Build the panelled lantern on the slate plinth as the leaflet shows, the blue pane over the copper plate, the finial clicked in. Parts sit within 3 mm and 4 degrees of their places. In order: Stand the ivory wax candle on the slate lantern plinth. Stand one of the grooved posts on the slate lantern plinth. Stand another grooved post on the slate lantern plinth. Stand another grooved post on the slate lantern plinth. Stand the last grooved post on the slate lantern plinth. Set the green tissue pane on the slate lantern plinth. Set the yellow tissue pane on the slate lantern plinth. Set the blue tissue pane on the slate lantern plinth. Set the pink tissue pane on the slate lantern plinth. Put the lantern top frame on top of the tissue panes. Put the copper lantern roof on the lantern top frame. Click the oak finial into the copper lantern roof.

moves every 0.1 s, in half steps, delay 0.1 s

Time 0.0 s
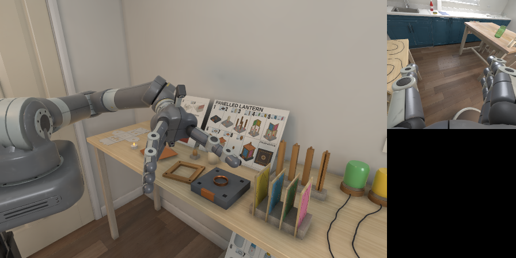C520 R499551341534537414409492460152t500408676i530590678m500590678r470590678e395544454

hold
R500496500
R500484500e500484500
R500468500e500468500
R500456500e500456500
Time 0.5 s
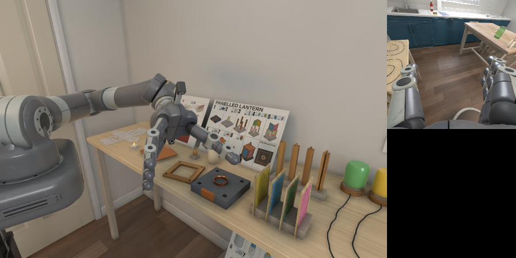C520 R499546341534537414409492460152t500408676i530590678m500590678r470590678e395541454

R500450500e500452500
R500452500e500454500
R500454500e502456499
R502456499e500458500
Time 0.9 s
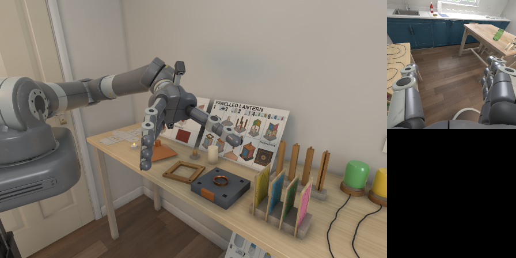C520 R499537341534537414409492460152t500408676i530590678m500590678r470590678e395530454

R501456497e500456500
R499456498e500456500
R500464500e500462500
R500478500e497474499
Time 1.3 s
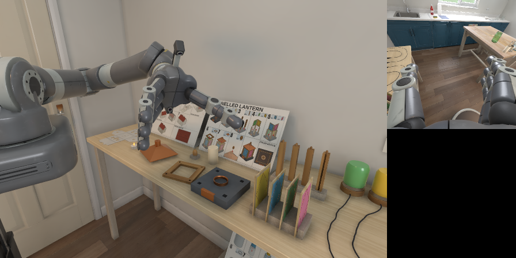C520 R499527341534537414409492460152t500408676i530590678m500590678r470590678e395521454

hold
hold
hold
hold
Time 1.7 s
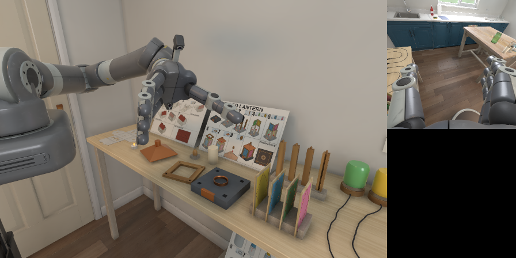C520 R499526341535537414409492460152t500408676i530590678m500590678r470590678e395519454

hold
B503500500
B514500500
B528500500
B538500500
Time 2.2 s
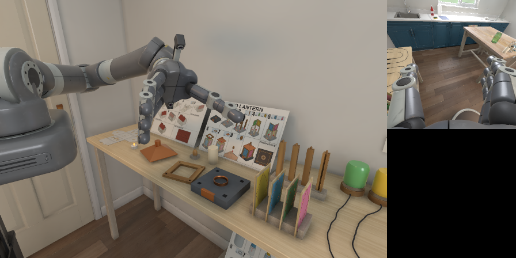C520 R504526344535537414409493460152t500408676i530590678m500590678r470590678e400519458

B539500500
B530500500
B514500500
hold
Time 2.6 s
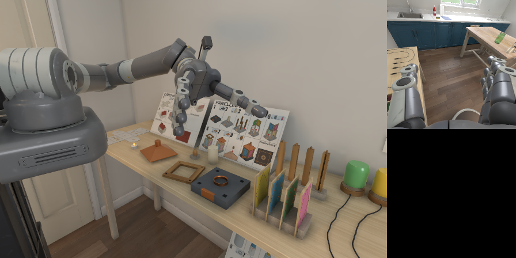C520 R516527351534537414409492460152t500408676i530590678m500590678r470590678e411519464

hold
hold
hold
hold
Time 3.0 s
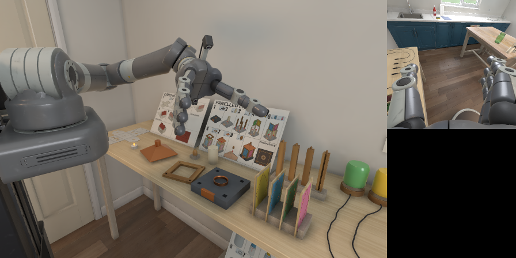C520 R515526351535537414409492460152t500408676i530590678m500590678r470590678e411519464

hold
hold
hold
hold
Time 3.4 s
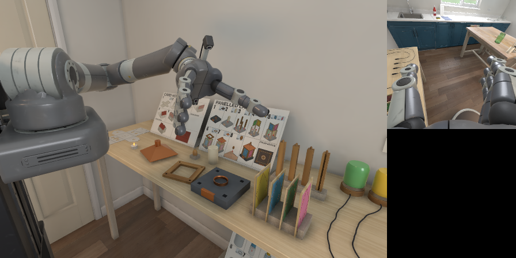C520 R515526351535537414409492460152t500408676i530590678m500590678r470590678e411519464

hold
Ri500505498r500505498
Ri500516492r500516492
Ri500522488r500522488
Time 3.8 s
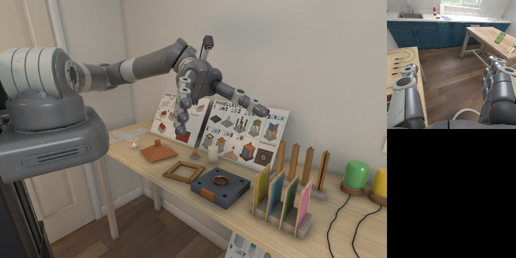C520 R515526351535537414409492460152t500408676i530592677m500590678r470592677e411519464

Ri500523486r500523486
Ri500516489r500516489
Ri500513490r500513490
Ri500509493r500509493
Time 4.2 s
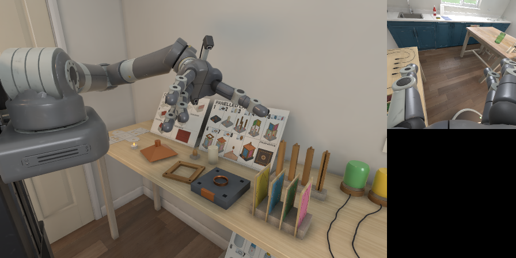C520 R515526351534537414409492460152t500407676i530617663m500590678r470617663e411519464

hold
R501500502t500504500m500497500
R502504521501494502500t500512500i500501499m500489500r500501499
R503510547501486504500m500488500
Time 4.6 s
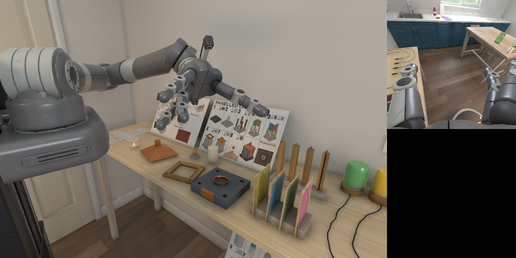C520 R516527353536538415409492458151t500412676i530624657m500586679r470624657e409519464

R506516569503478508500t500510499m500489499
R511524584504470509500t500508499m500490499
R517530593505468511500t500507500m500489500
R517534593503466512500t500507500m500488500
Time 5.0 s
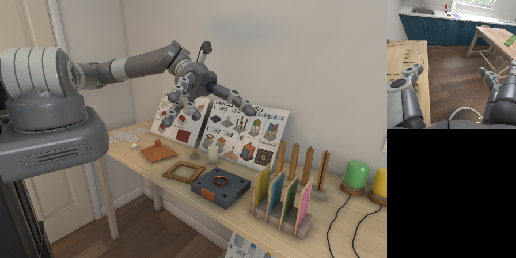C520 R517531368548541422419488443127t500422676i530625657m500573678r470625657e394516462

R517536590503464512500t500507500m500487500
R516536584506464513500t500507500m500488500
R514536578506466513500t500508500m500488500
R513536573505466511500t500508500m500488500
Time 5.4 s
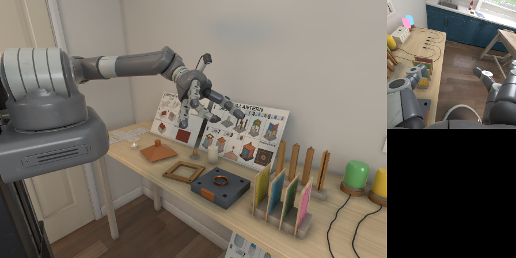C520 R521539388562548438438483424105t500430676i530625657m500558678r470625657e383507458

R512536571505464511500t500509500m500490500e477416484
R510536568506464513500t500509500m500495500
R509536566506464513500t500510500m500497500
R508534562505464511500t500510500e518388476
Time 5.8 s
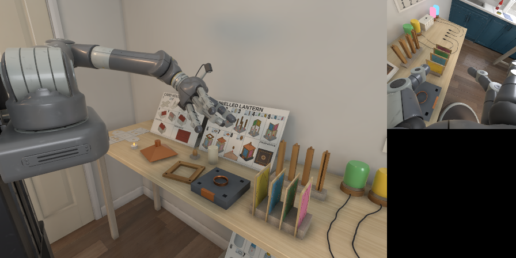C520 R523548404571556458462480410086t500439676i530625657m500548678r470625657e380488455

R506528552504470509500t500510500e523398477
R503520537503478508500t500499500m500497500e531404474
R503516529504482507500t500507499i500496504m500484498r500496504e542396469
R503516529503484505500t500504499i500500501m500499500r500500501e557384459
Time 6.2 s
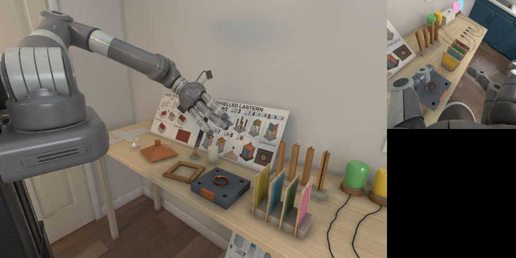C520 R525554415574562474483480404077t500446676i530625657m500546678r470625657e386468450

R502518525502486506500t500511499i500497503m500488498r500497503e575376447
R501514523503486505500t500502500i500501499m500508501r500501499e583382437
R501510523503486505500e578404437
R500510522502488503500e569426446
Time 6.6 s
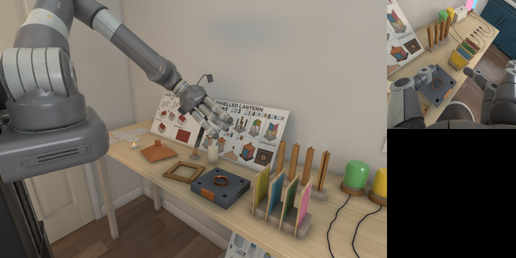C520 R525557421574565483494481402064t500453676i530623659m500540677r470623659e403444439

R501510523502488503500i500502498r500502498
R502514528503486505500
R500524543504476509500e568462461
R502534559503468512500i500503497r500503497e579470463
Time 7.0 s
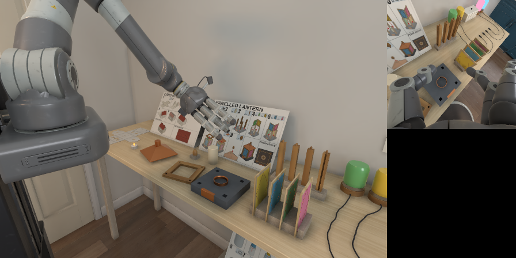C520 R525561427573568492505482402071t500451676i530622659m500546678r470622659e416435430

R499538566503466512500e587474460
R498538569506466513500e590482461
R498540572506466513500e588490467
R494544574506464513500e587500472
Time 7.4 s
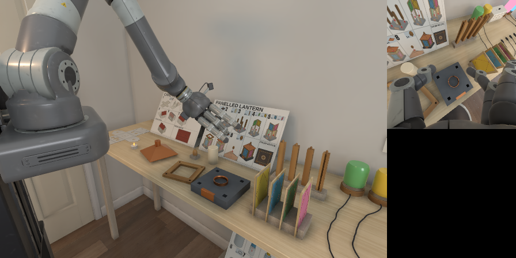C520 R525569443567574511531486406072t500451676i530622659m500546678r470622659e434432425

R492548578505464514500e586510478
R490552582505464514500e585518483
R487554584505464514500e584526489
R485556581505466514500e581532491
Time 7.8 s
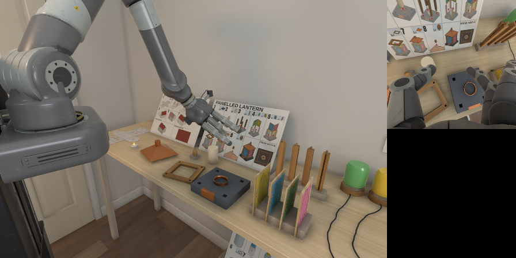C520 R522580461555578530556492418072t500451676i530622659m500546678r470622659e450436423

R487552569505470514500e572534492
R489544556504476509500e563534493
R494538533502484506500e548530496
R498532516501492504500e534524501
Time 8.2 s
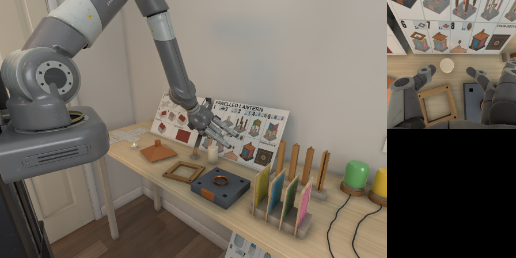C520 R519590476542581541572498430072t500451676i530622659m500546678r470622659e462443423

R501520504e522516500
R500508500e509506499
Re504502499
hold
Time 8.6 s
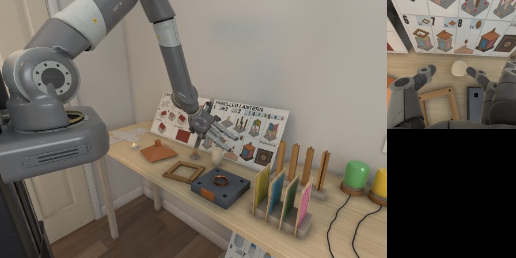C520 R519593477540581542573499432072t500451676i530622659m500546678r470622659e465445423

hold
R513508484501502502500
R529516468501506502500
R543524456500510500500e527518494
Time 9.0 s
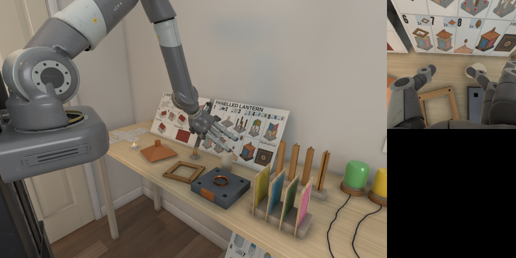C520 R521595475540582542572500431072t500451676i530622659m500546678r470622659e468446422

R543530454500514500500e526524502
R532536469500510500500
R522538485500506500500
R512538497
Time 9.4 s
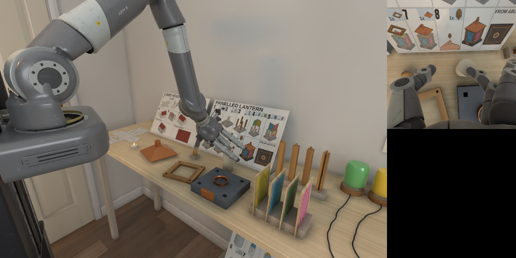C520 R531601467544581539566500425069t500451676i530622659m500543676r470622659e473452423

R505548504m500504502
R506558508m500506503
R505568511m500508506
R502566511m500510508
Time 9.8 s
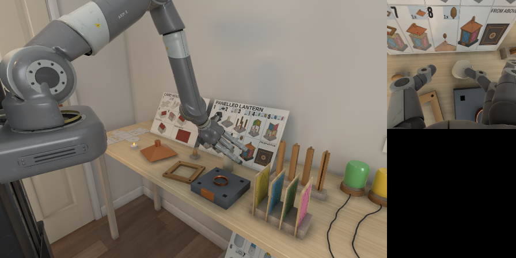C520 R532603467548580536565495424065t500451676i530622659m500540670r470622659e472455428

R507508507498500501500t500501500m500511511
Rm500513512
Rm500512507
hold
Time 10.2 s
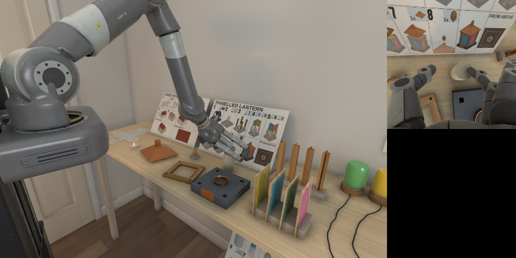C520 R534602468551579534564491424080t500452676i530622659m500555680r470622659e468455430

Rm500494502
R495514503m500486501
R492510503m500481500
R494508502m500477499
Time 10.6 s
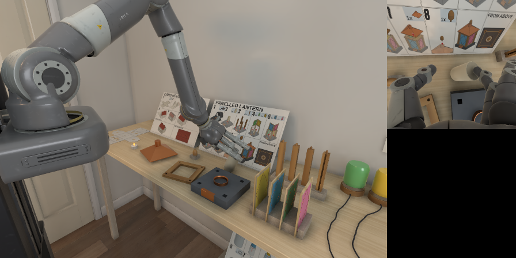C520 R534603468550579534565492424089t500452676i530622659m500564681r470622659e469455430

R496508501m500476497
R497508502m500477497
R496508501m500481497
hold
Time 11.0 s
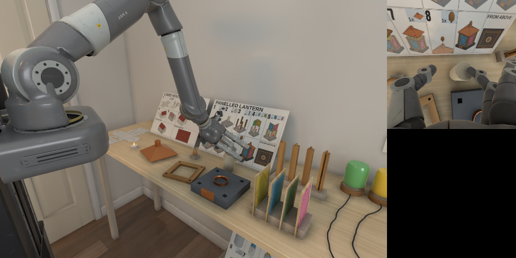C520 R534602468550580535565492424065t500452676i530622659m500541678r470622659e469454428

R498504501m500495499
R497502502m500498500
Rm500501500
Rm500502500
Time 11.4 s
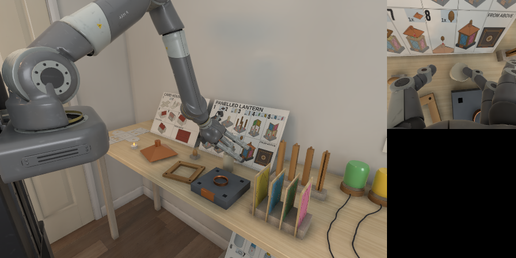C520 R534602468549580535565494424062t500452676i530622659m500537677r470622659e470453427

Rm500504501
Rt500502500
R499488498t500499500m500508501
R499468496t500499500m500509501
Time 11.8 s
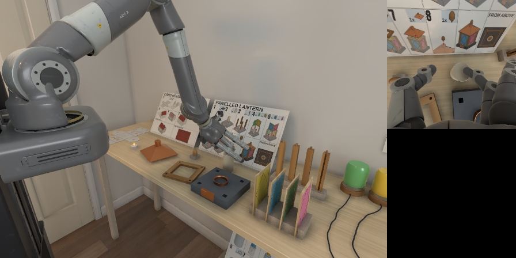C520 R534601468548580535565495424063t500452676i530622659m500539677r470622659e470452426

R500460486502502503500
R500468471504504507500m500503500
R500478464506506508500
R501486463504504507500
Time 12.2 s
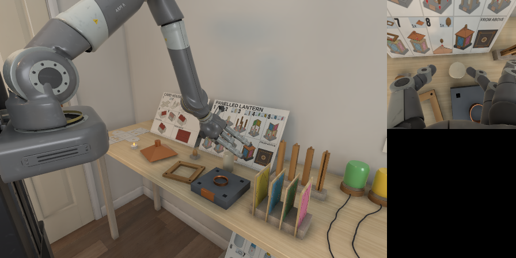C520 R534594462546581536563499422072t500451676i530622659m500546678r470622659e471445418

R499500474502502506500
R503516491
R504518502501500502500
hold
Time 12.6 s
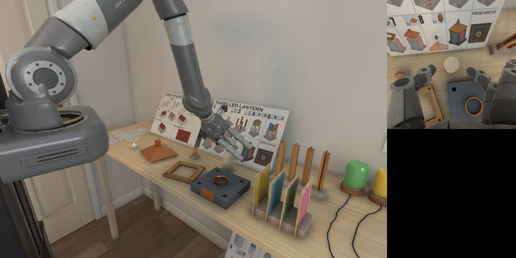C520 R534595459544582536562501421072t500451676i530622659m500547678r470622659e475446414

hold
hold
R504518502
R509534506e512528525
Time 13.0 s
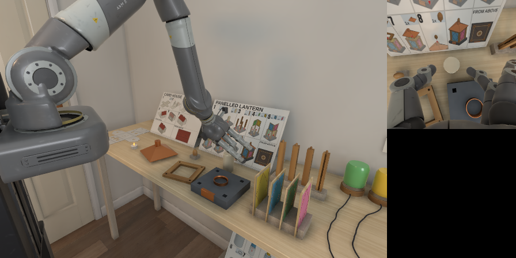C520 R534596459544582537562502421072t500451676i530622659m500547678r470622659e476447415

R509540506e514534527
R508538509e516534520
R508536504e516532516
R509530506e513528513
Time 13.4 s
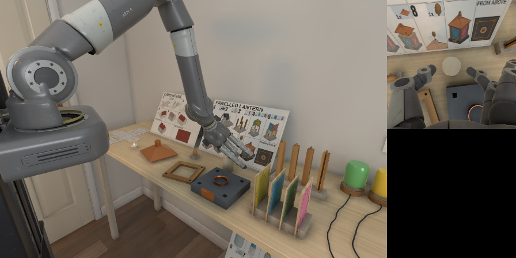C520 R536604461544582537562502421072t500451676i530622659m500547678r470622659e479455420

R506528505e512526511
R505526504e510524510
R502514503e506514505
R500504500e502504503
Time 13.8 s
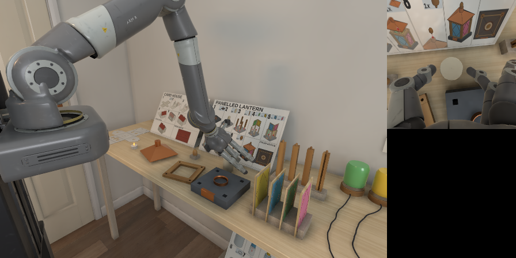C520 R538611462544582537562502421072t500451676i530622659m500547678r470622659e482460421

hold
R500500500
Rt500504500i500503497m500496500r500503497
Rt500505500m500495500
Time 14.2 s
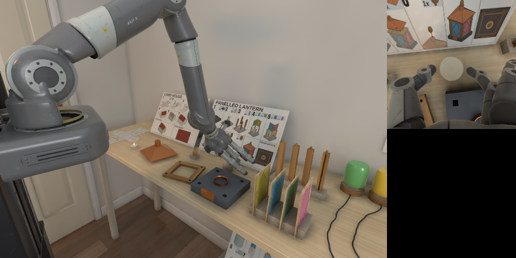C520 R538611462544582537562502421071t500452676i530622659m500546678r470622659e482460422

hold
Rt500505500i500503497m500495500r500503497
Rt500505500m500495500
Rt500505500m500495500
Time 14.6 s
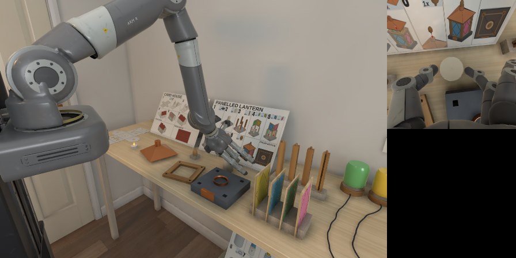C520 R538611462544582537562502421060t500457676i530621660m500540678r470621660e482459422

Rt500505500m500495500
Rt500505500m500495500
Rt500505500m500495500
Rt500505500m500495500
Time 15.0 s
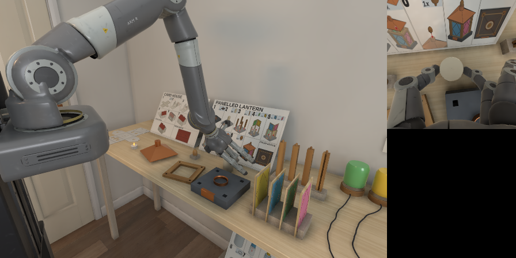C520 R538610462544582537562502421049t500462676i530621660m500535678r470621660e482459422

Rt500505500m500495500
Rt500505499i500503497m500492498r500503497
Rt500515496i500500499m500477493r500500499
Rt500524492i500497503m500463486r500497503
R500498500t500527490i500494505m500460483r500494505
R500482500t500528490i500494505m500460483r500494505
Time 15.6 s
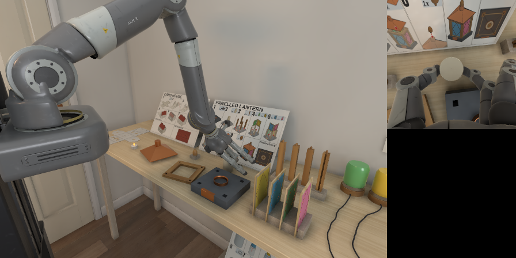C520 R538611462544582537562502421043t500465676i530617664m500532678r470617664e482459422

R499466498i500493505r500493505
R497458488t500527491i500494504r500494504
R491456472500498500500i500496503m500459483r500496503
R488452450500494500500i500495503r500495503
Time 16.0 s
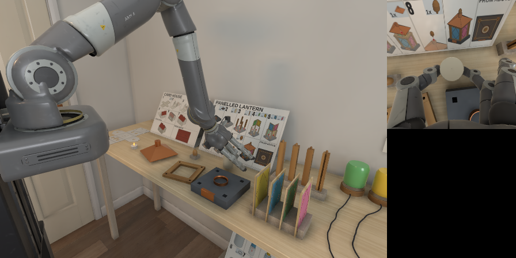C520 R537603460544582537562502422043t500466675i530610669m500532678r470610669e479452417

R485454428500490500500
R481462411500486500500i500498501r500498501
R475472403500484500500i500498501r500497501
R469484405501484502500i500497502r500497502
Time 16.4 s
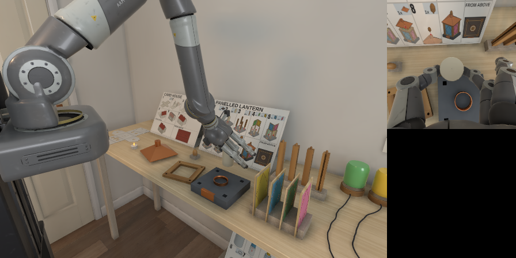C520 R534594444542582540568501427043t500466675i530606671m500532678r470606671e481442400

R463494414499486503500r500496502
R464504430499490503500i500497501r500495502
R467510452i500499500r500498501
R479518473500498500500r500497501e512512497
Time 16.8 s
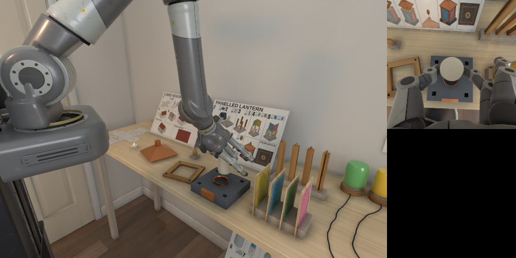C520 R525594425537582544574502433043t500466675i530601674m500532678r470600674e483440387

R490522490i500497501r500496502e514518510
R498516497i500496502r500497501e509514506
Ri500495502r500497501
R500498500i500496502r500497501
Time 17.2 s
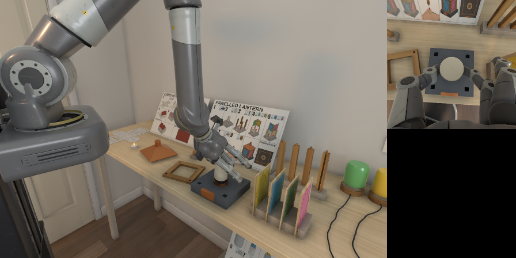C520 R524597424537582544575501434043t500466675i530598675m500532678r470597676e485442389

hold
hold
hold
R498506501
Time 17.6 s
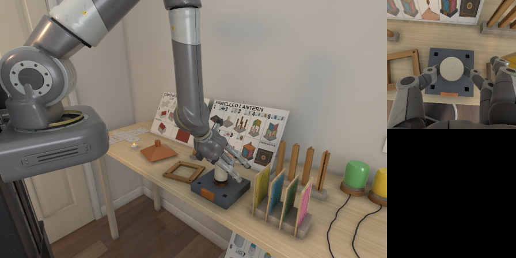C520 R524597424537582544575501434043t500466675i530596676m500532678r470595676e485442389

R497514502
R499518503
R501516502
R499514498
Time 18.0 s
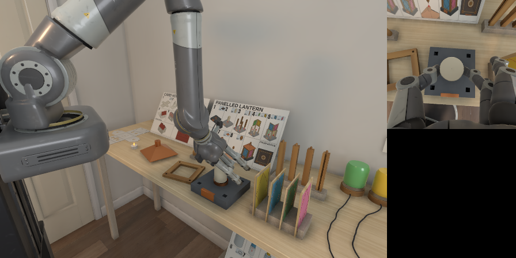C520 R524600425537582544575501434043t500466675i530596676m500532678r470595676e488445390

R499514498
hold
hold
R500502500
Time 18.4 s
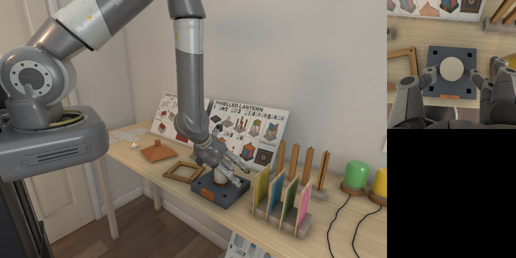C520 R524602425537582544575501434043t500466675i530596676m500532678r470595676e489447391

hold
Rt500520494i500499500m500468489
Rt500507498m500489497
Rt500499500i500501500m500501500
Rt500498500i500501500m500502500
Rt500497500m500503500
R500502500t500496500m500503500
Rt500487500i500514492m500513500r500514492
Rt500486500i500517490m500513500r500520489
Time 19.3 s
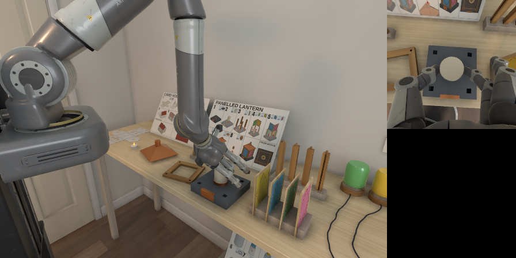C520 R524603425537582544575501434051t500462675i530596676m500536678r470595676e489447391

Rt500489500i500516490r500522487
Ri500516489r500518488
Ri500513490r500511491
Ri500510492r500507494
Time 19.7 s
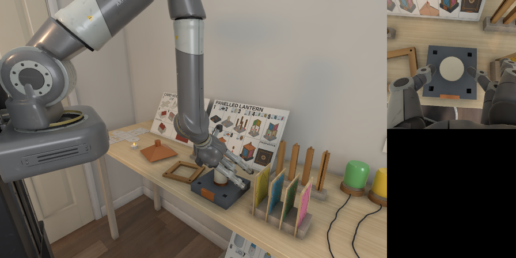C520 R524602425537582544575501434075t500450675i530617663m500548678r470620662e489447391

hold
Ri500504496r500505496
hold
Ri500505496
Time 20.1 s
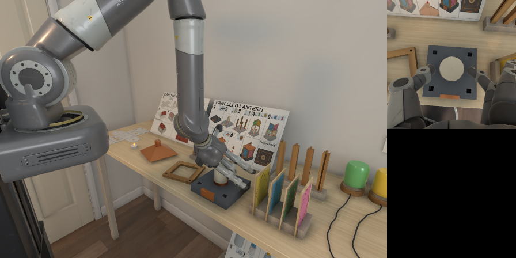C520 R524602425537582544575501434075t500450675i530621660m500548678r470623659e489447391

Ri500503497r500501499
R499496498t500504500i500503497m500496500
R494478495t500512500m500488500
R492460491
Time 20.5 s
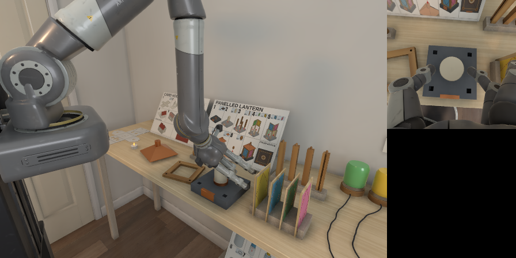C520 R524602424537582544575501434073t500451675i530624657m500547678r470625657e488445390

R492458491500502500500t500512500m500488500
R498462494500504500500t500512500m500489500
R514466503499512503500t500503500i500499501m500495499r500499501
R531466510501520504500t500511498i500495505m500483496r500496503
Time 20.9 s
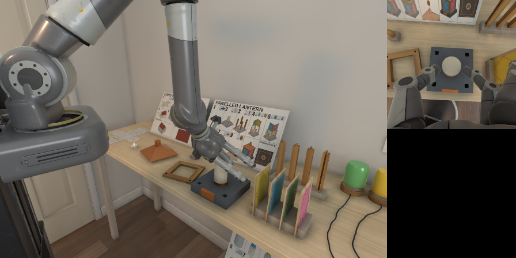C520 R523593423539582542573501431045t500464676i530625657m500532678r470625657e481438387

R546466517499526503500t500504500i500501500m500497500r500500499e467476520
R557464520499532503500t500509498i500498502m500487497r500498502e467480530
R558466518499536506500t500500501i500502498m500505502r500503498e468484531
R557468517499536506500
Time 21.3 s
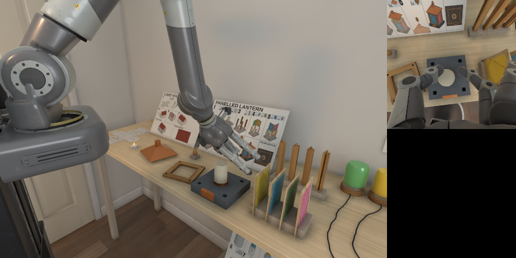C520 R534585426544583533556503417028t500471675i530623659m500522676r470624658e474433391

R554470516498536504500
R554472512498536504500i500503497
R551476511498534504500
R550478510499534503500i500504496
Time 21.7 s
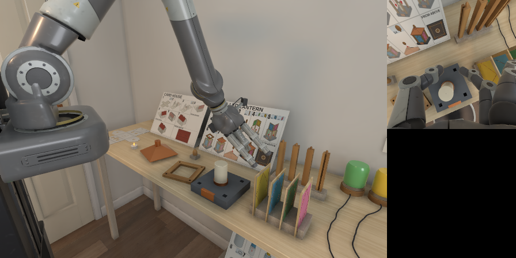C520 R546579429548585520531505405036t500470676i530622660m500528678r470624658e469433400

R552478508499536503500
R551480507498536504500
R549480508498536504500
R551482507498536504500
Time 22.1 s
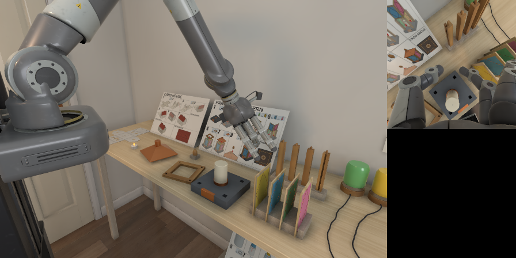C520 R559574431548588505500505400036t500469676i530622660m500528678r470624658e464437414

R554482505498536504500
R554482502498536504500
R556482501497534502500
R559482501497534502500
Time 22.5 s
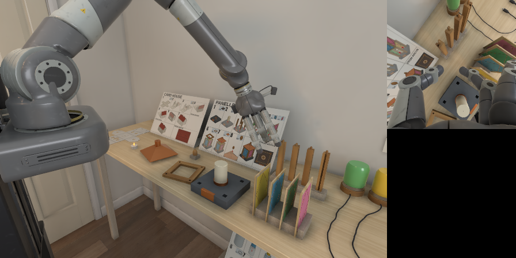C520 R569570431545589493476504403036t500469676i530622660m500528678r470624658e463446426

R562484499498536504500
R565486497499536503500
R569486494499534503500e550562510
R570488493501532504500
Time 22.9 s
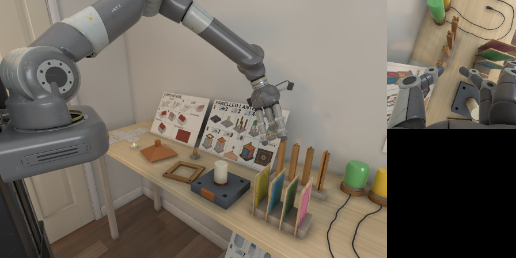C520 R583567431538590480450502413036t500469676i530622660m500528678r470624658e471460432

R564494491499528503500
R550504492499522503500
R529514497500514500500
R512520497500508500500
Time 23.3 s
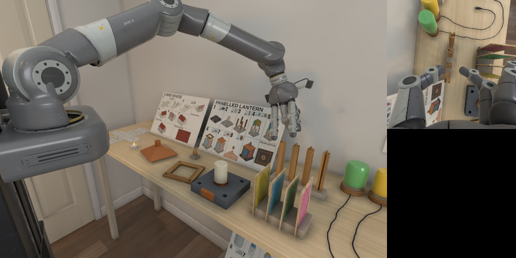C520 R595566430531591473434500425036t500469676i530622660m500528678r470624658e482473431

R503516498
hold
hold
hold
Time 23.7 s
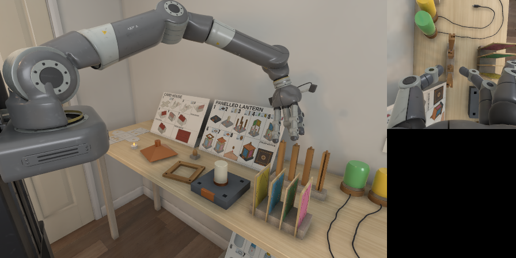C520 R596569430530591472432500427036t500469676i530622660m500528678r470624658e483475431

R498520501
R501542502499498498500
R501550502
R501546502
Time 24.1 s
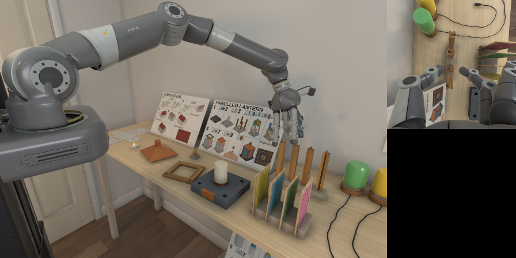C520 R596575430531591472433500426036t500469676i530622660m500528678r470624658e484479432

R499540498
R499532498
R500518500
hold
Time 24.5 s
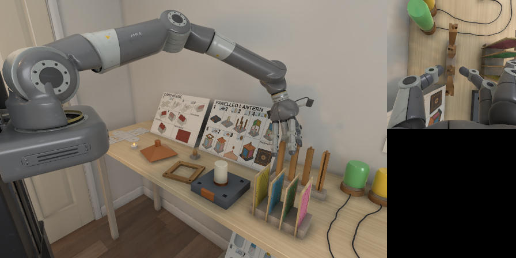C520 R596583430531591472433500426036t500469676i530622660m500528678r470624658e485483432

hold
hold
R498500501t500504500i500503497m500496500
Rt500505500
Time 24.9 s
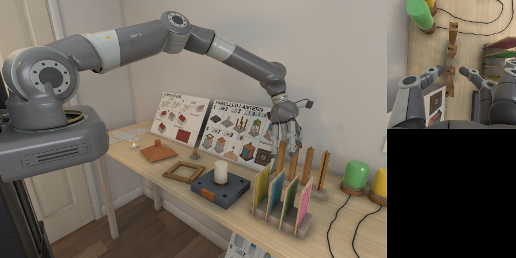C520 R596583430531591472433500426035t500470676i530622660m500528678r470624658e485483433

R500500500m500495500
Rt500505500m500495500
Rt500504500m500496500
Rt500504500m500496500
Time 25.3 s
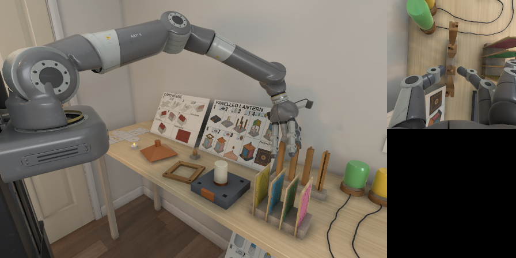C520 R596583430531591472433500426024t500475676i530621660m500522678r470624658e485483433

Rt500504500m500496500
Rt500504500m500496500
Rt500504500m500495500
Rt500504499i500503497m500494498
Rt500513495i500500499m500479491r500498502
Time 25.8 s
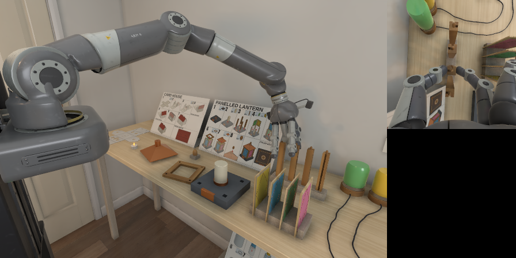C520 R596583430531591472433500426017t500479676i530621660m500519678r470624658e485483433

Rt500522490i500497503m500466482r500494505
R500496500t500525488i500494505m500463480r500490508
R500482500t500525488i500494505m500463480r500491507
R500466500i500493505r500492506
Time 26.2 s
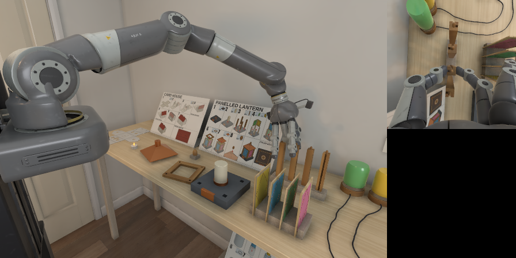C520 R596583430531591472433500426013t500481675i530616664m500517677r470617664e485482432

R497458499i500494504r500492505
R492458496i500496503r500492505
R479452490i500495503r500492505
R462446483r500492505
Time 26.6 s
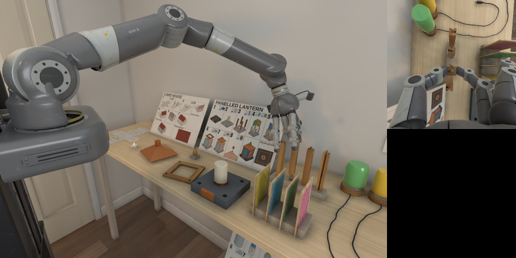C520 R595574429531591472433500426013t500481675i530609669m500517677r470607670e481474432

R443438476i500498501r500493504
R430436468i500497501
R421442462i500496502
R415450461r500498501
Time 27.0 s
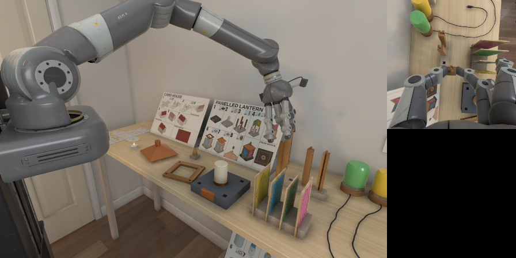C520 R582560423532591473433501426013t500481675i530604672m500517677r470600674e468456432

R409460462i500495503r500498501
R403468464497502502500
R400476466
R400486471e429448481
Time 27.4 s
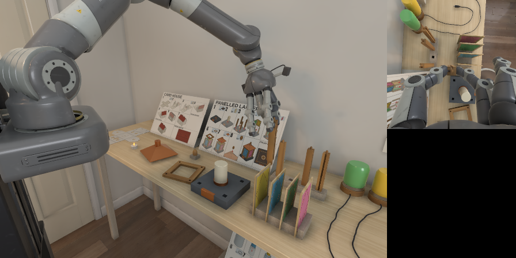C520 R561552415532591472433501426013t500481675i530599675m500517677r470598675e450441429

R399494479498502504500
R396500486
R395508499
R394516511497502502500
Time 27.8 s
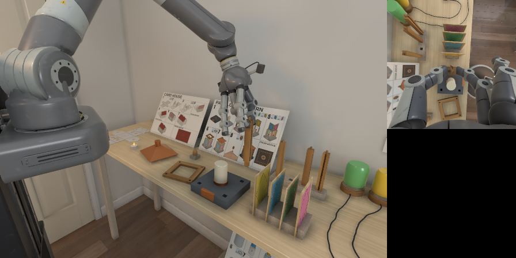C520 R536551411531591472433500426013t500481675i530599675m500517677r470598675e434432424

R399522522
R406526532
R411534543
R420544549e443526537
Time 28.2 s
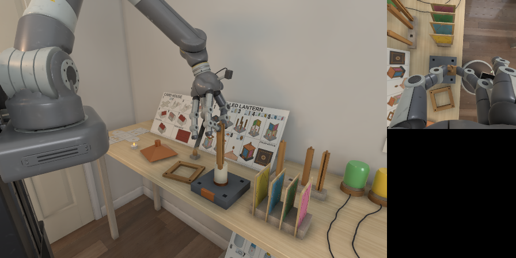C520 R517556416530591471432499426013t500481675i530599675m500517677r470598675e418431426

R438554547e451544553
R456562539e469550555
R478558525499500503500
R493546507
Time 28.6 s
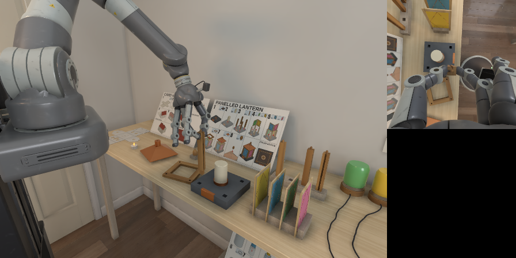C520 R504570425530590469432498427013t500481675i530599675m500517677r470598675e411441437

R500524500
R500506500
hold
hold
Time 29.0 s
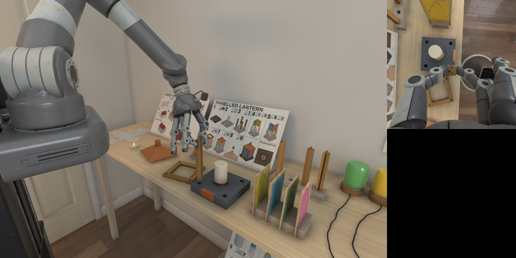C520 R504573425529591470432497427013t500481675i530599675m500517677r470598675e412442439

R500508500
R498516501
R498518501
R498518501
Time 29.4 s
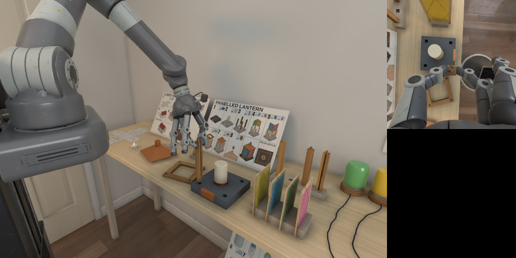C520 R503575426529591470432497427013t500481675i530599675m500517677r470598675e413444440

R500516500
R502516499
R502520499
R503522501501502502500
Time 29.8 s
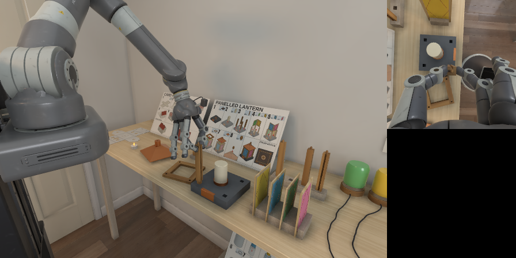C520 R504580425529591470432497427013t500481675i530599675m500517677r470598675e415446442

R501514502
R502502499500500500500
hold
hold
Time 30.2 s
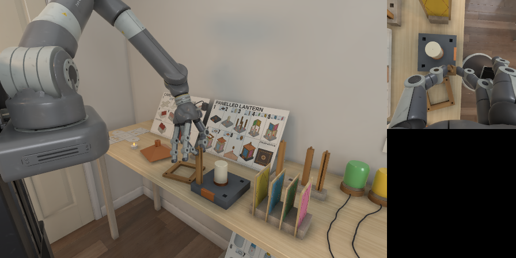C520 R504582426529591470431497427013t500481675i530599675m500517677r470598675e416447443

Rt500518493m500471486r500499500
R500500500t500506498m500489496
Rt500499500m500501500r500501500
Rt500498500m500502500r500501500
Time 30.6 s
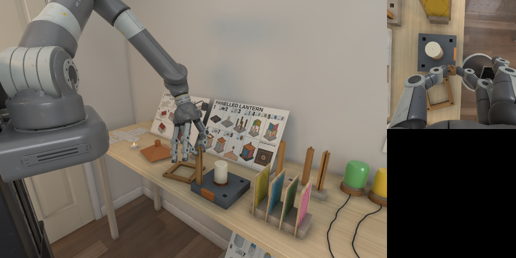C520 R504582426529591470432497427014t500480675i530599675m500518678r470597675e416447443

Rt500497500m500503500
Rt500496500m500503500
Rt500490500i500513492m500509500r500512492
Rt500492500i500519488m500508500r500519488
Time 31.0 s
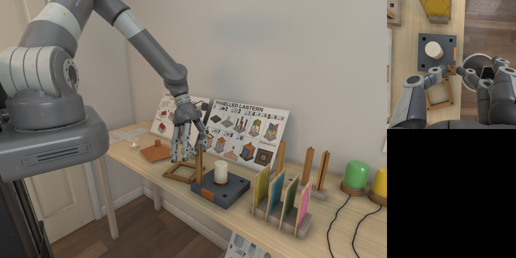C520 R504582426529591470432497427022t500477675i530599675m500522678r470599675e416447443

Ri500519487m500506500r500520487
Ri500513490r500515489
Ri500509492r500509493
hold
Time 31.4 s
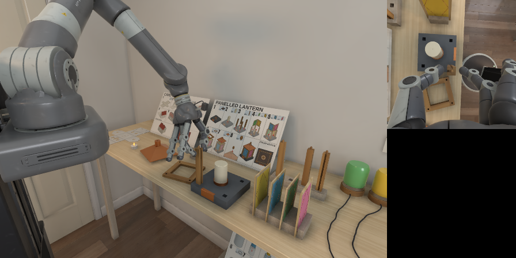C520 R504582426529591470432497427035t500470675i530619662m500529678r470620661e416447443

Ri500504496r500505496
hold
hold
R500478500
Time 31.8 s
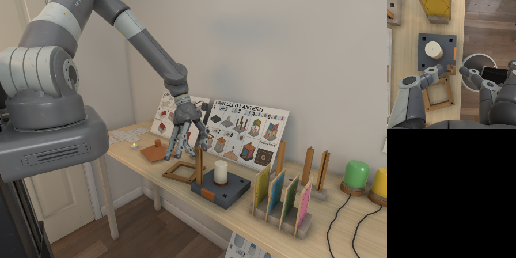C520 R504582426529591470432497427036t500470675i530624657m500529678r470623658e416447443

R502456499i500501500r500502498
R511450495
R529456493
R558462492
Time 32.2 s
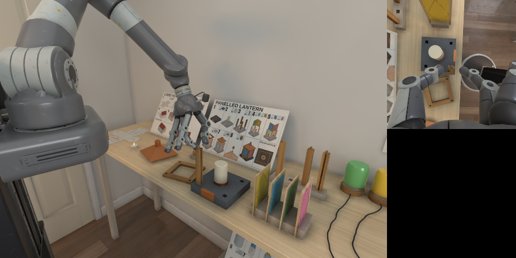C520 R507572425529591470432498427036t500470675i530625656m500529678r470623659e415442439

R583466490
R596474493e569504499
R601484496
R604490500
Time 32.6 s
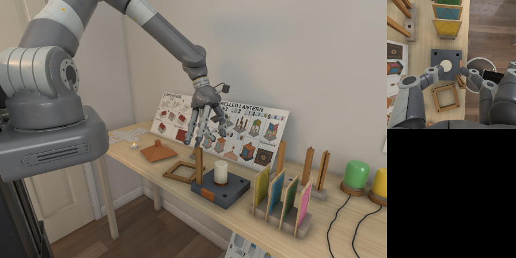C520 R527566424528591469431497427036t500470675i530625657m500529678r470623659e429444439

R603494502501500497500
R604498504
R603500505503498498500
R604504504
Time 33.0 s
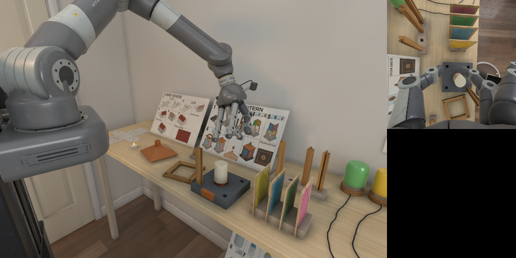C520 R550565425529591470431497427036t500470675i530625657m500529678r470623659e446451441

R604506504502500496500
R603508502
R602510504
R603512498503498498500
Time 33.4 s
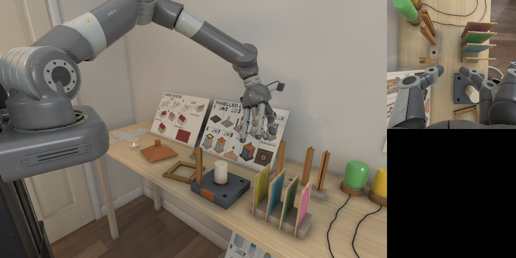C520 R573567426529591470431498428036t500470675i530625657m500529678r470623659e464463440

R602514494
R601516489
R598520484502498496500
R584526482
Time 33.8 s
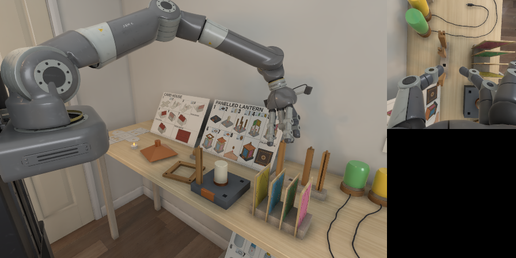C520 R595571424530591470431499427036t500470675i530625657m500529678r470623659e482477433

R565530482
R540534487
R518536495
R504536502
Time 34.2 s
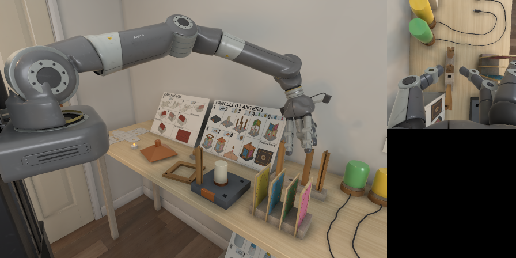C520 R605579421530591471432500427036t500470675i530625657m500529678r470623659e491487428

R498532501
R500520500
hold
hold
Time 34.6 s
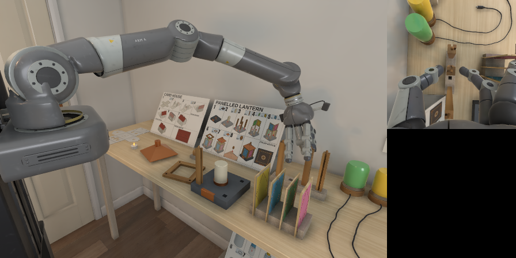C520 R606583421531591471432500427036t500470675i530625657m500529678r470623659e491489428

hold
Rt500503500m500496500r500502498
hold
Rt500504500m500496500
Rt500503500m500496500
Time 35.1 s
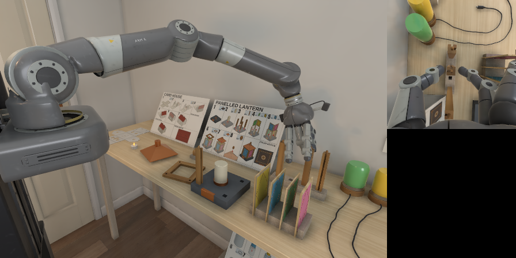C520 R605583421531591471432500427030t500472675i530625657m500525678r470622660e491489428

Rt500503500m500496500
Rt500503501m500496501
Rt500503501m500496500
Rt500504501m500495500
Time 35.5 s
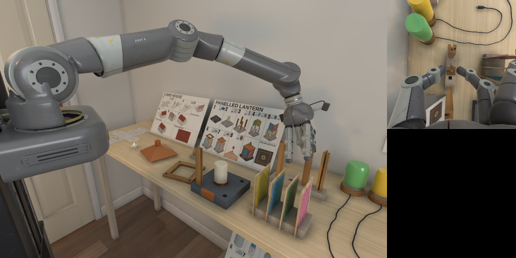C520 R605583421531591471432500427023t500475676i530625657m500521678r470622660e491489428

Rt500505500m500494500
Rt500505500m500495500
Rt500504499m500494498
Rt500514494i500497503m500479490r500499500
Rt500523489i500493506m500466481r500496503
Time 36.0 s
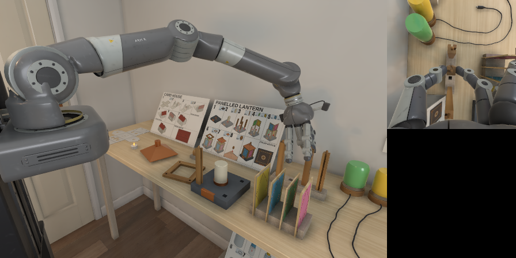C520 R605583421531591471432500427016t500478676i530625657m500518679r470622660e491489428

Rt500526487i500491508m500462478r500493506
R500496500i500492507m500462479r500494505
R500482500i500492506r500495503
R500466500t500524489i500492506r500496503
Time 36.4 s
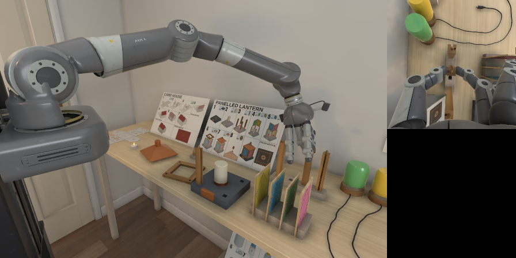C520 R605583421531591471432500427013t500480675i530616665m500517677r470613667e491488428

R498460501i500494504r500497502
R495464503500496500500i500494504
R482470510500490500500i500497502
R466472518500482500500i500497502
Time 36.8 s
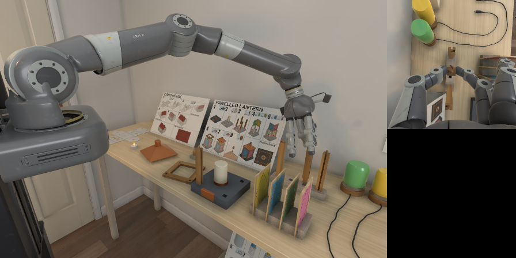C520 R605575422532591472434500425013t500480675i530608670m500517677r470608670e488482429

R449470520500474500500r500499501
R436468519498470501500e441410509
R429472512498468501500
R429478502498466501500
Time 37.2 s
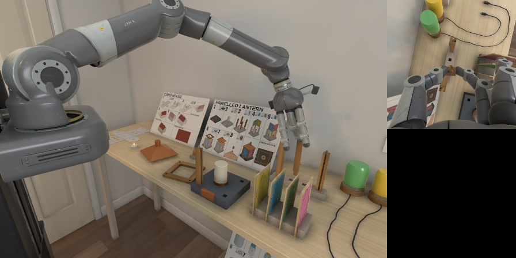C520 R591568426538590480454500411013t500480675i530606672m500517677r470606671e476463431

R431484494498466501500
R433488490500466500500
R438490487500466500500
R440492480498466501500
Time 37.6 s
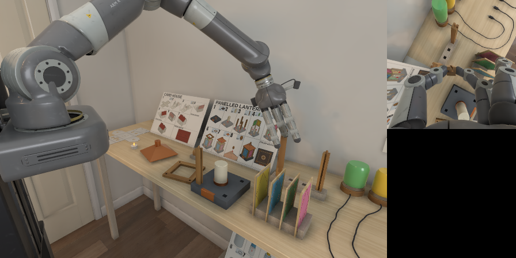C520 R578565425542590489476500403013t500480675i530606672m500517677r470606672e466445423

R445494477499466503500
R447496475499466503500
R449498474499466503500
R448498473501466502500
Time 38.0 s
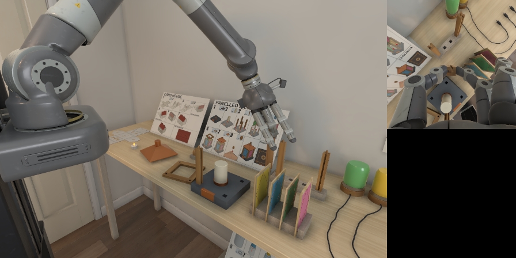C520 R565564420543590500503499400013t500480675i530606672m500517677r470606672e464433408

R448498473500466500500
R447500471500464500500
R448502473501466502500
R452500472501470502500e493478422
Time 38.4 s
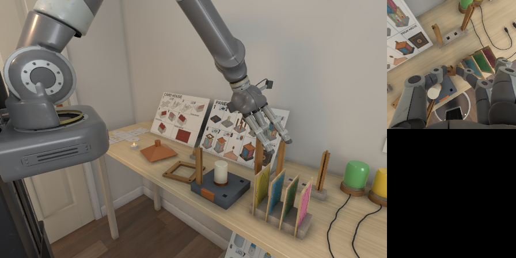C520 R553564414542590511530498404013t500480675i530606672m500517677r470606672e463425389

R453502474499472503500
R452504479499474503500
R454504478501474502500
R454506478501474502500e494492434
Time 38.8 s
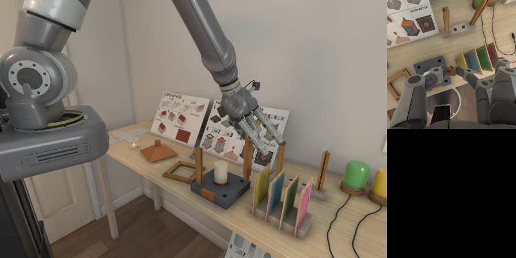C520 R543565409538590519549498413013t500480675i530606672m500517677r470606672e461422374

R449508479501474502500e491494441
R448510484500476500500
R451518488500476500500
R453524491501476502500
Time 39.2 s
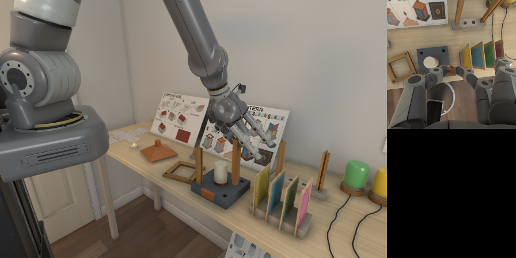C520 R532566405535590526565497424013t500480675i530606672m500517677r470606672e460421361

R468530495501482502500
R486532500501490502500
R497522502
R500508500500498500500
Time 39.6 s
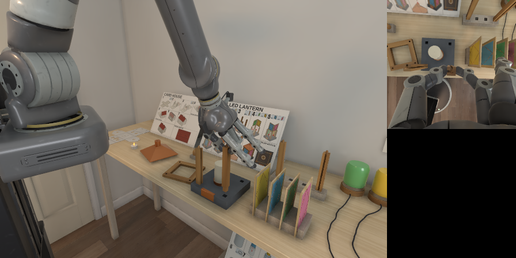C520 R526573404530590530573498432013t500480675i530606672m500517677r470606672e465425353

hold
hold
R500508500
R500516500
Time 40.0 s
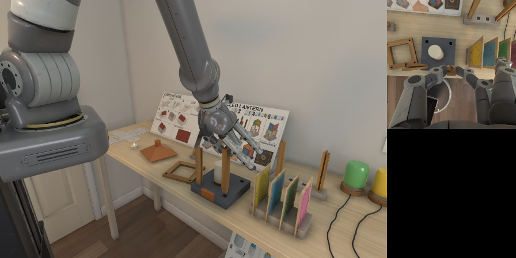C520 R526573404531590530574497432013t500480675i530606672m500517677r470606672e466426353

R499518498
R499516498
R498518501
R499518503
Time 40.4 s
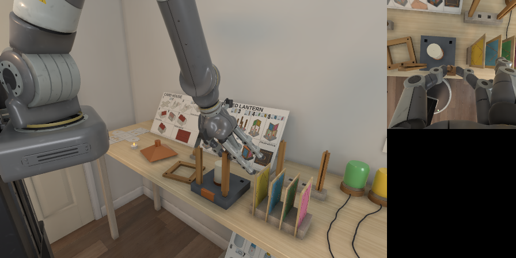C520 R526577404530590530574498432013t500480675i530606672m500517677r470606672e470429351

R501520502
R500520500
R500512500
R500504500
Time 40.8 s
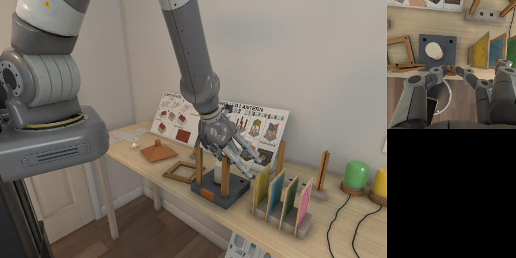C520 R526582404530590530574498432013t500480675i530606672m500517677r470606672e474432349

hold
hold
Rt500518492m500470485
Rt500506498m500489496r500501500
Rt500499500m500501500
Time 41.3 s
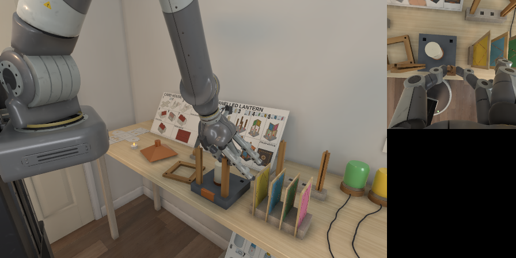C520 R526582404531590530574498432014t500480675i530606672m500517678r470606672e474432349

Rt500498500m500502500
Rt500497500m500503500r500501500
Rt500496500m500503500r500498501
Rt500490500i500509494m500510500r500508494
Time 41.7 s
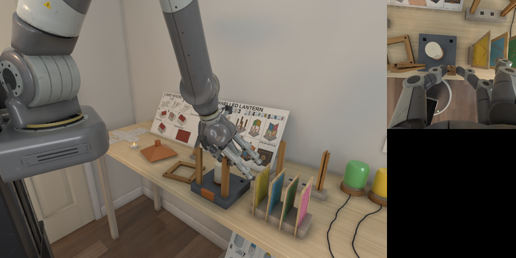C520 R526582404531590530574498432019t500477675i530606672m500520678r470607671e474432349

Rt500492500i500514490m500508500r500512491
Rt500495500i500513490
Ri500510491r500511492
Ri500505496r500513489
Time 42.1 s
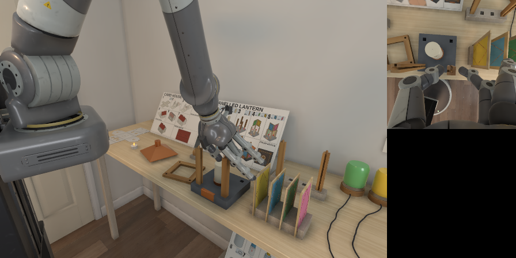C520 R526582404531590530574498432035t500470675i530617664m500528678r470613667e474432349

Ri500507494
Ri500507494r500509492
Rr500505496
Ri500504497r500505496
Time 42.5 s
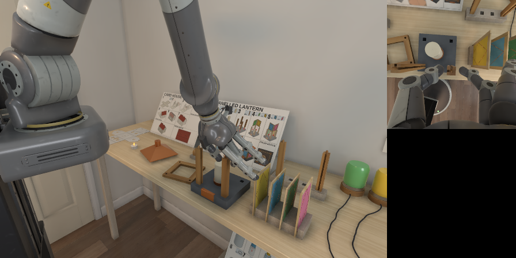C520 R526582404531590530574498432035t500470675i530622659m500528678r470620661e474432349

R500496500r500505496
R500478500
R501458502t500499500
R509452503
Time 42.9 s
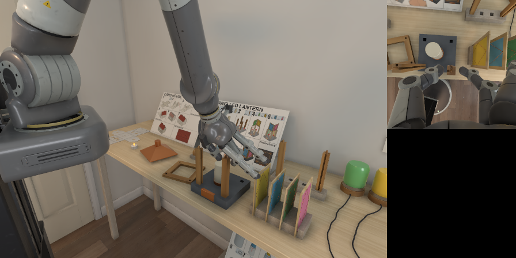C520 R526579404531590530573498432035t500470675i530624657m500528678r470624657e469428351

R526456506
R556462508
R581468513
R594478514
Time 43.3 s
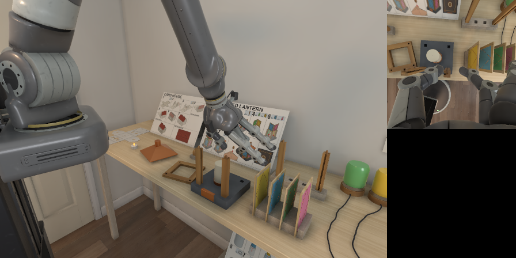C520 R537568406531590530574498432036t500469676i530625657m500528678r470625657e466425360

R598486513
R603492510500500500500
R604494507
R604496507500502500500
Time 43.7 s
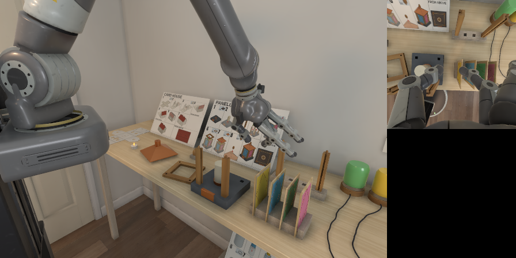C520 R560566409529591530574499432036t500469676i530625657m500528678r470625657e476431367

R603498505
R602502504
R603504502502500499500
R602506504
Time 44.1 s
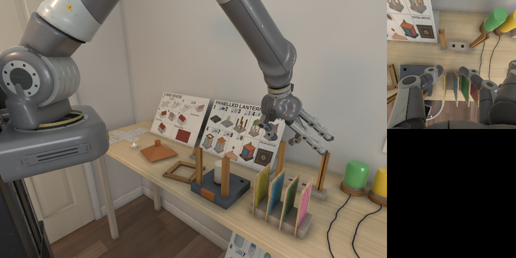C520 R580566410529591530573499432036t500469676i530625657m500528678r470625657e488442372

R602508501502502499500
R602514504
R599520503
R585530500
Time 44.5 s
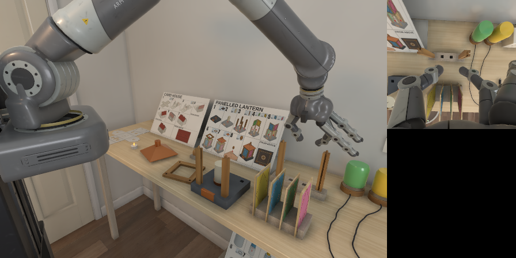C520 R602569411528591531573501432036t500469676i530625657m500528678r470625657e500459375

R566536501
R539540500
R517542500
R504540499
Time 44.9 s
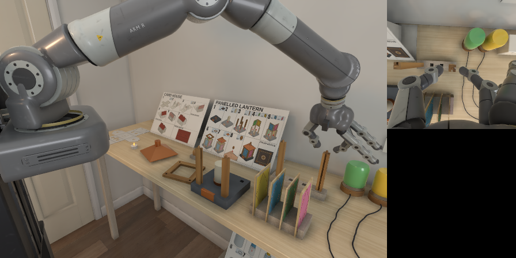C520 R615577412528591531573500432036t500469676i530625657m500528678r470625657e507472377

R499534498
R499518498
R500506500
hold
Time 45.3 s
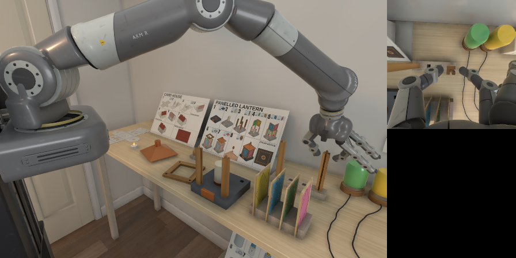C520 R615583412529590531573500432036t500469676i530625657m500528678r470625657e508475376

hold
Rt500504500m500495500
hold
Rt500504500
Rt500504500m500495500
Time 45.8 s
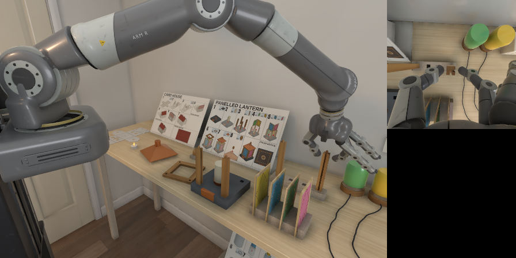C520 R615583412529590531573500432029t500472675i530625657m500524678r470625657e508475377

Rt500504500m500495500
Rt500504500m500495500
Rt500504500m500495500
Rt500504500m500495500
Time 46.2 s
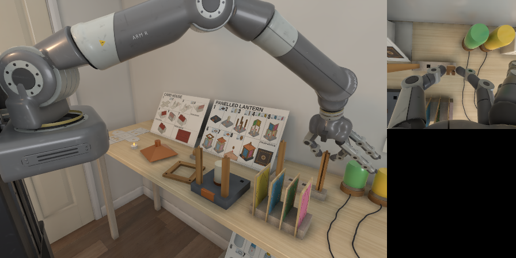C520 R615583412529590531573500432020t500476675i530625657m500519678r470625657e508475377

Rt500504500m500495500
Rt500504499i500499501m500493497r500499501
Rt500513495i500494505m500478490r500495505
Rt500522490i500493506m500466481r500493506
R500490500t500525488i500493506m500463479r500492506
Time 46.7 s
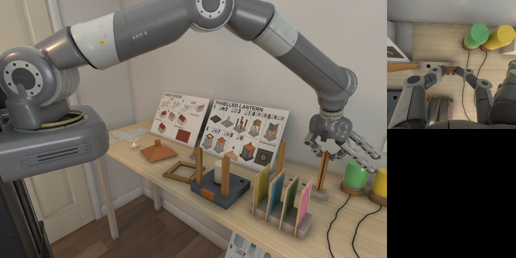C520 R615583412529590531573500432014t500478675i530622659m500516678r470623658e508475377

R500472500t500525488i500492506m500463479r500490508
R497460499i500492506r500493505
R496462501t500524489i500492506r500496503
R485470506i500492505
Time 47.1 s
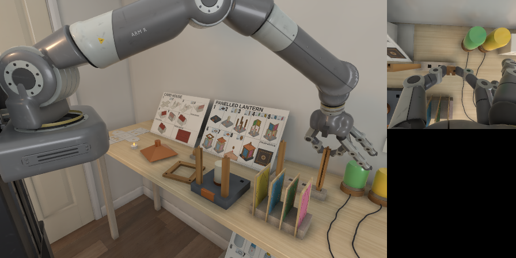C520 R615577412530590531573500431013t500479675i530613666m500516677r470610669e506470377

R465478512i500492505r500497502
R440482522i500492505r500498501
R418482532i500492505
R405486538
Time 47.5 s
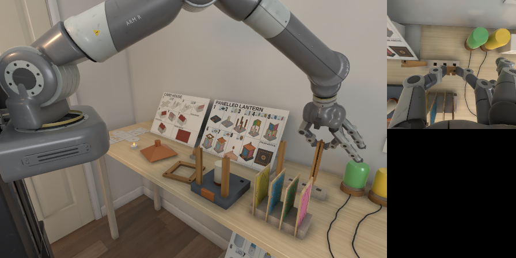C520 R602572416530590531573500431013t500479675i530603673m500516677r470607671e499457377

R400490539i500497502r500497502
R399492540
R400494541
R400494541498498501500i500501499
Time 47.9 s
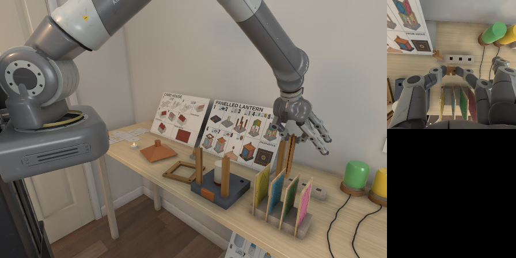C520 R582570423530590531573499431013t500479675i530600675m500516677r470605672e488443380

R400496541
R400496541498500501500
R401498543i500498500r500501499
R399498544498498501500
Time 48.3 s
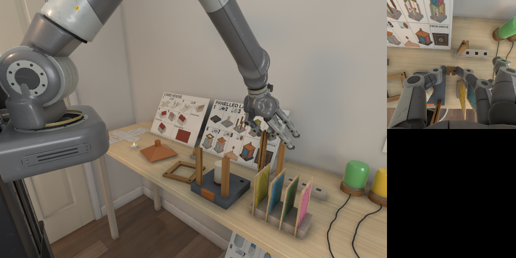C520 R560569432531590530573498431013t500479675i530601674m500516677r470604673e477433384

R400498541i500496501r500500499
R402500540500500500500i500496502r500498501
R403502539500500500500r500496502
R414504534r500494503
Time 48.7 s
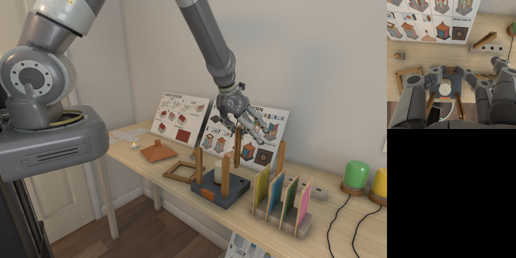C520 R538569441531590530573498432013t500480675i530596676m500516677r470603672e466427388

R431508527
R455514519
R478520510r500497501
R492518503
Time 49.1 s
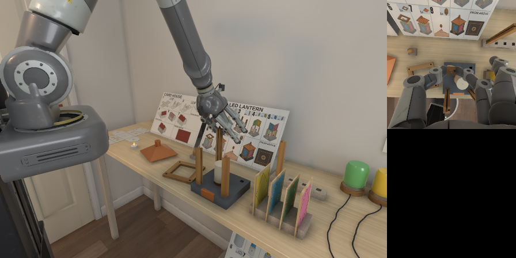C520 R524571446531590530573497432013t500480675i530594677m500516677r470598675e463426391

Rr500497501
hold
hold
R503506501500502500500
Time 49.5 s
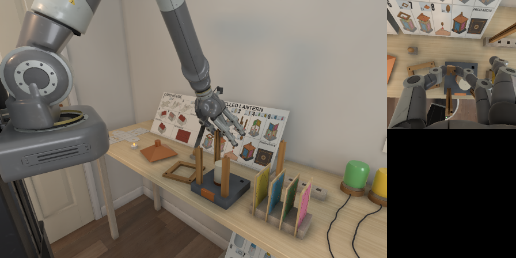C520 R524573446530590530573498432013t500480675i530594677m500516677r470595676e464426391

R504512499500504500500
R504514499
R502516499
R500518500
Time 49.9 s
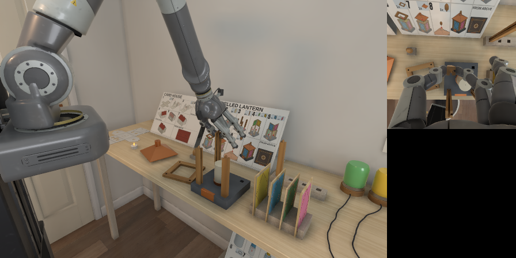C520 R525576446531590529572498431013t500480675i530594677m500516677r470595676e466428392

R500518500499502498500
R498520501
R497522502
R498512501
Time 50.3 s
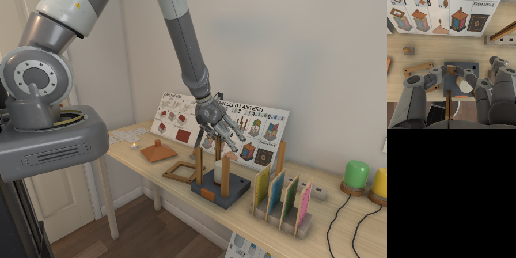C520 R524580446532590528572497430013t500480675i530594677m500516677r470595676e470431393

hold
hold
hold
hold
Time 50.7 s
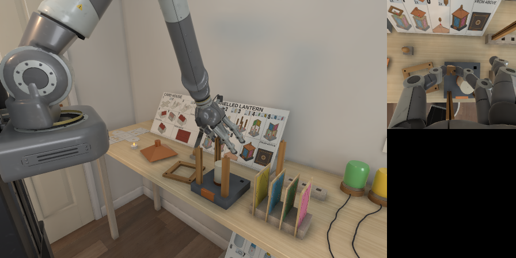C520 R524581446532590529572497430013t500479675i530594677m500516677r470595676e470431393

Rt500512495m500480491
Rt500499500m500499500
Rt500498500m500501500
Rt500498500m500502500
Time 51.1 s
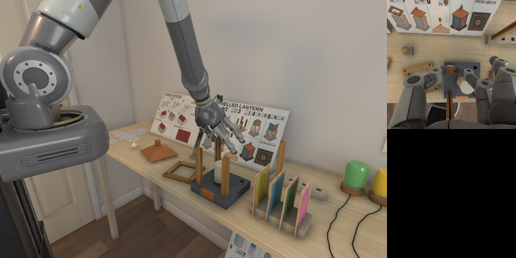C520 R524581446532590529572497430016t500478675i530594677m500517678r470595676e470431393

Rt500497500m500503500
Rt500492500i500509496m500510500r500508496
Rt500491501i500517491m500511500r500517491
Rt500494501i500517490m500508500r500517491
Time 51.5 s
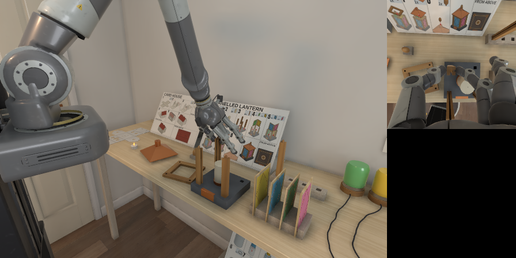C520 R524581446532590529572497430030t500472675i530602673m500525678r470602673e470431393

Rt500498500i500516490r500516490
Ri500514490r500514489
Ri500512491r500511491
Rr500508493
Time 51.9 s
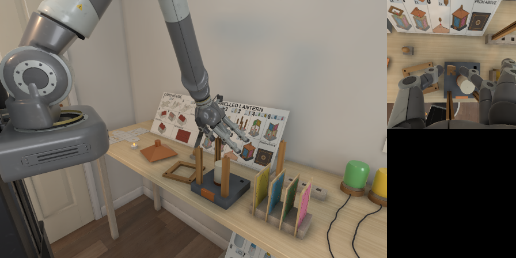C520 R524581446532590529572497430036t500470675i530620661m500528678r470620661e470431393

Ri500504496
Ri500503497
Ri500504497r500501499
R500490500i500505496
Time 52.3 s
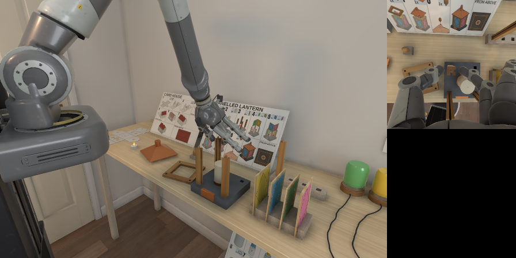C520 R524581446532590529572497430035t500470675i530622660m500528678r470624657e470431393

R500468500i500503497
R506454501t500500501
R516452502
R538458503500498500500i500503497
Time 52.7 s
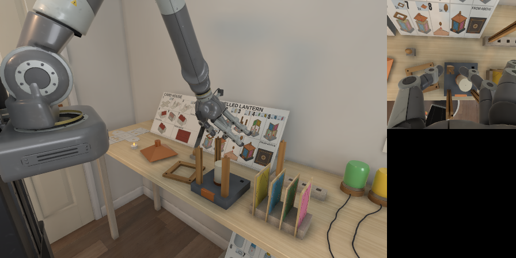C520 R525573447532590529572497430036t500469676i530622660m500528678r470624657e463427394

R566464501
R586474492
R598484487501498502500
R600492480
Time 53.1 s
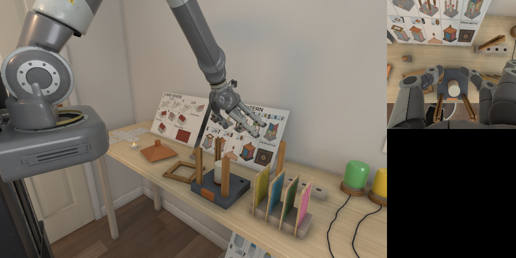C520 R543567446531590529573498431036t500470676i530622659m500528678r470624657e466429394

R599496474501498502500
R597500473
R597506473503498501500e561542476
R597514473e564548476
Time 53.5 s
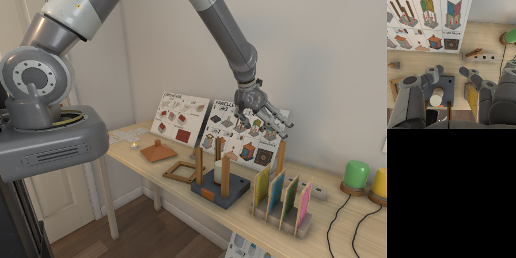C520 R568567440529591531574499433036t500470676i530622659m500528678r470624657e479437391

R599518474503498501500
R585524483
R569534492
R548540496
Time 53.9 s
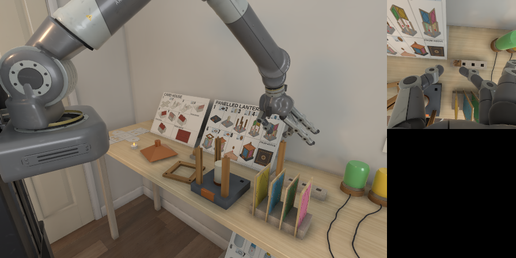C520 R584573437527591532575501433036t500470676i530622659m500528678r470624657e491449389

R524542500
R507540503
R501536502
R500526500
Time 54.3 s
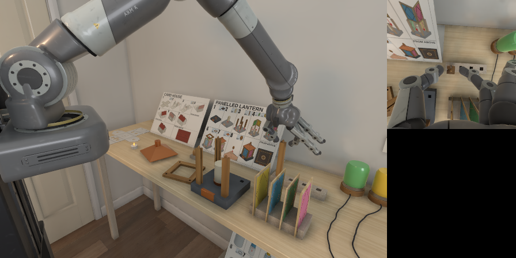C520 R588582437528591532575501433036t500470676i530622659m500528678r470624657e496456389

hold
hold
hold
hold
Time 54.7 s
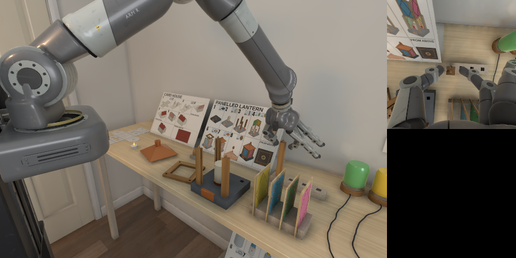C520 R587583437528590532574500433036t500470676i530622659m500528678r470624657e497457389

Rt500506500i500502498m500495500
hold
hold
Rt500506500i500503497m500495500
Rt500506500m500495500
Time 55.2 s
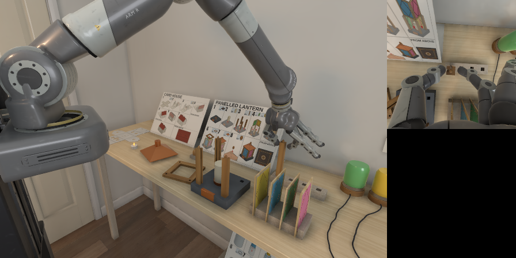C520 R587583437528590532574500433025t500476676i530621660m500523678r470624657e497457389

Rt500506500
Rt500506500m500495500
Rt500501500m500499500
Rt500509496i500502498m500485494r500497503
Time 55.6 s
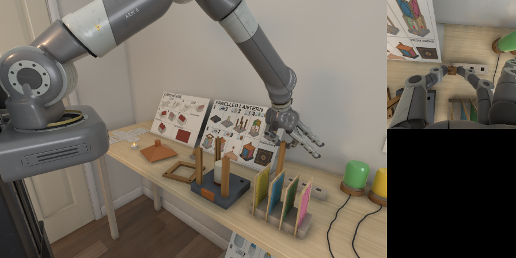C520 R588583437528590532574500433017t500480676i530621660m500520678r470624657e497457389

Rt500518491i500498501m500470486r500495505
Rt500526487i500495504m500461479r500493506
Rt500524488i500493505r500492506
R500490500t500524488i500495504r500492506
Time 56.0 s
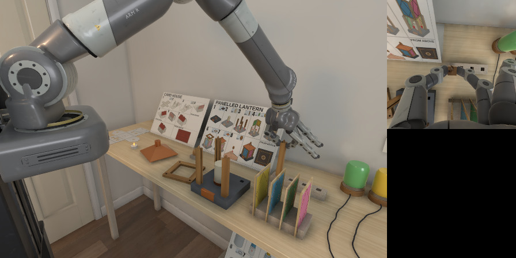C520 R588583437528590532574500433013t500482675i530614666m500518677r470619662e497457389

R500472500i500497502r500492506
R497462499500498500500i500499500r500492505
R494462499500494500500r500492505
R489470495500486500500i500501499r500492505
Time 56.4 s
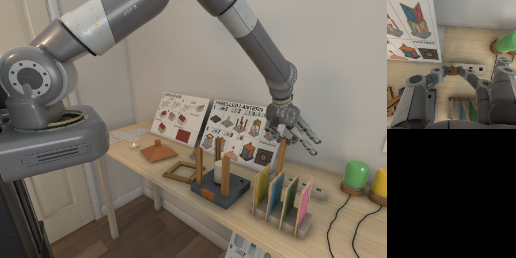C520 R587577437528590532575500434013t500482675i530606672m500519677r470609669e494453389

R479484490500478500500r500492505
R469492487500470500500r500492505
R465494488500466500500
R465496488500464500500
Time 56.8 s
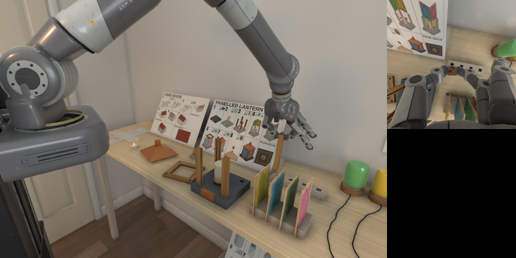C520 R582574435522590537586499449013t500482675i530603673m500519677r470600674e494450381

R466498489501464502500
R469498490501464502500
R470498491500464500500
R471496493500464500500
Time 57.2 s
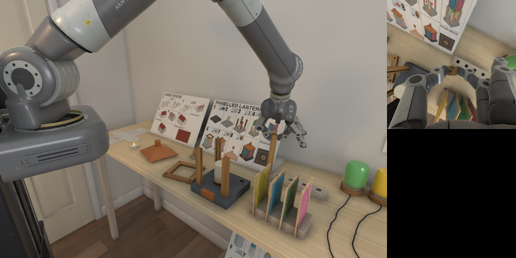C520 R574573433512590542597499475013t500482675i530603673m500519677r470598675e494450373

R473496492500464500500
R474496491500464500500
R473498492501464502500
R472498495501464502500
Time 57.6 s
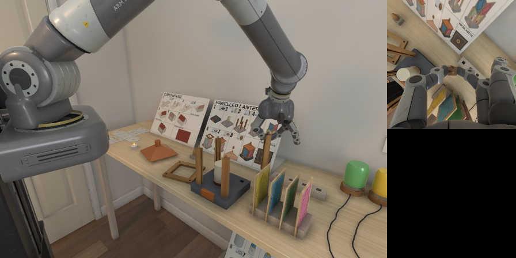C520 R568572431501590543600498503013t500482675i530603673m500519677r470598675e495451368

R474496494500464500500
R474494494500464500500
R472494495498464501500
R469496494498464501500
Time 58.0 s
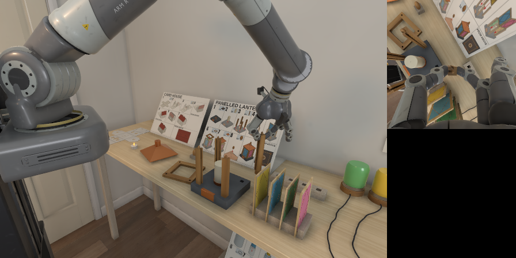C520 R561571429487590541594498534013t500482675i530603673m500519677r470598675e496452366

R469496494500464500500
R468494492500464500500
R466494492500464500500
R464498493500466500500
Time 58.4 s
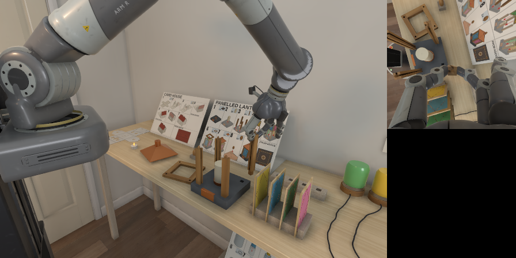C520 R554570428478590537583497556013t500482675i530603673m500519677r470598675e496452365

R467500494500468500500
R474508494498476501500
R485518496498486501500
R494520499500492500500
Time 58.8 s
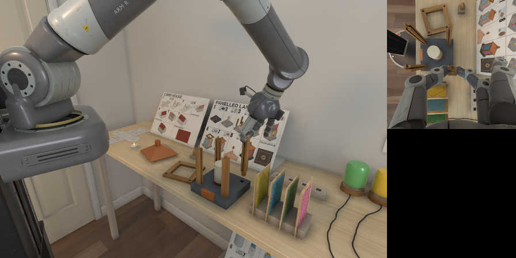C520 R547572426471590531569497572013t500482675i530603673m500519677r470598675e497452366

hold
hold
hold
hold
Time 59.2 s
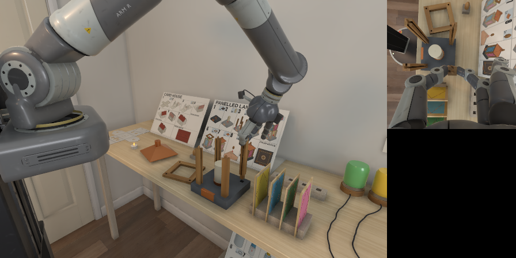C520 R547573426470590531568497573013t500482675i530603673m500519677r470598675e497453366

R501508502500502500500
R501516502
R499518503500502500500
R500516500
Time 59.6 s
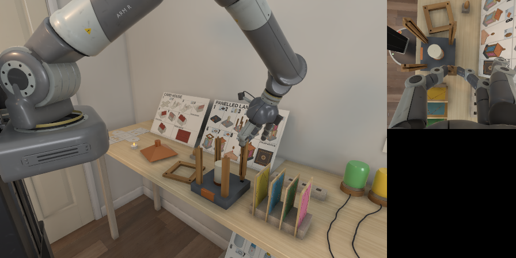C520 R548576426471590531569497573013t500482675i530603673m500519677r470598675e498455366

R499516498
R499518498
R496520498502500499500
R495518496502500496500
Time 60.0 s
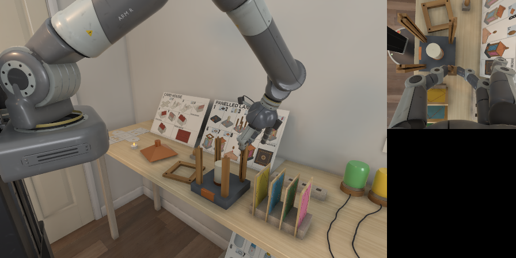C520 R547580426471590532569497572013t500482675i530603673m500519677r470598675e499457365

R498510497502500496500t500523489m500461479r500500499
R499502498
hold
R500500500r500497501
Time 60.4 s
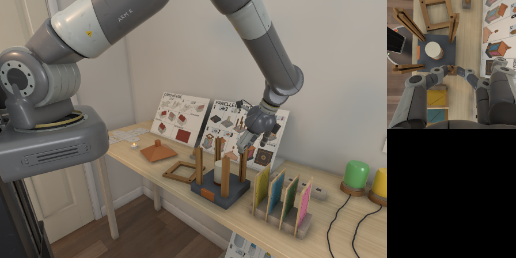C520 R547582426473590533569495572013t500482675i530603673m500518677r470598675e499457364

Rt500518492i500504498m500470485r500497501
Rt500506498i500501499m500489496r500499500
Rt500499500i500501500m500501500r500502499
Rt500498500i500499501m500502500
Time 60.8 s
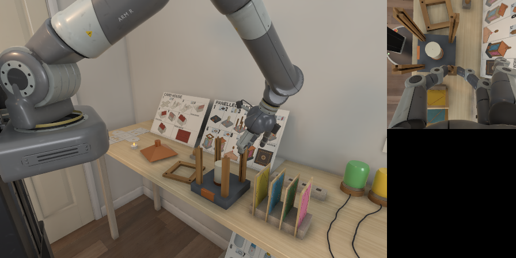C520 R547582426473590533569495572015t500481675i530604673m500520678r470596675e499457364

Rt500497500i500496503m500503500
Rt500496500m500503500
Rt500489500i500510493m500508500r500512493
Rt500491500i500510493m500506500r500520488
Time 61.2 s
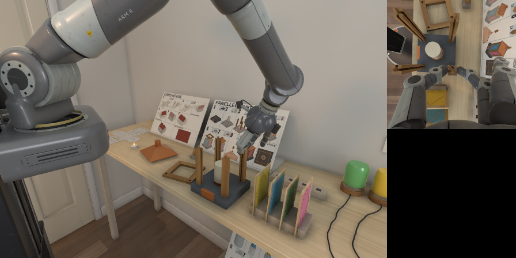C520 R547582426473590533569495572022t500478675i530600675m500523678r470598675e499457364

Ri500518487r500520488
Ri500512491r500516489
R500498500r500509493
R500482500i500515488r500505495
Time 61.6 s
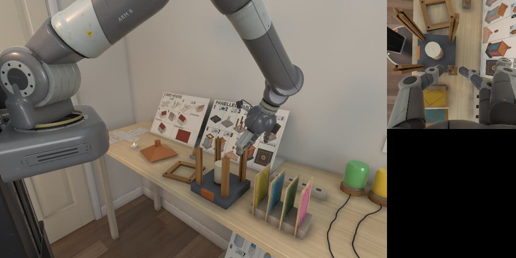C520 R547582426473590533569495572035t500470675i530612668m500528678r470620661e499456364

R500464500r500503497
R500450500i500510492r500502498e483476492
R499446498i500505496
R500452500
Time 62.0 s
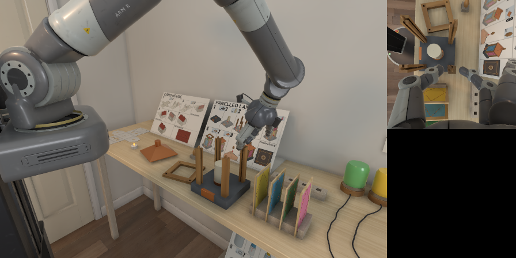C520 R547573426473590533569494572035t500470675i530623658m500528678r470624657e496451363

R500464500
R500482500
R500494500i500502498
hold
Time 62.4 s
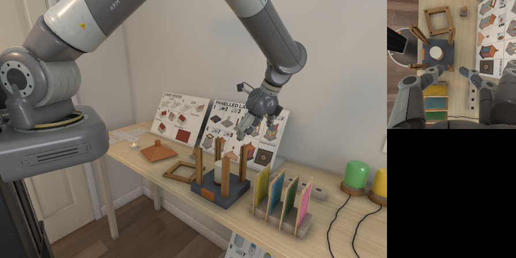C520 R547567425473590533569494572035t500470675i530623659m500528678r470624657e494449363

hold
Rt500499501
Rt500490504i500498501m500509503r500496504
Rt500472507i500487510m500529506r500485512
Rt500451503i500476515m500544503r500474517
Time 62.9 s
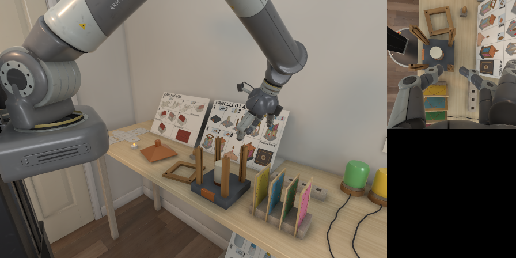C520 R547567426473590533569495572043t500466678i530620661m500532679r470623658e494449363

Rt500446497i500479512m500552497r500471517
Rt500462495i500486507m500537495r500479511
Ri500490504m500522495
Rt500489496
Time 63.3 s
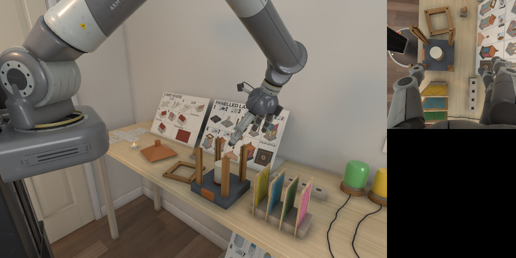C520 R547567426473590533569495572152t500413678i530595676m500588679r470592677e494449363

hold
R502500499t500500498i500494500m500496499r500495500
R506502491498508501500t500510499i500487500m500488500r500487500
R511506480496516501500t500511500m500488500
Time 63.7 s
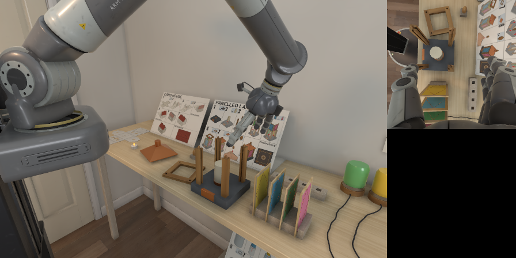C520 R547567425473590533569495572152t500410676i530588678m500587678r470588678e494449363

R515508468493524500500t500511500i500489500m500488500r500489500
R519508463490530500500t500508500i500489500m500488500r500489500
R519506463488534501500t500507500i500488500m500488500r500489500
R520506465489534502500t500506500i500489500m500488500r500489500
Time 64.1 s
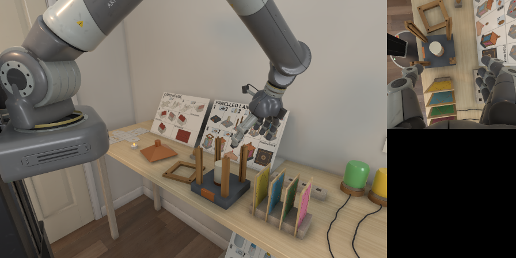C520 R551568418479592532582499557126t500422677i530572678m500571678r470572678e492447363

R518506466489534502500t500507499i500489500m500488500r500489500
R518504466488534501500t500507499i500488500m500488500r500489500
R516504470488534501500t500508499i500488500m500488500r500489500
R517504472488534501500t500509500i500488500m500488500r500489500
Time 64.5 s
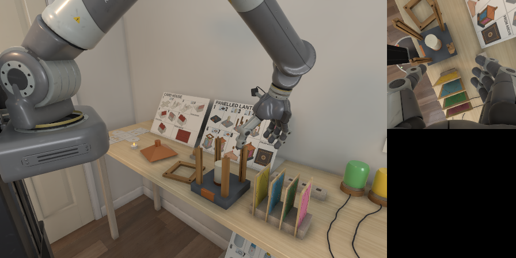C520 R556570411486595529594504532104t500430676i530559678m500557678r470559678e491445365

R517504472488534501500t500510500i500488500m500488500r500488500
R515504473488534501500t500511500i500488500m500488500r500488500
R514504471488534501500t500511500i500488500m500488500r500488500
R515504473488534501500t500511500i500488500m500488500r500488500
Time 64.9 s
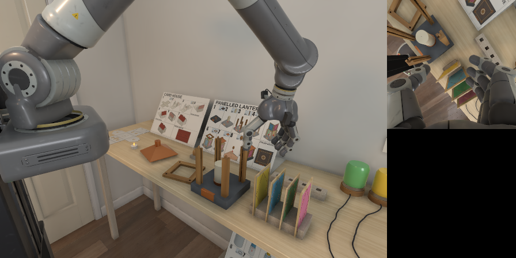C520 R560571403493597523600507502076t500442676i530543678m500542678r470544678e489443368

R515502473488534501500t500510500i500488500m500488500r500488500
R517502472488534501500t500512500i500488500m500488500r500487500
R519502470488534501500t500512500i500488500m500488500r500487500
R519504470488534501500t500512500i500488500m500488500r500487500
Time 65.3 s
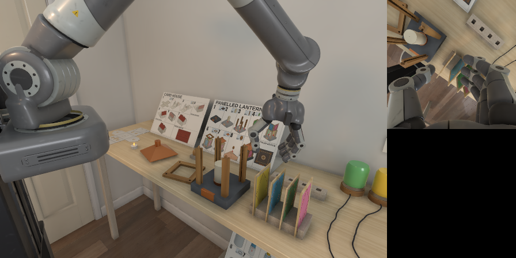C520 R563571398496599517597507478054t500452676i530531678m500529678r470532678e489443372

R518504469488534501500t500512500i500489500m500495500r500489500
R519504468488534501500t500512500i500494500m500494500r500494500
R520502465488534501500t500512500i500496500m500497500r500496500
R520504462488534501500t500513500
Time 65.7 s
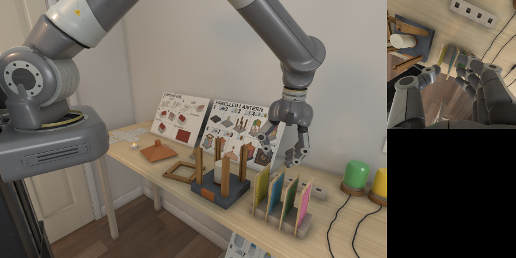C520 R568572391499600509588505453032t500465676i530520678m500521678r470520678e490444376

R522506465490530500500t500509500
R519508468490526500500t500506498i500496499m500496499r500496499
R513516479493518500500t500503500i500500499m500499500r500500499
R506522491496510501500t500505498i500498499m500498499r500498499
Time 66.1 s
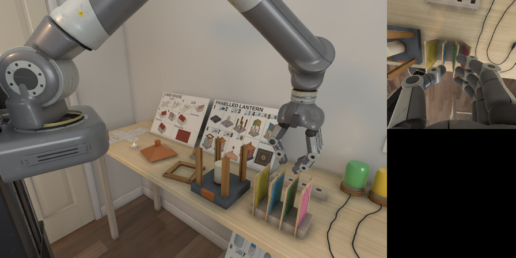C520 R572574383500600502576501434019t500476675i530517678m500518678r470518678e492448379

R502514496497504499500t500512496i500495498m500495498r500495498
Rt500501500i500501500m500501500r500501500
Rt500504499i500498500m500498500r500498500
Rt500497502i500504501m500504501r500504501
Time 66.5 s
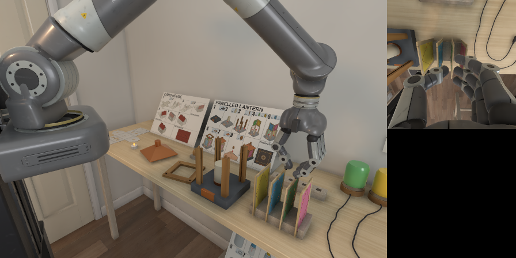C520 R573576382500600500573500432010t500482674i530515677m500515677r470516677e493449380

R500504500t500498502i500503501
R498518501
R497532502
R498538504
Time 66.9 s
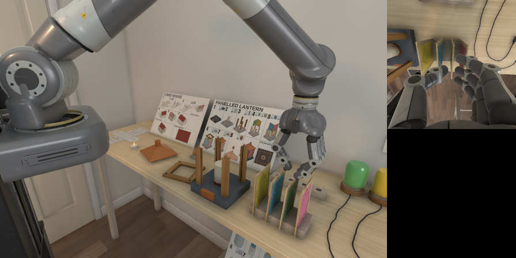C520 R572579382500600500574500432016t500480676i530518678m500518678r470518678e494451380

R499538503
R500534500
R500528500
R499516498
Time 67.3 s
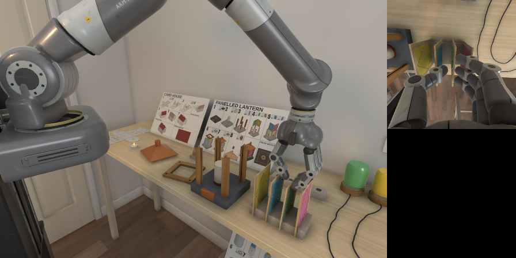C520 R572588383500600500574500432016t500479676i530518678m500519678r470519678e497455380

R500504500
hold
hold
Rt500504500i500496500m500496500r500496500
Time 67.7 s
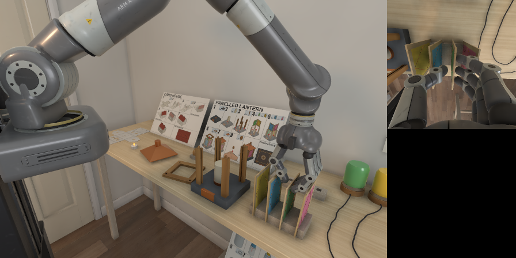C520 R572588383500600500574500432016t500479676i530518678m500519678r470519678e497455380

Rt500505500
Rt500505500i500495500m500496500r500496500
Rt500505500i500495500m500495500r500495500
Rt500505500i500495500
Rt500505500i500495500m500495500r500495500
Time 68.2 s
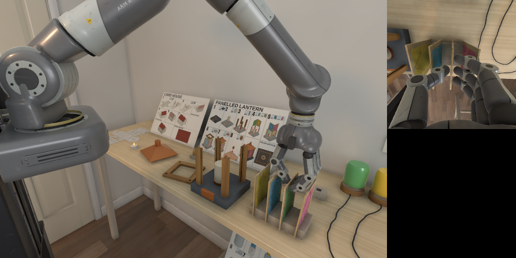C520 R572588383500600500574500432005t500485676i530513678m500513678r470514678e497455380

Rt500505500i500495500m500495500r500495500
Rt500500499i500500499m500495500r500499500
Rt500510496i500495498m500496498r500496498
Rt500519490i500491496m500492496r500491496
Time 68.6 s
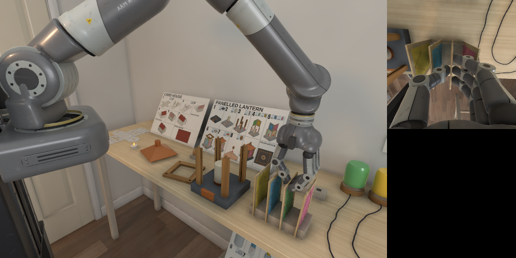C520 R572588383500600500574500432001t500486676i530511678m500510679r470511678e497455380

R500498500t500527485i500486494m500488494r500487494
R500482500
R499464498m500487494
R497454499t500525487i500486494
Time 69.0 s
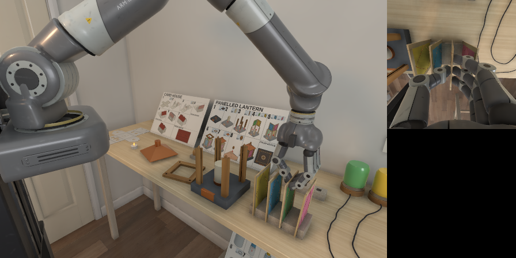C520 R573584383500600500574500432000t500489675i530510678m500510678r470510677e496453380

R498448501
R498434501
R497420499e469460490
R492406498
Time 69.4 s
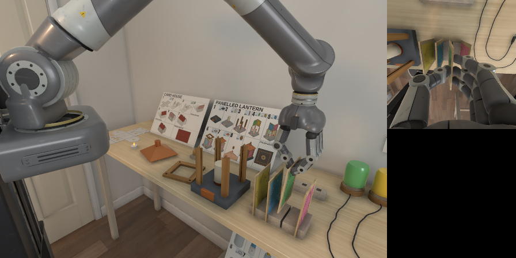C520 R572570383501600500574500432000t500489675i530510678m500510678r470510677e490445379

R488398496
R482396498497500499500
R476398500
R462402501
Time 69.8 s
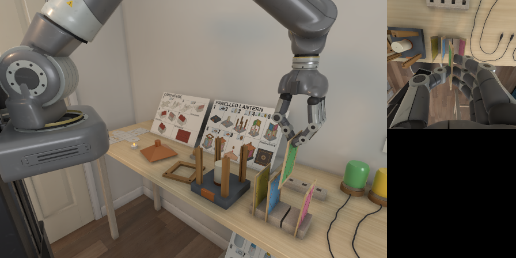C520 R568547382502600499574498432000t500489675i530510678m500510678r470510677e479434378

R451410502498500501500
R437426514497500499500
R426446526
R418470543497500499500
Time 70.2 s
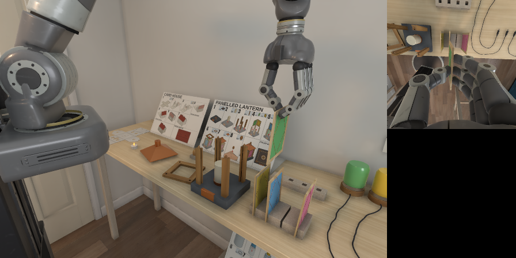C520 R555531385503600498574496432000t500489675i530510678m500510678r470510677e462423378

R417490556
R423504569497500499500
R431510580
R440512589
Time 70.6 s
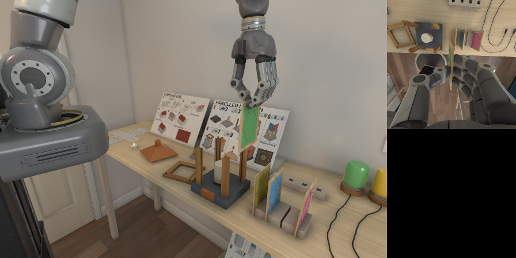C520 R538530399505600496573494432000t500489675i530510678m500510678r470510678e449417379

R446512592497500499500
R449510592
R450510594
R451510591
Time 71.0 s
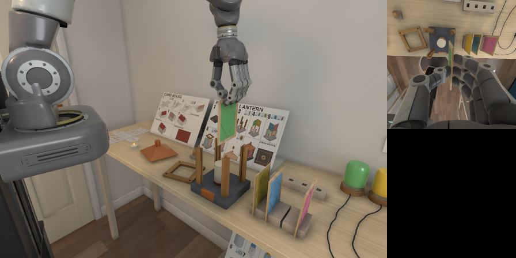C520 R526533420505600495573493432000t500489675i530510678m500510678r470510678e445417384

R450512587500500500500
R453516570
R460520551
R476524528
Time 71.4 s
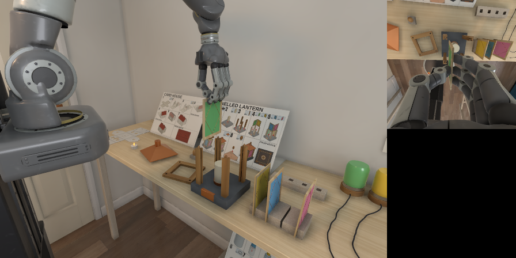C520 R515536435506600494573492432000t500489675i530510678m500510678r470510678e443417388

R490524510
R498516501
hold
hold
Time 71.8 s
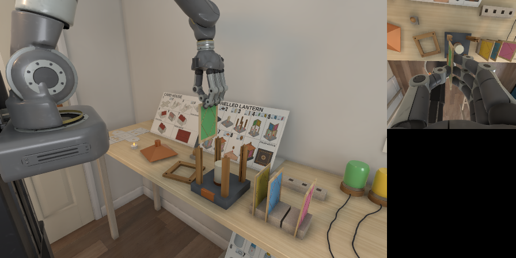C520 R514540437505600495573493432000t500489675i530510678m500510678r470510678e444418389

hold
R502506499
R504514499500502500500
R503518498
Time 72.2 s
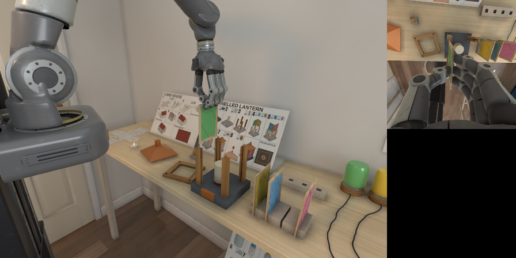C520 R514541436505600495573493432000t500489675i530510678m500510678r470510678e445418390

R502516499
R500514500
R500512500
hold
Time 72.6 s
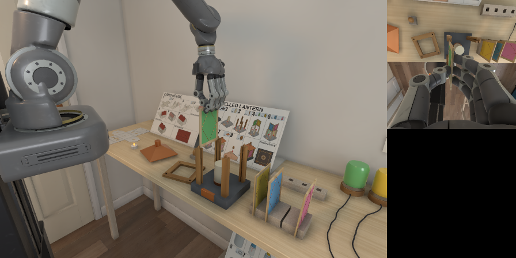C520 R515545436505600495573493432000t500489675i530510678m500510678r470510678e447419391

R499502498
hold
R500500500
R501502502
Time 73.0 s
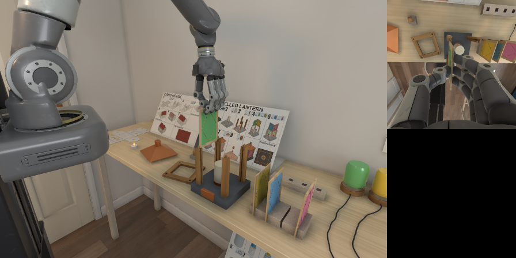C520 R515545436505600495573493432000t500489675i530510678m500510678r470510678e447419391

R500514500501500497500t500524487m500486493
R497528499
R497536499
R500542500
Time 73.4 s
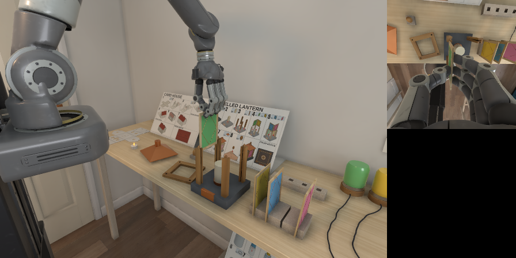C520 R514550436506600495573492432000t500489675i530510678m500510678r470510677e448420393

R500554500
R499566498
R500572500e539524522
R500574500
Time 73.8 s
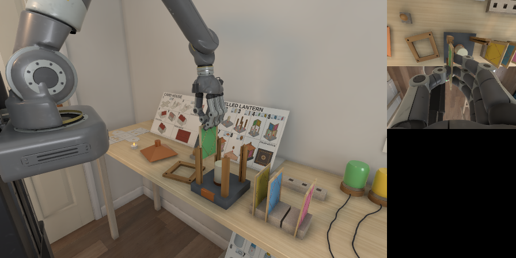C520 R514564436506600495573492432000t500489675i530510678m500510678r470510677e455424398

R500570500
R500558500
R500542500
R499530498
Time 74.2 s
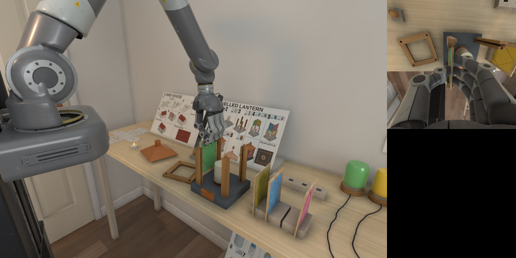C520 R514578436506600495573492432000t500489675i530510678m500510678r470510677e462430403

R499524498
R500520500
hold
hold
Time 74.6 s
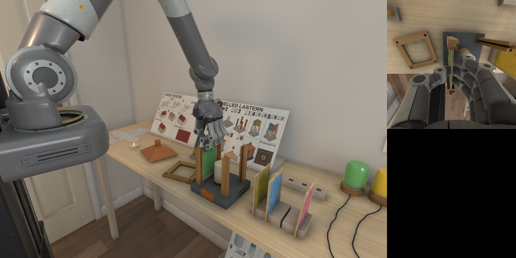C520 R514582436506600495573492432000t500489675i530510678m500510677r470510678e464432405

Rt500523488r500487494
hold
Rt500518492i500489496m500489496r500490496
Rt500506498i500496499m500496499r500497499
Rt500499500i500501500m500501500r500501500
R500502500t500498500i500502500m500502500r500502500
Rt500497499i500503499m500503499r500503499
Rt500496500i500504500m500504500r500504500
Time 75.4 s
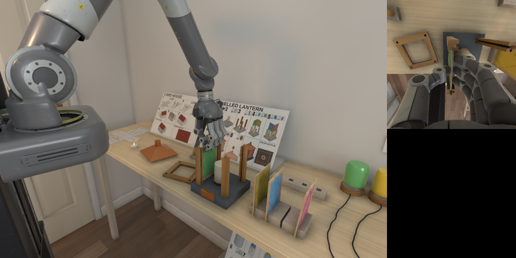C520 R514582436506600495573492432003t500486676i530512678m500512678r470512678e464432405

Rt500493500i500506500m500506500r500506500
hold
hold
Ri500502500
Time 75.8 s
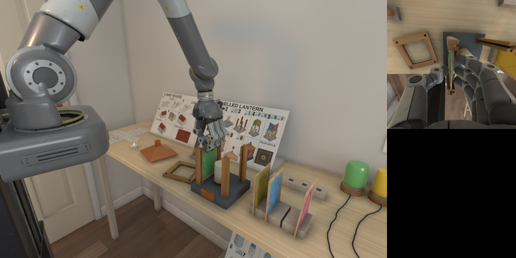C520 R514582436506600495573492432015t500480676i530518678m500518678r470518678e464432405

hold
hold
R500478500
R502458499
R508454490
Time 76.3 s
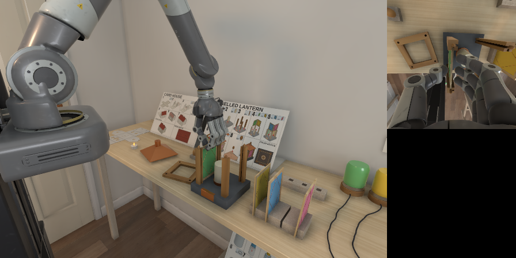C520 R515576436507600495573492432016t500479676i530518678m500518678r470518678e462430403

R523462480
R545470462501500502500
R561476444502500503500
R571486430502500503500
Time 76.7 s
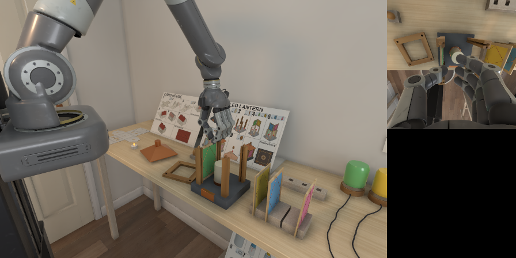C520 R523570429506600496573493432016t500479676i530519678m500518678r470518678e463428396

R575496425503500505500
R575508425503500505500
R575518425503498505500
R573528426e560534460
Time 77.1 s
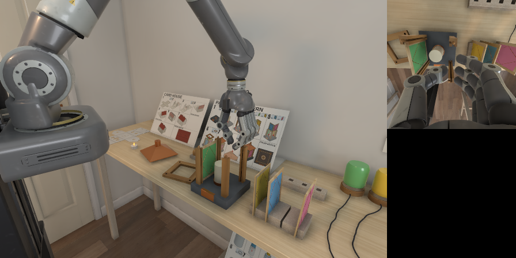C520 R540571412502600499573498432016t500479676i530519678m500518678r470518678e474432389

R571534430503500501500e558540461
R562540441503500501500
R548542453501500502500
R530538473
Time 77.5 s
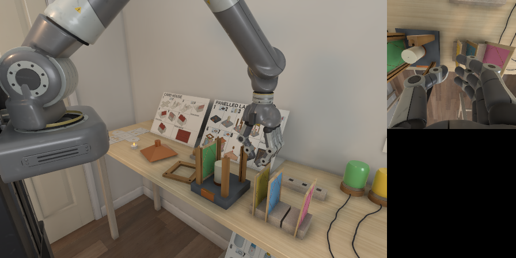C520 R554580399499600500574500432016t500479676i530519678m500518678r470518678e486441382

R514534488
R504534495
R502532499
R500520500
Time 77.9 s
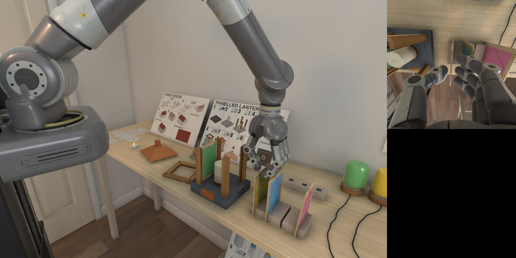C520 R556588398500600500574500432016t500479676i530519678m500518678r470518678e490446382

hold
hold
hold
Rt500504500i500496500m500496500r500497500
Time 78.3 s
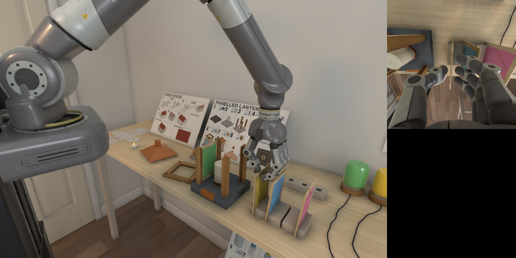C520 R556588398500600500574500432016t500479676i530519678m500518678r470518678e491446382

Rt500505500i500495500m500495500r500496500
hold
Rt500505500i500495500m500495500r500496500
Rt500505500i500495500m500495500r500496500
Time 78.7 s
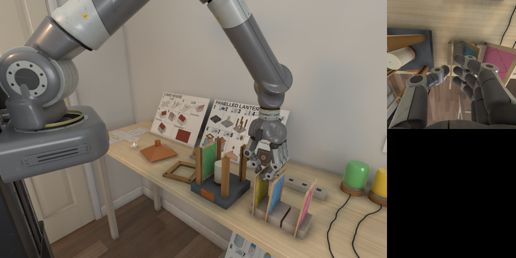C520 R556588398500600500574500432006t500484676i530514678m500513678r470514678e491446382

Ri500495500m500495500r500496500
Rt500505500i500495500m500495500r500496500
Rt500499500i500499500m500500499r500496500
Ri500500499m500501499r500495500
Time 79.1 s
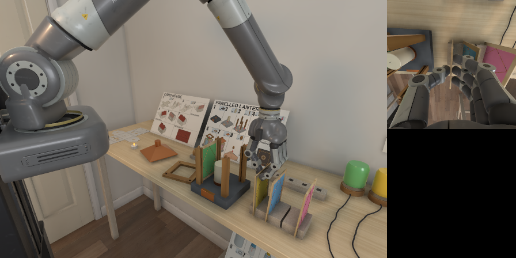C520 R556588398500600500573500432001t500486677i530510679m500510679r470511678e491446382

Rt500510495i500494497m500494497r500496498
Rt500521490i500489495m500489496r500493496
Rt500528485i500486494m500485494r500489494
R500496500t500526486
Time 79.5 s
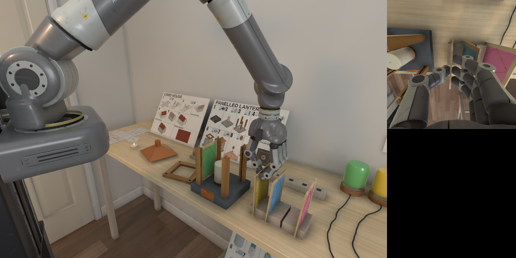C520 R556588398500600500574500432000t500488675i530509678m500509677r470510677e491446382

R500482500t500525487
R500466500r500488495
R500456500500502500500
R498454501500506500500
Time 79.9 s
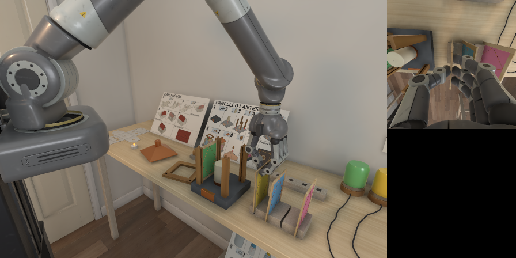C520 R556582398500600500573500432000t500488675i530509678m500509677r470509677e487443382

R496450505500516500500
R494444509498526501500
R493440514498532501500
R491440518498536501500
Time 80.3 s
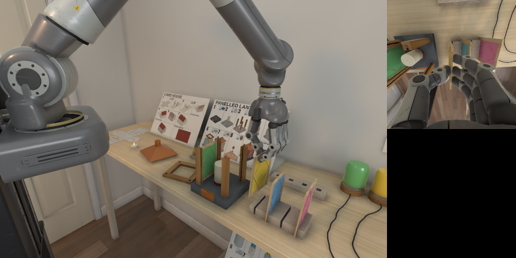C520 R555570399500600499560499420000t500488675i530509678m500509677r470510678e481437384

R487442521498536501500
R486446522498536501500
R487452523498536501500
R486456526498536501500
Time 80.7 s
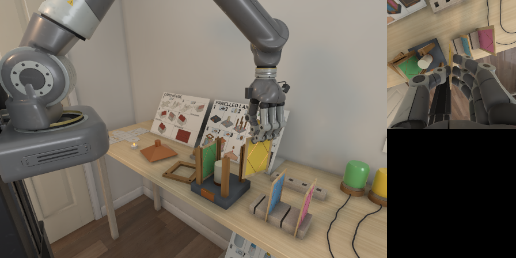C520 R552558404500600498535498406000t500488675i530509678m500509677r470510678e473432387

R485458525497538502500
R485460525497538502500
R485462527497536499500
R485464527497536499500
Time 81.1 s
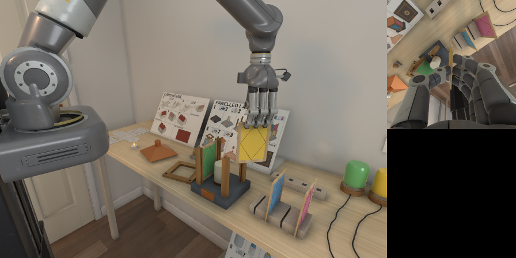C520 R548549410499600497506497400000t500488675i530509678m500509677r470510678e467429391

R486466529498536501500
R484468530498536501500
R484468533497536502500
R481468537498536501500e484492508
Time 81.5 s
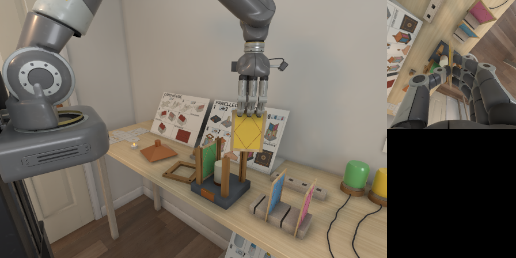C520 R545541416497600495478495403000t500488675i530509678m500509677r470510678e462427394

R479470541497536499500m500485493
R479474543497536499500
R479480551498536501500
R480486557498536501500
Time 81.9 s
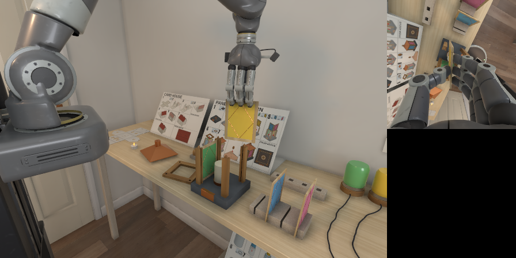C520 R540535426496600495452494413000t500488675i530509678m500509677r470510678e459426397

R482498556498532501500
R484512552498528501500
R489524534498520501500
R497528517500512500500
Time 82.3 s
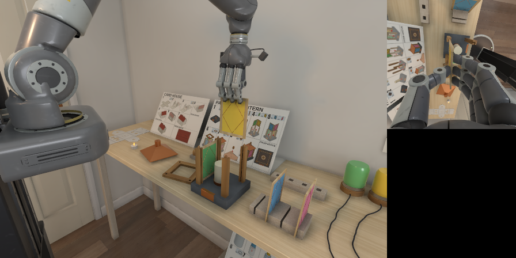C520 R536538437494600494433492426000t500488675i530509678m500509677r470510678e458428403

R501518504
hold
R499500498500500500500
hold
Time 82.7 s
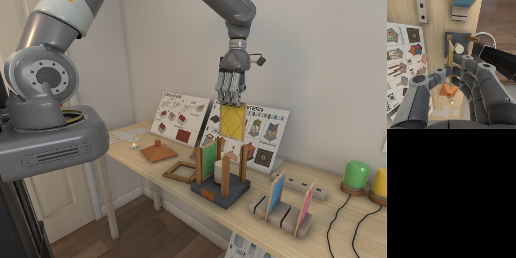C520 R536540437494600494432492427000t500488675i530509678m500509677r470510678e459429404

hold
R500506500
R497514499500502500500
R498516501
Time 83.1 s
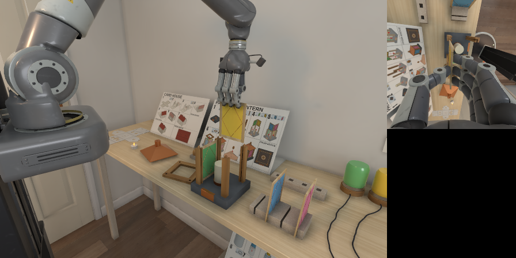C520 R536542437494600494432492427000t500488675i530509678m500509677r470510678e459429404

R500516500t500523488m500484493r500487494
R500514500
R499512498
R500508500
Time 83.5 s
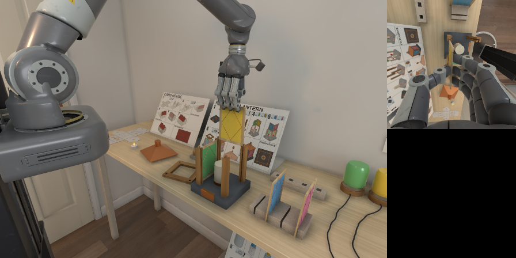C520 R536544437494600494432492427000t500488675i530509678m500509677r470510678e460430405

hold
hold
hold
R499512498502500499500
R499528498
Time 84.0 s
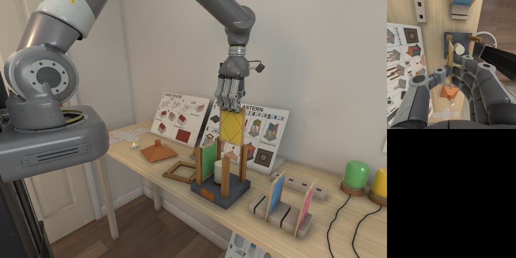C520 R536545437495600495432492427000t500488675i530509678m500509677r470510678e460430405

R499538498502500499500
R499544498
R499554498
R500566500
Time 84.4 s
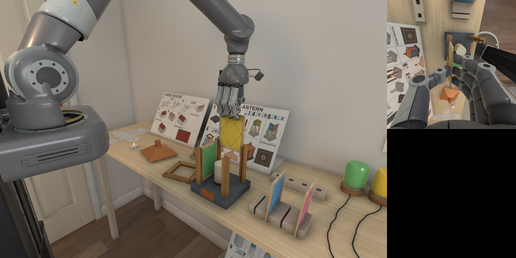C520 R536554437495600495432493427000t500488675i530509678m500509677r470510678e463433408

R500574500
R500574500e529526511
R500568500
R502558499
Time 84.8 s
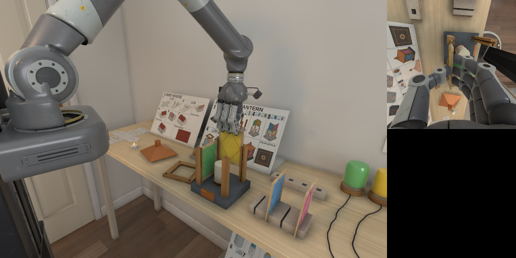C520 R536572437495600495432493427000t500488675i530509678m500509677r470510678e470439411

R500544500
R500530500
R499522498
R500518500
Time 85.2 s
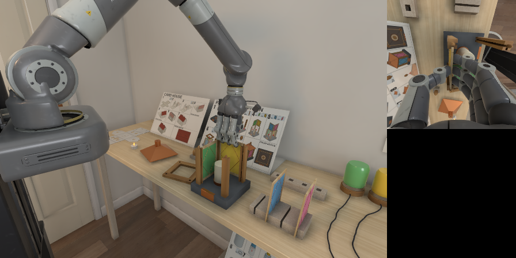C520 R536580437495600495432493427000t500488675i530509678m500509677r470510678e473443413

R500512500
hold
hold
hold
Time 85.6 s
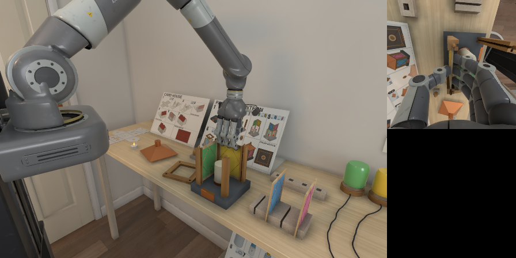C520 R536581437495600495432493427000t500488675i530509678m500509677r470510678e473444414

Rt500517492i500490497m500487495r500490496
Rt500506498i500497499m500496499r500497499
Rt500499500i500501500m500501500r500501500
Rt500498500i500502500m500502500r500502500
Rt500497500i500503500m500503500r500503500
Rt500496500i500504500m500504500r500504500
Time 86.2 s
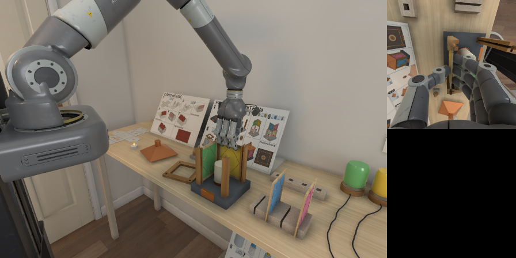C520 R536582437495600495432493427003t500485676i530511678m500512678r470512678e473444414

Rt500493500i500507500m500507500r500506500
Rt500495500
Rr500504500
hold
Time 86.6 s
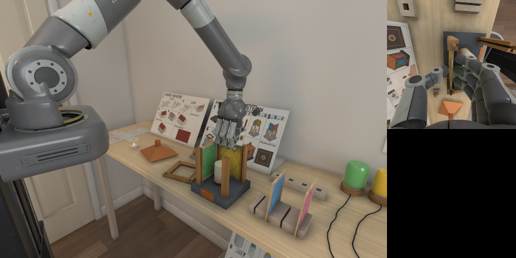C520 R536582437495600495432493427015t500480676i530518678m500518678r470518678e473444414

hold
hold
R500476500
R500454500500496500500
R501440497502486499500
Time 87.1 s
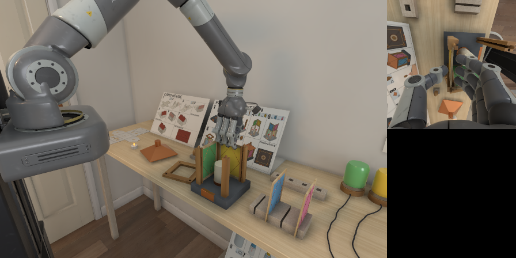C520 R536577437495600496433494427016t500480676i530518678m500518678r470518678e471441412

R505438494502474499500
R516442484500466500500
R525450476501464502500
R532466469501464502500
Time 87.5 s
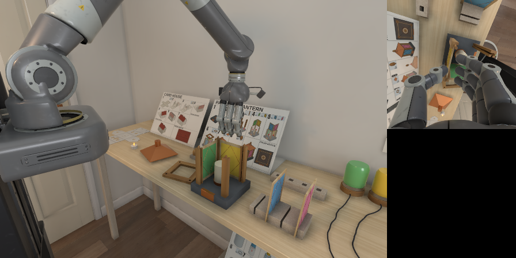C520 R539564434497600496452495413016t500480676i530518678m500518678r470518678e469435406

R536482461500464500500
R535498459501464502500
R534506460503464501500
R530510458502464499500
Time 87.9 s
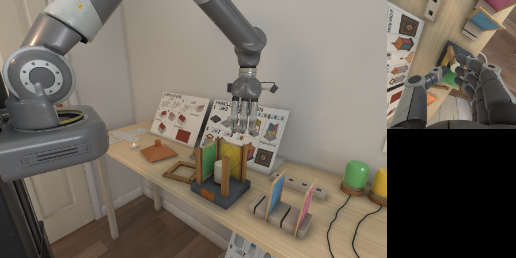C520 R547562426497600496478496403016t500480676i530518678m500518678r470518678e473436400

R525510459502464499500
R524512460502464499500
R523514463502464499500e522508465
R524516460503464501500e522508465
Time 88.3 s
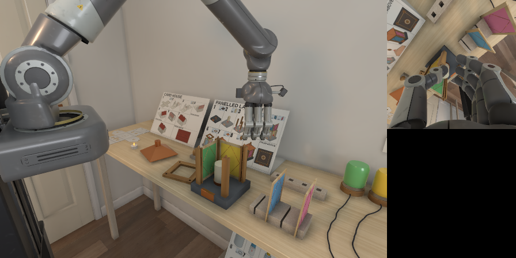C520 R553566416499600497510497401016t500480676i530518678m500518678r470518678e478437394

R521516457503464501500e520508469
R520518458502464499500e520508469
R520520458502464499500
R519522456502464499500
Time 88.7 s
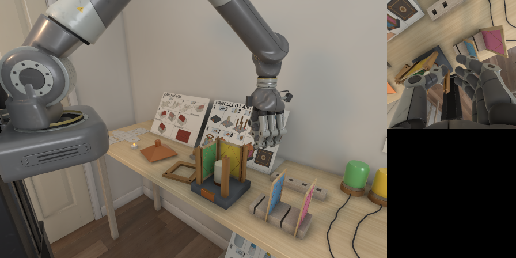C520 R557569408499600498534498406016t500480676i530518678m500518678r470518678e483439387

R519524453502464499500
R520526450502464499500
R517530450503464501500
R515536451503466501500
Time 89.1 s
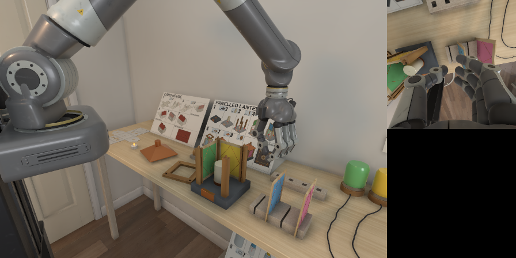C520 R562576396500600500562500421016t500480676i530518678m500518678r470518678e488443380

R514540457502470499500
R509540470500478500500
R503536486500486500500
R501534494
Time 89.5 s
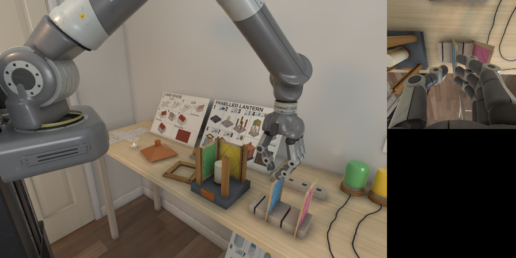C520 R564584390499600500573501431016t500480676i530518678m500518678r470518678e493448375

R500532500
R500520500
hold
hold
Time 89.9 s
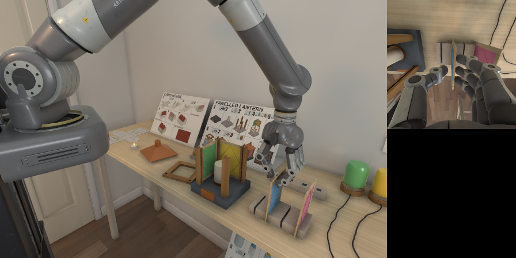C520 R564588390500600500573500432016t500480676i530518678m500518678r470518678e495450375

hold
Rt500504500i500496500m500496500r500496500
Rt500505500i500495500m500495500r500495500
Ri500495500
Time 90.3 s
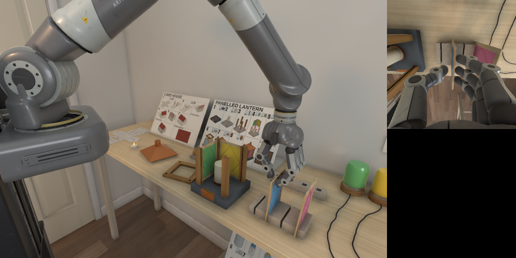C520 R564588390500600500573500431011t500482676i530516678m500516678r470516678e495450375

Rt500505500i500495500m500495500r500495500
Rt500505500i500495500m500495500r500495500
Rt500505500i500495500m500495500r500495500
Rt500502500i500495500m500495500r500495500
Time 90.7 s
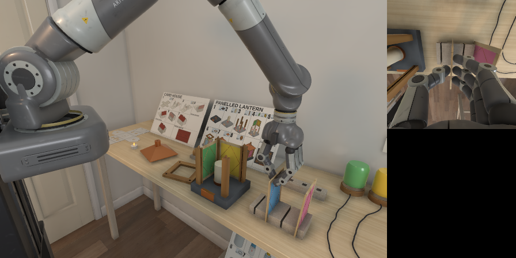C520 R564588390500600500573500431002t500486676i530511679m500511678r470511678e495450375

Rt500505498i500497499m500498499r500498499
Rt500515493i500493497m500493497r500493497
Rt500524487i500489494m500489494r500489494
R498498501t500526486i500487494m500487494r500487494
R498482501i500486494m500487494r500486494
R500464500
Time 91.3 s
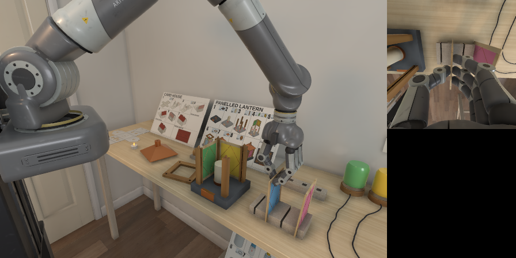C520 R564588390500600500573500431000t500488675i530509678m500509678r470510678e494449375

R500454500500502500500
R498452501500506500500
R499444506500516500500
R495436511498528501500
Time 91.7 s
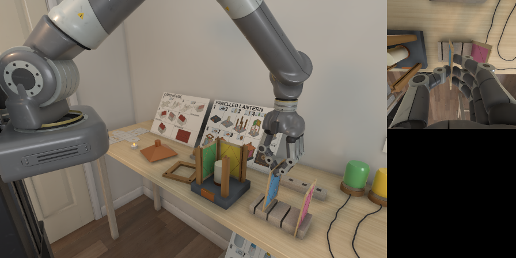C520 R564578390500600500570500429000t500488675i530509678m500510678r470510678e489443376

R489434520498534501500e467468515
R486438529498536501500e466470518
R482444534498536501500e468472524
R476450536497536502500e467474527
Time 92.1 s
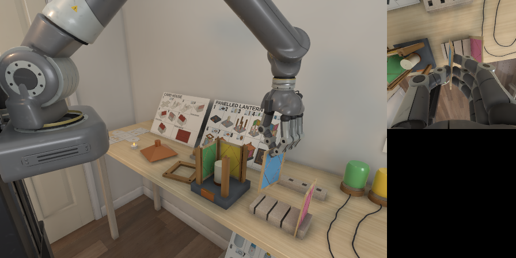C520 R561563395500600499549499413000t500488675i530509678m500510678r470510678e481436380

R473458535497538502500e466478525
R472462534498538501500
R469466533497536499500
R465468531498536501500
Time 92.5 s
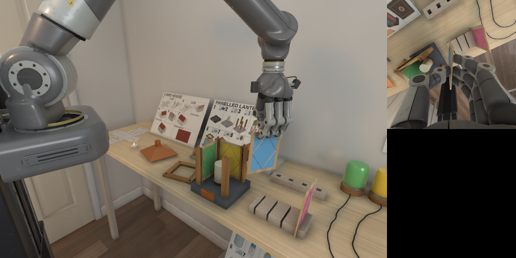C520 R555554403499600497522498403000t500488675i530509678m500510678r470510678e473431385

R464470529498538501500
R462472526498538501500
R458474524497536502500
R459474521497536502500
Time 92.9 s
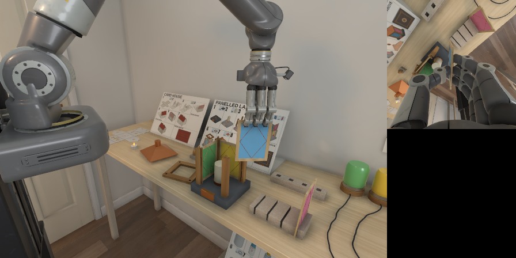C520 R545547409498600496490496401000t500488675i530509678m500510678r470510678e465427388

R456474520498536501500
R452474518497536499500
R445474515497536499500
R440474514498538501500
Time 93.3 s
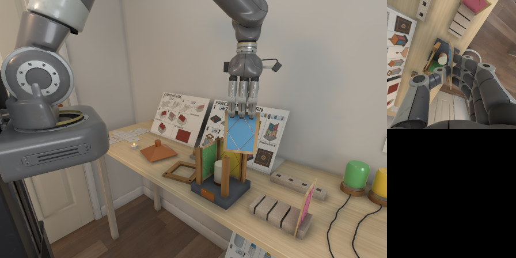C520 R536542413498600495466495406000t500488675i530509678m500510678r470510678e456422389

R437476514498538501500
R435480511497536502500
R438488505497530502500
R447498504498524501500
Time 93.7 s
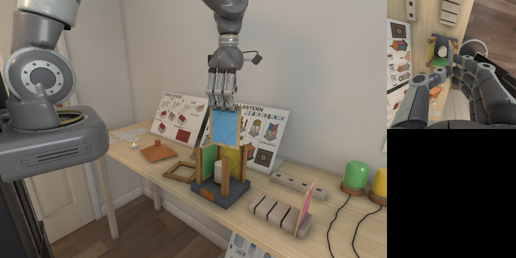C520 R522537415496600495441493420000t500488675i530509678m500510678r470510678e445417386

R468512502499516503500
R486520500499510503500
R497516499
hold
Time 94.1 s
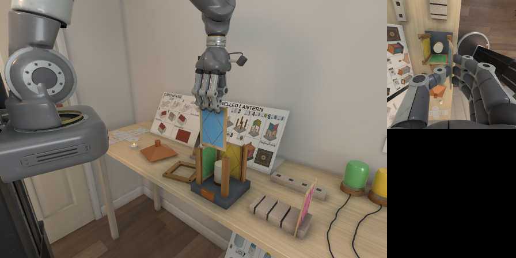C520 R516540415495600495432492427000t500488675i530509678m500510678r470510678e444417386

hold
hold
R502508499
R499516498500502500500
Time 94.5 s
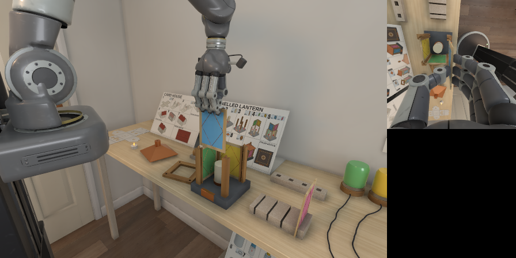C520 R516540415495600495432492427000t500488675i530509678m500510678r470510678e444417386

R499516498
R500514500
R500514500
R500512500
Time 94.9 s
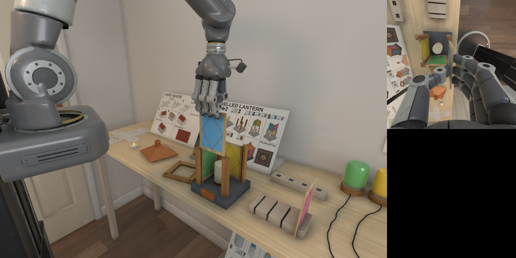C520 R515544415494600494432492428000t500488675i530509678m500510678r470510678e445418387

R500506500
hold
hold
R500514500
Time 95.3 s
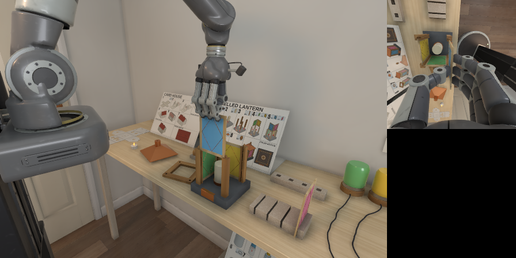C520 R515545415494600495432492428000t500488675i530509678m500510678r470510678e446418387

R500530500501500497500
R500538500
R499542498
R499554498
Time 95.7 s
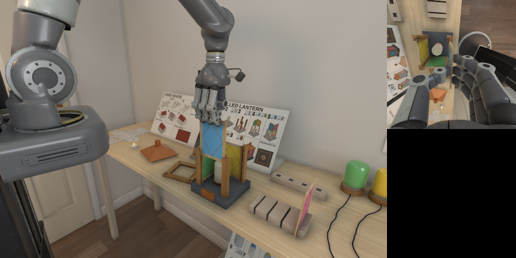C520 R515551415495600495431493428000t500488675i530509678m500510678r470510678e449420390

R500566500i500485493
R501574502e545524520
R500574500
R500566500
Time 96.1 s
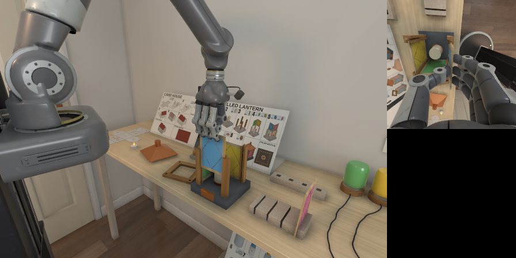C520 R515567415495600494431492428000t500488675i530509678m500510678r470510678e459425395

R500558500
R498544501
R500532500
R500522500
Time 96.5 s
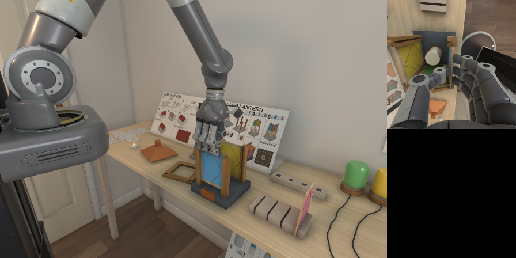C520 R515578415495600495431493428000t500488675i530509678m500510678r470510678e465430399

R499518498
R500510500
R500504500
hold
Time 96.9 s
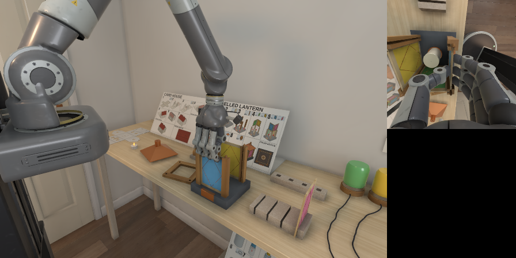C520 R515582415495600495431493428000t500488675i530509678m500510678r470510678e466431400

hold
Rt500512495i500493497m500493497r500493497
Rt500499500i500499500m500499500r500499500
Rt500498500i500501500m500501500r500501500
Rt500497500i500503500m500503500r500503500
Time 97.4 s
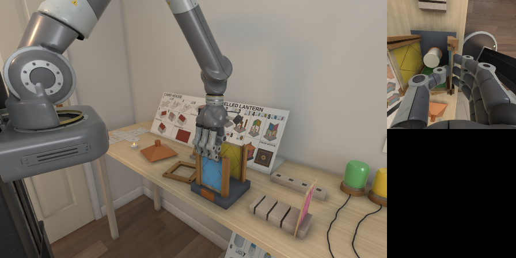C520 R515581415496600495431493428001t500486676i530510678m500510678r470511678e466431400

Rt500497500i500504500m500504500r500504500
Rt500494500i500508500m500507500r500508500
Rm500506500r500506500
hold
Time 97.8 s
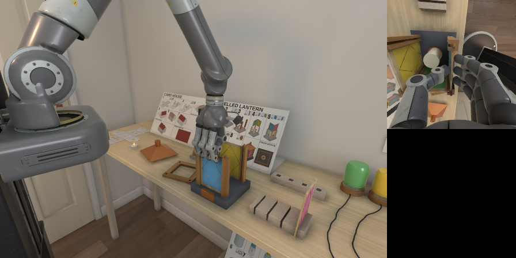C520 R515582415496600495431493428011t500482676i530516678m500516678r470517678e466431400

hold
hold
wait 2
R500478500
R502454499500498500500
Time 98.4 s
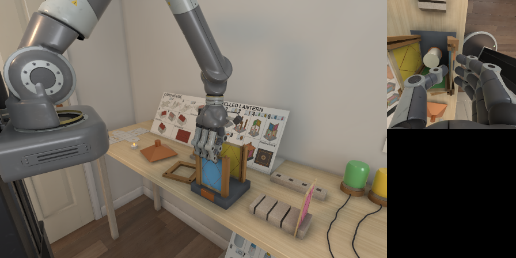C520 R516580415496600495431493428015t500480676i530519678m500518678r470518678e465430399

R504438495500486500500
R510432490501474502500
R525440480501470502500
R540454470501468502500
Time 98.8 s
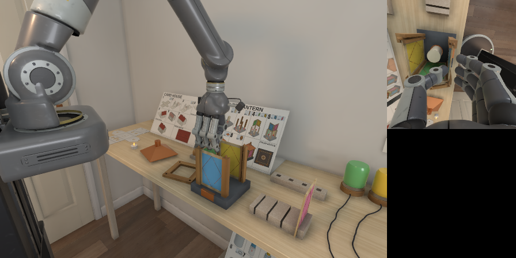C520 R517567414496600495442494419015t500480676i530519678m500518678r470518678e458424393

R553472464501466502500
R558488461502466499500
R556500462502466499500
R554506466501464502500
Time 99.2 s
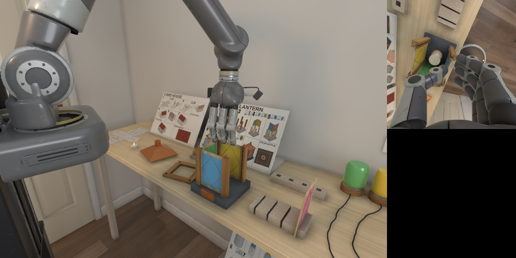C520 R529562406498600495465495407015t500480676i530519678m500518678r470518678e463425388

R551508468501464502500e538518477
R549512469502466499500
R549512469503466498500
R547514470502464499500
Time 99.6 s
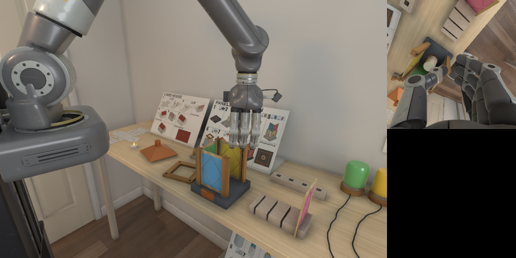C520 R540565399498600496491496400015t500480676i530519678m500518678r470518678e472430384

R546516471502466499500
R547516473502466499500
R547516470502466499500
R547518470502466499500
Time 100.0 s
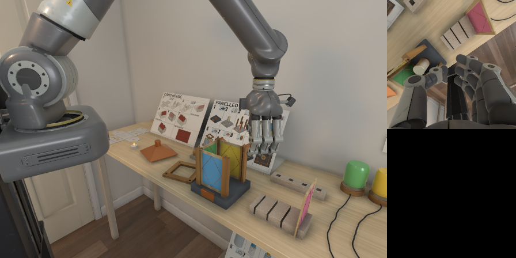C520 R551568393499600497519497402015t500480676i530519678m500518678r470518678e480435380

R549520469502466499500
R552520470502464499500
R554522469503464498500
R554524466503466498500
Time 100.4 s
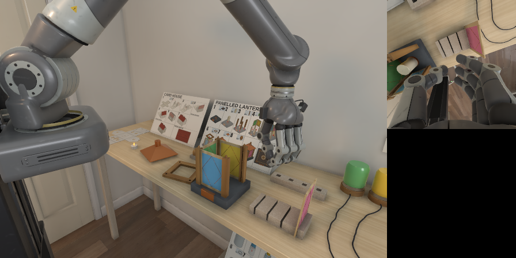C520 R563572386499600498545498411015t500480676i530519678m500518678r470518678e488442374

R556526462502466499500
R559528462502466499500
R553530464502470499500
R543528471502476499500
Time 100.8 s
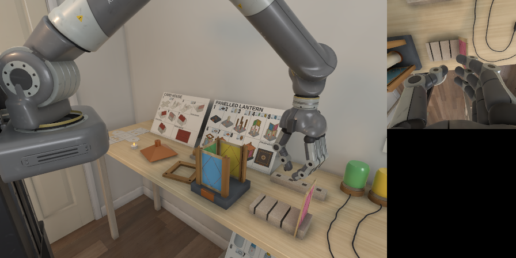C520 R575579378500600499566500425015t500480676i530519678m500518678r470518678e497453368

R526528482502484499500e521532478
R512528492e514522485
R503530498499498498500e511518495
R500530500e509516499
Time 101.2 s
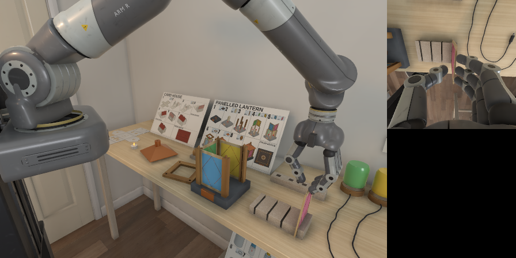C520 R581585375500600500574501432015t500480676i530519678m500518678r470518678e501459365

R498520501e506510498
R500506500e503502501
hold
hold
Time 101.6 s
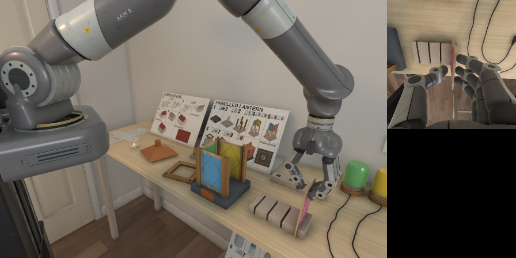C520 R581588375500600500574500433015t500480676i530519678m500518678r470518678e502460365

Rt500504500i500495500m500496500r500496500
Rm500495500r500495500
Rt500504500i500494500r500495500
Rt500504500i500494500m500495500r500495500
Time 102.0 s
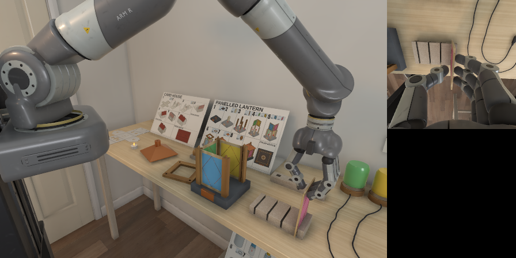C520 R581589375500600500574500433008t500483676i530514678m500514678r470514678e502460365

Rt500504500i500494500m500495500r500495500
Rt500504500i500494500m500495500r500495500
Rt500504500m500495500r500495500
Rt500505498i500497498m500498499r500498499
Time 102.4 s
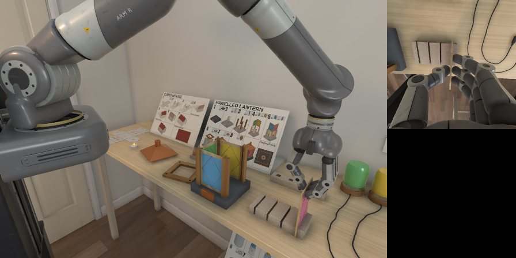C520 R581588375500600500574500433001t500485676i530509679m500510679r470510679e502460365

Rt500514493i500492496m500494497r500494497
Rt500523487i500488493m500489494r500489494
R500496500t500524487i500486494m500488494r500488494
R500480500t500524487m500487494r500487494
R500464500i500486494
R498456501m500488495
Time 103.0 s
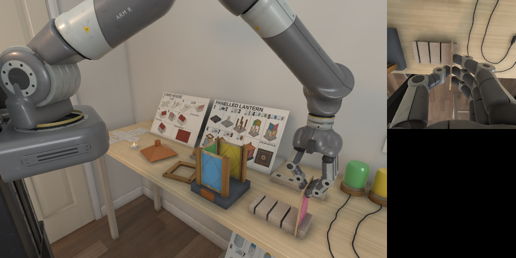C520 R581586375500600500574500432000t500487675i530509678m500509677r470509677e500458365

R495456503
R484452516
R470446527
R454436543
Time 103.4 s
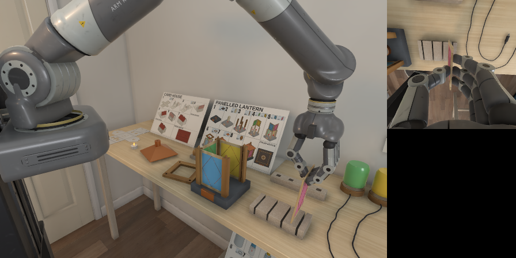C520 R577574378501600500574499433000t500488675i530509678m500509677r470509677e495450366

R443430551499500498500
R438430554496500498500
R436432558496500498500
R436434558497500499500
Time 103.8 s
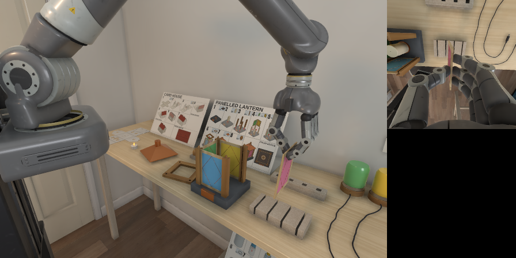C520 R565560388503600498574497433000t500488675i530509678m500509677r470509677e481435372

R436434558497500499500
R434438559496500498500
R432440563
R434446567497500499500
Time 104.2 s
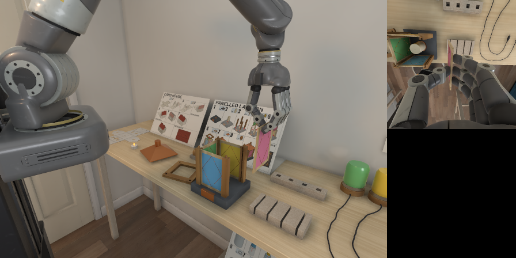C520 R549544403506600496574493433000t500488675i530509678m500509677r470509677e465424377

R440454565
R449470556498502501500
R462488543
R479506526
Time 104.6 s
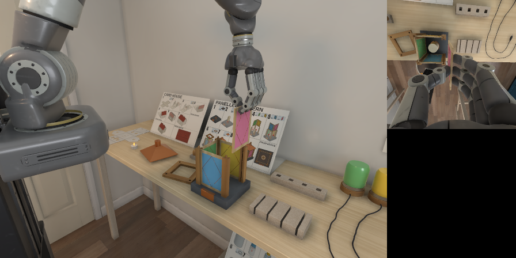C520 R538537414506600495573492432000t500488675i530509678m500509677r470509677e456420380

R492518510
R499514503
hold
hold
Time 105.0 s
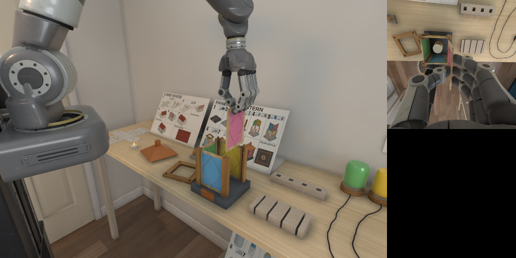C520 R536540416506600494573492432000t500488675i530509678m500509677r470509677e457420381

hold
R503506498
R507512496e510504493
R505512497
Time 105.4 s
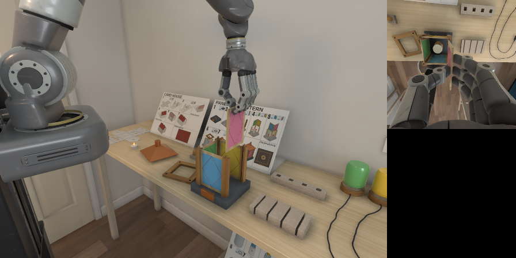C520 R537541416506600495573492432000t500488675i530509678m500509677r470509677e458421380

R503510498
R500510500
R500512500
R500512500
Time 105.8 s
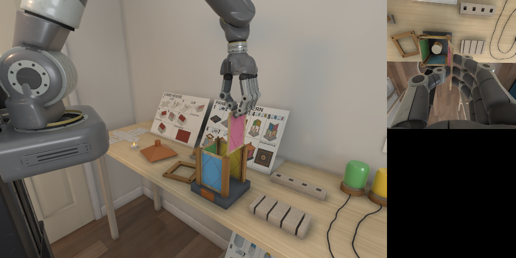C520 R537543416506600495573492432000t500488675i530509678m500509677r470509677e459422380

R499510498
hold
R500502500
hold
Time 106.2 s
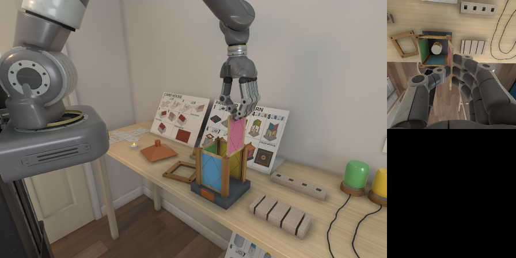C520 R537545416506600495573492432000t500488675i530509678m500509677r470509677e460422381

hold
R498512501499500498500
R497528499
R497538499
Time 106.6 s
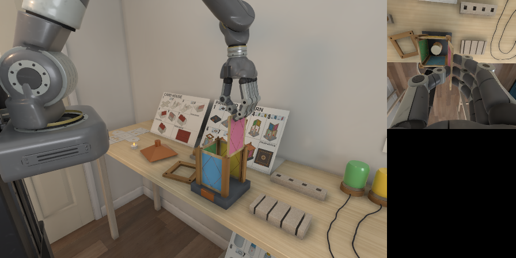C520 R537547416506600494573491432000t500488675i530509678m500509677r470509677e461423381

R498542501501500497500
R498554501
R498566501
R500574500
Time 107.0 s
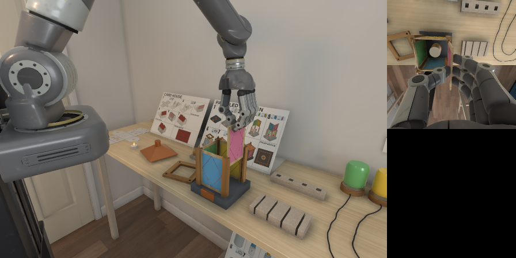C520 R536560416507600494573491432000t500488675i530509678m500509677r470509677e466426384

R502574499500500500500
R499568498
R498558501
R498544501
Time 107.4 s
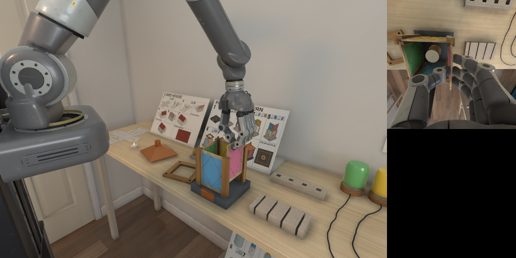C520 R537574416507600494573491432000t500488675i530509678m500509677r470509677e475433388

R500532500
R499524498
R500518500
R500510500
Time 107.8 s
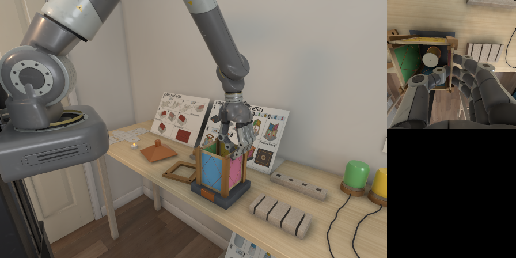C520 R536581416507600494573491432000t500488675i530509678m500509677r470509677e478435389

hold
Rt500522489i500485493m500487494
hold
Rt500517492i500489495m500490496r500491496
Rt500506498i500496499m500497499r500497499
Rt500499500i500501500m500501500r500501500
Rt500498500i500502500m500502500r500502500
Rt500497500i500503500m500503500r500503500
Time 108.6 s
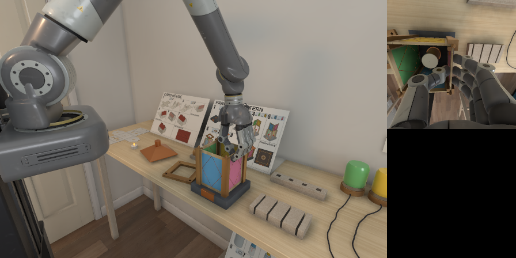C520 R536582416507600494573491432002t500486675i530510678m500511678r470511678e478436389

Rt500496500i500504500m500504500r500504500
Rt500493500i500508500m500507500r500507500
Rt500495500
hold
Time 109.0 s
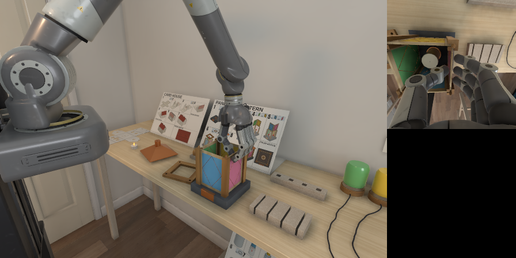C520 R536582416507600494573491432013t500480675i530517678m500516678r470517678e478436389

hold
hold
Rt500500501
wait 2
R500478500t500491500i500509500m500509500r500509500e491490487
R497456499t500483500i500517500m500518500r500518500
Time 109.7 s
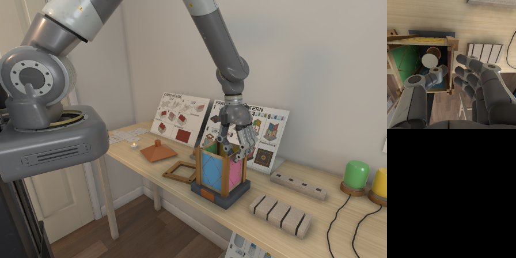C520 R537580416507600494573491432018t500478676i530520678m500519678r470519678e477435388

R484446498t500475500i500524500m500525501r500521501
R469448504501498502500t500472500i500527500m500528500r500524501
R445454515t500470500i500527500m500528500r500528500
R426458526499496503500t500470499i500529499m500528499r500531499
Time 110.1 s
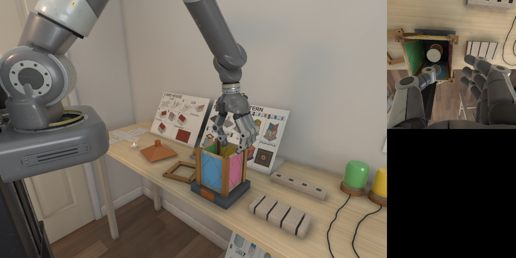C520 R530569417507600495573491433076t500450677i530549679m500550679r470547679e467427385

R415464538499494503500t500470499i500529499m500525499r500531499
R414470548501494502500t500469499i500526499m500528499r500527499
R421476558502492503500t500477500i500519500m500523500r500520500
R427480567501492504500t500486501
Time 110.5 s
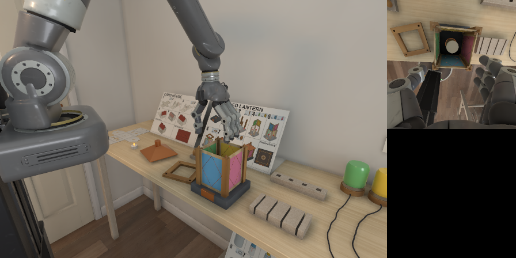C520 R511562427507600496577492437145t500416676i530582678m500583678r470582678e454421386

R432488575501490504500t500495501i500507500m500507500r500507500
R439496580503488505500t500496500i500505500r500505500
R446512580503490505500t500497499
R454532575502490503500t500497499e525520536
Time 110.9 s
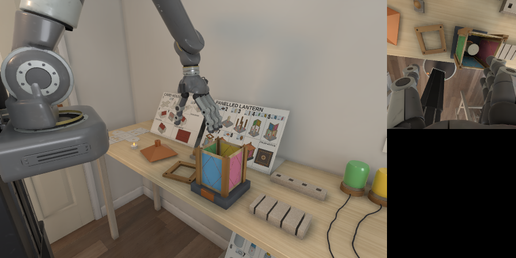C520 R498560442505600497581495442152t500410677i530590678m500590678r470590678e451421392

R463556564502488503500
R473576552503490505500
R481590540503492505500
R486598526504492502500
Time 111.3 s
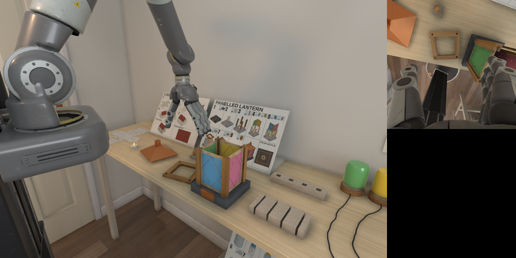C520 R490574455501600498586498448152t500407676i530591678m500590678r470591678e461429403

R492600517503492501500
R495600511503494501500
R499596506503496501500
R501588502
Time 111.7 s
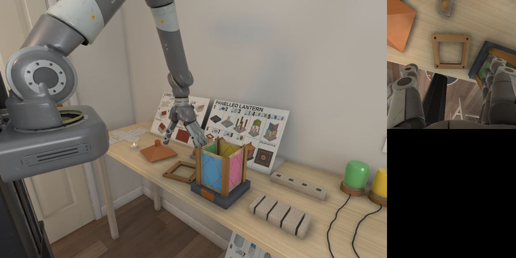C520 R488596459500600499588500453152t500407676i530591678m500590678r470591678e470443416

R500568500502498499500
R501548497
R502524499
R502506499502500499500
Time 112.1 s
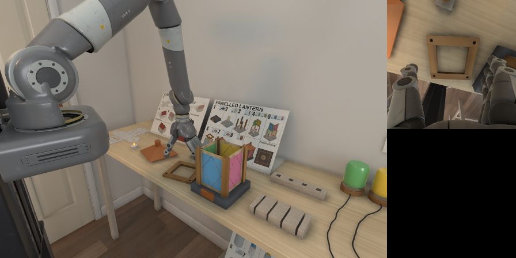C520 R488610459500600499589500454152t500407676i530591678m500590678r470591678e473450422

hold
hold
R502520499
R502540499
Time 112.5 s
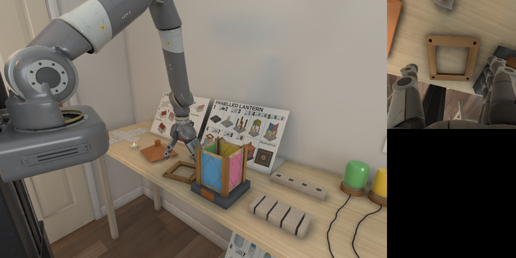C520 R488610459500600500589500454152t500407676i530591678m500590678r470591678e473452423

R502546499e515534519
R502540499e513532515
R500532500
R499524498
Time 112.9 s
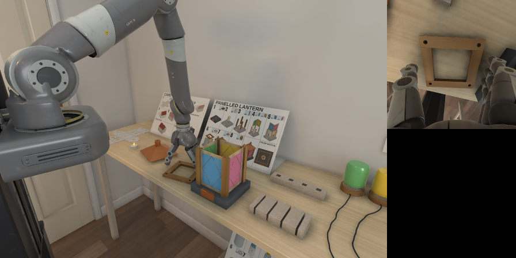C520 R488621459500600500589500454152t500407676i530591678m500590678r470591678e476459427

R499512498
R500504500
hold
hold
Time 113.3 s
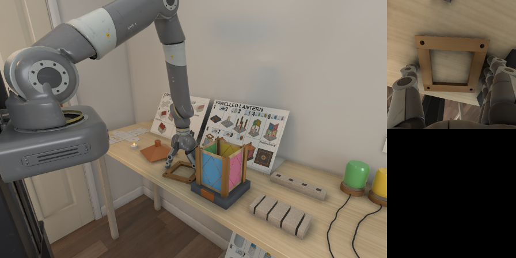C520 R488622459500600500589500454152t500407676i530591678m500591678r470591678e476460428

R500500500t500504500i500496500m500496500r500495500
Rt500505500i500495500m500495500
Rm500495500
Rt500504500i500496500m500495500r500496500
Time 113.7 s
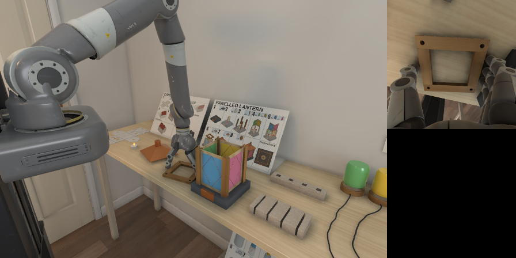C520 R488622459500600500589500454150t500412676i530586678m500585678r470586678e476460428

Rt500504500i500496500m500495500r500496500
Rt500504500i500495500m500495500r500495500
Rt500504500i500496500m500495500r500496500
Rt500499500i500496500m500500499r500496500
Ri500501500m500501500r500495500
Ri500501500r500495500
Rt500503501i500499500m500498501r500500501
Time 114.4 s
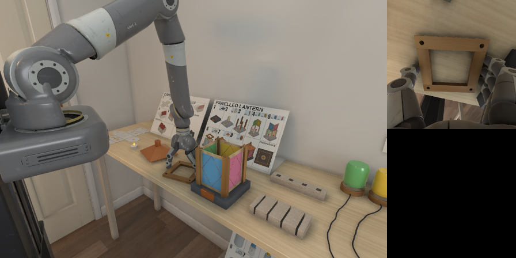C520 R488622459500600500589500454146t500412676i530581678m500582678r470580678e476460428

Rt500514504i500493502m500491502r500495502
Rt500526505i500487503m500486503r500489503
Rt500533505i500483503m500482503r500483503
R500498500
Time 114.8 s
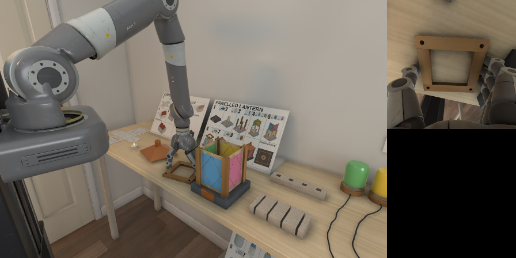C520 R488622459500600500589500454141t500416677i530580679m500580678r470580678e476460428

R500482500i500483503m500482503r500483503
R500460500
R500436500500502500500
R501420497
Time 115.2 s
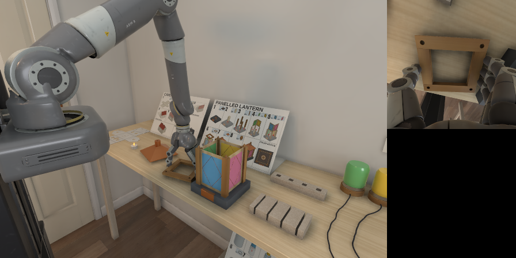C520 R488616459500600500589500454140t500416677i530580678m500579678r470579678e474453424

R502408496500504500500
R503400498500506500500e477432441
R504394495498508501500
R506394491498508501500
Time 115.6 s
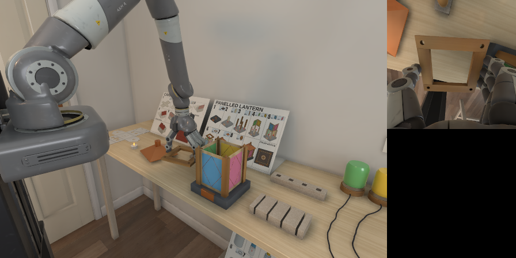C520 R489595458501600501587499450140t500416677i530580678m500579678r470579678e468438412

R509396489499510503500
R513400484499512503500
R524412474498512501500
R535430466498510501500
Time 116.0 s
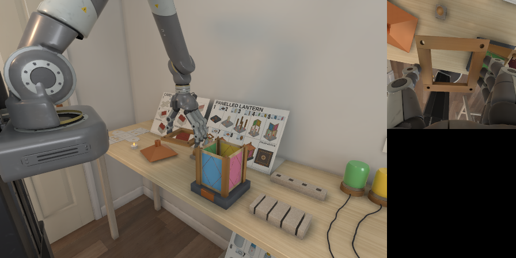C520 R491573455501600500583500444140t500416677i530580678m500579678r470579678e459426399

R551458454498510501500
R563480443500510500500
R573496436500510500500
R579504432500510500500e533510470
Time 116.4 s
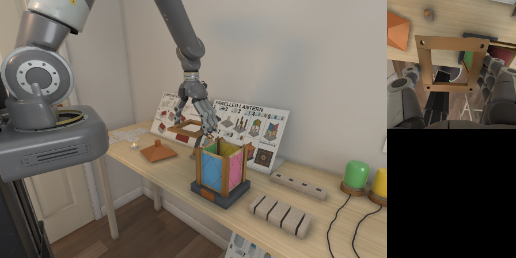C520 R503565444501600500578500437140t500416677i530580678m500579678r470579678e459424391

R579506432498508501500
R579504434498506501500
R566510443500504500500
R549518455
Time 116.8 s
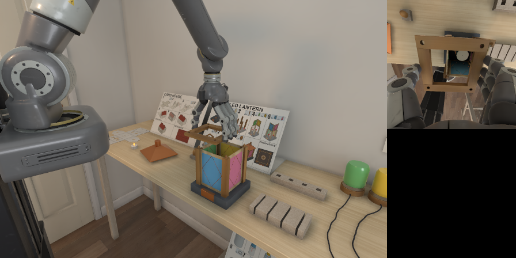C520 R521566430500600500574500433140t500416677i530580678m500579678r470579678e467427386

R530522473499502498500
R512524489
R502516499
hold
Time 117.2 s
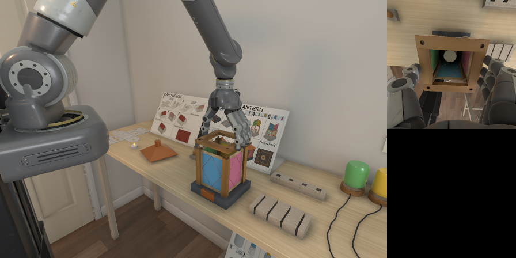C520 R526571425500600500574500432140t500416677i530580678m500579678r470579678e472430386

hold
hold
R497506502502500499500
R495512503
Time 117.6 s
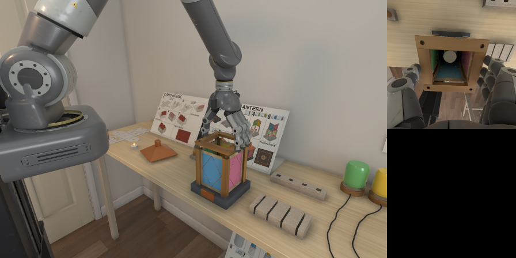C520 R526571425500600500574500432140t500416677i530580678m500579678r470579678e471430386

R497514502
R500512500
R500512500
R498512501t500529504i500483503m500481503r500483503
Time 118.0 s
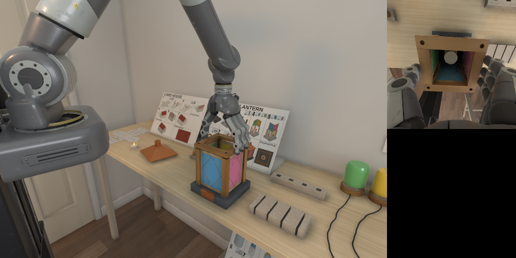C520 R526575425500600500574500432140t500416677i530580678m500579678r470579678e473431387

R498508501
R500502500
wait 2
R500502500t500515504i500492502m500491502r500492502
Rt500501500i500500501m500500501r500500501
Rt500499500i500502500m500502500r500502500
Rt500497500i500503500m500503500r500503500
Rt500497500i500503500m500503500r500503500
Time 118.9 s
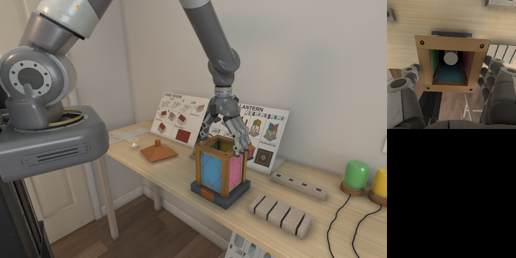C520 R526576426500600500574500432144t500414676i530581679m500581678r470581679e474432387

Rt500496501i500508500m500507500r500507500
Rt500494500i500507500m500507500r500507500
Rt500496500m500506500r500506500
hold
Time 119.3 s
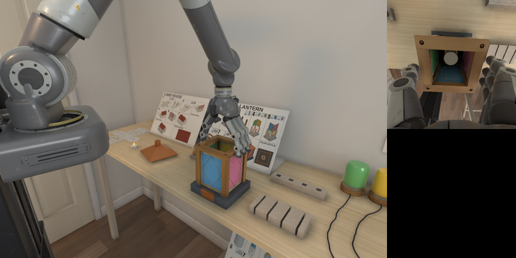C520 R526576426500600500574500432152t500408676i530590678m500589678r470589678e474432387

hold
R500492500
R500478500i500501500
R500466500
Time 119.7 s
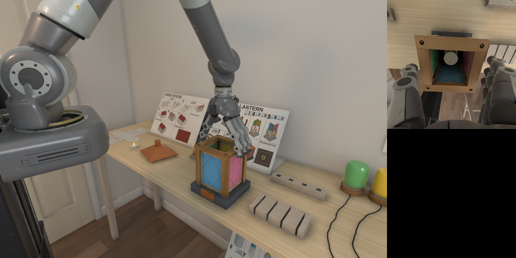C520 R526575426501600500574500432152t500407676i530590678m500591678r470591678e472431387

R500460500
R500462500
R499470498
R500480500
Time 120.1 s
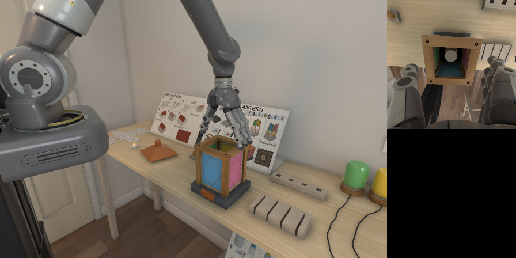C520 R526566426501600500574500432152t500407676i530591678m500591678r470591678e468427385

R500492500
R500498500
hold
hold
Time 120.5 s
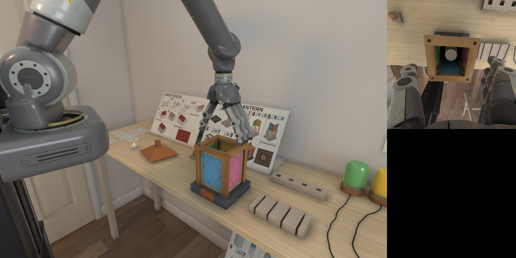C520 R526565426501600500574500432152t500407676i530591678m500591678r470591678e467427385

Ri500501499r500502499
Ri500510495r500511495
Ri500521488r500517491
Ri500521488r500527484
Ri500521487r500520487
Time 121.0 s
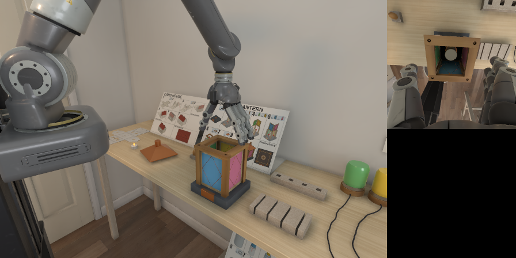C520 R526565426500600500574500432152t500407676i530604672m500591678r470603673e467427385

Ri500517487r500516489
Rr500509492
hold
Ri500505496r500503497
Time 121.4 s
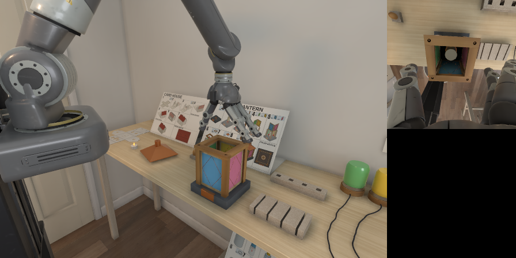C520 R526565426500600500574500432152t500407676i530620661m500591678r470622660e467427385

R491500508t500509500m500491500
R475498524502500499500t500512500m500488500
R457498544503498498500i500503497m500489499e483490507
R442498561504498495500t500509499m500490499e476488511
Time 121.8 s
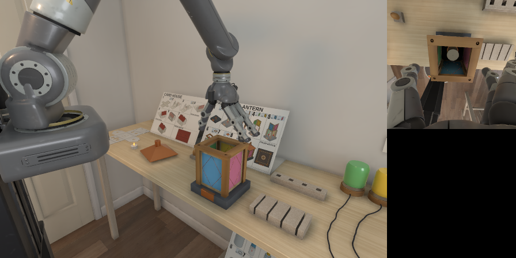C520 R522565429501600501574500432141t500416677i530623659m500581679r470621660e465426386

R433502569505500494500t500507499m500489500e470488520
R431506573509498492500t500507499m500488500r500503497
R430510574512498492500t500507499m500488500
R428514573513498491500t500507500m500488500
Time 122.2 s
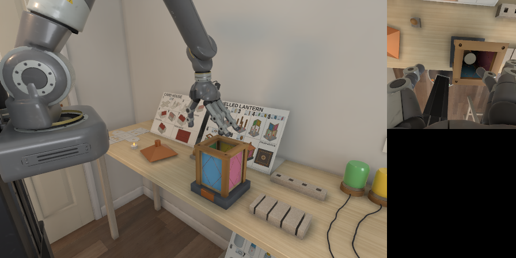C520 R507566445506600506575500433120t500425676i530621660m500568678r470621660e458423391

R428518573514498488500t500507500m500488500
R427520571517496486500t500508500m500488500
R436520563515496487500t500509500m500488500
R452516547512498489500t500509500m500488500
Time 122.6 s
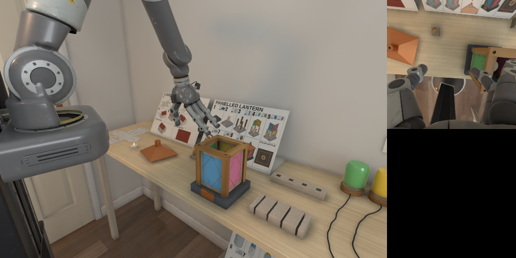C520 R490570462516597519576500435095t500434676i530621660m500552678r470621661e450423400

R465516534512498492500t500510500m500488500
R468514531512498492500t500510500m500488500
R468514531509498492500t500510500m500489500
R466514532507498493500t500509500m500495500
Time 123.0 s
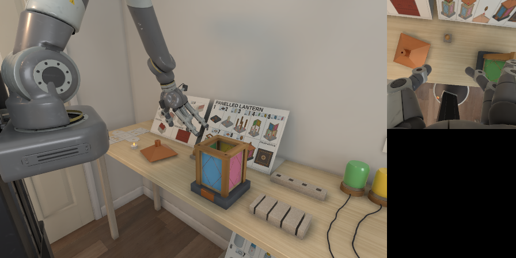C520 R483573469520594526577501436074t500443676i530621660m500540678r470621661e441423408

R469514529508498494500t500511500m500496500
R472512526508500494500t500512500
R472512526507500493500t500512500
R466516532509498492500t500501500m500498500
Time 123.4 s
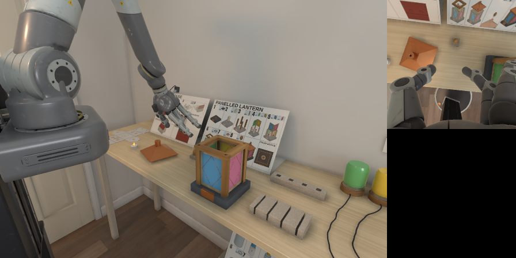C520 R476576475524592531577501437057t500454676i530621660m500535678r470621661e430426417

R458520541509498492500t500506499i500502498m500488498r500502498
R455522545509498492500t500504500i500504496m500501500r500504496e427530549
R450526551510498490500t500505500i500504496m500502500e426536551
R438534559510498490500t500502500m500502500e413546554
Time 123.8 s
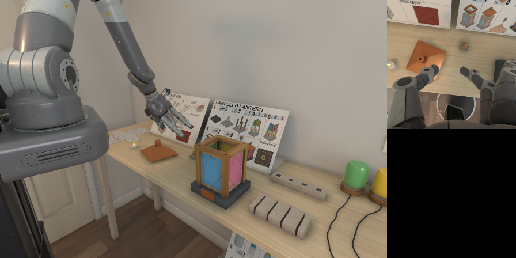C520 R466581486530587538578501438048t500461676i530620661m500532678r470620661e415432428

R433538565510498490500t500502500m500503500e405554552
R430540564509498492500t500502500
R440538558505500494500
R453534544505500497500
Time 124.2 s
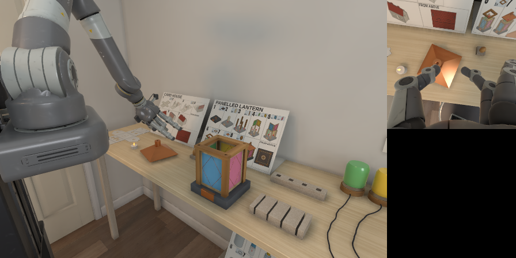C520 R451590500534583544579500439048t500463676i530620661m500534678r470620661e396444437

R470530530
R488526518
R498520508
R501508502502500499500
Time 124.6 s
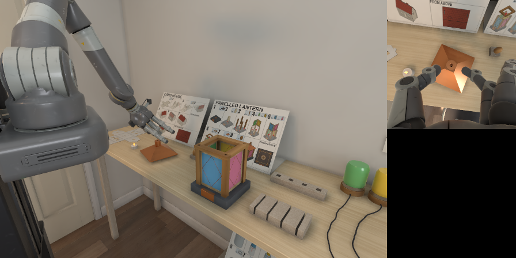C520 R447595504534583545579500439048t500463676i530620661m500535678r470620661e391451441

R500500500
hold
hold
R508518504
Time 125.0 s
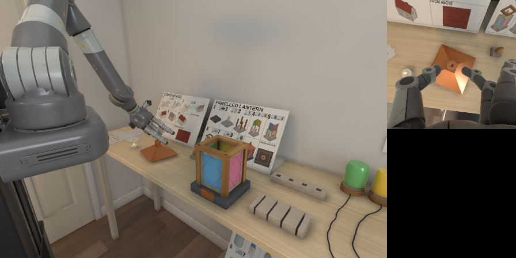C520 R447596504535582545579500439048t500463676i530620661m500535678r470620661e391451441

R512536507
R511544509
R510542510
R507536507
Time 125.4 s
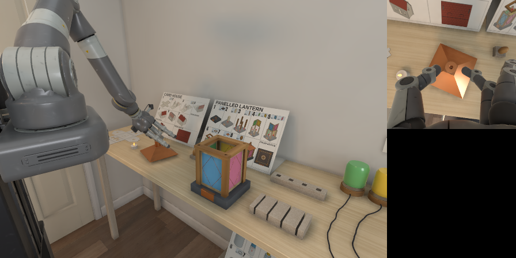C520 R449603506535582545579500439048t500463676i530620661m500535678r470620661e393459447

R506528505
R504516502e497516509
hold
hold
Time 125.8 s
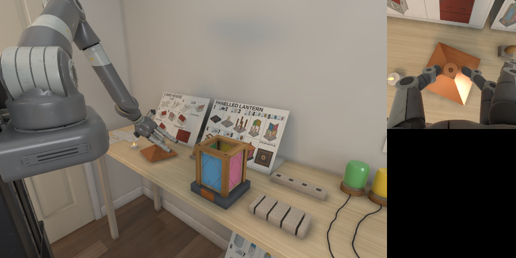C520 R451609507535582545579500439048t500463676i530620661m500535678r470620661e393462450

hold
R500500500t500504500m500497500
Rt500505500m500496500
Rt500505500
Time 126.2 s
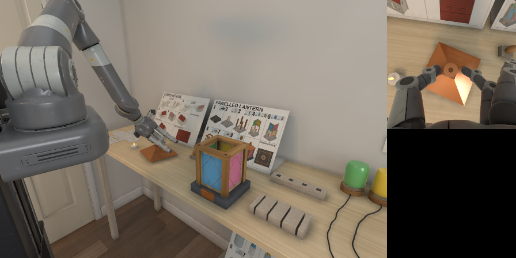C520 R450608507535582545579500439046t500464676i530620661m500534678r470620661e393462450

Rt500505500m500496500
Rt500505500m500496500
Rt500505500
Rt500505500m500496500
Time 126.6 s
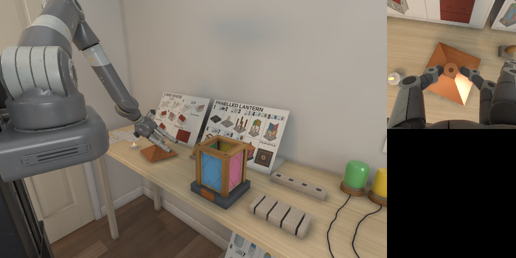C520 R450608507535582545579500439035t500470676i530620661m500529678r470620661e393462450

Rt500505500m500496500
Rt500499500
Rm500496501
Rt500505499i500504496m500495499
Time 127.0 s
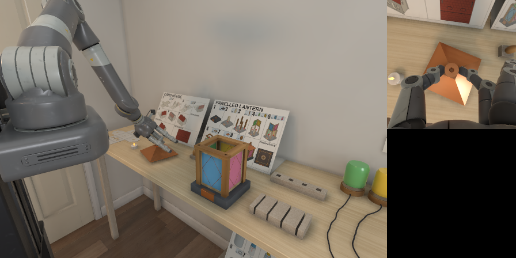C520 R450608507535582545579500439030t500472676i530620661m500525678r470620661e393462450

Rt500515495i500501499m500481493r500501499
Rt500521493i500497503m500473488r500497502
Ri500494505r500494505
R500498500t500520493i500493505m500472488r500494505
R502482499i500493505m500471488r500496503
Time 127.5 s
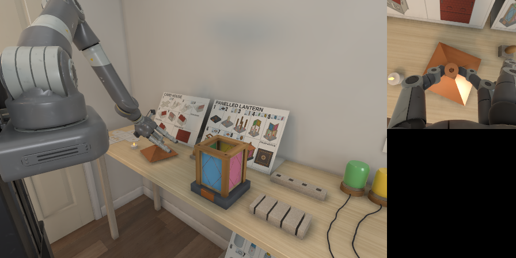C520 R450608507535582545579500439025t500475675i530616665m500523677r470613667e393462450

R505464497t500520492i500494504m500470487r500496502
R517452493500498500500t500522491i500494504m500467485r500497502
R534444486i500494504m500466484r500498501
R550434478500498500500t500524490i500495503m500464483r500495503
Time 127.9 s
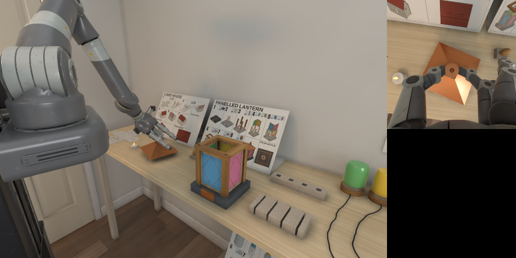C520 R454599506535582546580500440023t500476675i530607671m500523677r470609670e397453445

R564428469500498500500t500525489m500463482r500496503
R566426462500496500500r500495503
R568430458500494500500i500498501r500498501
R568434454500494500500i500498501r500501499e571442440
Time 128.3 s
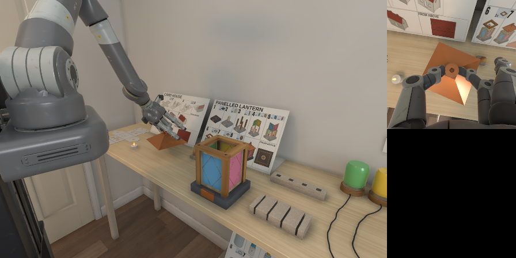C520 R467585500534582546581500441023t500476675i530604673m500523677r470604673e413438435

R570436450500494500500i500497501r500500499e568444432
R568440444500492500500r500498501
R568442440499492498500i500497501r500496502
R567448438499492498500i500496502r500495503e557460423
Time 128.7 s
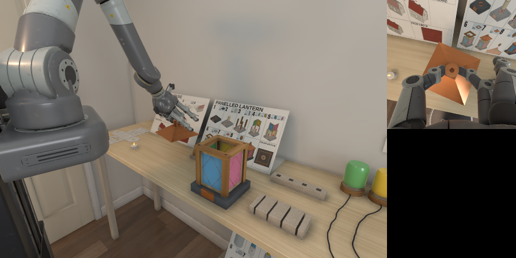C520 R482571488531582548584499446023t500477675i530600674m500523677r470603673e428427419

R559454438498492501500e545468428
R555460439498492501500i500496502r500497501e534474433
R553464435500492500500e531478435
R552466431500492500500e531480435
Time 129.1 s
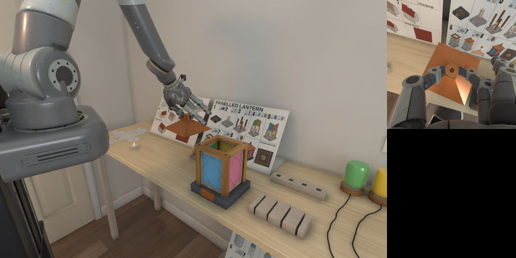C520 R495562475529582550588499452023t500477675i530596676m500523677r470598675e437421404

R557468423500492500500i500498500r500497501e527484436
R556472419500492500500
R554476412497492499500
R553480411497492499500
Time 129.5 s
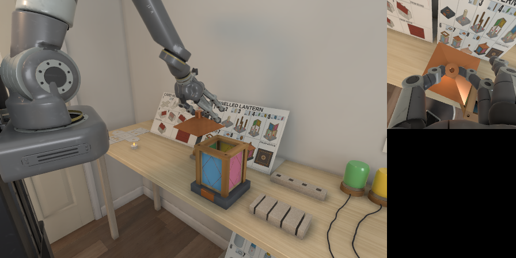C520 R508555458526582552590499457023t500477675i530594676m500523677r470595676e441417391

R549486409500494500500
R548492407500496500500
R546498408
R539504418498498501500
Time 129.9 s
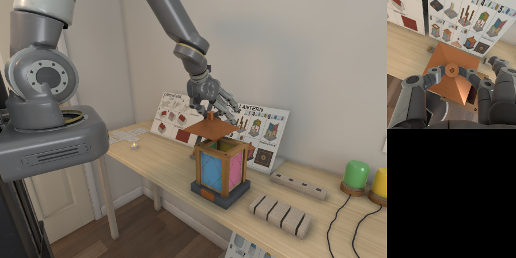C520 R519552438524582552592498461023t500477675i530594676m500523677r470595676e445417386

R528508435
R520512455500498500500
R511520478
R504518492
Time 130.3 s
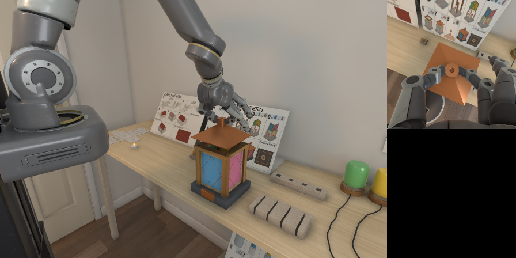C520 R525555425522582553593499463023t500477675i530594676m500523677r470595676e451419386

R501510497
R499500498
hold
hold
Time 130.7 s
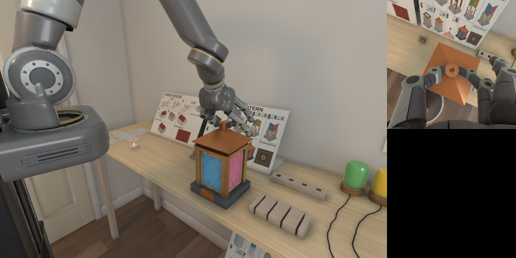C520 R525557424523582553593499462023t500477675i530594676m500523677r470595676e452420386

R497506502499500498500
R495514503
R497516502499502498500
R500514500
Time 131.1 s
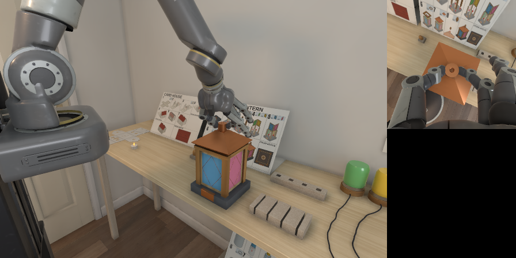C520 R525559425523582552593498462023t500477675i530594676m500523677r470595676e453420387

R500508500500500500500
hold
hold
hold
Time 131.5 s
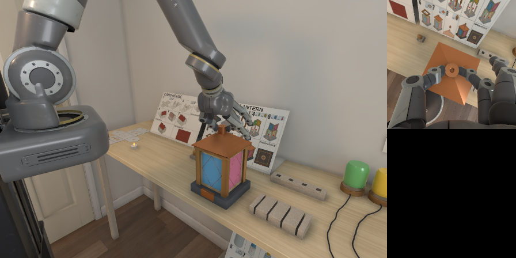C520 R525561425524582552592497462024t500476675i530594676m500523677r470595676e454421388

R500500500t500519493m500472488
Rt500507498m500490497
Rt500499500m500501500
Rt500498500m500502500
Rt500497500m500502500
Rt500496500m500503500
Rt500489500i500514493m500510500r500514492
Rt500489500i500520489m500509500r500517491
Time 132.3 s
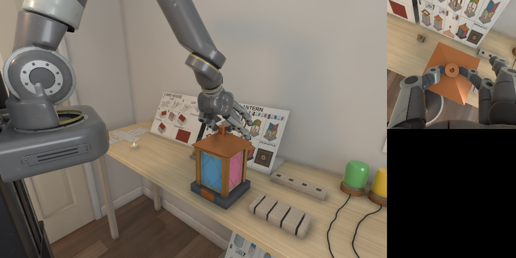C520 R525561425524582552592497462034t500471676i530596675m500528678r470597675e454421388

Rt500492500m500506500r500517490
Ri500518488r500515490
Ri500513491r500514490
Ri500510492
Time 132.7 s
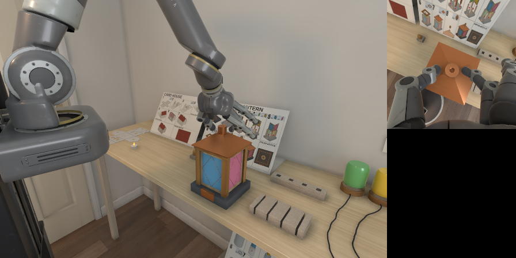C520 R525561425524582552592497462048t500463676i530621661m500534678r470618662e454421388

Rr500506495
Ri500502498
Ri500504496r500502498
R499496498i500503497r500501499
R498480494t500505499i500502498m500493499r500499501
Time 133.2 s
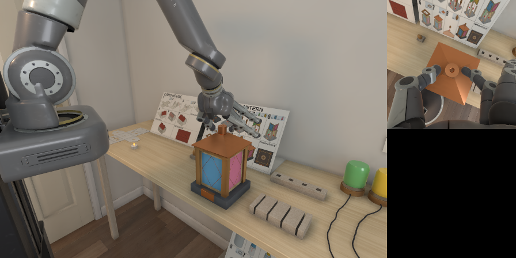C520 R525561425524582552592497462048t500463676i530622660m500534678r470624657e454421388

R494464492t500502500i500503497m500498500r500501500
R492462498t500507499i500502498m500490498r500498502
R492470510t500500501i500505496m500502501r500501499
R489478537
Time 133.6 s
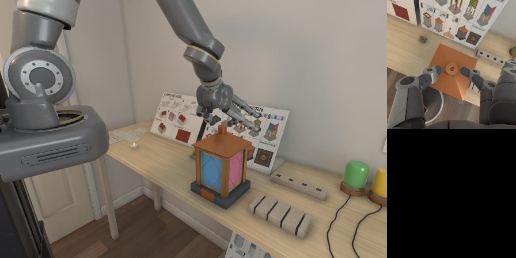C520 R523553424524582552592497462038t500467675i530620661m500528677r470624658e447418384

R481486564500502500500
R471494585i500502498
R462502593500504500500t500499500
R456506592500504500500
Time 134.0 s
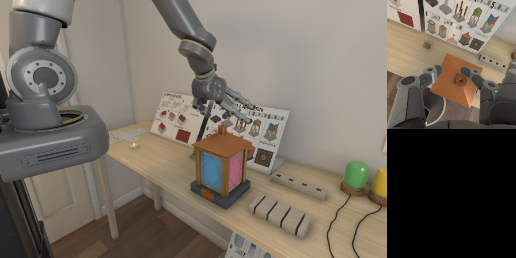C520 R518551439524582552592497461043t500466676i530625657m500532678r470623659e442417386

R448508591501506502500
R443510587501506502500
R441514584502506499500
R447522575502506499500
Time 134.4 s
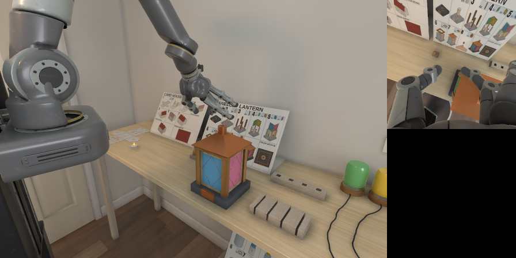C520 R506553459526582551590498456044t500465676i530625657m500532678r470623659e439417392

R453530566501508502500
R462542562501508502500
R473560557503506501500
R483576553503506501500e485550614
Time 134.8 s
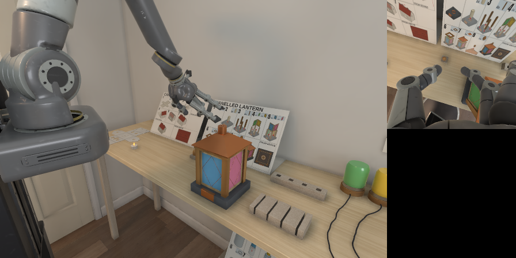C520 R496562473528582549587499451044t500465676i530625657m500532678r470623659e438422407

R493586546502506499500
R499592542502506499500
R508596536502506499500
R511596531502506499500e507584592
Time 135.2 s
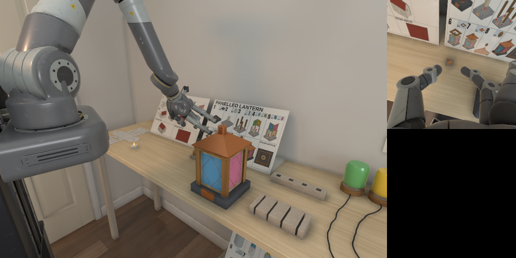C520 R495582483530582548585500447044t500465676i530625657m500532678r470623659e438438431

R512590528e508584579
R513578523e510576561
R513562515503502501500e510562544
R510540510e508540526
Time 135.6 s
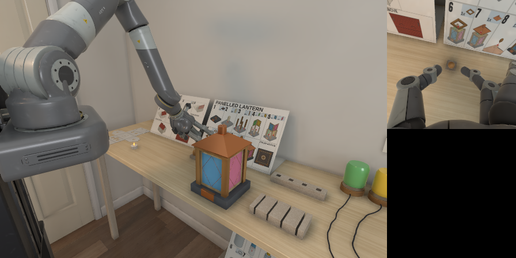C520 R497601489531582548584500446044t500465676i530625657m500532678r470623659e439454445

R505518504
hold
hold
hold
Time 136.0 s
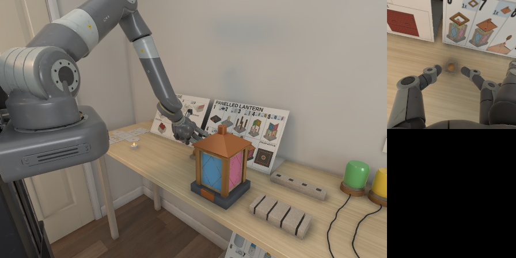C520 R498604490532582548584500445044t500465676i530625657m500532678r470623659e440456446

R503516505
R507534507
R510544510
R511544512
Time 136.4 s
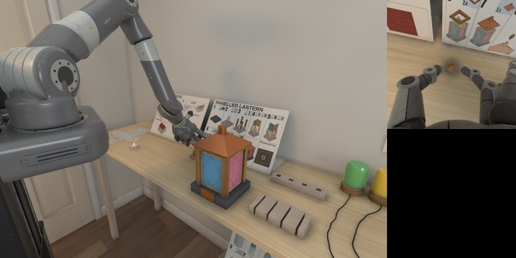C520 R499609491532582548584500445044t500465676i530625657m500532678r470623659e442462449

R508538509
R506530505e501532516
R504516502
hold
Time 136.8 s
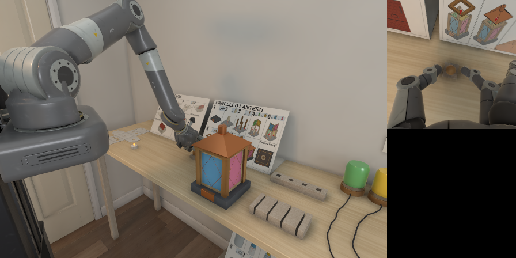C520 R501617493531582548584500445044t500465676i530625657m500532678r470623659e443469452

hold
hold
hold
Rt500505500m500495500r500502498
hold
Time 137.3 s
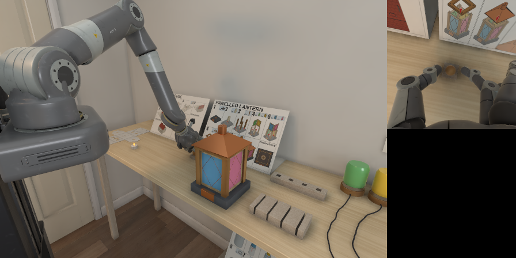C520 R501617493532582548584500445044t500465676i530625657m500532678r470623659e443469452

R500500500t500505500m500495500
Rt500505500m500495500
Rt500505500m500495500
Rt500505500m500495500
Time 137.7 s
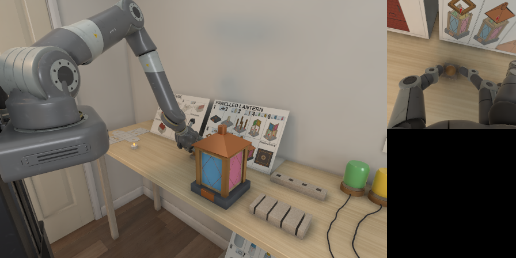C520 R501617493532582548584500445032t500471676i530625657m500526678r470622660e443469452

Rt500505500m500495500
Rt500505500m500495500
Rt500505500m500495500
Rt500501500m500499500
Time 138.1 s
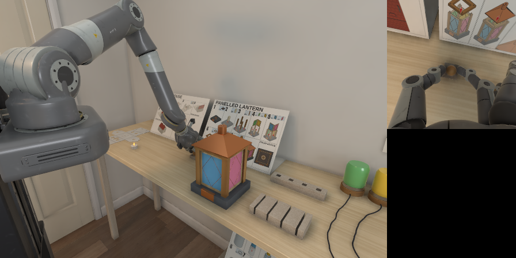C520 R501617493532582548584500445022t500476676i530625657m500521678r470622660e443469452

Rt500509496i500496503m500485494r500501499
Rt500519492i500493506m500471486r500498502
Rt500526488i500493506m500461479r500494505
Ri500492506r500492506
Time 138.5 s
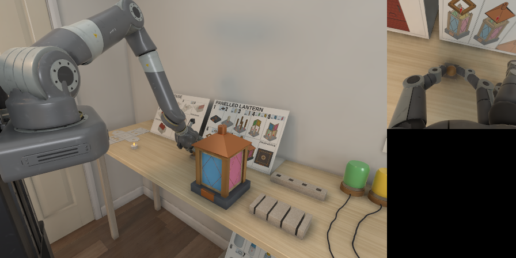C520 R501617493532582548584500445018t500478675i530621660m500519677r470620661e443469452

R500490500t500525489i500492506r500491507
R500472500i500492506r500493505
R501450497i500492505r500493505
R501434497500498500500i500492505r500496503
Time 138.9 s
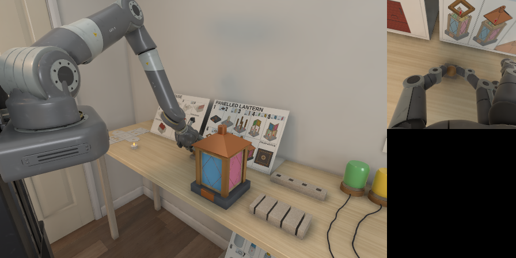C520 R501613493532582548584500445017t500478675i530612667m500519677r470611668e443463450

R504420495i500492505r500496502e494430458
R510406490499498498500i500492505r500499500e493420444
R515398483499496498500i500492505e504412427
R520396472498494501500e515414415
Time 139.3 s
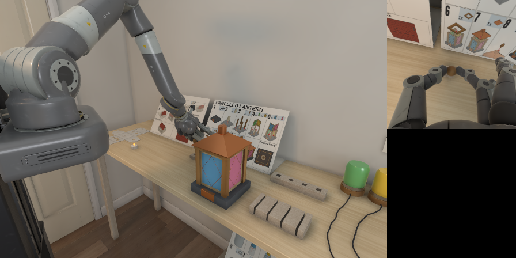C520 R502594492532581549584499446017t500478675i530602673m500519677r470603673e442446437

R529402461498494501500e524420407
R535408452499494498500
R538418443499492498500
R540428434500490500500
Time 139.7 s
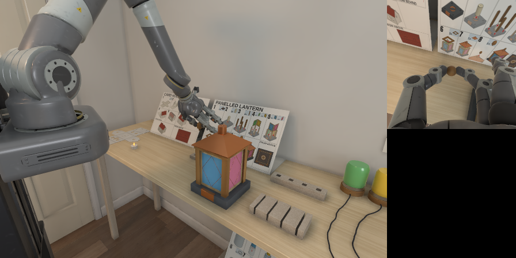C520 R508573483530581550587498450017t500478675i530598676m500519677r470602674e447430416

R544436426500490500500e527458397
R543442418498492501500e511466410
R537448412498492501500
R534456407499492498500
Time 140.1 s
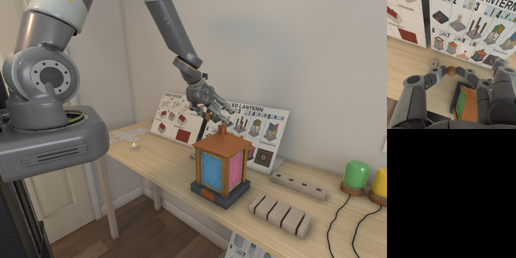C520 R518559466528581551590497456017t500478675i530598676m500519677r470602674e450422396

R530462402499492498500
R526464400498494501500
R518468398498496501500
R510472401500496500500
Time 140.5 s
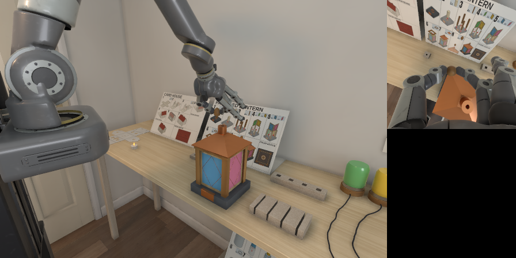C520 R524550445526581552592496461017t500478675i530598676m500519677r470602674e446417385

R506478409500496500500
R501488427
R499500452
R499514477
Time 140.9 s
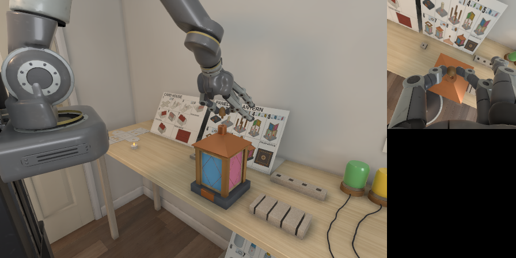C520 R525546427525581553593496462017t500478675i530598676m500519677r470602674e443416379

R499518491
R501510497498500501500
hold
hold
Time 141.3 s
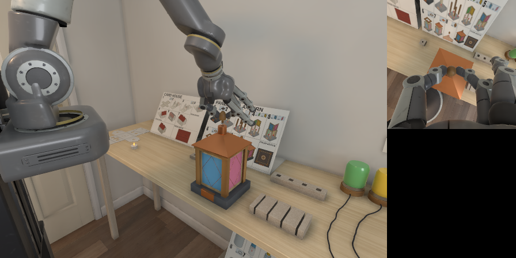C520 R525548425525582552593496463017t500478675i530598676m500519677r470602674e445416379

hold
R499508503
R497514502
R498514501
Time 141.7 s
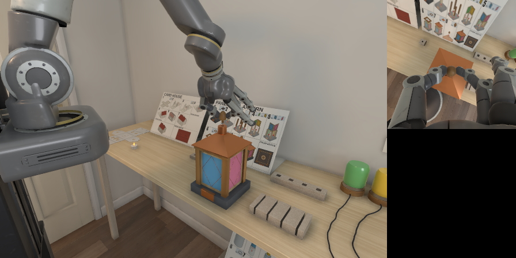C520 R525550425525582552593496463017t500478675i530598676m500519677r470602674e446417380

R500512500
R500514500
R500514500
R500512500
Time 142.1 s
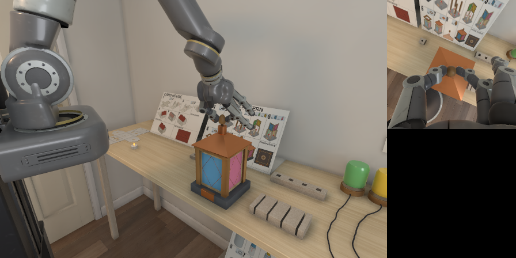C520 R525553425525582552593496463017t500478675i530598676m500519677r470602674e449418381

R500512500
hold
hold
hold
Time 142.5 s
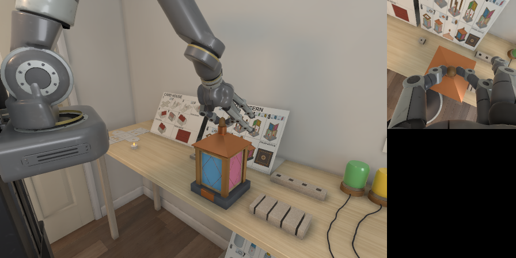C520 R525554425525582552593496463017t500478675i530598676m500519677r470602674e450418382

R500508500
R500514500
R500518500
R501522502
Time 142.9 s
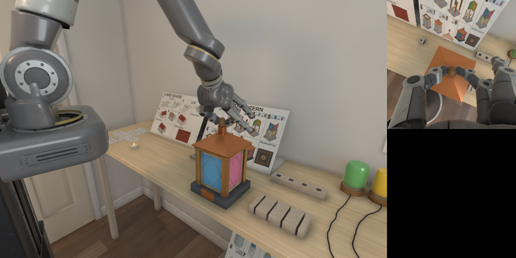C520 R525555425525581553593495463017t500479675i530598676m500519677r470602674e451418382

hold
hold
R500510500
R500502500
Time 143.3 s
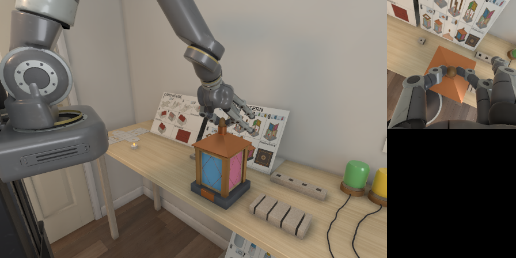C520 R525555425525581552593495463017t500479675i530598676m500519677r470602674e451418382

R500494500
R499488498
R499488498
hold
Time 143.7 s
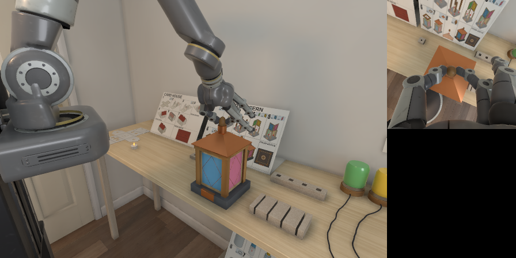C520 R525553425525582552593496462017t500478675i530598676m500519677r470602674e449418381

hold
hold
R500504500
R500510500
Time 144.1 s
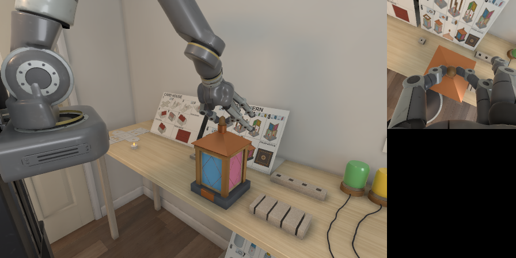C520 R525554425525582552593496463017t500478675i530598676m500519677r470602674e449418381

hold
hold
hold
hold
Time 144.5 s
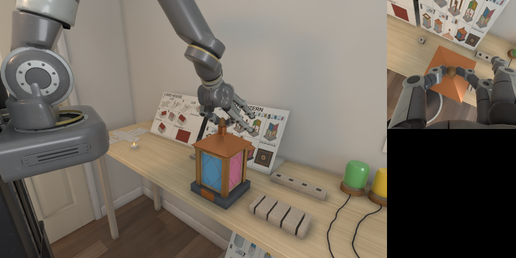C520 R525555425525582552593496463017t500478675i530598676m500519677r470602674e450418382

Rt500516494m500476490r500504498
Rt500503499m500496499r500501500
Rt500499500m500501500
Rt500498500m500502500
Rt500497500m500503500
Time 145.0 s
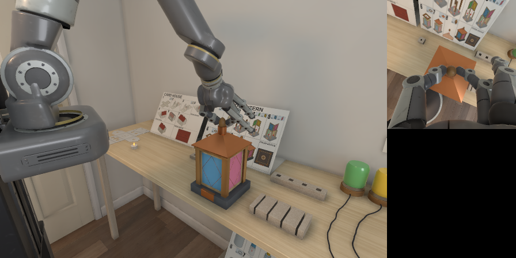C520 R525555425525582552593496463021t500476676i530598676m500521678r470601674e450418382

Rt500494500i500505497m500506500r500505497
Rt500488500i500514491m500512500r500509495
Rt500491500i500520487m500510500r500513491
Ri500519487m500506500r500517488
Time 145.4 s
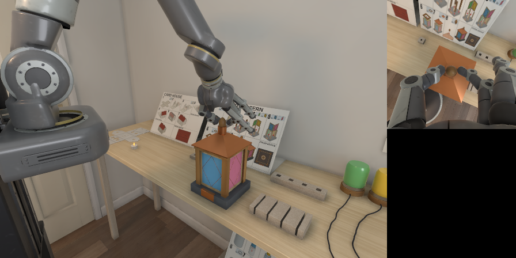C520 R525555425525582552593496463036t500469676i530605671m500529678r470605672e450418382

Ri500514490r500512491
Ri500508493r500510492
Rr500505496e499502513
Ri500502498r500505496e497502521
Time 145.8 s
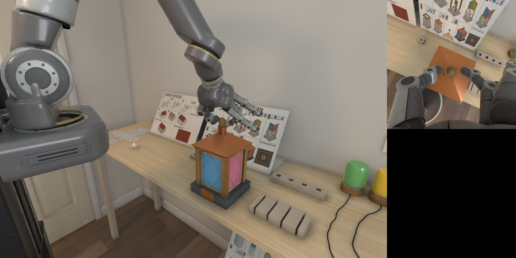C520 R525555425525582552593496462044t500465676i530622660m500532678r470615665e450418383

Ri500505496e497504521
Ri500505496r500505496e497504521
Ri500504496r500505496e497504524
Rr500505495e497504524
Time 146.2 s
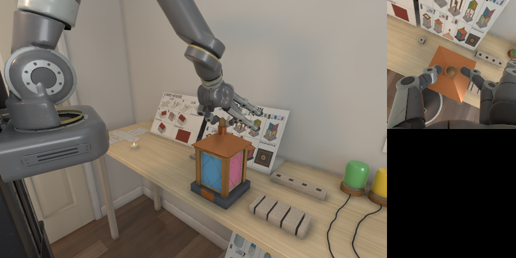C520 R525555425525582552593496463044t500465676i530624658m500532678r470620661e449419388

Re497506524
Ri500504496r500504496e495506525
Ri500503497e495506525
Re496508527
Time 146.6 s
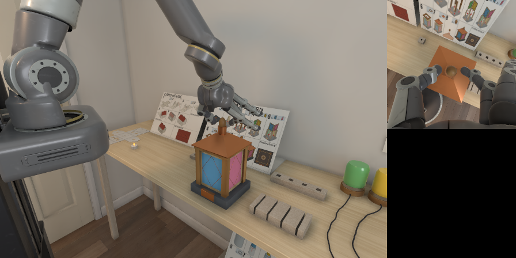C520 R525555425525582552593496463044t500465676i530621660m500532678r470621661e448420393

Re496508529
Re496510529
Ri500503497r500505496e495510532
Re496512534
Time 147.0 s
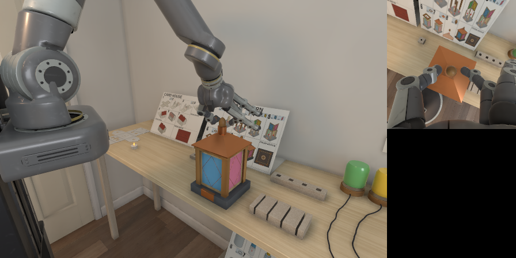C520 R525555425525582552593496463044t500465676i530620661m500532678r470621660e446422400

Re495514535
Ri500503497r500501499e496516537
R500502500e496516537
Ri500503497e497518538
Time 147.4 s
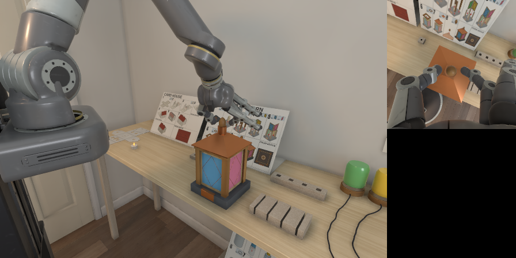C520 R525555425525582552593496462044t500465676i530618662m500532678r470625656e445424408

R500498500i500507494e494518538
R497484495e485502513
R495466489e475484481
R491444480i500503497e461468456
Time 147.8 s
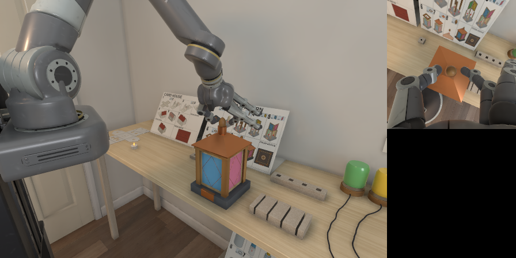C520 R525552424525582552593496463044t500465676i530623659m500532678r470625656e441425410

R488432472e451462442
R485430471e447468447
R485434474e448474448
R489448481e461480456
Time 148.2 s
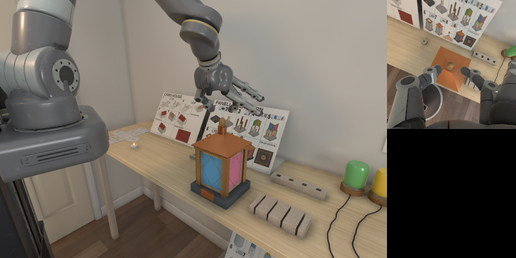C520 R522538418525581552592495462044t500465676i530624657m500532678r470625656e430417398

R493464486e473488470
R497480492
hold
R500500500
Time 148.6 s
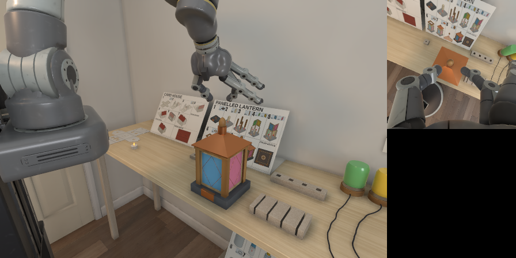C520 R521531416525582552593496462044t500465676i530624657m500532678r470625656e425415394

hold
hold
hold
hold
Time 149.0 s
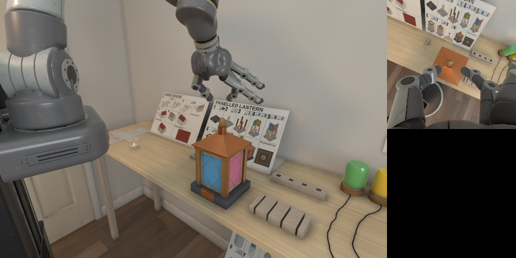C520 R521531416525582552593496462044t500465676i530624657m500532678r470625656e426415394

hold
hold
hold
hold
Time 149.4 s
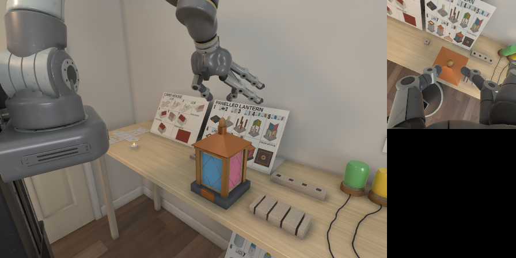C520 R521531416525582552593496463044t500465676i530624657m500532678r470625656e426415394

hold
hold
hold
hold
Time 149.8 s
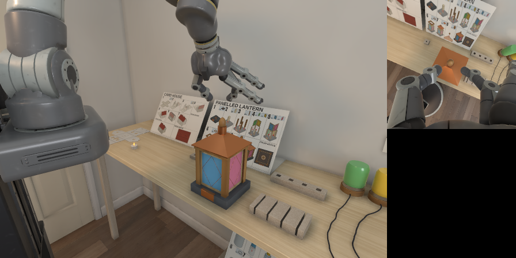C520 R521531416525582552593496463044t500465676i530624657m500532678r470625656e426415394

done
